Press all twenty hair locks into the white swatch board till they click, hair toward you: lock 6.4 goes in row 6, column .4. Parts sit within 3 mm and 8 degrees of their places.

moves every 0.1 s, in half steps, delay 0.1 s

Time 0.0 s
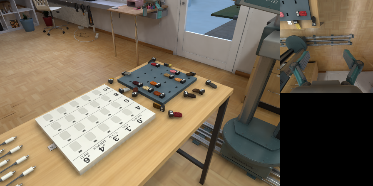C535 R513567537500600500428500570096e536515528

hold
R502500486502496501500
R502498464506488502500
R504496428509476504500
R506492392516464504500
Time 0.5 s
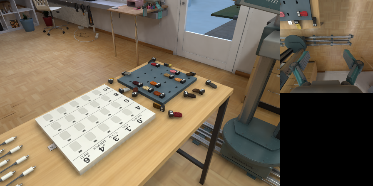C535 R514567533499600501426498567096e537515526

R509490363520454504500
R509488341524448504500
R510488333524446504500
R509488331525446502500
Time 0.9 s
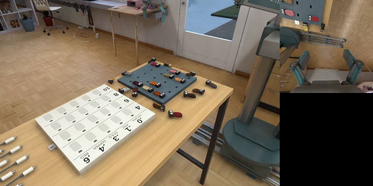C535 R515565511495599512411490545096e541515504

R508488333526446500500
R509490331527446498500
R509490331528446496500
R511490331528446494500
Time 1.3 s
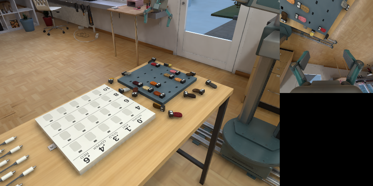C535 R517563483489596525402486514096e546515474

R511488331530446491500
R511488331531448489500
R509488341529452488500
R507490356526456489500
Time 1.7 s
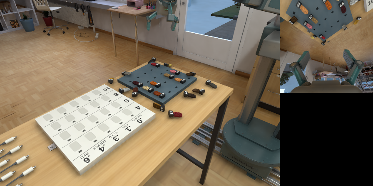C535 R519561455484591538402491481096e551515444

R506492386521466491500
R506494418516476493500
R503496451509486495500
R502498475
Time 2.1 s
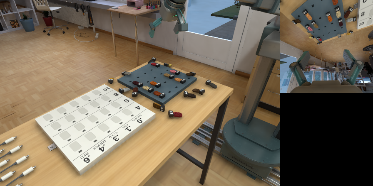C535 R520560437481587545407499463096e553516422

R500500489501496498500
R500500496500498500500
hold
hold
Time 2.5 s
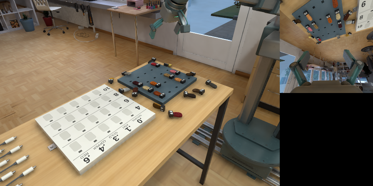C535 R520560435480587546408500460096e553516418

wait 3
R490500494490492492460
R476502486480482481460
R456502475462464467460
R440508467446452458500
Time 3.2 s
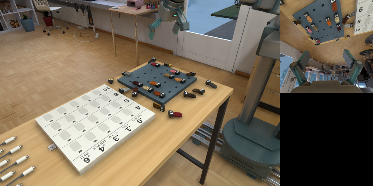C535 R518560433483590539411503455093e551515419

R436530465439446460460
R440558467441450465465
R460588477459466479500
R477606486477482488500
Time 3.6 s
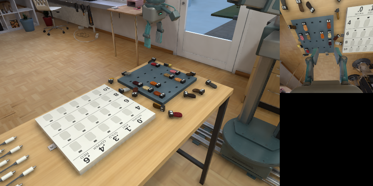C535 R508566428499600506428503430042e534513430

R493616495
R498618499
R500618500
R499616502
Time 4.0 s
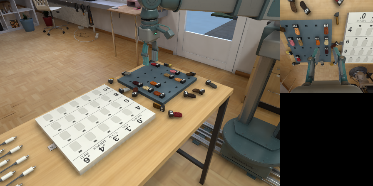C535 R506585427502600499432501427042e529529433

R502614501
R502608501
R502586501
R500562500
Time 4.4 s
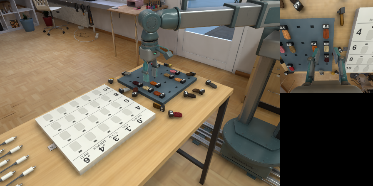C535 R506603427502600499432501427042e529545434

R500536500
R500520500
hold
hold
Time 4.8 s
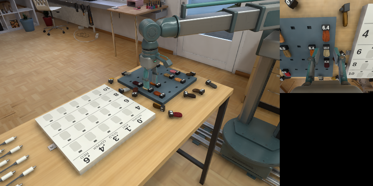C535 R506610427502600499432501427042e530552434

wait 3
R500514500499500502500
R500530500
R502536501499502502500
R502532501
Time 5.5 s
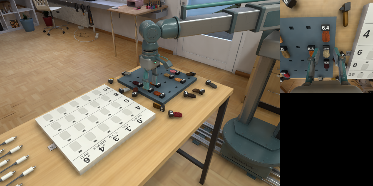C535 R506612427501600499432500427042e530554434

R502522501
R500512500500500500460
R500506500500500500460
R500502500500500500460
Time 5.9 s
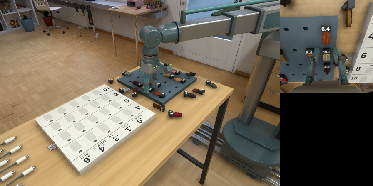C535 R506616427501600499431500428042e530558434

R500500500500500500463
hold
hold
R500496500
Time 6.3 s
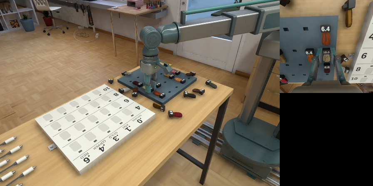C535 R506616427501600499431500427023e530558434

R500480500
R494460500
R468444498
R433440494
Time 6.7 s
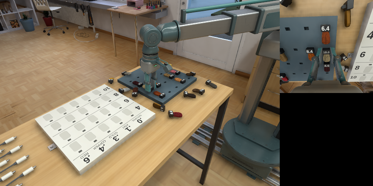C535 R506614427501600499431500427023e530556434

R392454488502500501500
R363472485
R346490484
R342496485
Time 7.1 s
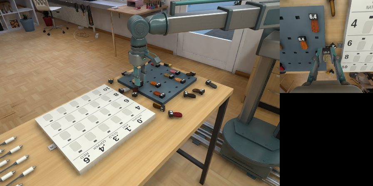C535 R492606425500600499431500427023e516549432

R342500485
R346504484
R365514486
R391524487
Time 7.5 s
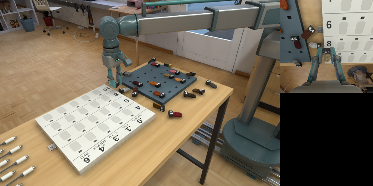C535 R466605423501600500431500427023e490548428

R428528492501502503500
R458528496
R483522499
R494514500
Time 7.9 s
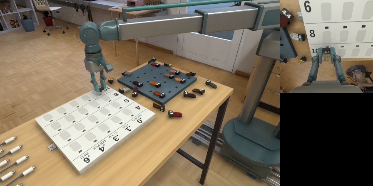C535 R451609421500600500431500428023e476552426

hold
hold
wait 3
R502504501498498499500
R502508501496498498500
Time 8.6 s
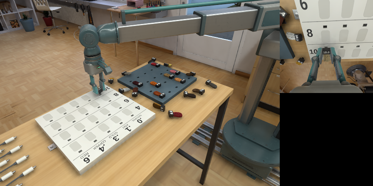C535 R450611421500600500431500428023e475554426

R501516503
R499522502
R500528500
R500532500
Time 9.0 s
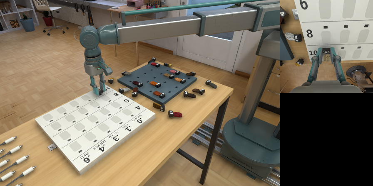C535 R451613421500600499431499428023e475556427

R500532500
R500532500
hold
hold
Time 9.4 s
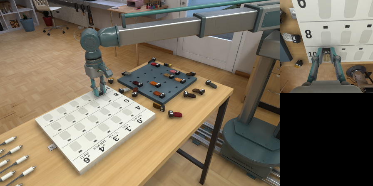C535 R451615421500600499431499428023e475558427

hold
R500516500
R500500500
R500496500
hold
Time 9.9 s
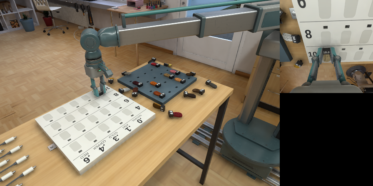C535 R451615421500600499431499428023e475557427

hold
hold
R500498500498500499519
R500500500
hold
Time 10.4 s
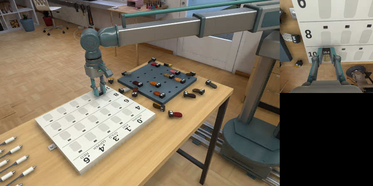C535 R451615421500600498431499427025e475557427

hold
hold
hold
R504480500501502498500
R513460499503508499500
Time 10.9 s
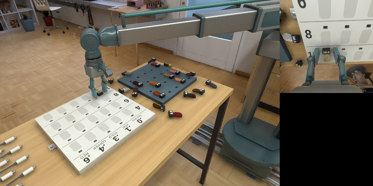C535 R451615421500600498431498427042e475557428

R550450499509534495500
R594456498514564493500
R633472496521592491500
R651488495525604493500
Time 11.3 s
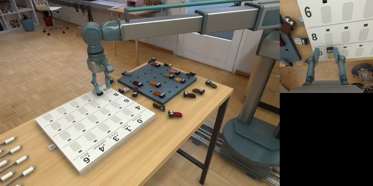C535 R457608421502600501421503439042e480551426

R644504497524600495500
R626516498523586497500
R590524498516562498500
R555526499512538498500
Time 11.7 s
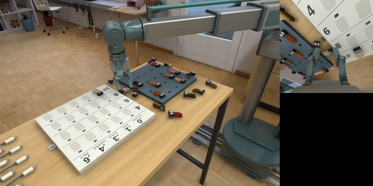C535 R481608420509599511401510491042e499551421

R524522499
R509514499503508499500
hold
hold
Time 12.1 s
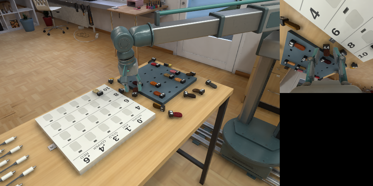C535 R488611420512598515401510508042e505555419

hold
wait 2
R501516503
R503530503
R502538505503500499500
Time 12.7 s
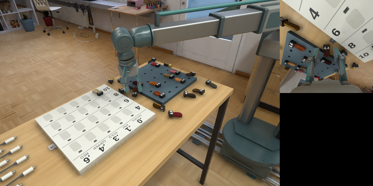C535 R488613421512598515401511509042e505555419

R503534503
R501522503
R501512503500500500460
R501506503500500500460
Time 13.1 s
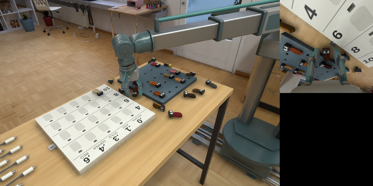C535 R488618421512598516401511509042e505560419

R500502500500500500460
R500500500500500500465
hold
R500500500
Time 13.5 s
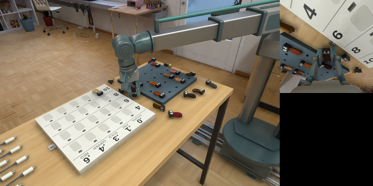C535 R488618421512598516401511509023e505561420

R500496500
R500480500
R498456495500498500500
R488434471496490500500
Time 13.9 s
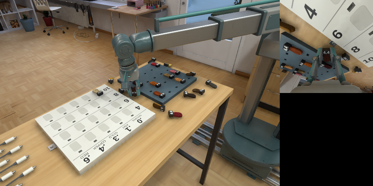C535 R488617421512598516401511509023e505560420

R472422441494478500500
R453440403489464500500
R440462374487452501500
R434486356485446500500
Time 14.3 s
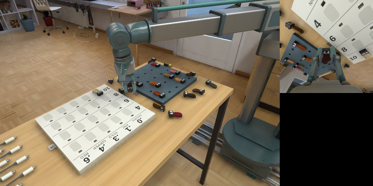C535 R483605411510599513401511495023e502550413

R431496348484442502500
R429500347486442503500
R429500347485442505500
R429502347487442505500
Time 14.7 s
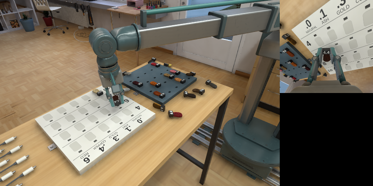C535 R472605386506599508408509463023e493548394

R431504353486444507500
R440514367489448506500
R450526391491458505500
R466532425494472504500
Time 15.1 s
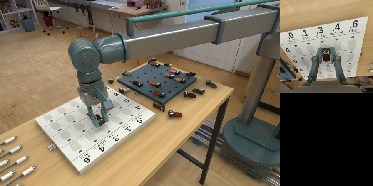C535 R461606363502600502424503435023e484548375

R480532459497484503500
R492524484
R498516495
hold
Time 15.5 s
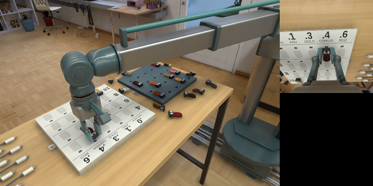C535 R458611355500600500430500428023e480553367

hold
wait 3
R500502500498500499500
R500508500498498499500
R499516502
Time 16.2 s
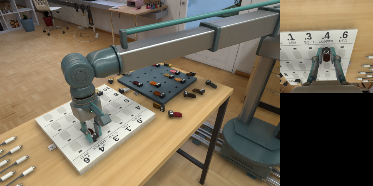C535 R458611355500600500430500428023e480554367

R499522502
R500528500
R500532500
R500530500
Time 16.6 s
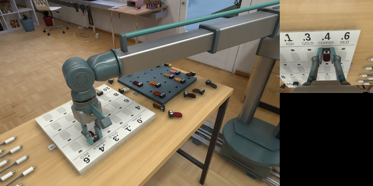C535 R458615355500600500431500428023e480557367

R500532500
R500534500
hold
hold
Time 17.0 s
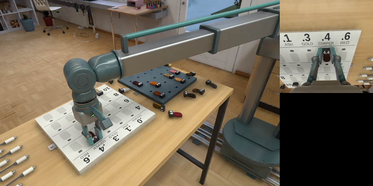C535 R458615355499600500431499428023e480558367

R500514500
R500500500
R500496500
hold
hold
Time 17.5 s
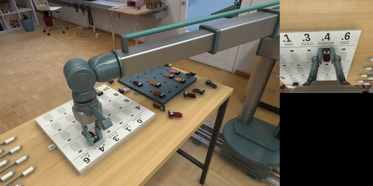C535 R458615355499600499431499428023e480557367

R500498500499500497519
R500500500
hold
R500502500501500498500
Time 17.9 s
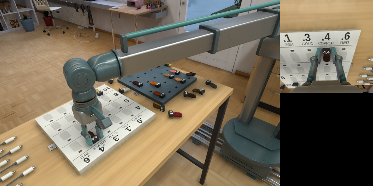C535 R458615355500600499431499428035e480557367

hold
hold
R503478503
R510458508
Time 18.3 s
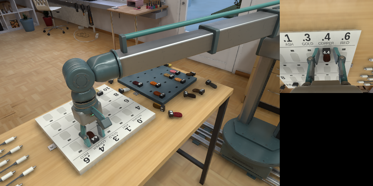C535 R458615355501600499431500428042e480557367

R539444538503500503500
R573450569505500504500
R607466598506500507500
R622484613508500508500
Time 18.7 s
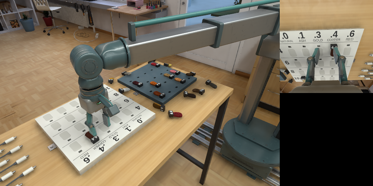C535 R465607362499600501431500428042e485551371

R628494620510500508500
R629498622510500508500
R629498622510500508500
R630500620508500508500
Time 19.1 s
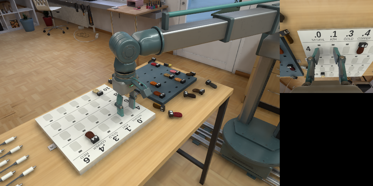C535 R486606382494600505431500428042e508549387

R628500620508500508500
R627500617508502508500
R619504611508502508500
R605510597508500508500
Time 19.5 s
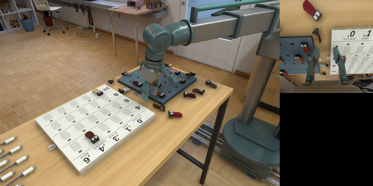C535 R507605402489599510431500428042e533549405

R577518571
R548522546
R525518523
R509514510
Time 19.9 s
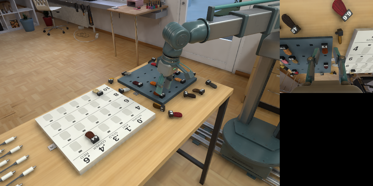C535 R519608413486598512431499428042e549551416

hold
hold
hold
hold
hold
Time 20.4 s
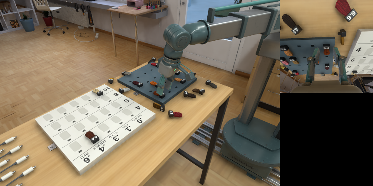C535 R520609414487598512431500428042e550553417

R497514501494502493500
R494526504489502489500
R493536506488502487500
R494534504491500490500
R498524504
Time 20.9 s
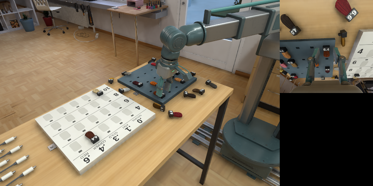C535 R519613415491599508430500428042e547555419

R499516502
hold
hold
hold
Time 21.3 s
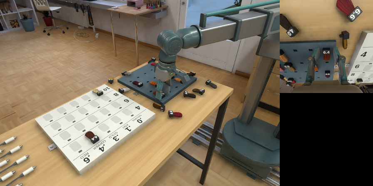C535 R519616415494600506430500428042e546558420

R500500500500500500460
R500500500500500500460
R500500500500500500460
R500500500500500500465
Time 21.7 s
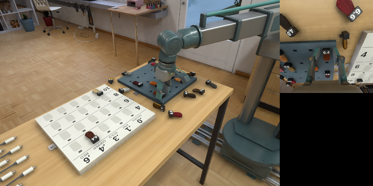C535 R519616415494600506430500428035e546558420

hold
hold
hold
hold
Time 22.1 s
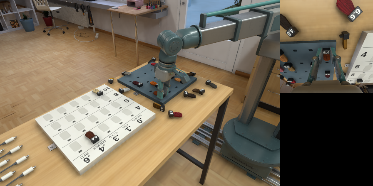C535 R519616415494600506430500428023e546558420

R498478499
R493456495
R470432479
R439426460
R403442436
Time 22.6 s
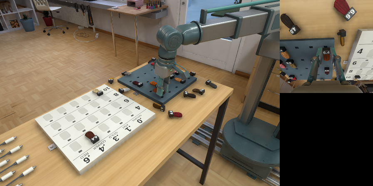C535 R517610414494600506430500428023e544553420

R379466422
R365486412
R360496408
R360498408499500502500
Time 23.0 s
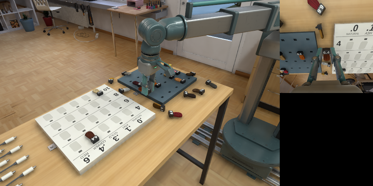C535 R500603403494600506430501428023e526547408

R360500408
R360500408501500503500
R359500407
R360502408
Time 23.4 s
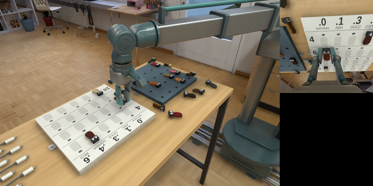C535 R477603387494600507430500428023e503546394

R363506411
R381520421
R401534436
R435540458
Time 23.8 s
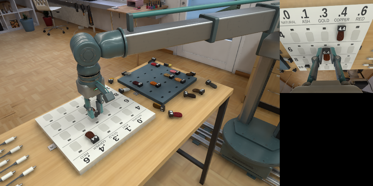C535 R455604372493600507430501428023e481547379

R464538477
R486526492
R497516497
hold
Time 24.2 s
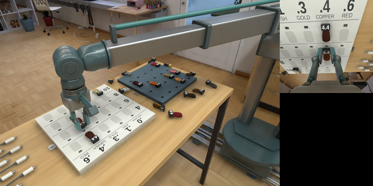C535 R446610367493600507430500428023e473553373

hold
hold
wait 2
R499504502
R499510502
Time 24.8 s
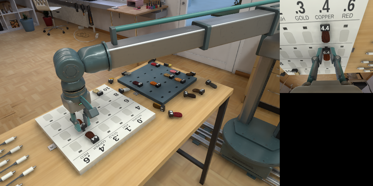C535 R446611366493600507430500428023e473554373

R499518502
R499524502
R499528502
R500532500
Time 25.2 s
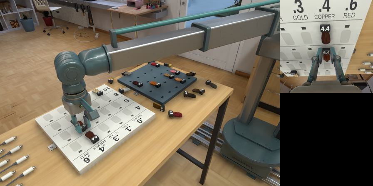C535 R446614367493600507430500428023e473556373

R500530500
R500534500
R500536500
hold
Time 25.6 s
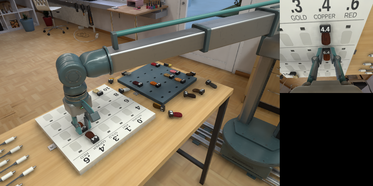C535 R446615367492599507430499428023e473558373

hold
R500516500
R500500500
R500498500
R500496500
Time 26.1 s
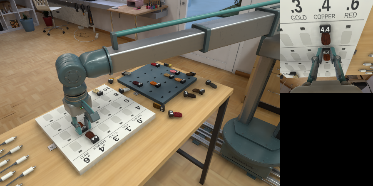C535 R446615367492599507430500428023e473557373

hold
hold
R500498500501500498519
R500500500
hold
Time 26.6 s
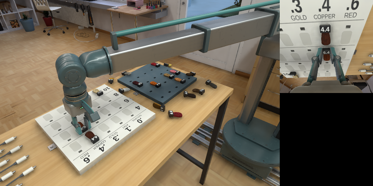C535 R446615367492599507430500428023e473557374

R500502500
hold
hold
hold
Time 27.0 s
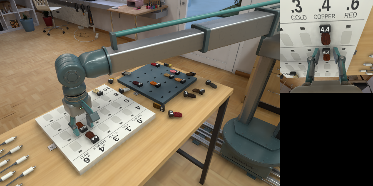C535 R446615367493599507430500428042e473557373

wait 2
R501478503
R509458510
R537446537
R569452569498502499500
R599470597497502497500
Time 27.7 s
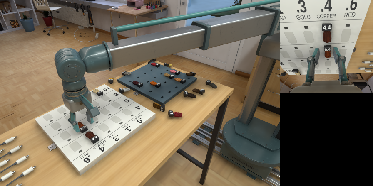C535 R447610368493599507430500428042e474553375

R613486614
R620496619497500497500
R622500619497500497500
R623500622497500497500
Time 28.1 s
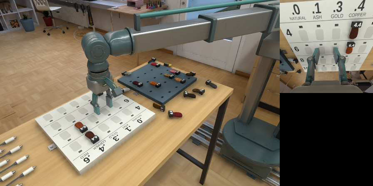C535 R464606385494600506430500429042e491549392

R624500620497500497500
R623500622498500495500
R622500619498500495500
R621500621498502495500
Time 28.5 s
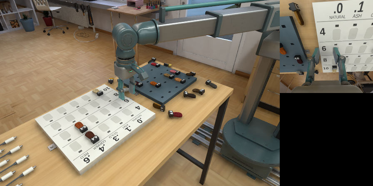C535 R485606406496600504430500429042e510549412

R622500619497502497500
R623498622497502497500
R622500619495500496500
R621500621
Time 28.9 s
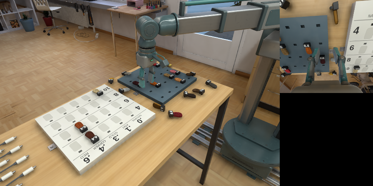C535 R504606426498600502429500429042e530549431

R620502619498500495500
R611506608
R596510593497500497500
R568518567499500497500
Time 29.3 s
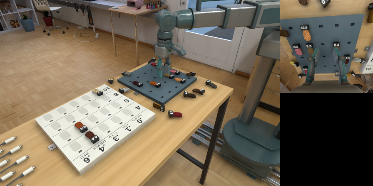C535 R524606446500600500429500429042e548549450

R543520543
R519518521501500498500
R509512510
R503506503
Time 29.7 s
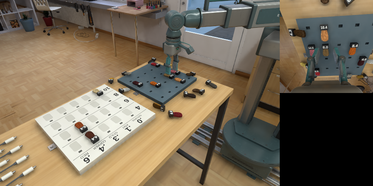C535 R533609455501600499429500429042e557552458

hold
hold
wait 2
R501516498
R501530498499500502500
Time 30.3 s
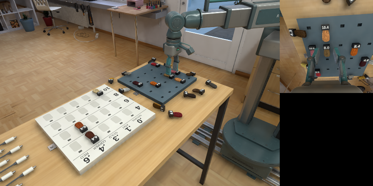C535 R534610455502600499429501429042e557552459

R501538498
R501532498499498502500
R501522498
R500512500500498500460
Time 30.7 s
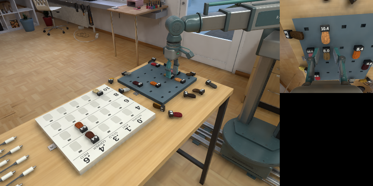C535 R534615455501600499429500429042e558557459

R500506500500500500460
R500502500500500500460
R500502500500500500460
hold
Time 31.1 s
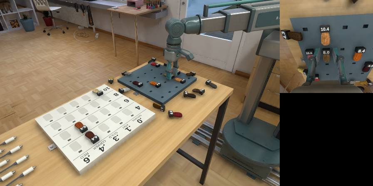C535 R534616455501600499430500429031e558558458

hold
R500498500
R500480500
R494458498
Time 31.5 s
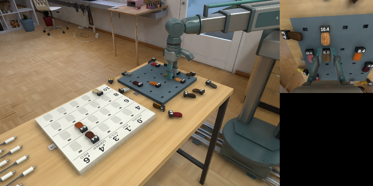C535 R534616455501600499430500429023e558558458

R475434483
R447424465
R411440444
R383464426502500501500
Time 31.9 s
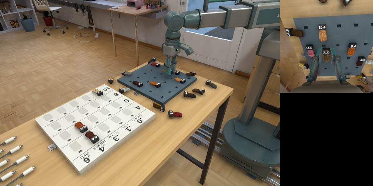C535 R530608453501600499430500429023e555551457

R366486415
R360496410
R360500410
R359500412
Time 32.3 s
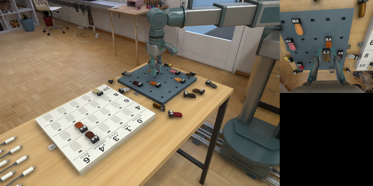C535 R510603440501600500430500429023e534547444

R360502410
R361500412
R362502411
R366506415
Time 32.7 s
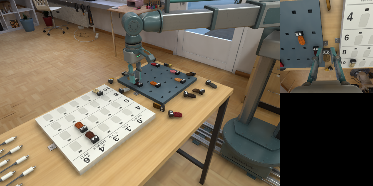C535 R487603425501600500430500429023e511547431

R382520425
R404534439
R439540460
R466536477
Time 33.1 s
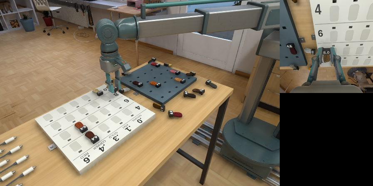C535 R467606412501600500430500429023e491549419

R486526492
R496516498
hold
hold
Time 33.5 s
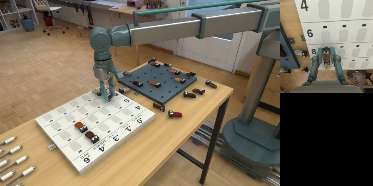C535 R463611409500600500430500429023e487553416

R500500500
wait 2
R500504500500496500500
R500508500
R499516502500496500500
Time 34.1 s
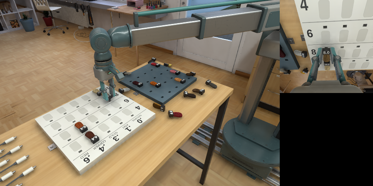C535 R463611409500600500431500428023e487554416

R499522502
R500528500
R500532500
R500530500
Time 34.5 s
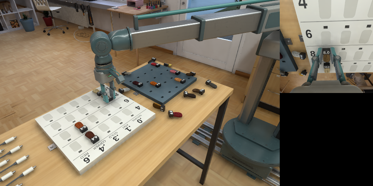C535 R463615409500600500431500427023e487557416

R500534500
hold
R500534500
hold
hold
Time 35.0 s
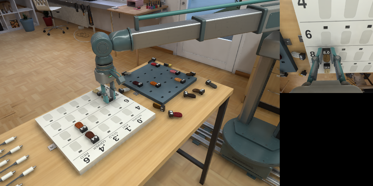C535 R463615409500600500431499427023e487558416

R500516500
R500500500
R500496500
hold
hold
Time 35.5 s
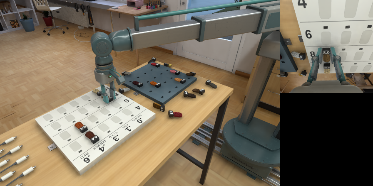C535 R463615409500600500431499427023e487557416

hold
R500498500501500498519
R500500500
hold
R500502500
hold
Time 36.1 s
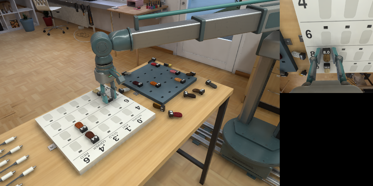C535 R463615409500600500431500427037e487557416

hold
hold
R499482502500500500489
R498464510497504501500
R495452543494520500500
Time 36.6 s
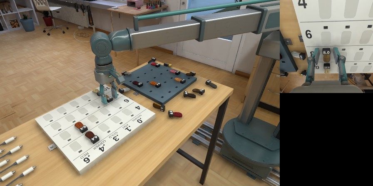C535 R463615409500600500431500427042e487557416

R491456585489540500500
R488470625484560496500
R486486644481570494500
R485496652480574492500
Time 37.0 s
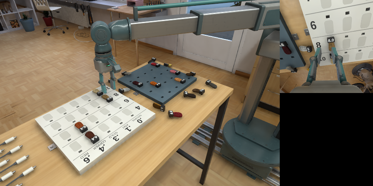C535 R461607420500600495420497441031e486550428

R486504650482572491500
R486512633485564489500
R489520610487552490500
R492524572490536494500
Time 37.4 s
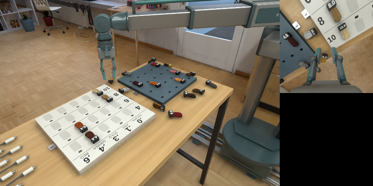C535 R459607444501599484402497478031e483551456

R495524543495520496500
R499518519498510499500
R500512506
hold
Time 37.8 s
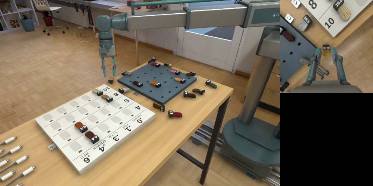C535 R458611454501598479400500494031e482555467

hold
hold
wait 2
R499514497501500498504
R498528495501502498500
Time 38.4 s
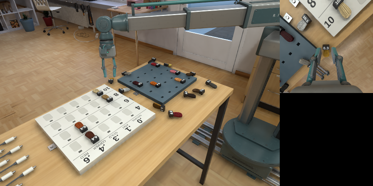C535 R458612454501598479400500495031e482556467

R497536492
R499534493
R500522496
R501512498500500500465
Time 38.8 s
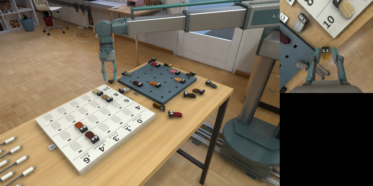C535 R457617453501598480400500496035e482560466

hold
R501502498
hold
hold
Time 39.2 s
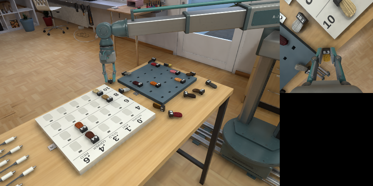C535 R458618453501598480400500496023e482561466

hold
R500498500
R500480500
R499458497
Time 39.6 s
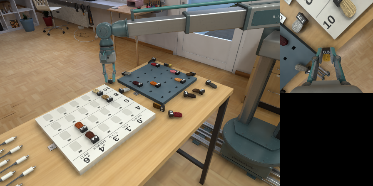C535 R458618453501598480400500496023e482561465

R494430478502492501500
R488416450503484503500
R479430409508470506500
R470454378512460507500
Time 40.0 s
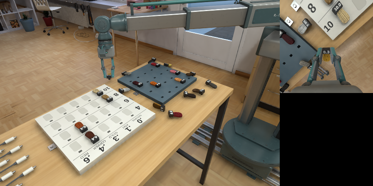C535 R457609450501598480400500492023e481553463

R464480356514452508500
R462494346514448508500
R463498344512446507500
R464500345512446507500
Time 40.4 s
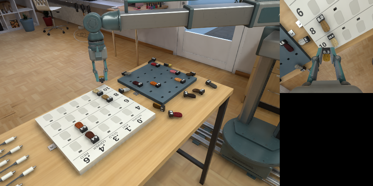C535 R452603428501599488405497468023e476547439

R464502347513448505500
R465508349514450503500
R470522369512456503500
R476536395510464502500
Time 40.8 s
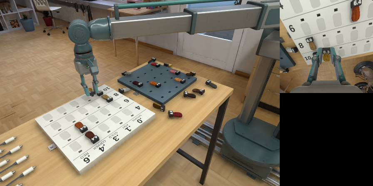C535 R446604403501600496419498441023e470547412

R485540436506478502500
R492534466502488501500
R497524486
R500514496500498500500
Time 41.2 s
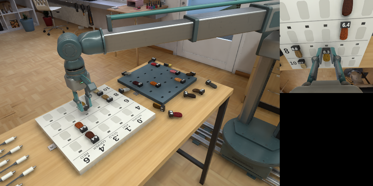C535 R443609389500600500430500429023e467552397

hold
hold
hold
hold
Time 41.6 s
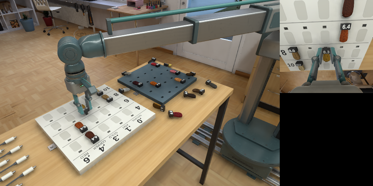C535 R443611388500600500431500428023e466554397

hold
R500502504
R501502507497498501500
R501506507
R500508504
R500514500
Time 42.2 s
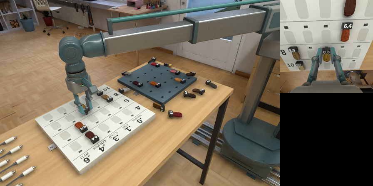C535 R443612389500600499431499427023e467554398

R498522499
R500528500
R500532500
R500530500
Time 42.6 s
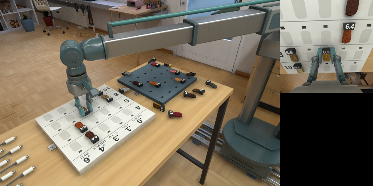C535 R443615389499600499431499427023e467557398

R500534500
R500536500
hold
hold
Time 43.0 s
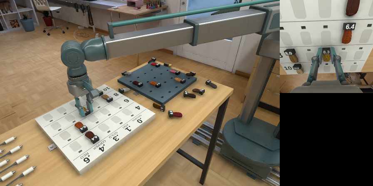C535 R443615389499600499431498427023e467558398

R499516502
R499500502
R499498502
hold
hold
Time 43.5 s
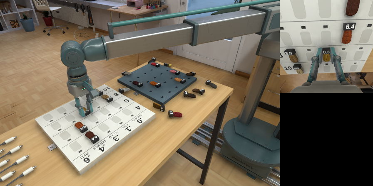C535 R443615389499600499431499427023e467557398

R499500502501500498519
hold
R499502502
hold
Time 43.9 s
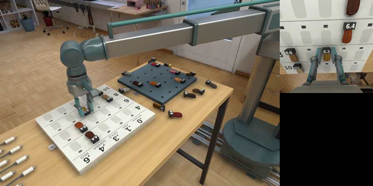C535 R443615390499600500431499427033e467557398

R501502498
hold
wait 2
R501478503500502500500
R507456509497510501500
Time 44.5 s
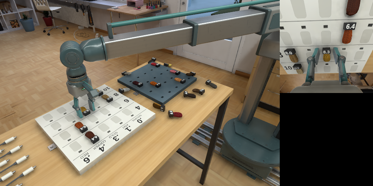C535 R443615389500600500431499427042e467557398

R527446535495540502500
R548452563491572505500
R566470586489600506500
R576486598486614507500
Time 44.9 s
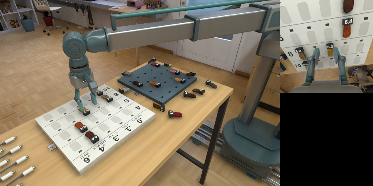C535 R446608394498600497419497441042e471551403

R578496604485620505500
R580500604481620503500
R578500604480620501500
R579502602478618500500
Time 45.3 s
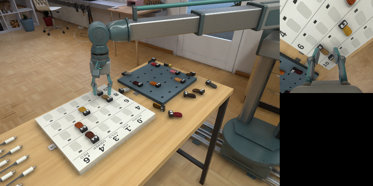C535 R459606410491599492400492503042e488550421

R573510595479612498500
R565518583479598498500
R546526562484572498500
R528530537490544498500
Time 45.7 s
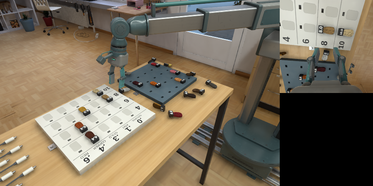C535 R471607427485598488422496563042e504551438

R512526518496522498500
R504518506
hold
R500502500500500500500
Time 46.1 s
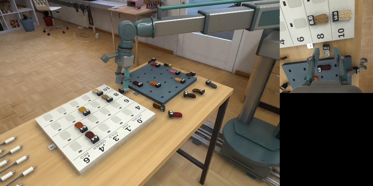C535 R474612431484598486436500577042e508555443

hold
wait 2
R499516497
R495530496
R494536493
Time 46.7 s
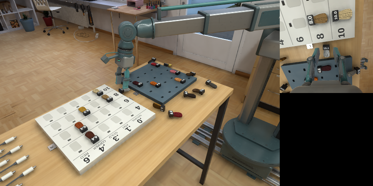C535 R474613431483598486436500577042e508556443

R495532496501500498500
R497520497
R498512499501500498460
R498506499500500500460
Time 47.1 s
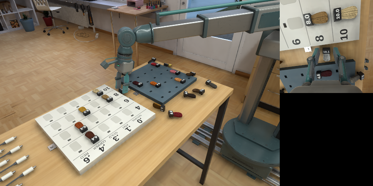C535 R474618430484598487436500577042e507560443

R500502500500500500460
R500500500500500500464
hold
hold
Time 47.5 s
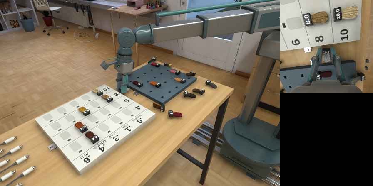C535 R473618430484598487436500577023e507561442

R500496500
R500480500
R499458497500496500500
R487434490504480502500
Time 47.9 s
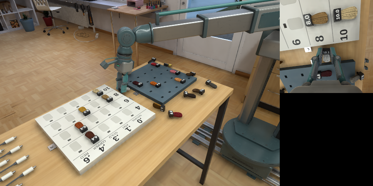C535 R473617430484598487436500577023e507560442

R471422482510456502500
R449438471516430502500
R435462463519410501500
R428486460522396500500
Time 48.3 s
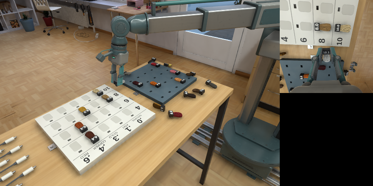C535 R468606427487598489418496558023e502550439

R425496456520392498500
R425500456519390497500
R426500454517390496500
R425502456515388495500
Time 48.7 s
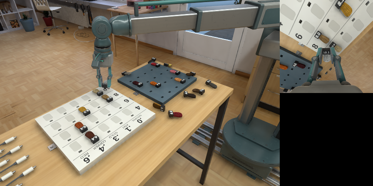C535 R456605420493600494400493500023e486548430

R427504457513392495500
R434514460510402496500
R445526466509418495500
R463532478506444496500
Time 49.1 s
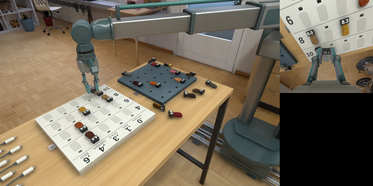C535 R445606413498600499418498443023e471549421

R480532490503468497500
R493524497500486500500
R498514499
hold
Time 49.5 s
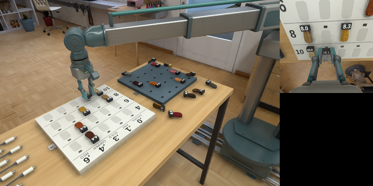C535 R441611411500600500430500428023e465553417

hold
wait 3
R497498501497498497500
R494496504496496494500
R494500504
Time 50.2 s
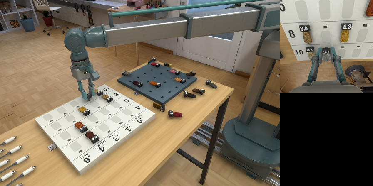C535 R441611411500600499431500428023e465554417

R497504503497498497500
R500514500
R500522500
R500530500
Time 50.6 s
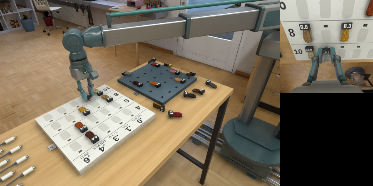C535 R440612411503600498432500427023e463554419

R500534500
R497536501
R497532501
hold
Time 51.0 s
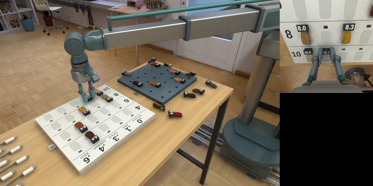C535 R441615411502600498432500427023e463557418

hold
hold
R497514503
R497500503
R497498503
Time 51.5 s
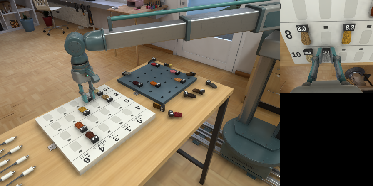C535 R441615411502600498432500427023e463558418

R497496503
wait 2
R497498503501500498519
R497500503
hold
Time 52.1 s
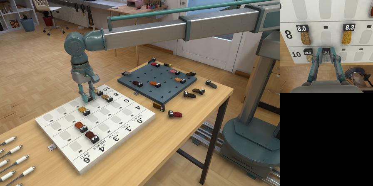C535 R441615411502600498432500427023e464557418

hold
R500502500500500500500
R500502500
hold
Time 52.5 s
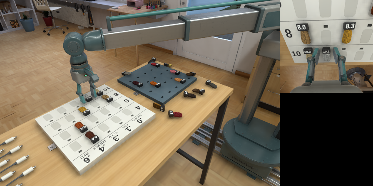C535 R440615411503600498432500427042e463557419

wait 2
R503478499
R513458501
R550446505
R596450509498502499500
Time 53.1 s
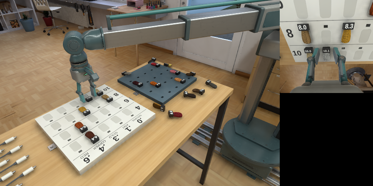C535 R441613411503600498432501427042e463555419

R635468512
R658484515497504497500
R668496517
R670498518497504497500
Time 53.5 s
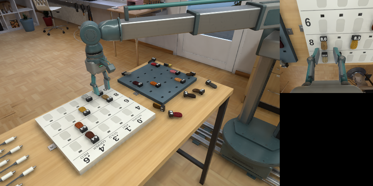C535 R459606413503600497431500428042e481549421

R671500516
R671500516
R669500515499502497500
R671500516497502497500
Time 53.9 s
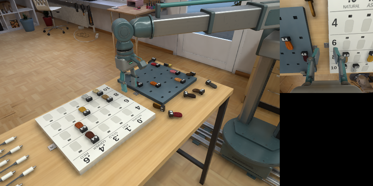C535 R487606416504600496430500429042e509549425

R670500518497504497500
R670500518497504497500
R670500518
R669500515497502497500
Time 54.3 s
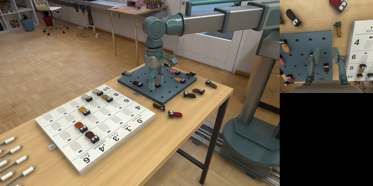C535 R515606419505600494428500430042e536549430

R669500515497502497500
R666502516
R652510515499502497500
R631518513499502497500
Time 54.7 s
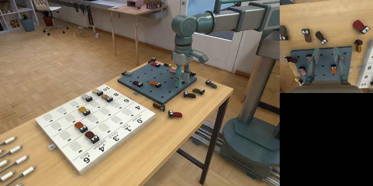C535 R543606422506600493427500431042e563549434

R591526509499502497500
R554528505
R524522504
R508514501
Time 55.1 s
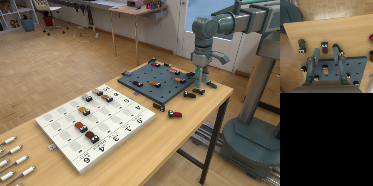C535 R561610424507599492427500432042e581552437

hold
hold
hold
hold
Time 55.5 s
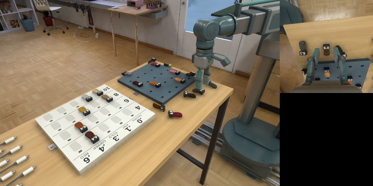C535 R562611424507599492427500432042e581554437

hold
R503516499
R503530497
R504536495
R502532494
R502520496
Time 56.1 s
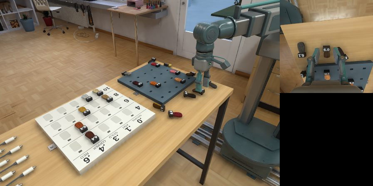C535 R562615424508599492427500432042e582557437

R501514498500500500460
R500506500500500500460
R500502500500500500460
hold
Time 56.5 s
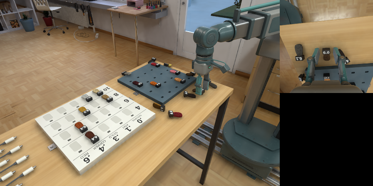C535 R563618424508599492427500432041e582559436

R500500500500500500466
hold
hold
hold
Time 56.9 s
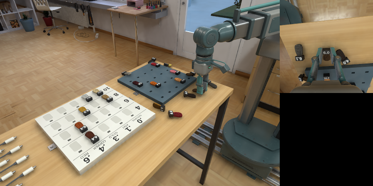C535 R563618424508599492427500432023e582559436

R500496500
R500476500
R494452500
R467428491502500501500
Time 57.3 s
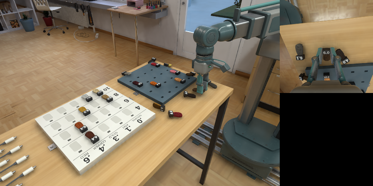C535 R563616424508599492427500432023e582559436

R434416482503498503500
R391432466507498505500
R360458457508498508500
R340484452508498508500
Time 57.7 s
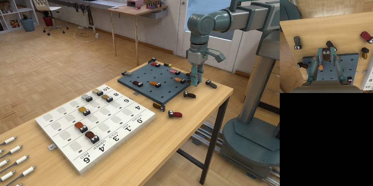C535 R551604420506600494427500432023e574548433

R332496450508496508500
R330500450507496509500
R330500450509496510500
R331500448509498510500
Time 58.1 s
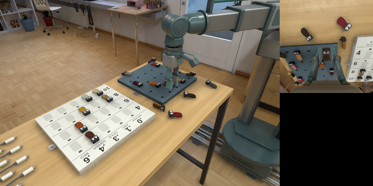C535 R524603412502600499428500430023e549546423

R333500449509498510500
R333502449510498508500
R336504452508498508500
R351518456508498508500
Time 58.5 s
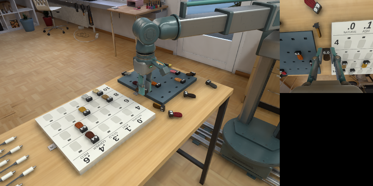C535 R496603403497600504429501429023e525546411

R374532464506498507500
R417540477504498506500
R451538487
R481528494
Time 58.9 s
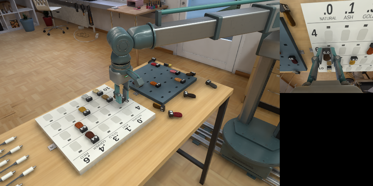C535 R477608397494600507430501428023e505550403

R494518498
hold
hold
hold
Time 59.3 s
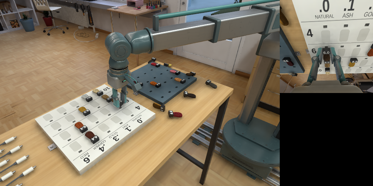C535 R475611397493599507430500428023e503554402

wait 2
R500504500
R499508502497498501500
R499516502
R499522502
R500528500
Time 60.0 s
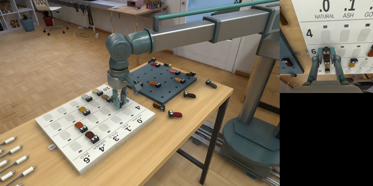C535 R475612397492600506431499428023e503555402

R500532500
R500532500
R500534500
hold
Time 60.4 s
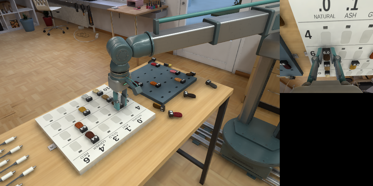C535 R475614397492599506431499428023e503557402

R500534500
hold
hold
R500514500
R500500500
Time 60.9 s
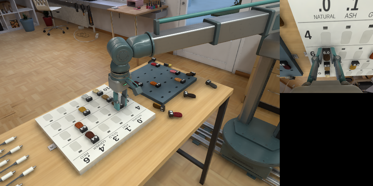C535 R475615397491599506431498428023e503558402

R500498500
R500496500
hold
hold
R500498500501500498519
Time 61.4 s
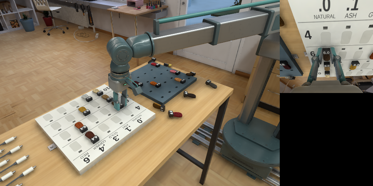C535 R475615397492599506431499428023e503557403

R500500500
R500502500
hold
hold
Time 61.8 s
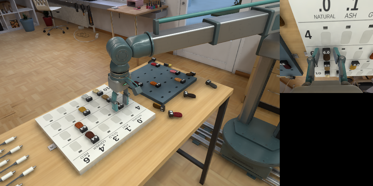C535 R475615397492599507431499428042e503557402

hold
R501478503
R500458511498500499500
R498446547494500493500
R497450592489498489500
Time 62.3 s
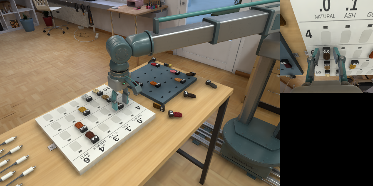C535 R475612397492600506431499428042e503555403

R494466631486496486500
R493482653483496482500
R494494662482496482500
R492498666482496482500
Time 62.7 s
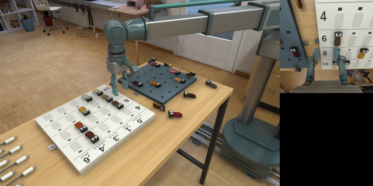C535 R474606415499600500432499427042e499549422

R494500666482496482500
R492500666482496482500
R492502666482496480500
R491504663484496481500
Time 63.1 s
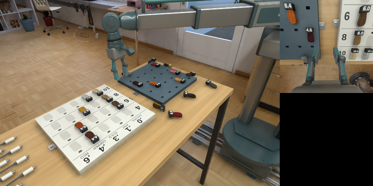C535 R473605442510599489433499425042e492549452

R494514647485496483500
R495526621488498487500
R497534581490498492500
R498534547
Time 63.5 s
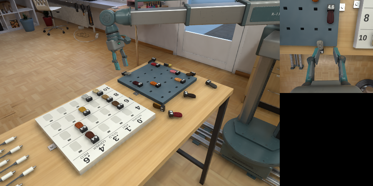C535 R472607467520596480435498424042e485552478

R500524522
R499514508501500498500
R499508502
hold
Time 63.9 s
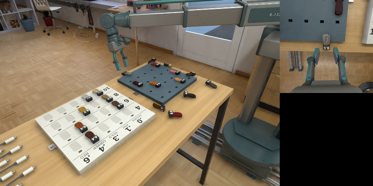C535 R471612473522595478435498424042e484557484

hold
hold
hold
R504514495498500499500
R508528492497502501500
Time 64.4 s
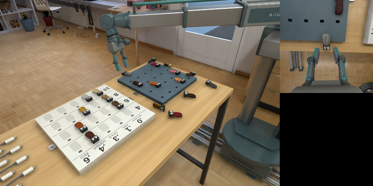C535 R471612473523595479435498424042e483557484

R508536490
R508532490498502499500
R505520493498502499500
R503512497498502499460
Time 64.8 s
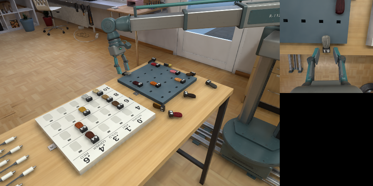C535 R473617472522595477435497424042e485562484

R503506499498500499460
R502502501500500500460
R500502500
R500500500500500500465
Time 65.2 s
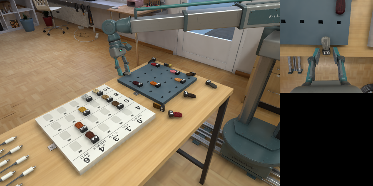C535 R473618471523594476434497425035e485563484

hold
hold
hold
R500496500
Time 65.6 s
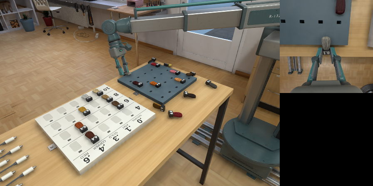C535 R473618471523594476434497425023e485563484

R500478500
R499454497502504501500
R495424481508522497500
R488410461514546493500
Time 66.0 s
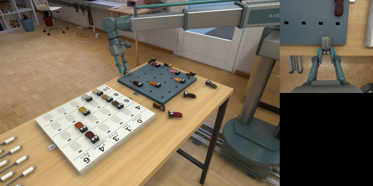C535 R473614471523595476433497426023e485561484

R483426437522576488500
R478456422528596485500
R475484410530608484500
R473496407529614486500
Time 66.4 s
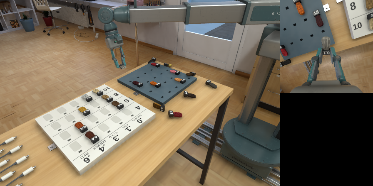C535 R470603461519596480409510460023e484549475

R472500406529616488500
R473500407528616490500
R473500407525616491500
R473500407525618491500
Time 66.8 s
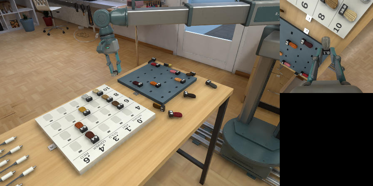C535 R466603446515598485405518525023e483548459

R473500407523618492500
R474500405522620494500
R474500405519618497500
R473500407518620499500
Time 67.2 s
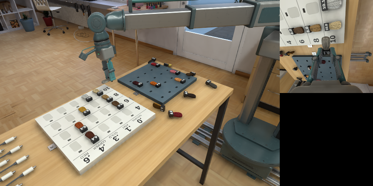C535 R462603430510599490443514581023e481547442

R473500407517620501500
R473500407515620500500
R474500405514620502500
R475504410512618503500
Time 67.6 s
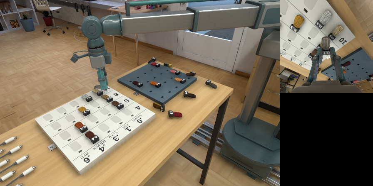C535 R457603415505600495506505600023e479547426

R476518417511608505500
R480532429508592506500
R486540451505564504500
R492540471503538503500
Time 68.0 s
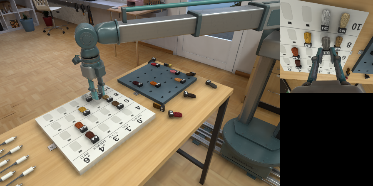C535 R454606401501600499561500579023e477548410

R498530488
R500518496500506500500
R500508500
hold
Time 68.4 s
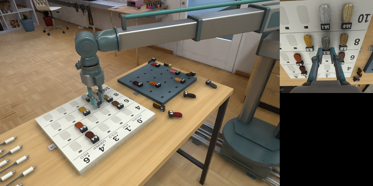C535 R453611399500600500570500572023e477553406

hold
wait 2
R499504502
R499508502498500499500
R499516502
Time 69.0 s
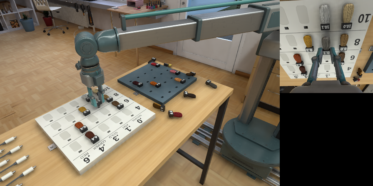C535 R453611399500600500569500572023e477554407

R499522502
R500530500
R500532500
R500532500
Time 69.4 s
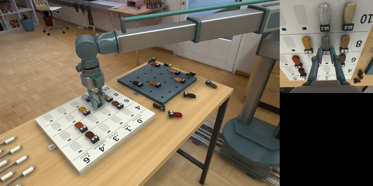C535 R453614399501600499570500572023e476556407

R500532500
R500534500
hold
hold
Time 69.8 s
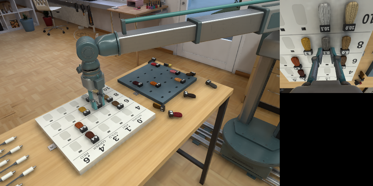C535 R453615399500600499570501572023e476558407

R500514500
R500500500
R500496500
hold
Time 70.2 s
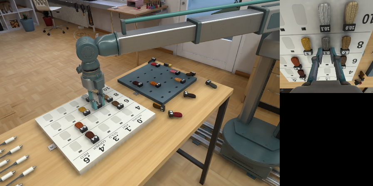C535 R453615399500600499570500572023e476558407

hold
R500498500501500498519
R500500500
hold
hold
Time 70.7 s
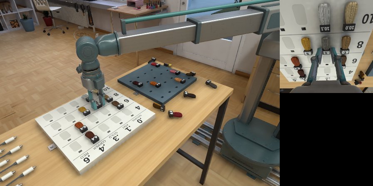C535 R453615399500600499570500572031e477557407

hold
hold
R502478501
R507456509500496500500
R527442546501482498500
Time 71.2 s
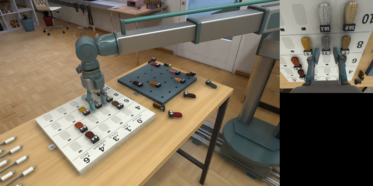C535 R453615399501600500570500572042e476557407

R549446587503464497500
R568466623504450495500
R580484641505442493500
R585496650506438492500
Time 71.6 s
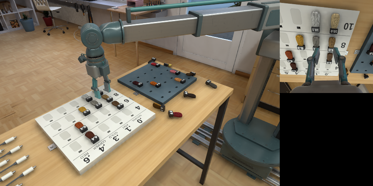C535 R459606410502600501557498582042e482549417

R587498652504436491500
R588500655504436491500
R586500654504436491500
R586500654504436491500
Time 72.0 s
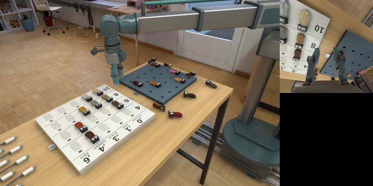C535 R473605435505600505525494597042e494549438

R586500654502436490500
R586500654502436490500
R587500652501436487500
R587500652503436488500
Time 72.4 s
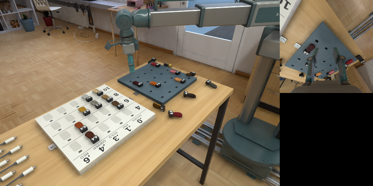C535 R487605461508599508488493599042e507549459

R587500652501436487500
R587500652501436487500
R585502652500436485500
R577512638499442487500
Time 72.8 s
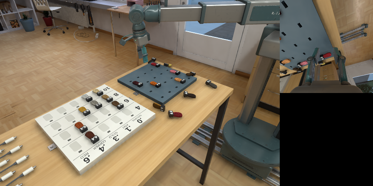C535 R501605486511599512453495588042e519549479

R568522619501450487500
R548530583501464492500
R529532551500478494500
R512526522
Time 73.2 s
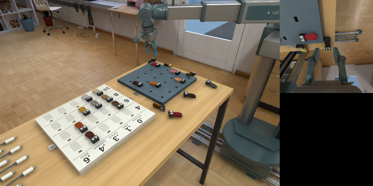C535 R512608507514598515429499571042e529552495

R503518508
hold
R500504500
hold
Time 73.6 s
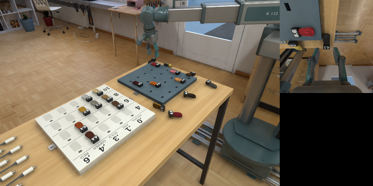C535 R514612510514598516426500567042e530555497

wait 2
R501514503
R503528503500502500500
R504536506
R503532503499504502500
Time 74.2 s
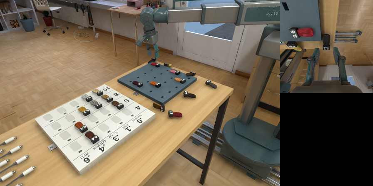C535 R514614510514598516426500568042e530557498

R503520503
R502512501499502502460
R502506501500500500460
R500504500500500500460
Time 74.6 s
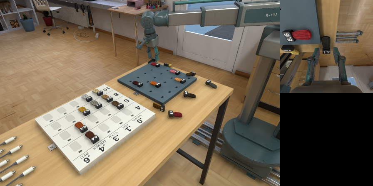C535 R514618511514598515428500569042e531560498

R500502500500500500461
R500500500
hold
R500496500
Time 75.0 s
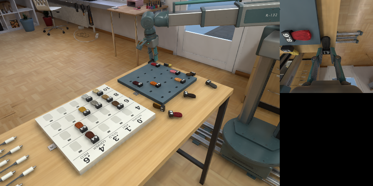C535 R515618511514598515428500569023e531561498

R500478500
R500456496500502500500
R492428473501508503500
R482414443502518505500
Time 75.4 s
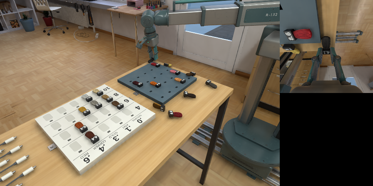C535 R515615511514598515428500569023e531558498

R472430400501532507500
R463456368501544509500
R457482348500550511500
R453494340502552512500
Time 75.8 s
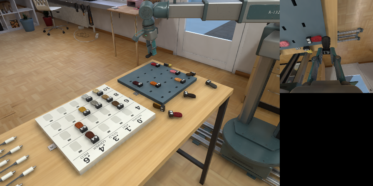C535 R511604498513598514439496579023e529548487

R454498338502554512500
R454500338500554511500
R454500338498554510500
R454500338497554512500
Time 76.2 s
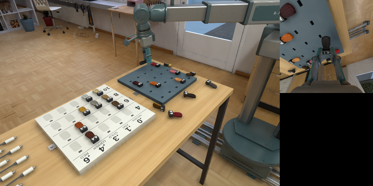C535 R504603471510599512466492594023e523547466

R455500337498554510500
R455500337498554510500
R455500337498554510500
R454500338496554509500
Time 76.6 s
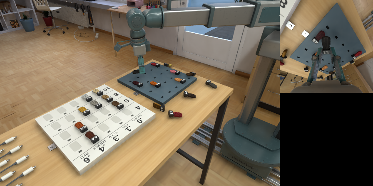C535 R496603444508599509496492600023e516547444

R454500338496556509500
R454500338496556509500
R454500338497556507500
R456502339495554507500
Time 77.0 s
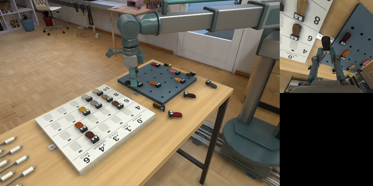C535 R489603417505600505527494596023e510547422

R456502339495554507500
R456506344495552507500
R462520361496546505500
R468534388496538505500
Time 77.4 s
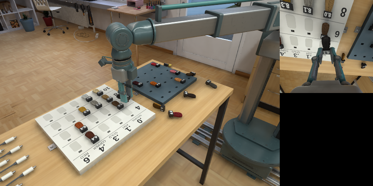C535 R482603391502600502555497583023e504547399

R478540426497526503500
R489536459
R495526485
R500518496
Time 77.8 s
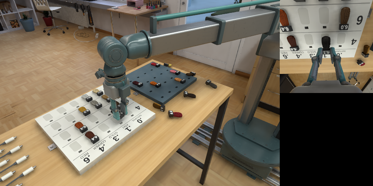C535 R477609376501600501569499572023e500552386

R500508500
hold
hold
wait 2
R500504500499500502500
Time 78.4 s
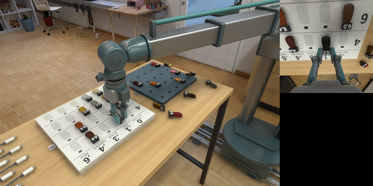C535 R477611375500600500569499572023e500554386

R500508500
R500516500497500501500
R500522500
R499528502
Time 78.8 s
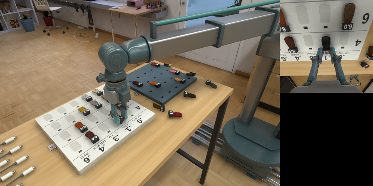C535 R477613375500600500569500572023e500555386

R499532502
R500532500
R500534500
hold
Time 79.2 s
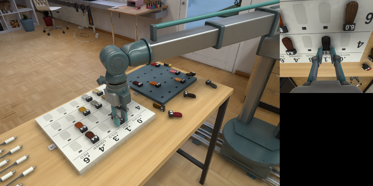C535 R477615375499600499569502572023e500557387

hold
R500532500
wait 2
R500514500
R500500500
R500496500
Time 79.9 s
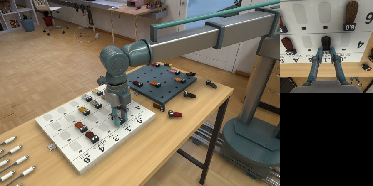C535 R477615375499600499569501572023e500558386

hold
hold
hold
R500498500500500500519
R500500500
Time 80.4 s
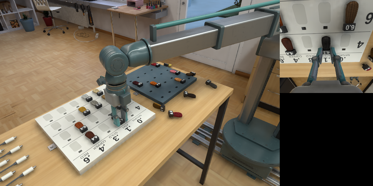C535 R477615375500600499569501572023e500557387

hold
hold
hold
hold
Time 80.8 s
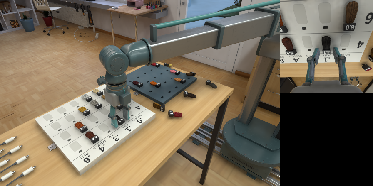C535 R477615375499600499569501572042e500557387

hold
R502480501
R510458506500498500500
R544444529501488503500
R582448553503478508500
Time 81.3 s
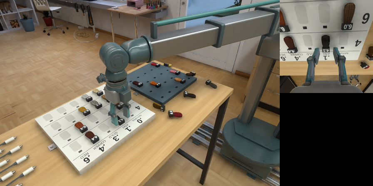C535 R478611376499600499569501572042e501555387

R618466575504470510500
R637484587504466512500
R644496592504464512500
R646500592506464511500
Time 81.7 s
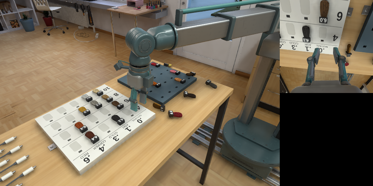C535 R497606388494600500556503583042e519549396

R648500593506464511500
R648500593508464512500
R648500593508464512500
R645502590509464510500
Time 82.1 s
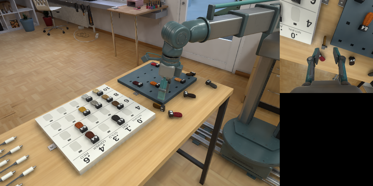C535 R521606403486599502537504593042e548549411

R633512583509468510500
R614522571508472508500
R579530550507482505500
R546532530504488502500
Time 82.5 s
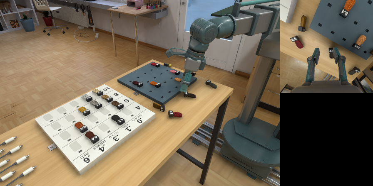C535 R542608417480598503520501598042e574551424

R519526512502496501500
R507518505
hold
hold
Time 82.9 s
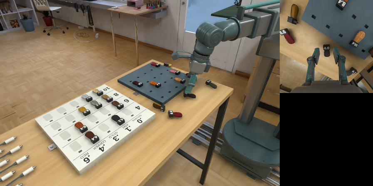C535 R546612420479598503517500599042e581555428

hold
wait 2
R497514501500498500500
R496528500
R493536501502496501500
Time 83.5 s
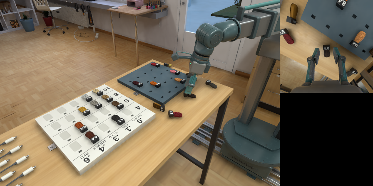C535 R546613420479598503516500599042e581555428

R493530501
R496520500
R497512501500500500460
R500506500500500500460
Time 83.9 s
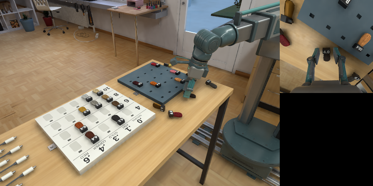C535 R545618420479598504515499599042e580560428

R500502500500500500460
R500500500500500500461
R500500500
hold
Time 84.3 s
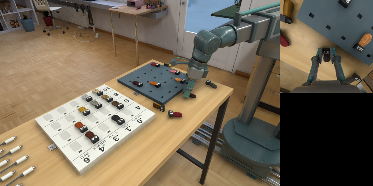C535 R545618420479598504515499599023e580560428

R500496500
R500478500
R496454498500496500500
R481428488503476497500
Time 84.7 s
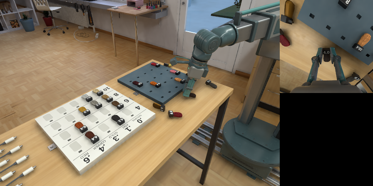C535 R545616420479598504515499599023e580560428

R460414477509450495500
R435430463515420491500
R418458453518400488500
R408484445518388488500
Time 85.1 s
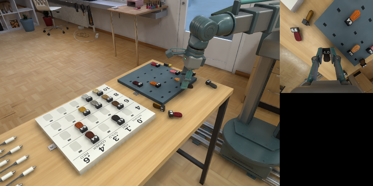C535 R538604416481598503485494599023e574549425

R404496443516384487500
R404500443515382489500
R406502444513382488500
R406502444513382490500
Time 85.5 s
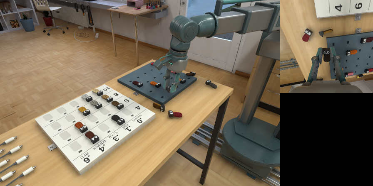C535 R523603407487599502428489568023e555547417

R406500444511382489500
R406500444509380489500
R404500445506380490500
R404500445505380489500
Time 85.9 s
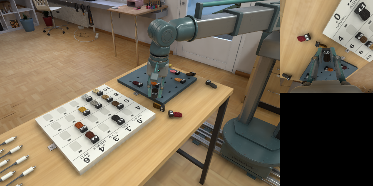C535 R507603397493600501401492507023e537547408

R407504447504384491500
R415516450501394492500
R429532458500408494500
R451540471500436496500
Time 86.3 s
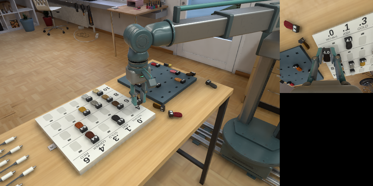C535 R492605388498600500416498446023e518547399

R473538482499462497500
R490528494501482498500
R497518497
hold
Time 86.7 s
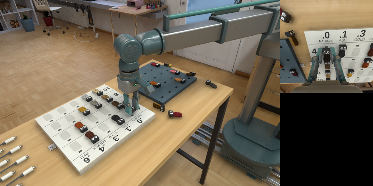C535 R487610385500600500430500428023e510553396

hold
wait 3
R500504500498502499500
R500508500497504497500
R499516502
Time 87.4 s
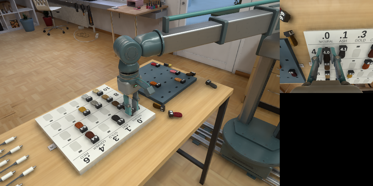C535 R487611385500600500431500428023e510554396

R499522502
R500530500
R500532500
R500532500
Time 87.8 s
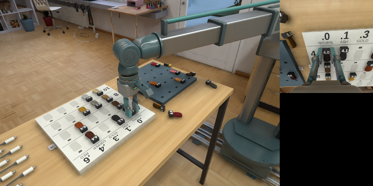C535 R487614385502600499429500429023e509556396

R500532500
R500534500
hold
hold
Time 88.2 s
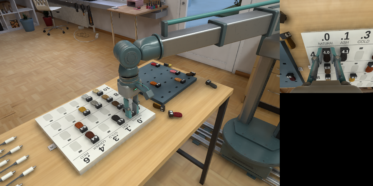C535 R487615385501600499430500429023e509558396

R500516500
R500500500
R500496500
hold
hold
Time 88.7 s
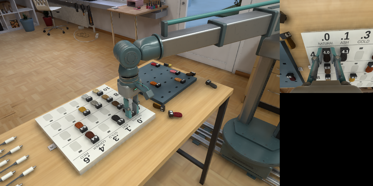C535 R487615385501600499430500429023e509557396

hold
R500498500500500500519
R500500500
hold
hold
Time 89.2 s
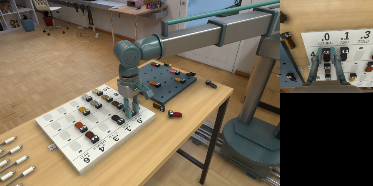C535 R487615385501600498430499429028e510557396

hold
hold
R503480503
R509458510500506500500
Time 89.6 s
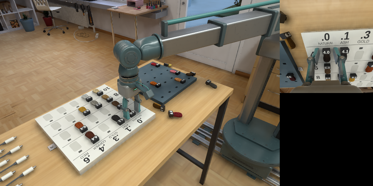C535 R487615385501600498430500429042e509557396

R536446539500522500500
R569452569498542499500
R597468600498560499500
R611484615497570501500
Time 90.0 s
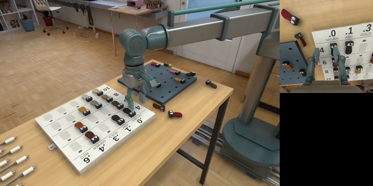C535 R494607392501600498420500440042e514551401

R617496621497574501500
R618500622497576501500
R620500623498576499500
R620500623498576499500
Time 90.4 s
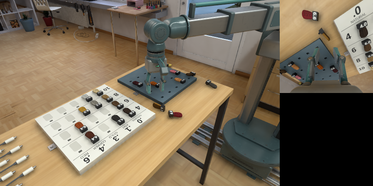C535 R513606412499600496403498478042e534549420

R620500623498576499500
R620500625496576498500
R620500623496576498500
R620500623496576498500
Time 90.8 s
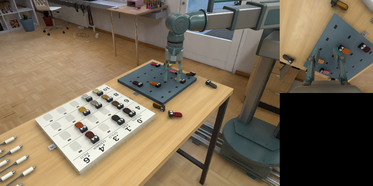C535 R532606433497600495402499521042e555549439

R620500623496576498500
R617502621497576497500
R608510611497570497500
R592518596497560497500
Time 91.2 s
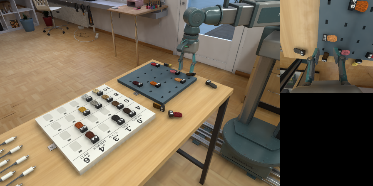C535 R552606453496600494420500560042e576549458

R565526568496542498500
R540528540498524499500
R518524518
R506516507501504498500
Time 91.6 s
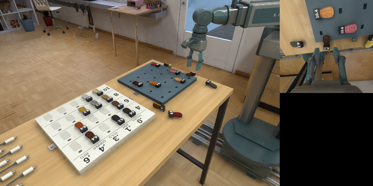C535 R562610464495600493437503577042e590552469

hold
hold
hold
hold
hold
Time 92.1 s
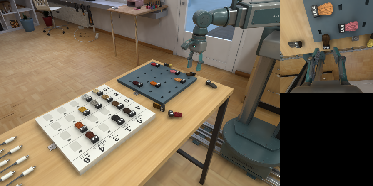C535 R563611465496600493438503578042e590554470

R499514497
R499528497
R497536497501500498500
R497530497
R499520497
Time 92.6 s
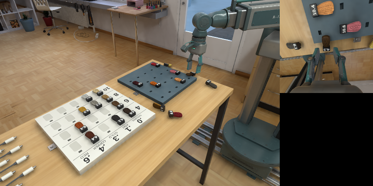C535 R562615465496600493438503578042e590556470

R499512497500500500460
R500506500500500500460
R500502500500500500460
R500500500500500500460
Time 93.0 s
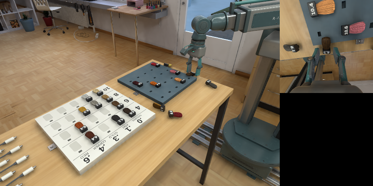C535 R562618464496600493438503578040e589559469

hold
hold
R500496500
R500476500
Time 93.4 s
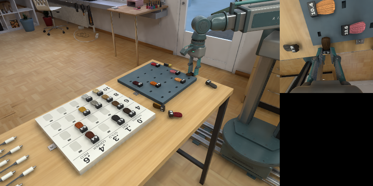C535 R562618464497600493438503578023e589559469

R495452496500502500500
R476426475499512497500
R450416449498522495500
R418432416497536492500
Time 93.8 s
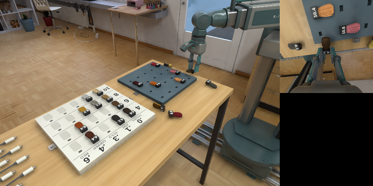C535 R561611463496600493439503579023e588554469

R394460394497544490500
R381484380496550490500
R375496373496552490500
R375500373496554490500
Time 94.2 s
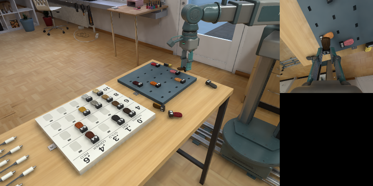C535 R546602448500600493458506591023e571547456

R375500373498554488500
R375500373498554488500
R375500373498552488500
R377500374498552488500
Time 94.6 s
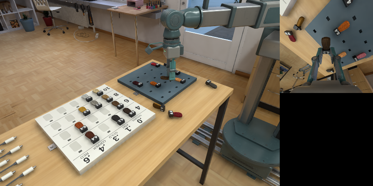C535 R526602427504600491488509599023e548546438

R378500372498552488500
R377500374501554487500
R377500374501554487500
R377500374501554487500
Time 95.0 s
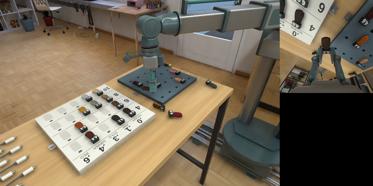C535 R506602406508599489519509598023e525547420

R377500374501552487500
R377500374503552488500
R378502376503552488500
R389516387503548488500
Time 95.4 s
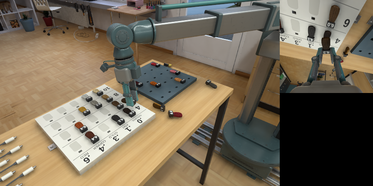C535 R485603385512598488547505588023e502547401

R406530403502540490500
R436540435500528494500
R463540463502516496500
R486532486
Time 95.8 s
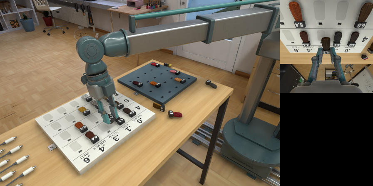C535 R469606368515598486567500574023e483550386

R496520494500502500500
hold
hold
hold
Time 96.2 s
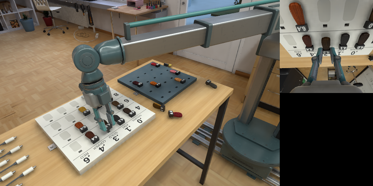C535 R467611366515598486570499572023e481554384

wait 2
R500504500
R500508500
R500516500
R500522500
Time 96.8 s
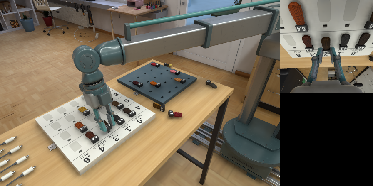C535 R467611366515598486570500572023e481555384

R500530500
R500532500
R500530500
R499532502501500498500
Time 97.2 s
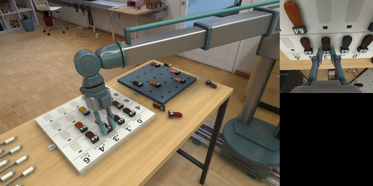C535 R467614366515598485570500572023e481558384

R500534500
hold
R500532500
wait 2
R500514500
R500500500
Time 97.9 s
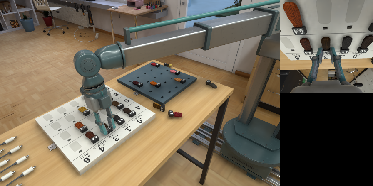C535 R467615366515598485570500572023e481559384

R500496500
hold
hold
R500498500500500500519
R500500500
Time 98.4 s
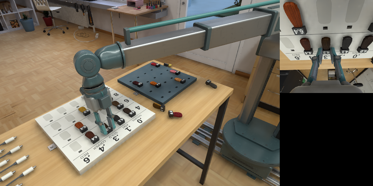C535 R467614366515598485570500572023e481558384

hold
hold
R500502500
hold
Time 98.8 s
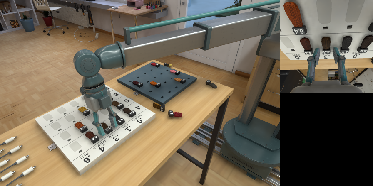C535 R467614366515598485570500572042e481558384

hold
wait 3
R501478503500498500500
R506456511500496500500
R524444547498484504500
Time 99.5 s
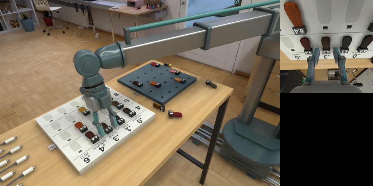C535 R467613366516598485569500572042e481558384

R545450585498470510500
R564466624497458514500
R576484641496450516500
R581496650496448516500
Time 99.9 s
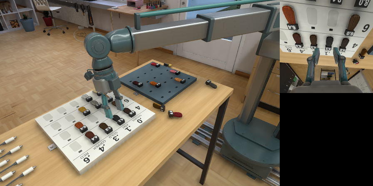C535 R474605380513598486556504583042e488550394

R582500653496446516500
R582500653498446514500
R581500655498446514500
R581500655500446515500
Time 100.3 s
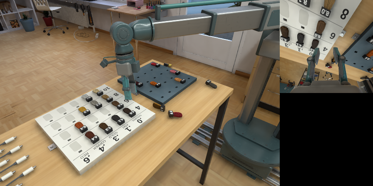C535 R488605405508599487528510595042e505549417

R581500655500446515500
R582500653500446515500
R582500653501446513500
R582500653503446514500
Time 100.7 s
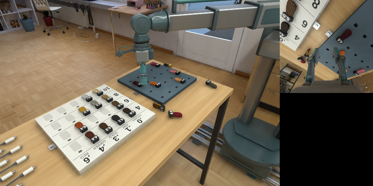C535 R501605431503599488497512599042e522549440

R582500653503446514500
R582500653503446514500
R581500655503446514500
R581500655505444513500
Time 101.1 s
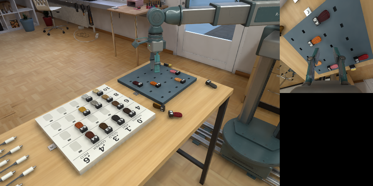C535 R514605456498599489466510593042e538549462

R581502650505446513500
R575508639506450511500
R565516620506458511500
R547524586505468509500
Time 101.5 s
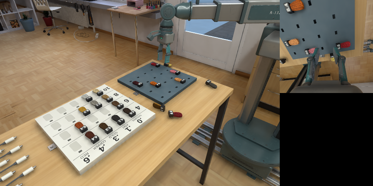C535 R527606481494599490439504579042e554549482

R528526553
R512522524504490502500
R504514510
hold
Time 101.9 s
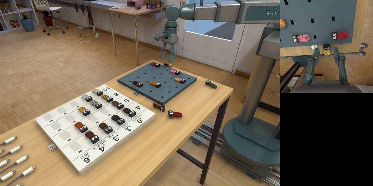C535 R532610490492599491431501572042e561552492

R500502500500500500500
hold
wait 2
R499516497501500503500
R499530497
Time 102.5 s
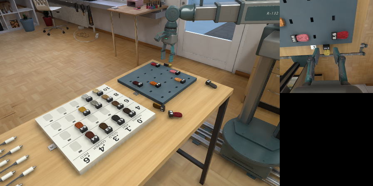C535 R532610490492599491430501572042e561553492

R497536497503498503500
R499530497
R499520497
R499512497502500501460
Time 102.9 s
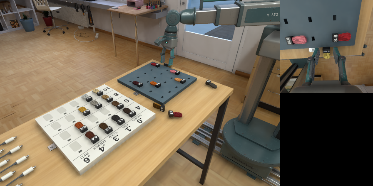C535 R531615489490599492430499571042e561557491

R498506499500500500460
R500502500500500500460
hold
R500500500500500500466
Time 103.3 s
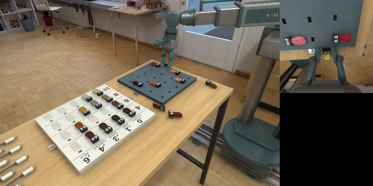C535 R531616489490599492430498571028e561558490

hold
hold
hold
R500498500
R500478500
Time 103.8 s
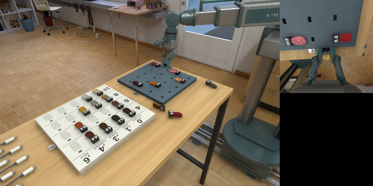C535 R531616489490599493430498571023e561558490

R497452497
R478426480504490502500
R453414457506478502500
R418432427509462504500
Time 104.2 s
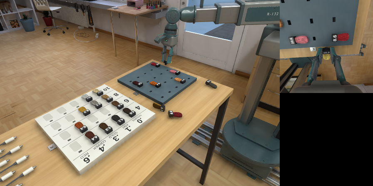C535 R530610489490599493429498570023e561553490

R392460404511452505500
R374484390514444503500
R370496386514442503500
R369500383514442503500
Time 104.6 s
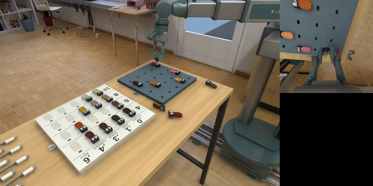C535 R515601475489599496414493551023e546546476

R369500383514442503500
R369500383514440502500
R369500383514440502500
R369500383515440500500
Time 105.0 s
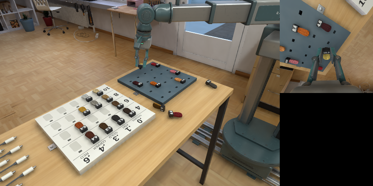C535 R493601455489599501402489519023e525545457

R369500383515442500500
R369500383515442500500
R369500383515442500500
R368500385516442498500
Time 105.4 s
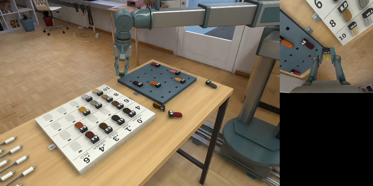C535 R472601436488599506402489484023e503546438

R369500383516442498500
R369502383515442495500
R371506387515442495500
R386520399514448497500
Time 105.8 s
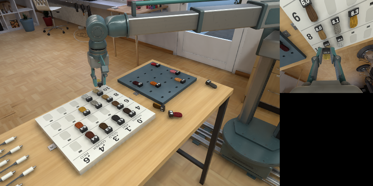C535 R450602417487599511413493452023e482546417

R404538417512456498500
R437546444507472499500
R465544470504484500500
R486532488
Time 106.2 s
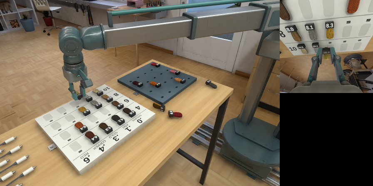C535 R433606402485598514428499430023e465550402

R498518495500498500500
R501508498
hold
hold
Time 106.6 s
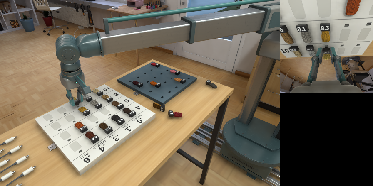C535 R432611400485598515430500428023e464554400

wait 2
R499502502498498499500
R497508501497496501500
R499516502
R500522500
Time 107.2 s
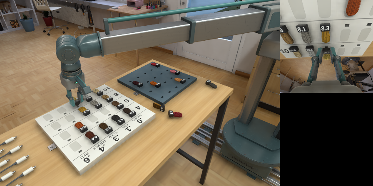C535 R432611400485598514431500428023e464555400

R500528500
R500532500
R500532500
R500532500
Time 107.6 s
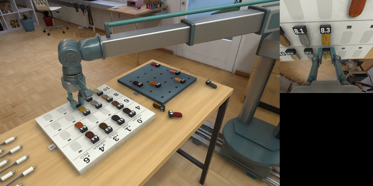C535 R432614400484598513431499427023e464558401

R500534500499500497500
hold
hold
hold
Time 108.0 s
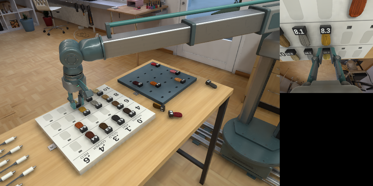C535 R432615400484598513431498427023e464559401

R499514502
R499500502
R499496502
hold
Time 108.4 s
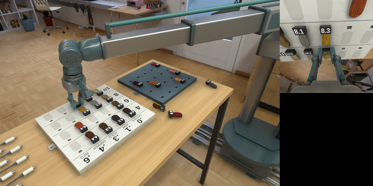C535 R432615400484598513431498427023e464558401

hold
R500498500501500498519
R500500500
hold
hold
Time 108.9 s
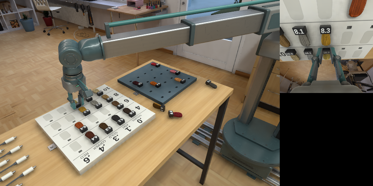C535 R432614400484598513431499427025e464558401

hold
hold
hold
R502480501
R509460504498500499500
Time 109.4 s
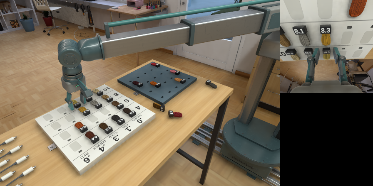C535 R432614400485598513431499427042e464558401

R546448515496500498500
R591452527495502496500
R631468539493502495500
R652484545494502493500
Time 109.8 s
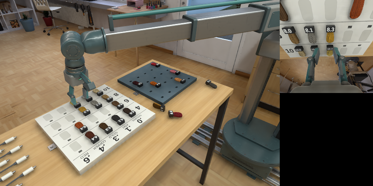C535 R437608402486598512431499427042e469551403

R660496548494502493500
R662500547494502493500
R662500547492502492500
R662500547493500491500
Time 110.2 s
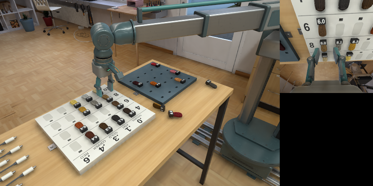C535 R463606410489599508430498428042e493549413

R662500547493500491500
R663500545493500491500
R664500548492502492500
R664500548492502492500
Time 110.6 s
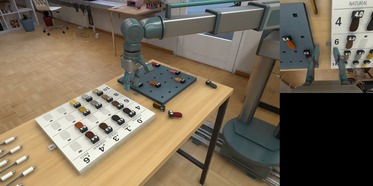C535 R490606418494600504430499429042e517549423

R662500547495502491500
R662500547495502491500
R662500547495502491500
R664500548493502491500
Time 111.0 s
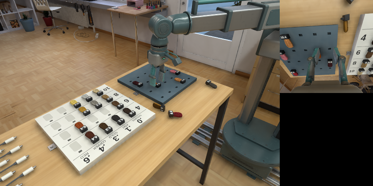C535 R517606426498600501429499429042e542549433

R662500547492500492500
R662500547492500492500
R662500547493500491500
R660502546495502491500
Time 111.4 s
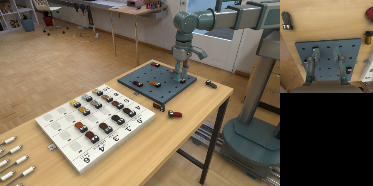C535 R543606434502600496429499430042e567549443

R645510542495502491500
R624518536
R585524524496500494500
R552526515
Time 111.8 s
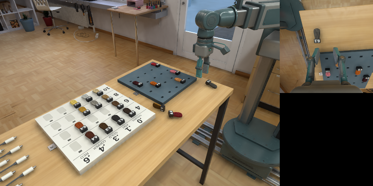C535 R568607441506600493428500431042e589550451

R523520507
R507514503
hold
hold
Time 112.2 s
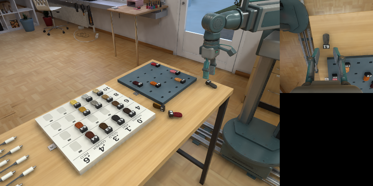C535 R575610443508599492428500430042e595553453

hold
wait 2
R503516499500502500500
R503530497
R503536497501504503500
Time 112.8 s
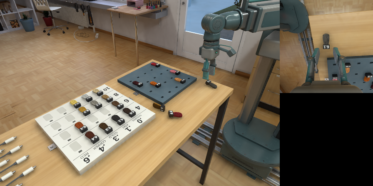C535 R575611443508599492428500431042e595554453

R503530497
R503520499
R503512499500500500460
R500506500500500500460
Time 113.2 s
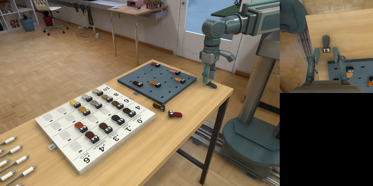C535 R575616443507599492427500432042e596558453

R500502500500500500460
R500502500500500500462
hold
hold
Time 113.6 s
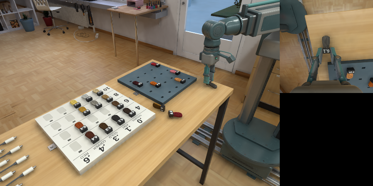C535 R575617443507599492427500432023e596558453

R498496499
R498478499
R493454497502506501500
R471426486504524502500
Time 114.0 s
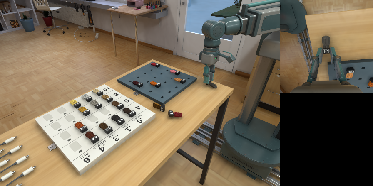C535 R575616443507599492427500432023e596558453

R445412471506546500500
R408426451510574502500
R381454438514596503500
R362480430513610505500
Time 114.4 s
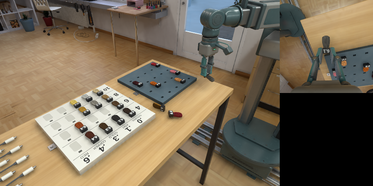C535 R568604439505600494414501449023e589548449

R355494427511616509500
R355498427510618513500
R356498425509618515500
R356500425507618516500
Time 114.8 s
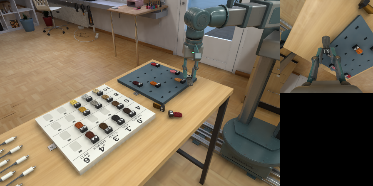C535 R545601427499600501400499510023e569545435

R356500425504618517500
R355500427501618518500
R356500425501618520500
R357500426499618523500
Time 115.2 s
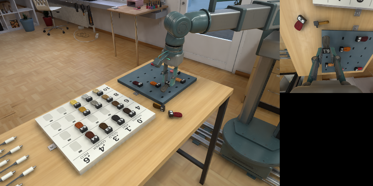C535 R521601415493599507429490569023e549545420

R357500426498616525500
R357500426496616526500
R355500427493616527500
R357502428492614531500
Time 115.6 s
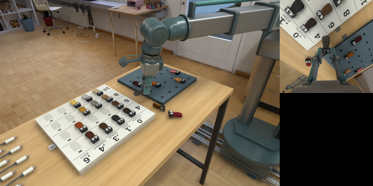C535 R498601403487598514488485598023e528546405

R361506428491610533500
R377522436490598530500
R398540447490580524500
R434546466493554517500
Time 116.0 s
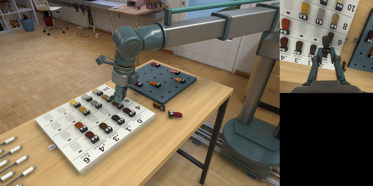C535 R475602391480596519550493586023e508548390

R465542481496530509500
R488530493
R496516498
R500508500
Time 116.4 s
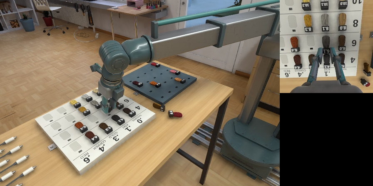C535 R466609386479595522570499572023e501555385

hold
hold
R500500500
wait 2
R501500498498500499500
R503504499494500498500
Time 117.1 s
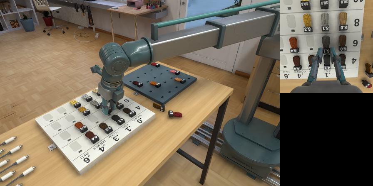C535 R466610386479595521570500572023e501555385

R503512499
R503520499
R500530500
R500534500
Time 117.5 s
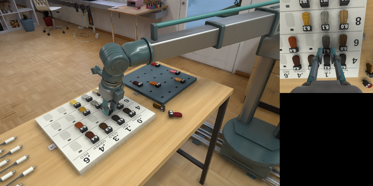C535 R466612386479596519570501572023e501556386

R500542500
R500548500
R500550500
R496506498501500498500
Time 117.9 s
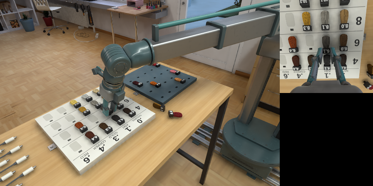C535 R467612386478595520570502572023e501558385

hold
hold
hold
hold
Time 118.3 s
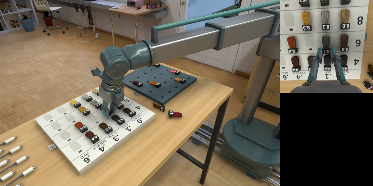C535 R466613386478596520570501572023e501558385

R500496500498500499500
R502494501
R504494502499500497500
hold
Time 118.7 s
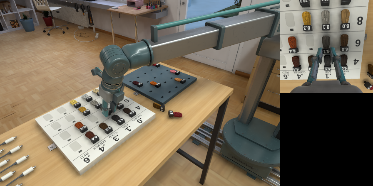C535 R466612386479596519570501572023e501557386

hold
hold
R500492500
R500484500
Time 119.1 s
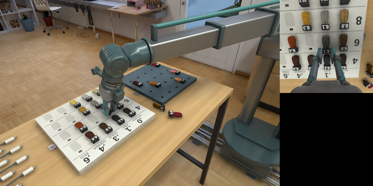C535 R467612386480596519570501572023e501557386

R500482500
R500486500
hold
hold
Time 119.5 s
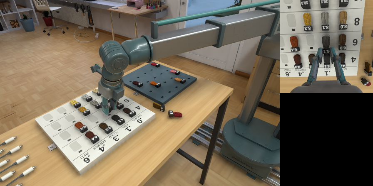C535 R467609386480596519570500572023e501554386

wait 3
R500500500502500505500
R500502500507500509500
R500510500507500509500
R500518500
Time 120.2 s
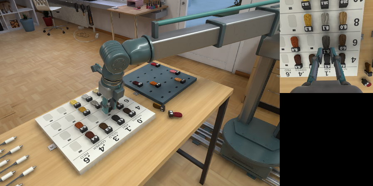C535 R466609386478595520570501572023e502554385

R500526500
R500526500
R500522500
R500514500
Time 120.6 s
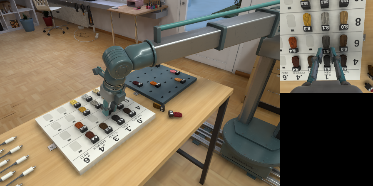C535 R466613386475594522570501572023e503558384

hold
hold
R500510500500500500519
hold
hold
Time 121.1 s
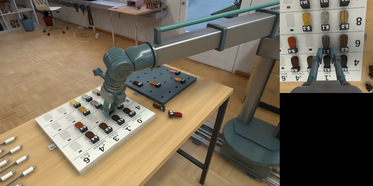C535 R466613386475594523570502572023e503559384

hold
hold
hold
hold
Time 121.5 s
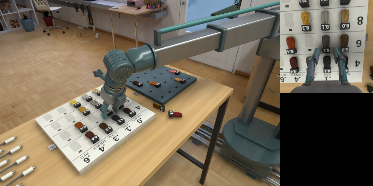C535 R467614386475594523570502572042e503560384

hold
R500496500498500499500
R499480502495500496500
R497464501491500490500
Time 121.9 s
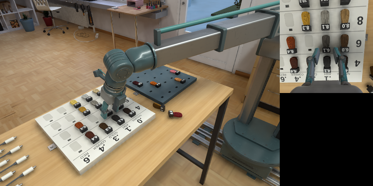C535 R466614386475594522570502572042e503560384

R496466505478500476500
R493478506468498463500
R492492508466498462500
R493496506472498469500
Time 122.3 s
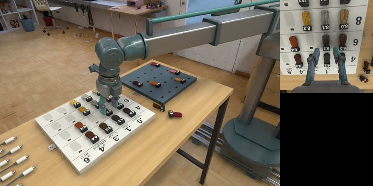C535 R466609387488599510570501572042e497553389

R497500503482500480500
hold
hold
hold
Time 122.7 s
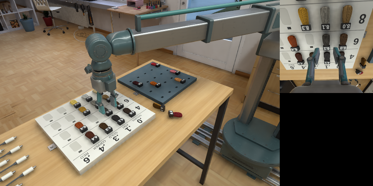C535 R465609387500600500569500572042e489552396

hold
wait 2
R500514500499500497500
R499526502
R499532502
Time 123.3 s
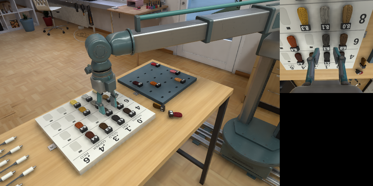C535 R465610387500600500570500572042e488552396

R499526502
R500516500
hold
R500504500
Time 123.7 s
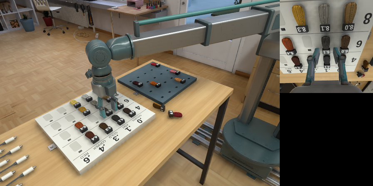C535 R465614387501600500570499572042e488556397

R500502500501500498460
R500502500501500498460
R500502500500500500460
R500500500500500500465
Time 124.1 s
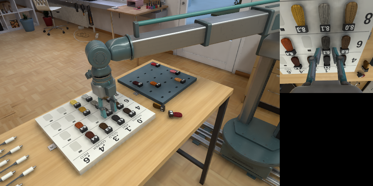C535 R465615387502600500570499572029e487557397

hold
hold
R500498500
R500482500
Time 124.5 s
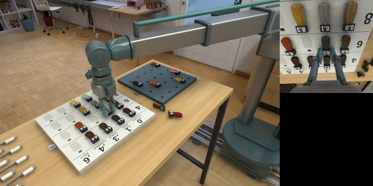C535 R465615387502600500570499572023e487557397

R500466500
R502462501499500502500
R502472501
R503492499
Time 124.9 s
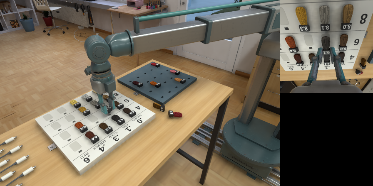C535 R465610387501600500570499572023e487553397

R501508498
R500514500
R500512500
hold
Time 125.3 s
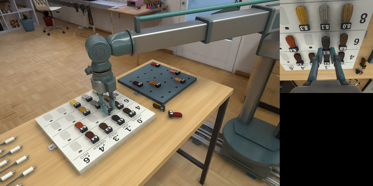C535 R465611387501600500570500572023e488553397

hold
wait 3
R498504499502502501500
R499508497504504502500
R499516497
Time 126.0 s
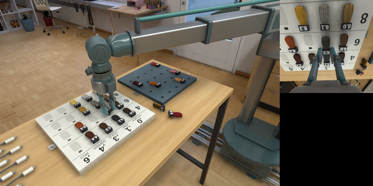C535 R465611387501600500570500572023e488554397

R501522498
R500528500
R500532500
R501534498
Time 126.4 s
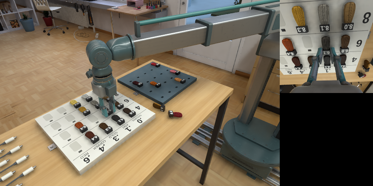C535 R465615387500600501571499571023e488556396

R501532498
R501534498
hold
hold
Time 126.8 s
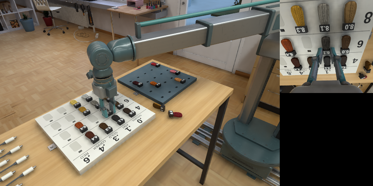C535 R465615387499600501571500571023e488558396

R501514498
R501500498
R501498498
hold
R501496498
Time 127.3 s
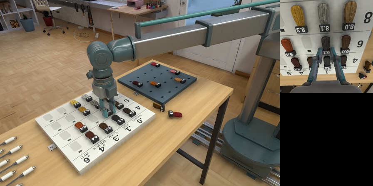C535 R465615387499600502571499571023e489557396

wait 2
R501500498498500499519
hold
R501502498
R500502500501500498500
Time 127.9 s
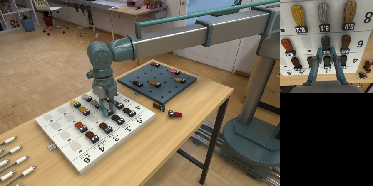C535 R465615387499600501571500571026e489557396

hold
hold
hold
R500480500
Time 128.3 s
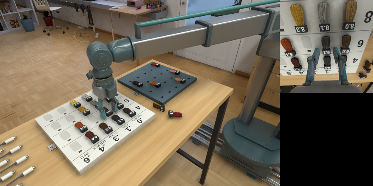C535 R465615387500600501571499571042e489557395

R506462502500506500522
R534448507508530497500
R567450515516556493500
R597464521523582492500
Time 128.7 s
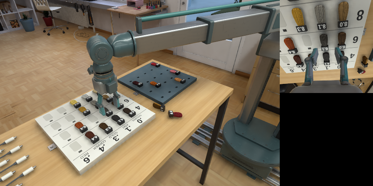C535 R468610388501600503576497564057e489553396

R616480524526596494500
R623494527531602498500
R625498528535604499500
R625502528537604504500
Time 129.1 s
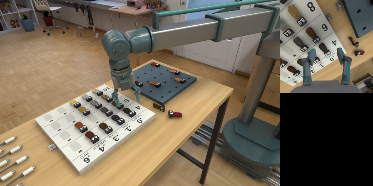C535 R486606392509598516598489516064e502550393

R621506526538600507500
R607518523536588508500
R587530519531572508500
R556534510521548507500
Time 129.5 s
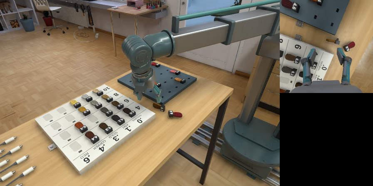C535 R506608396517594529592495460064e517553391

R530532506512528503500
R512522503
R504516502
hold
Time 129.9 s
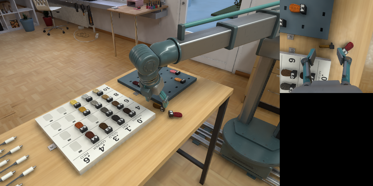C535 R511613397521592532584500445064e522558390

hold
hold
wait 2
R504514506
R506530511500498500500
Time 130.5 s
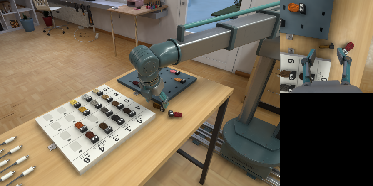C535 R511613397521592532584500445064e521559390

R509540515
R507536514
R507526509
R504516506500500500460
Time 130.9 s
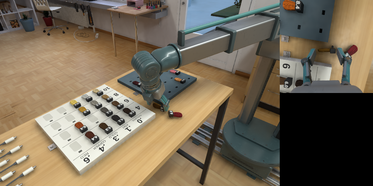C535 R512619399521592532584500446064e523564392

R501506503500500500460
R500502500500500500460
R500500500500500500460
R500500500500500500490
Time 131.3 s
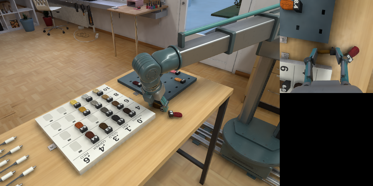C535 R513620400521592532584500446053e523566393

R500500500500500500490
R500496500500500500490
R500478500
R501456503497500503500
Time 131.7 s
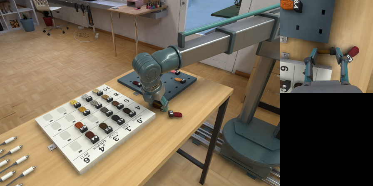C535 R513620400521592532584500446053e523565393

R501438518476500516500
R502434538453500530500
R502452557428500548500
R505472567413500559500
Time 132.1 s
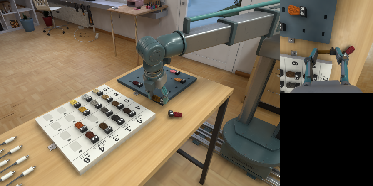C535 R513611403511598518584500446053e527556400

R505490571404500564500
R504496573402500566500
R502510568410502560500
R501524561422504552500
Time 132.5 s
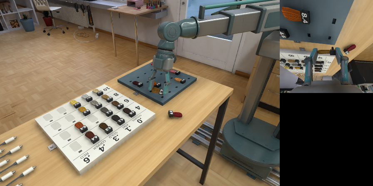C535 R513609415478591466585500447053e547554436

R500534543448504537500
R500536526
R500528511
R499520502
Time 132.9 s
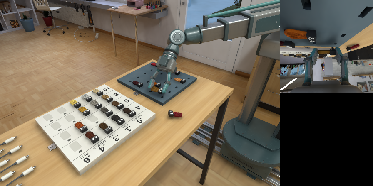C535 R514614421461572442584501445053e560569457

hold
R500504500
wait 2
R500500500500500500513
hold
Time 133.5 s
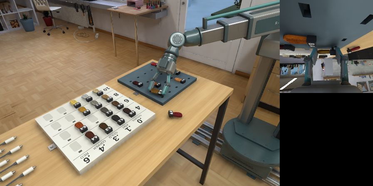C535 R513616422461572442583501445053e560571458

R500500500
hold
hold
hold
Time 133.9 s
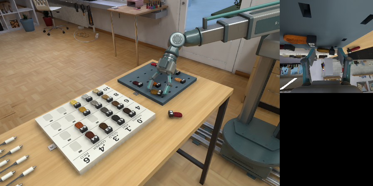C535 R513616422461572442583501445066e560571458

hold
hold
R500478500
R501458498503500497504
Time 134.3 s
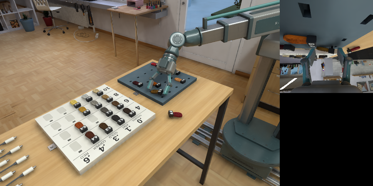C535 R513616422461572442583501445066e560571458

R500450496522500483500
R497458492549500466500
R493476491573500450500
R490490494587500441500
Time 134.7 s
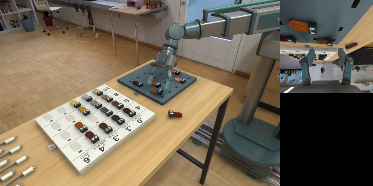C535 R514609421470583454584500446070e557562453

R491496496586502443500
R493500497578502448500
R495504496559502462500
R497512497539502473500
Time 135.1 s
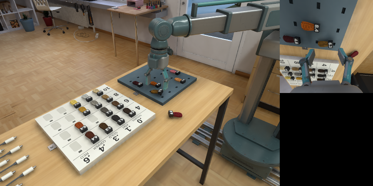C535 R512608420499600497584500445070e539551431

R499514497521500485500
R500512500
hold
hold
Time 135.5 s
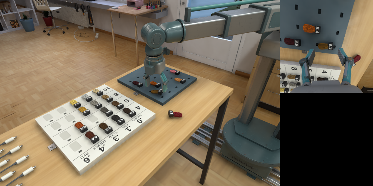C535 R512610419507599510583500445070e531553422

hold
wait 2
R500494500496488498472
R502486501495472496500
R504486502488448493500
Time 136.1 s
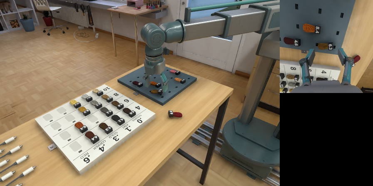C535 R512610419508599510585499447070e531553422

R506490502483424489500
R506496502479406489500
R506498502477396488500
R507500503474392489500
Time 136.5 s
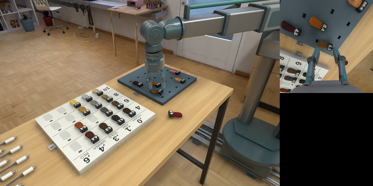C535 R513608420510599504599490488042e531551424

R507500503471390490500
R507500503470390494500
R507498503469392496500
R506498502472402499500
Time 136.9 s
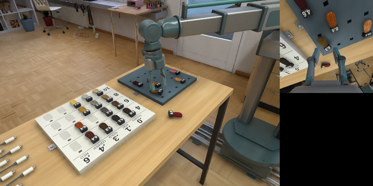C535 R514608420515599496586489549042e530551429

R506498502476416501500
R504500502482440501500
R502502501487460499500
R502502501494478500500
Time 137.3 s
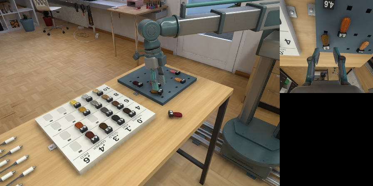C535 R515608420518598491556498583042e529552432

R500502500496488500500
hold
hold
hold
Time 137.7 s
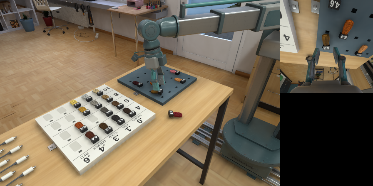C535 R515608421519598489549500587042e529552433

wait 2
R503514499
R505528498502498501500
R506534496
R506530496
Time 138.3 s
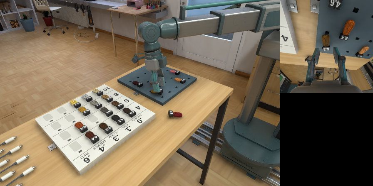C535 R515611420518598490549500587042e529554433

R503520497
R503514499500500500460
R501506498500500500460
R500502500500500500460
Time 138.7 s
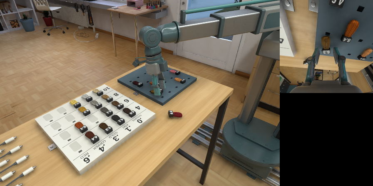C535 R516614420518598490549500587040e530557432

R500500500500500500463
hold
hold
R500496500
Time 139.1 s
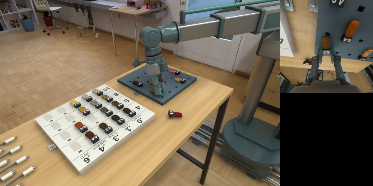C535 R516614420518598490549500587023e530557432

R497480497
R490460492
R463442474503504503500
R431438452505508504500
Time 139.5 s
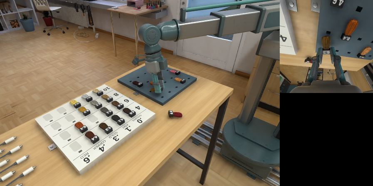C535 R515610419518598490549500587023e529555432

R397452430508512508500
R377474415508514508500
R367490408509516510500
R364498405508518512500
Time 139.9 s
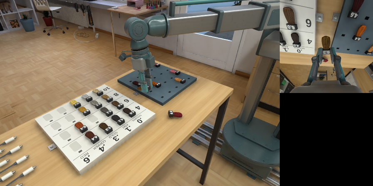C535 R499603408514599493554498584023e517547421

R364500405508518512500
R364500405507518514500
R363502407507516514500
R369506409506516511500
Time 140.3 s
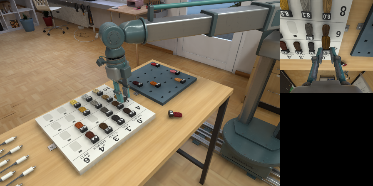C535 R477603392507600497563498578023e498547405

R384522420504514510500
R406536433503512508500
R439540458
R469536476502504505500
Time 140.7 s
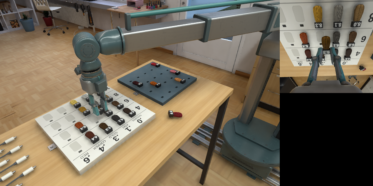C535 R458607379502600500569499573023e481549390

R489526491501502503500
R497516497
hold
hold
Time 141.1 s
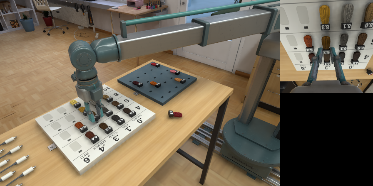C535 R455611377500600500570500572023e478553387

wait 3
R499504502
R499510502499500497500
R499518502
R500524500
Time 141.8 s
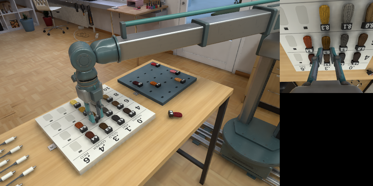C535 R455612377501600500570499572023e478554387

R500528500
R500532500
R500530500
R500534500
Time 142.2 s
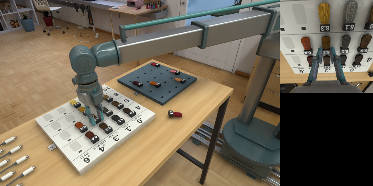C535 R455615377501600500570500572023e478557387

R500536500
hold
hold
R500516500
R500500500
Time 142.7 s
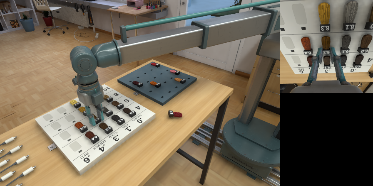C535 R455615377500600500570500572023e478558387

R500498500
hold
R500496500
hold
hold
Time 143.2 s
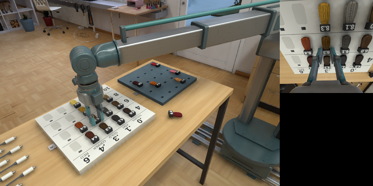C535 R455615377501600500570500572023e478557387

R500498500501500498519
R500500500
hold
R500502500
R500502500500500500500
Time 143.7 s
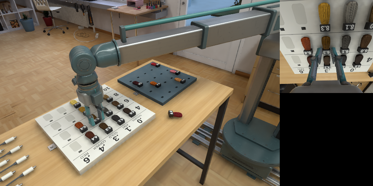C535 R455615377501600500570499572033e478557387

hold
hold
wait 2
R503478503
R507458514
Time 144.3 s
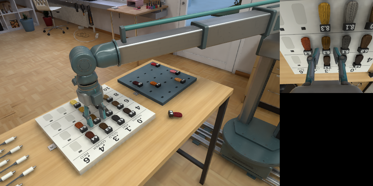C535 R455615377501600500570499572042e478557387

R528446548
R550452588
R571470622
R583486640
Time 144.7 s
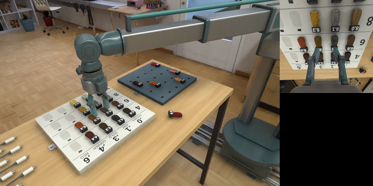C535 R460607386501600500570499572042e481551393

R586496648498500499500
R588500649
R589500651
R589500651
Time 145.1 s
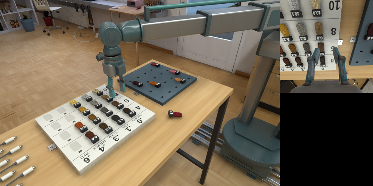C535 R474606410501600499570500572042e496549415

R589500651
R588500649
R587500651
R587500651
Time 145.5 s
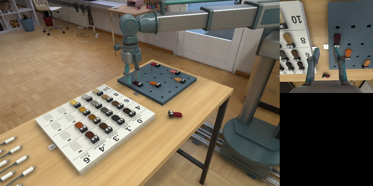C535 R489606435501600499570500572042e511549438

R589500651
R589500651
R590500649
R586500648500502500500
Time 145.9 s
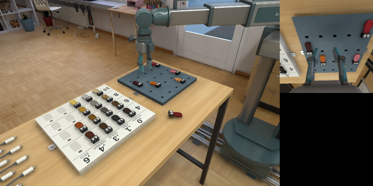C535 R503606460501600499570500572042e525549460

R580504637
R570510620
R551518586
R532522554501500498500
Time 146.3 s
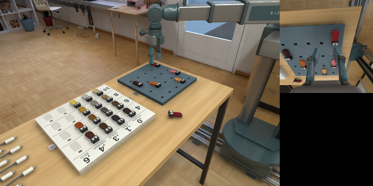C535 R516607482501600498570501571042e539550480

R515518526
R506514511
hold
hold
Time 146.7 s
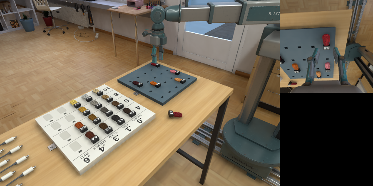C535 R519610487502600498570500571042e543552486

hold
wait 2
R500514500
R500528500501498503500
R501536498503498503500
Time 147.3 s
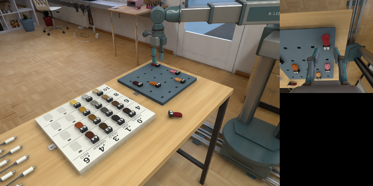C535 R519611487501600498570500571042e543553486

R503532499
R503522499
hold
R500504500
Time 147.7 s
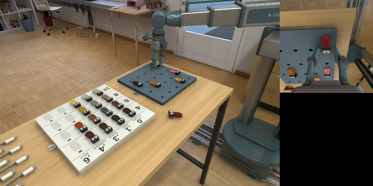C535 R519616487500600500570500572042e544558485

hold
R500502500500500500460
R500500500500500500460
R500500500500500500460
R500500500500500500461
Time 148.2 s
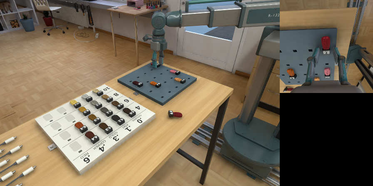C535 R519616487500600500570500572039e544558485

hold
hold
hold
hold
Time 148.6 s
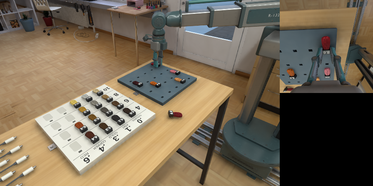C535 R519616487500600500570500572023e544558485

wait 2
R499476497
R497452490
R493428458
R490424418500502500500
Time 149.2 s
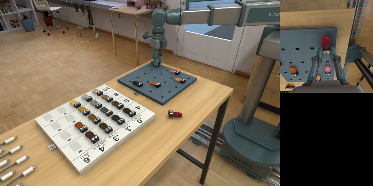C535 R519612486500600500570500572023e544555485

R483440374
R479464346500504500500
R477482330
R476492326500504500500
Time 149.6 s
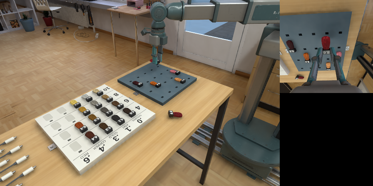C535 R516602466500600500571500571023e542547470

R477496324
R477496324498504499500
R475496323
R475496325498504499500
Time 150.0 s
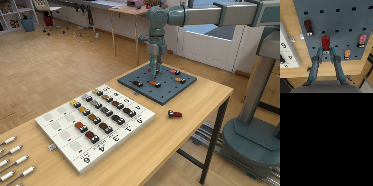C535 R513602437500600501572499569023e538546445

R475496325
R476496326
R477494324499502502500
R477494324499504502500
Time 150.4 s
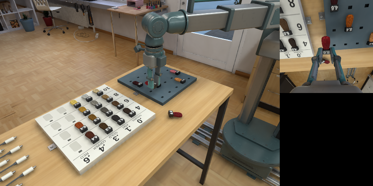C535 R509601409501600501573499568023e532545420

R477494324
R476496326498504499500
R478496329
R478496337498502499500
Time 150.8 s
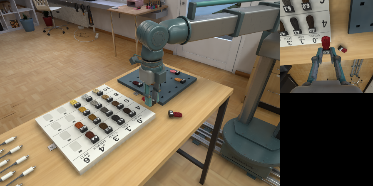C535 R505600380500600501574500567023e528544394

R482496365500502500500
R486496397
R492498440
hold
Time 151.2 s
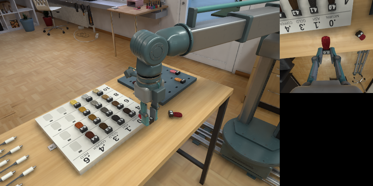C535 R502599358500600501575499566023e523543372

R499500493
hold
hold
B500498500
B500493501
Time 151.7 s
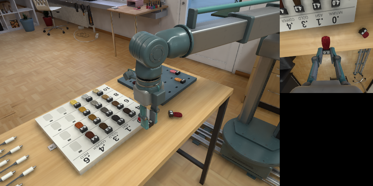C535 R502599356500600500575499566023e523543369

B500484502
B500475503
B500467504
B500460505
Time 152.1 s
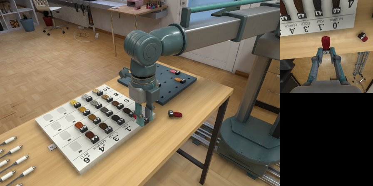C535 R497599360500600501575499566023e519543372

B499452505
B499446506
B499441507
B499436508
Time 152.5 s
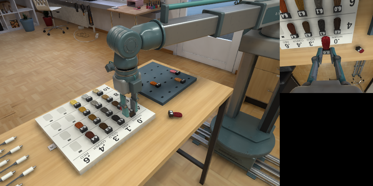C535 R485599371500600500574500568023e507543383

B499432508
B498429508
B497428508
B497427509
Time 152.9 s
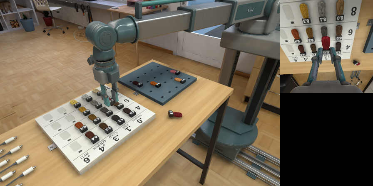C535 R467599387500600501572499569023e490543399

B496427509
B496428509
B496431508
B495434507
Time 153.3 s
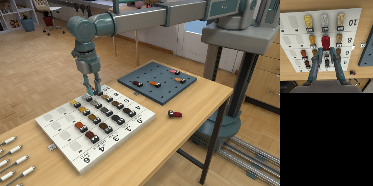C535 R449599403500600500570500571023e471543416

B495438507
B496443507
B496449506
B496456505
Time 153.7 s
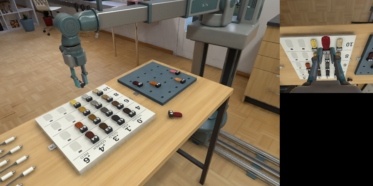C535 R433599417500600500569499573023e455543431

B496463504
B497471504
B498479503
B499488501
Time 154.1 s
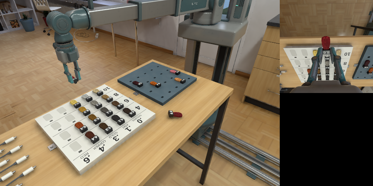C535 R425599425500600500568500573023e445543440

hold
hold
hold
hold
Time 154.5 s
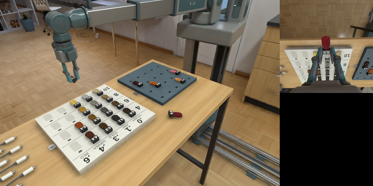C535 R424599426500600501568499573023e443543442

hold
hold
R501500477
R500500448
R499500402500502500500
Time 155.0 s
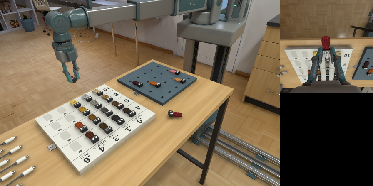C535 R424599426500600500568500573023e443543441

R498500367
R498500341
R499500329
R499504324498502499500
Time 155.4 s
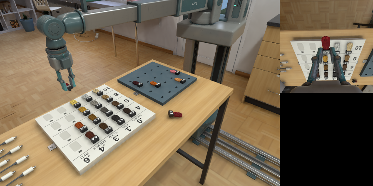C535 R424599407500600501568499573023e442543424

R499510329
R500532348497502501500
R500552379499502502500
R501560423
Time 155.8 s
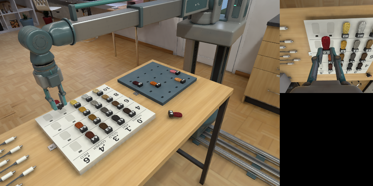C535 R423601379501600500569499572023e440545397

R500552459
R500534485
R500520496
R500510500
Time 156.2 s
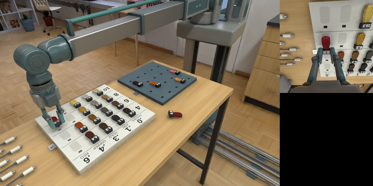C535 R424610369500600500570500572023e440552388

hold
hold
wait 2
R500504500501502498500
R502508501
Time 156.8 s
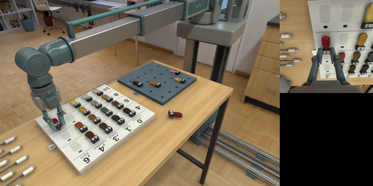C535 R424611369500600500570500572023e440554388

R502516501
R502522501
R500528500
R500532500
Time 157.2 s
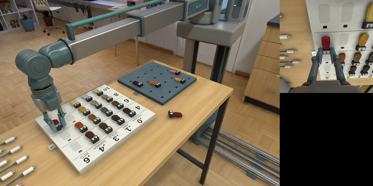C535 R424613369501600501570499571023e440556388

R500532500
R500532500
hold
hold
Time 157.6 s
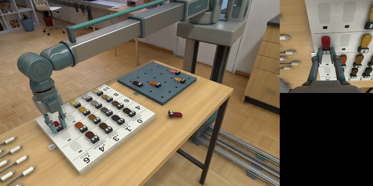C535 R424615369500600500570500571023e440558387

hold
R500514500
R500500500
R502496501
hold
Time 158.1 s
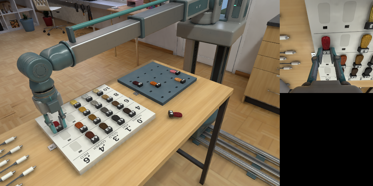C535 R424615369500600501570500571023e440557387

hold
R500498500501500498519
R500500500
hold
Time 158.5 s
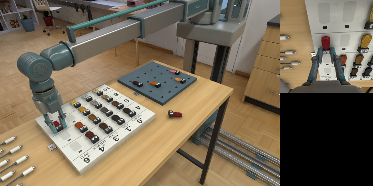C535 R424615369500600500570500571025e440557388

R500502500
hold
hold
R503478503
R511458509
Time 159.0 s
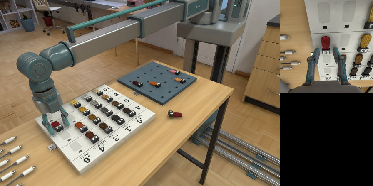C535 R424615369501600501570499571042e440557388

R545446533
R583452560
R617470583
R634486596498502499500
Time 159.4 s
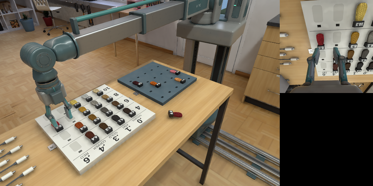C535 R429608373501600501570499571042e445551392

R640496601
R642500602
R642500602
R642500602
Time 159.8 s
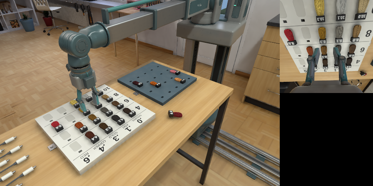C535 R452606390501600500571500571042e467549409

R641500604499500497500
R641500604
R643500604
R641500604
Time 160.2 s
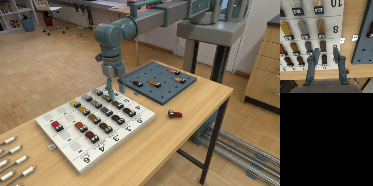C535 R475606407501600499571500571042e490549427

R641500604499500497500
R640500601
R631504593
R614510581
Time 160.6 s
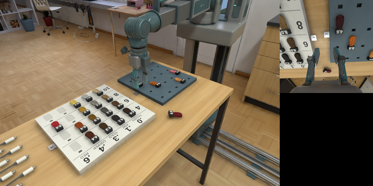C535 R498606424502600498571500571042e512549445

R583518560
R553522539
R527518520
R510512506
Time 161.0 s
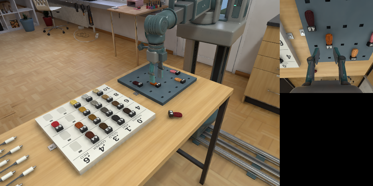C535 R514608436502600498571500571042e526551458

R504506502
hold
hold
hold
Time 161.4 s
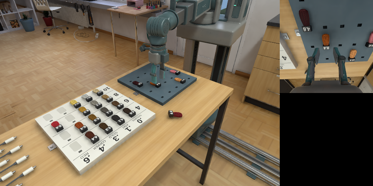C535 R515610436503600498571499571042e528552458

hold
R500516500500498500500
R501530498502498501500
R501536498
R501532498503498503500
R500522500
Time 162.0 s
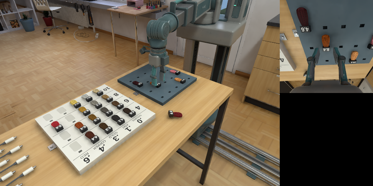C535 R516613436502600499570499571042e528555458

R500514500501498503460
R500506500500500500460
R500502500500500500460
R500500500500500500464
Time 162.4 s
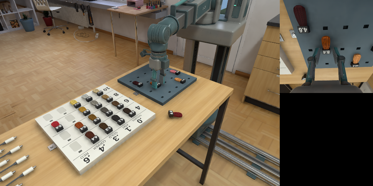C535 R516616436501600500570499572036e528558457

hold
hold
R500496500
R498480499
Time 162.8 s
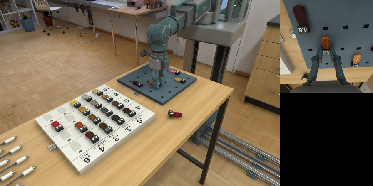C535 R516616436501600500570499572023e528558457

R493458495
R470436479
R441426460
R406442435
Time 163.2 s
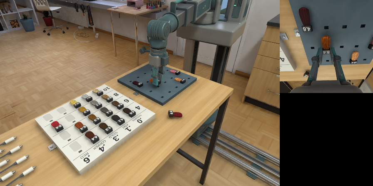C535 R514611435501600500570500572023e527553457

R382464419
R369486409
R363496407
R361500406
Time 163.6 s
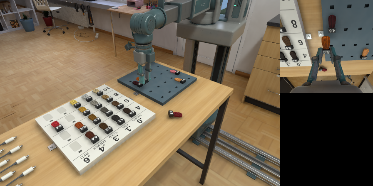C535 R497603423501600500570499572023e511547444

R361500406
R361500406
R363500407499500502500
R363500407
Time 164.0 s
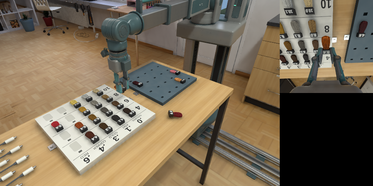C535 R475603408502600500570499572023e489547427

R364500405
R364502405
R367506408
R384520420
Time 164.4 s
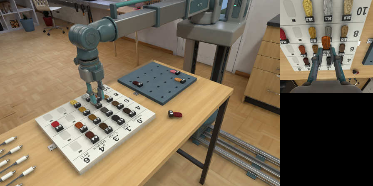C535 R452603392501600500570499572023e468547411

R406534435499500502500
R437540459
R464536477
R486526492
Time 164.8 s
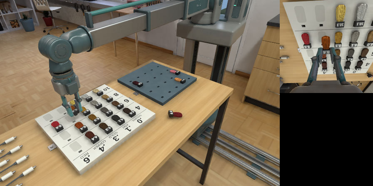C535 R435608380501600500570499572023e451550399

R497516497
hold
R500502500
hold
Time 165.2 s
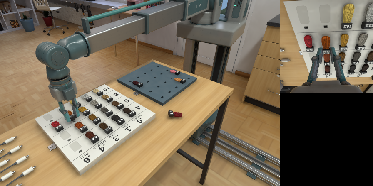C535 R433611379500600500570500572023e450554398

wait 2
R500504500
R502508501503502499500
R502516501
R500522500
R500528500
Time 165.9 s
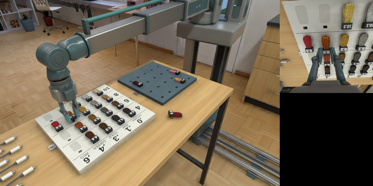C535 R434612379501600500570499571023e450555398

R500532500
R500530500
R500534500
R500536500
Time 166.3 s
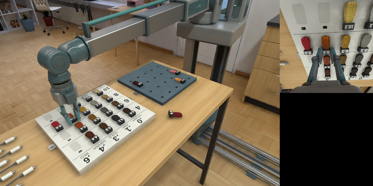C535 R434615379500600500570500571023e450557397

hold
hold
R500516500
R500498500
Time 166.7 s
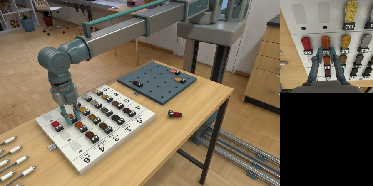C535 R434615379500600500570500571023e450558397

R500494500
hold
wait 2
R500498500501500498519
R500500500
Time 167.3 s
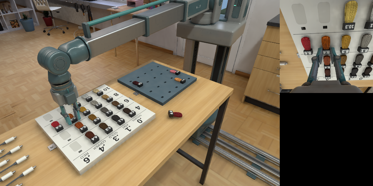C535 R434615379500600501570499571023e450557398

hold
R500502500
hold
hold
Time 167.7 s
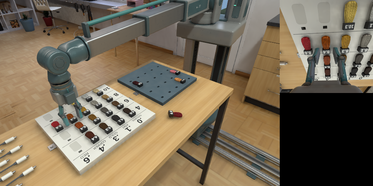C535 R434615379501600501570499571042e449557397

hold
R503478503
R511456511498500499500
R538444539496500498500
R572450573493500495500
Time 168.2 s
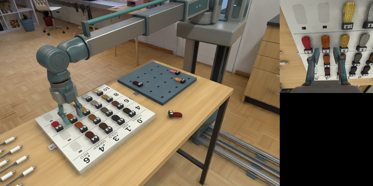C535 R434612379501600501570499571042e450555398

R601468602492500492500
R616484617490500492500
R622496624490500492500
R624500625490500492500
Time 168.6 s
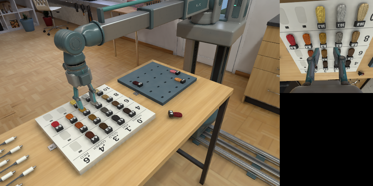C535 R448606393504600497570499571042e462549414

R624500625491500490500
R624500625491500490500
R624500625491500490500
R622500624491500490500
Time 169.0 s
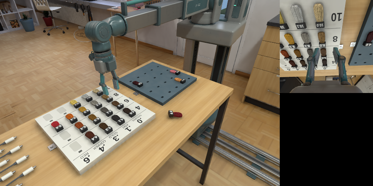C535 R468606414509599491570500571042e480549438

R614504616491500490500
R599510601492498492500
R574518574494498493500
R547520548
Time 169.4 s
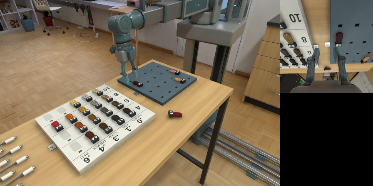C535 R487606434514598486570500571042e496550460

R523518523
R509512510
hold
R500504500
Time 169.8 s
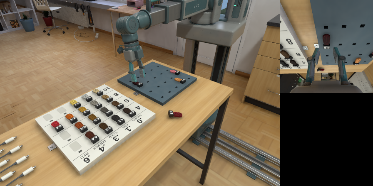C535 R493609440516597484570500572042e501553467

hold
hold
R500500500
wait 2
R503512497508502506500
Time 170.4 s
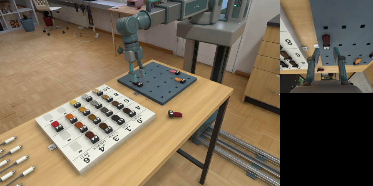C535 R493610440516597485570500572042e501553467

R508526492514502512500
R510534491516502513500
R508534492
R503524497
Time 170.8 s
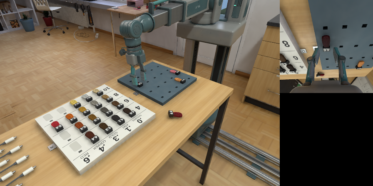C535 R494613439511599491570499571042e504555463

R503516499502500501460
R500506500502500501460
R500502500502500501460
R500500500500500500463
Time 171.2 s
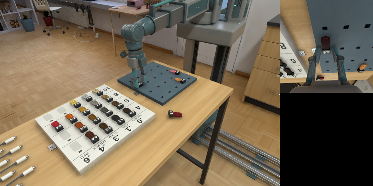C535 R494616439510599493570498571031e505558462

hold
hold
R500496500
R500478500
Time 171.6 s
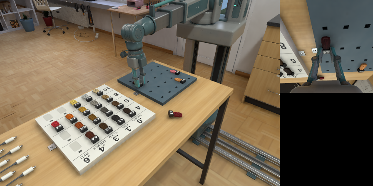C535 R494616439510599493570499571023e505558462

R497456492
R482434465
R464426431
R445442393
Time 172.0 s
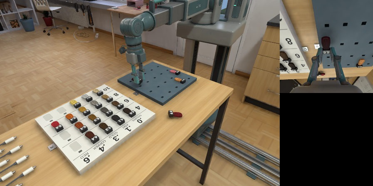C535 R493609436509599492570499571023e505553460

R431466368
R426486353499500502500
R422496347
R422500347
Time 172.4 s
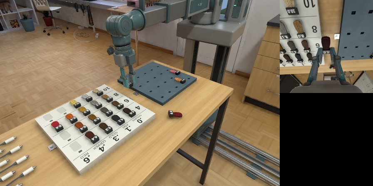C535 R482603415509599493570498571023e494547441

R422502347499500502500
R422502347
R422500347
R422500349
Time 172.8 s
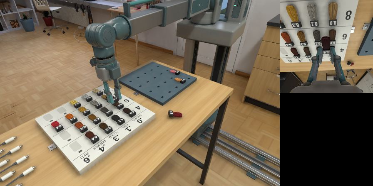C535 R470603389509599493570499571023e482547416

R422500349499498502500
R424500348
R425504350
R434518367499500502500
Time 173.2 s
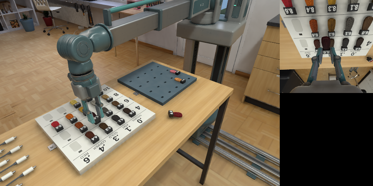C535 R457603364508599493570499572023e469547391

R443532390
R461540426
R478538459
R492528484
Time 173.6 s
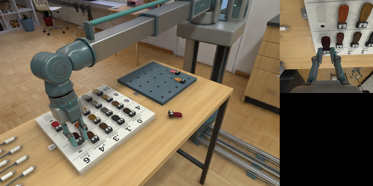C535 R448608347508599493570500572023e459550372

R497518497
R500508500
hold
hold
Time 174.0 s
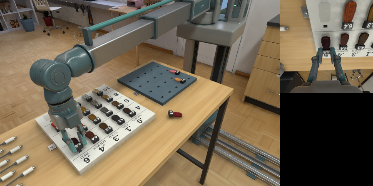C535 R448611345508599493570500572023e458554370

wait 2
R500504500502500501500
R500508500
R500516500503500499500
R500522500
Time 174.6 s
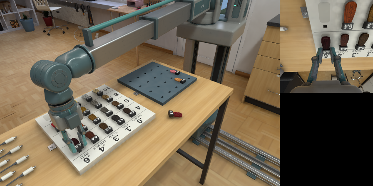C535 R448611346507600493570500572023e458554370

R500530500
R500532500
R500530500
R500534500
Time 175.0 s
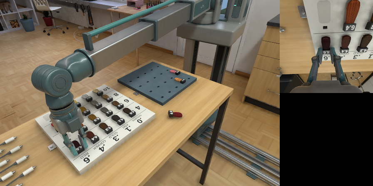C535 R448614346508599493570499571023e458557369

R500536500
hold
hold
R500516500
R500500500
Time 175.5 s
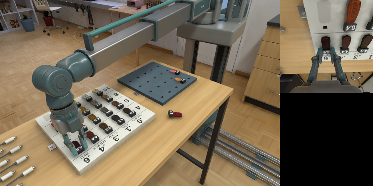C535 R448615346508599493570500572023e458558369

R500496500
hold
hold
R500498500500500500519
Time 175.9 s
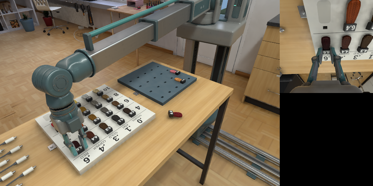C535 R448615346508599493570500571023e458557370

R500500500
hold
hold
hold
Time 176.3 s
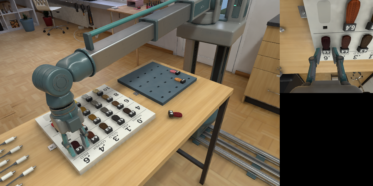C535 R448614346507599493570500571041e458557370

hold
R502480501
R508460506502498501500
R540448523500488504500
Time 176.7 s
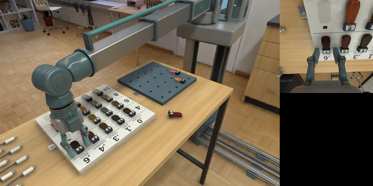C535 R448613346508599493570499571042e458557370

R578450543501476509500
R616468561501464513500
R635484571502458516500
R642496576503456519500
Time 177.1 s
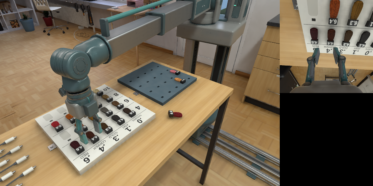C535 R461606352503600494559502580042e469549375

R645498579503456519500
R645498579504456517500
R645500579506456518500
R644500576507456516500
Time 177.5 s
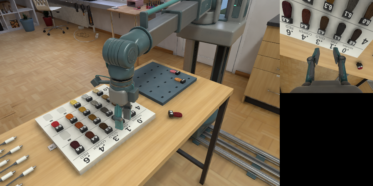C535 R484605366494600496537506593042e496549388

R646500577508456516500
R646502577509456515500
R642504576511458515500
R625514569509462515500
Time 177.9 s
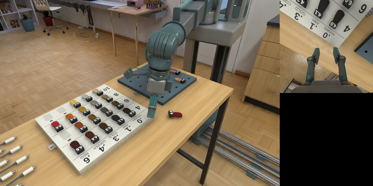C535 R508606379485599497512504599042e523549401

R605524556508470512500
R569532537506480507500
R539532520503488503500
R516524509502494501500
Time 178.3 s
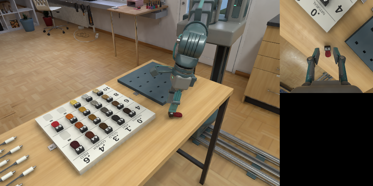C535 R524609388479598499495500600042e543553412

R507514503
R502506501
hold
hold
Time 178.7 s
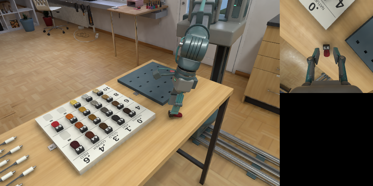C535 R526612388479598499493500600042e546555413

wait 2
R497516501
R494530500
R492538499500498500500
R492532499
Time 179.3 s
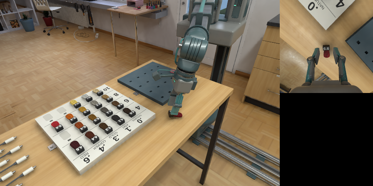C535 R525614388479598499493500600042e545557413

R496520500
R497512501500500500460
R500506500500500500460
R500504500500500500460
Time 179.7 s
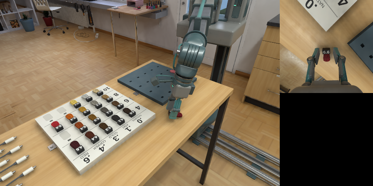C535 R524618388479598498492500600041e544561413

R500502500500500500466
hold
hold
R500496500
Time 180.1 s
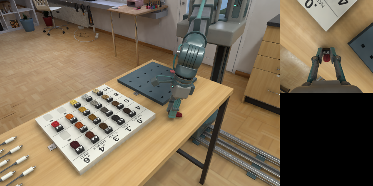C535 R524618388479598498492500600023e544561413

R498476499500498500500
R491452496502492501500
R462424487505472498500
R426414474510448496500
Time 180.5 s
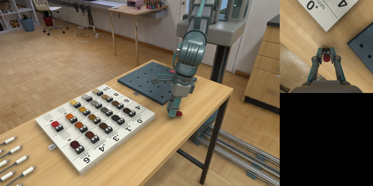C535 R524615388479598498491500600023e544558413

R384432461516418492500
R356460451521398491500
R341484445521384491500
R335494443519378491500
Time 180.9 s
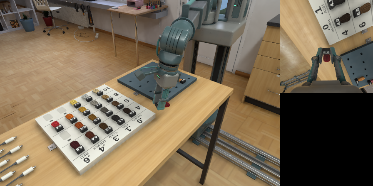C535 R509604383483599499454493589023e528548406

R333498442516376492500
R333500444515376491500
R333500444513376490500
R333500444511376489500
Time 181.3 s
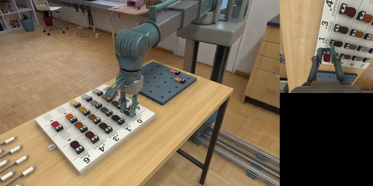C535 R481603373489599499408490538023e500547395

R333500444508376490500
R337504444506376492500
R350518449504386491500
R371530456503402493500
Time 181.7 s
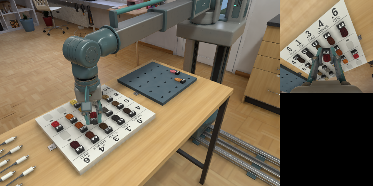C535 R454603363496600500405496469023e471547384

R411540470502432494500
R449540483501460498500
R479532493500482500500
R492520499
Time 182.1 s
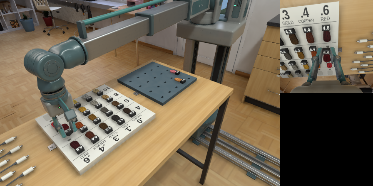C535 R437609357500600501428500431023e452551377

hold
hold
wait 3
R502504501
R502508501
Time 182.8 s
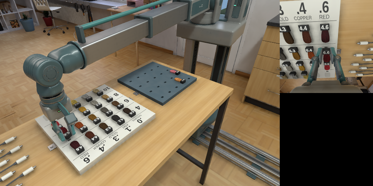C535 R436611357500600500430500428023e451554377

R502516501
R502522501
R502528501
R500532500
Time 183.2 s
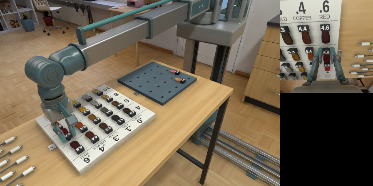C535 R436613357500600500430500429023e451556377

R500530500
R500534500500500500500
hold
hold
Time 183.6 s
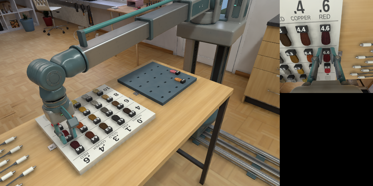C535 R436615357499600500430499429023e451558377

hold
R500516500
R500500500
R500496500
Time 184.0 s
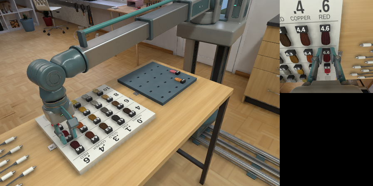C535 R436615357499600500430499429023e451558377

hold
hold
R500498500500500500519
R500500500
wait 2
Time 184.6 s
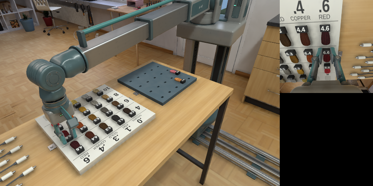C535 R436615357499600500430499429023e452557377

hold
hold
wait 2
R503480503
R511458509
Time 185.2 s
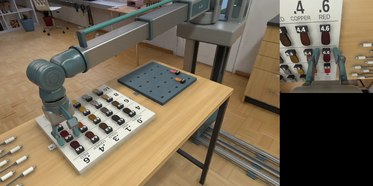C535 R436615357499600500430500429042e452557377

R543446533
R577452560
R609470586
R628486600
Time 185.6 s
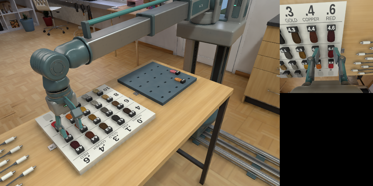C535 R441608361499600500430499429042e457551381

R635496603
R637498604
R636500606
R636500606499498497500
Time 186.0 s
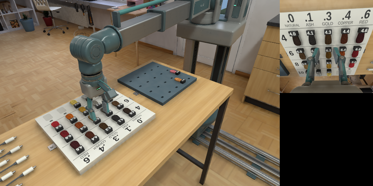C535 R463606378499600500430499429042e478549398

R638500606
R638500606
R636500606
R636500606
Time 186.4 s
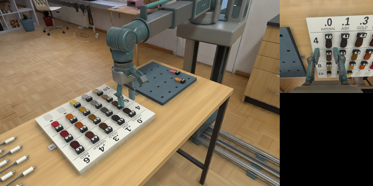C535 R485606396500600499431499428042e499549417

R637500604
R636500606
R636500606
R636500606
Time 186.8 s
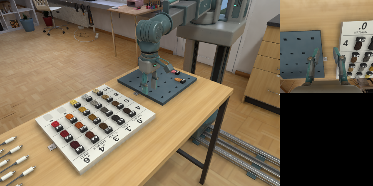C535 R508606413500600499431499428042e520549435

R636500606
R634500605
R623504596
R606510585
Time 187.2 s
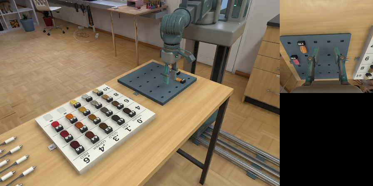C535 R530606431500600499431499428042e541549454

R577518560
R549522538
R525518519
R510512508
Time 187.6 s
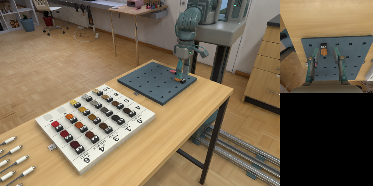C535 R545608443500600499431499428042e554551466

hold
R500502500
hold
hold
hold
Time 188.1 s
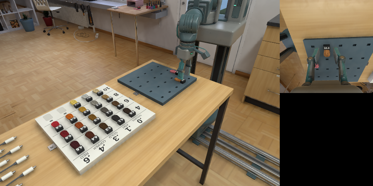C535 R546610444500600499431500428042e555552467

R500516500498500499500
R499530497
R499538497
R498532499499502497500
R500522500
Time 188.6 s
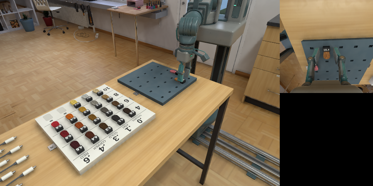C535 R546613443501600499431499428042e555555467

R500512500500502500460
R500506500500500500460
R500502500500500500460
R500500500500500500460
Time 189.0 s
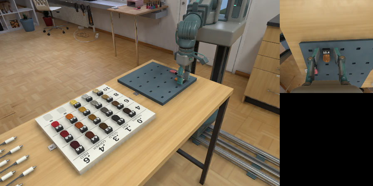C535 R546616443501600498430500429040e555558467

R500500500
hold
R500496500
R498478499
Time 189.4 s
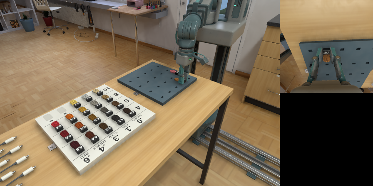C535 R546616443501600498430500429023e555558467

R493454497
R463434485
R426426470
R385444453
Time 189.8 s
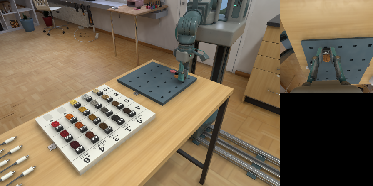C535 R544610443501600498430499429023e553553467

R359468442
R345488436
R341496435
R339500434
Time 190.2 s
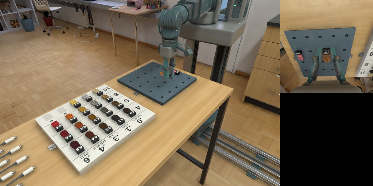C535 R524603434502600498430500429023e535547457

R339500434501500503500
R339500434
R339500434
R341500435
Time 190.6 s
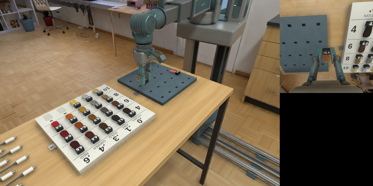C535 R497603423501600499430500429023e511547444

R339500434
R339500434
R339500434
R339500434
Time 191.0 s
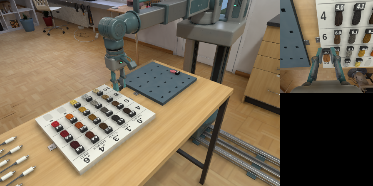C535 R471603411501600499430500428023e486547431

R341500435501498503500
R341500435
R345504436
R359518442
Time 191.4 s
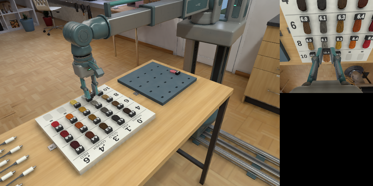C535 R444603400501600499431500428023e461547419

R382532451
R420540467
R454538481
R482528492
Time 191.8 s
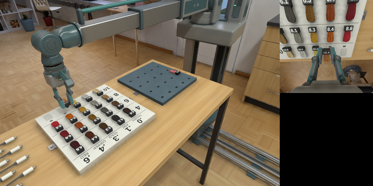C535 R424607392501600500431500428023e441550410

R494518498
hold
hold
hold
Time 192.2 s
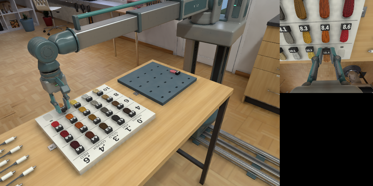C535 R421611391500600499431500428023e439554409

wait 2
R501504498
R502508501
R502516501
R502522501
R500528500
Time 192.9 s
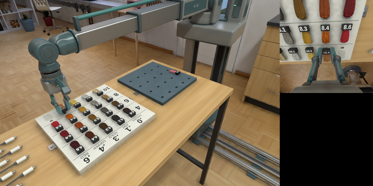C535 R422612391500600499431500428023e439555409

R500532500
R500530500
R500534500
R500536500503498499500
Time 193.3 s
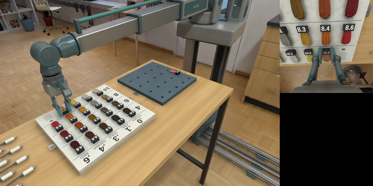C535 R422615391500600499431499428023e439557409

hold
hold
hold
R500516500
R500500500
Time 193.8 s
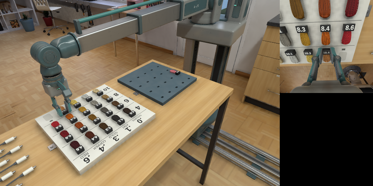C535 R422615391500600499431499428023e439558408

R500496500
hold
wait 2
R500498500502500501519
R500500500
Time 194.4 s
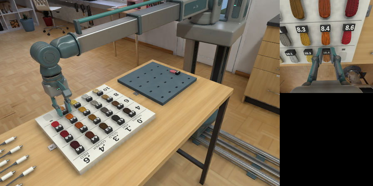C535 R422615391500600499431499428023e439557409

hold
hold
hold
R500502500
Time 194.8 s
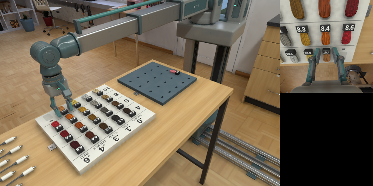C535 R422615391499600500431499428042e439557409

hold
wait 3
R504478502
R512456507
R548444526502500501500
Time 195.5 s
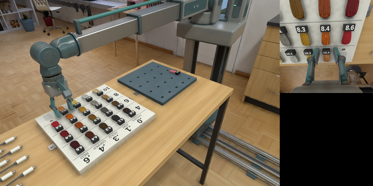C535 R422615391500600500431500428042e439557408

R586450548505500504500
R623468570507500505500
R641484582508500508500
R651494586508500508500
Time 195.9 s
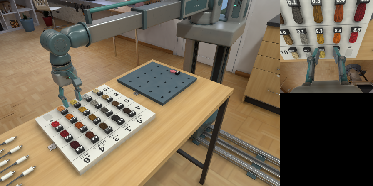C535 R433606397498600502431500428042e451549414

R653498587508500508500
R653500587508502506500
R653500587508502506500
R653500587508502506500
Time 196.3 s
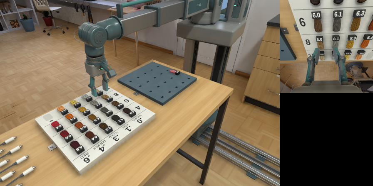C535 R458606411493600506431500428042e478549427

R654500587508500506500
R653500587508500506500
R653500587507500505500
R653500587506502507500
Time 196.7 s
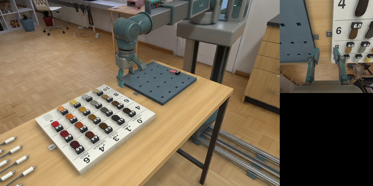C535 R483606426490599511430500428042e503549440

R653500587508502508500
R653500587508502508500
R653500587508500506500
R652500588508500506500
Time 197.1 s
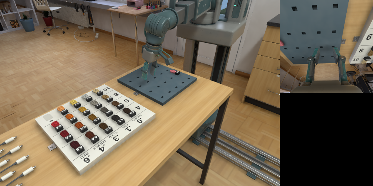C535 R508605440485598514430500429042e529550454

R650500588508500506500
R640504579507502505500
R623510570507502505500
R590518550
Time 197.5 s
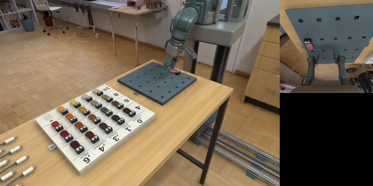C535 R533605455482597519429500429042e553551467

R556522532
R528518516
R510512506
hold
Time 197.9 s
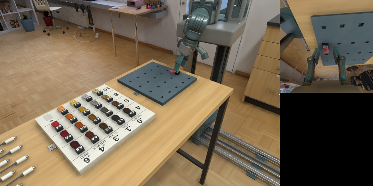C535 R545608462480596520429500430042e564553474

R500504500
hold
hold
hold
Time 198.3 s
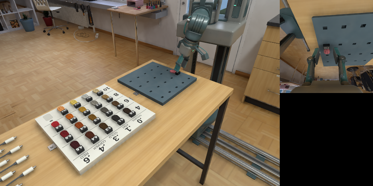C535 R545609462481596520429501430042e564554474

R497514503501498503500
R495528507
R492536508
R493530506499498502500
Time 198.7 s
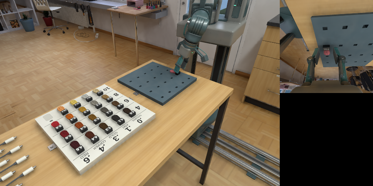C535 R544612463480596521430500429042e564555474

R496520505
R499512502499498502460
R499506502500500500460
R498502499500500500460
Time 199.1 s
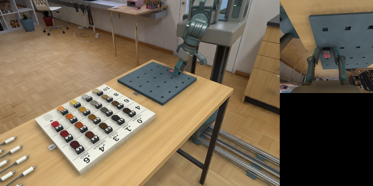C535 R544615463479596520430499428039e564559475

R498500499500500500465
R500500500
hold
R500496500
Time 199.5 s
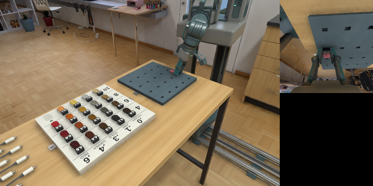C535 R544616463479596520430499428023e564559475

R500478500
R493456495
R469436481
R438426462
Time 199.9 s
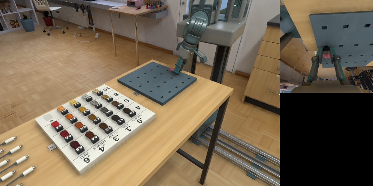C535 R543611463479596520430499428023e564557475

R404442439
R380464425
R364486416
R357496411
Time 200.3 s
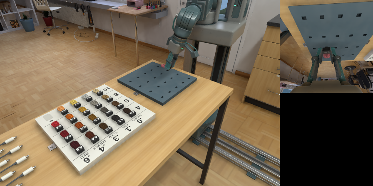C535 R528603453479596520430500428023e553549466

R357500411
R359500412
R359500412
R357500411
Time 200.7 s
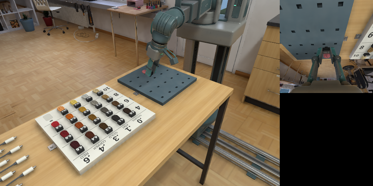C535 R505602438479596520430500428023e532548450

R356500413
R359500412501500503500
R358500414
R359500412
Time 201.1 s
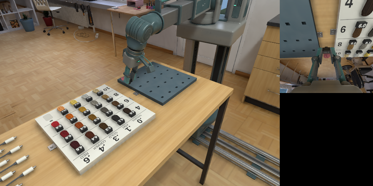C535 R481602424479595521430500428023e510548435

R357500411
R359500412
R359500412
R359500412
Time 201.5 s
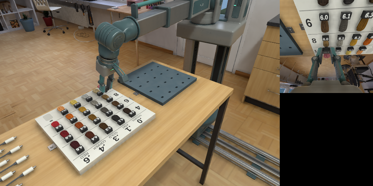C535 R458602409478595521430500429023e488548419

R359500412
R356500413
R359502412502498501500
R362506415
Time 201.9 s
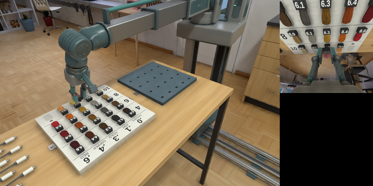C535 R435602394478595521430500428023e466548403

R380520425
R402534438
R437540459
R465538479
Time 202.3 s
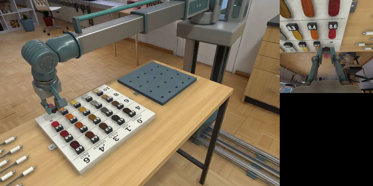C535 R415606382478595522431501428023e446551389

R486526492
R496514498
R498506499
hold
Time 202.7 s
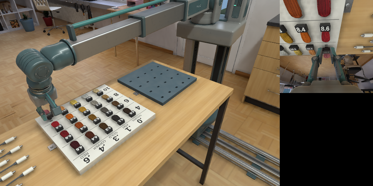C535 R413610380478595522431500428023e441555386

hold
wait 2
R500504500500502500500
R500510500
R500518500
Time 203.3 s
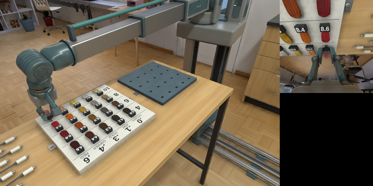C535 R412611380478595522430500428023e441556386

R500524500
R500528500
R500532500
R500530500
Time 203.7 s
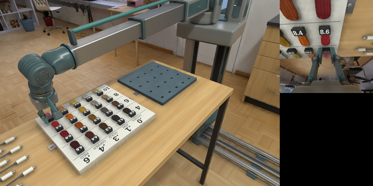C535 R412614380478595522430500429023e441559386

R500534500500500500500
R500534500
hold
hold
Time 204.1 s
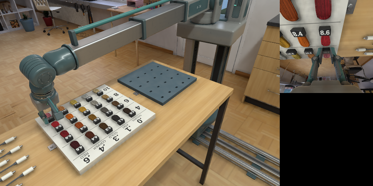C535 R413614380477595522430499429023e442560386

R500516500
R500500500
R500498500
hold
R500496500
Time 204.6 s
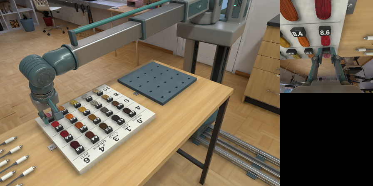C535 R413614380477595522430500429023e442559386

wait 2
R500498500500500500519
R500500500
R500502500
hold
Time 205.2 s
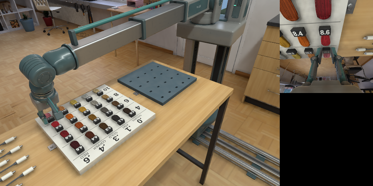C535 R413614380477595522430499429032e442559386

hold
hold
hold
R500480500
R504456500500500500538
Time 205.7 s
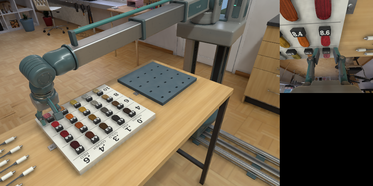C535 R413614380477595522430500429042e442559386

R522420500
R540394502
R558374500
R569368500
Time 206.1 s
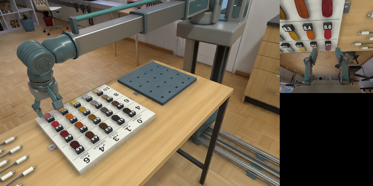C535 R416602380477595522430500429061e444550387

R569378500
R562398502
R545426501
R530450500
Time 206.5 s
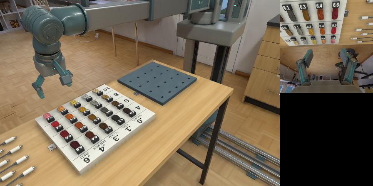C535 R427582380477595522430499429080e455532387

R516474498
R507486499
hold
hold
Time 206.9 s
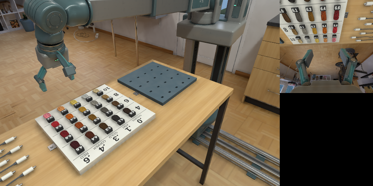C535 R430577380477595522430500429080e458526387

hold
hold
hold
hold
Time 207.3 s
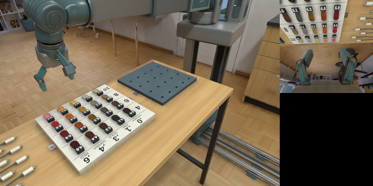C535 R430577380477595522430500429080e458526387

hold
hold
hold
hold
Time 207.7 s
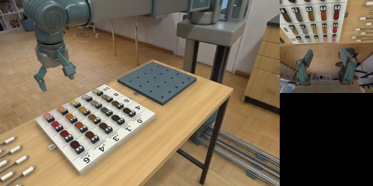C535 R430577380477595522430500429080e458526387

done
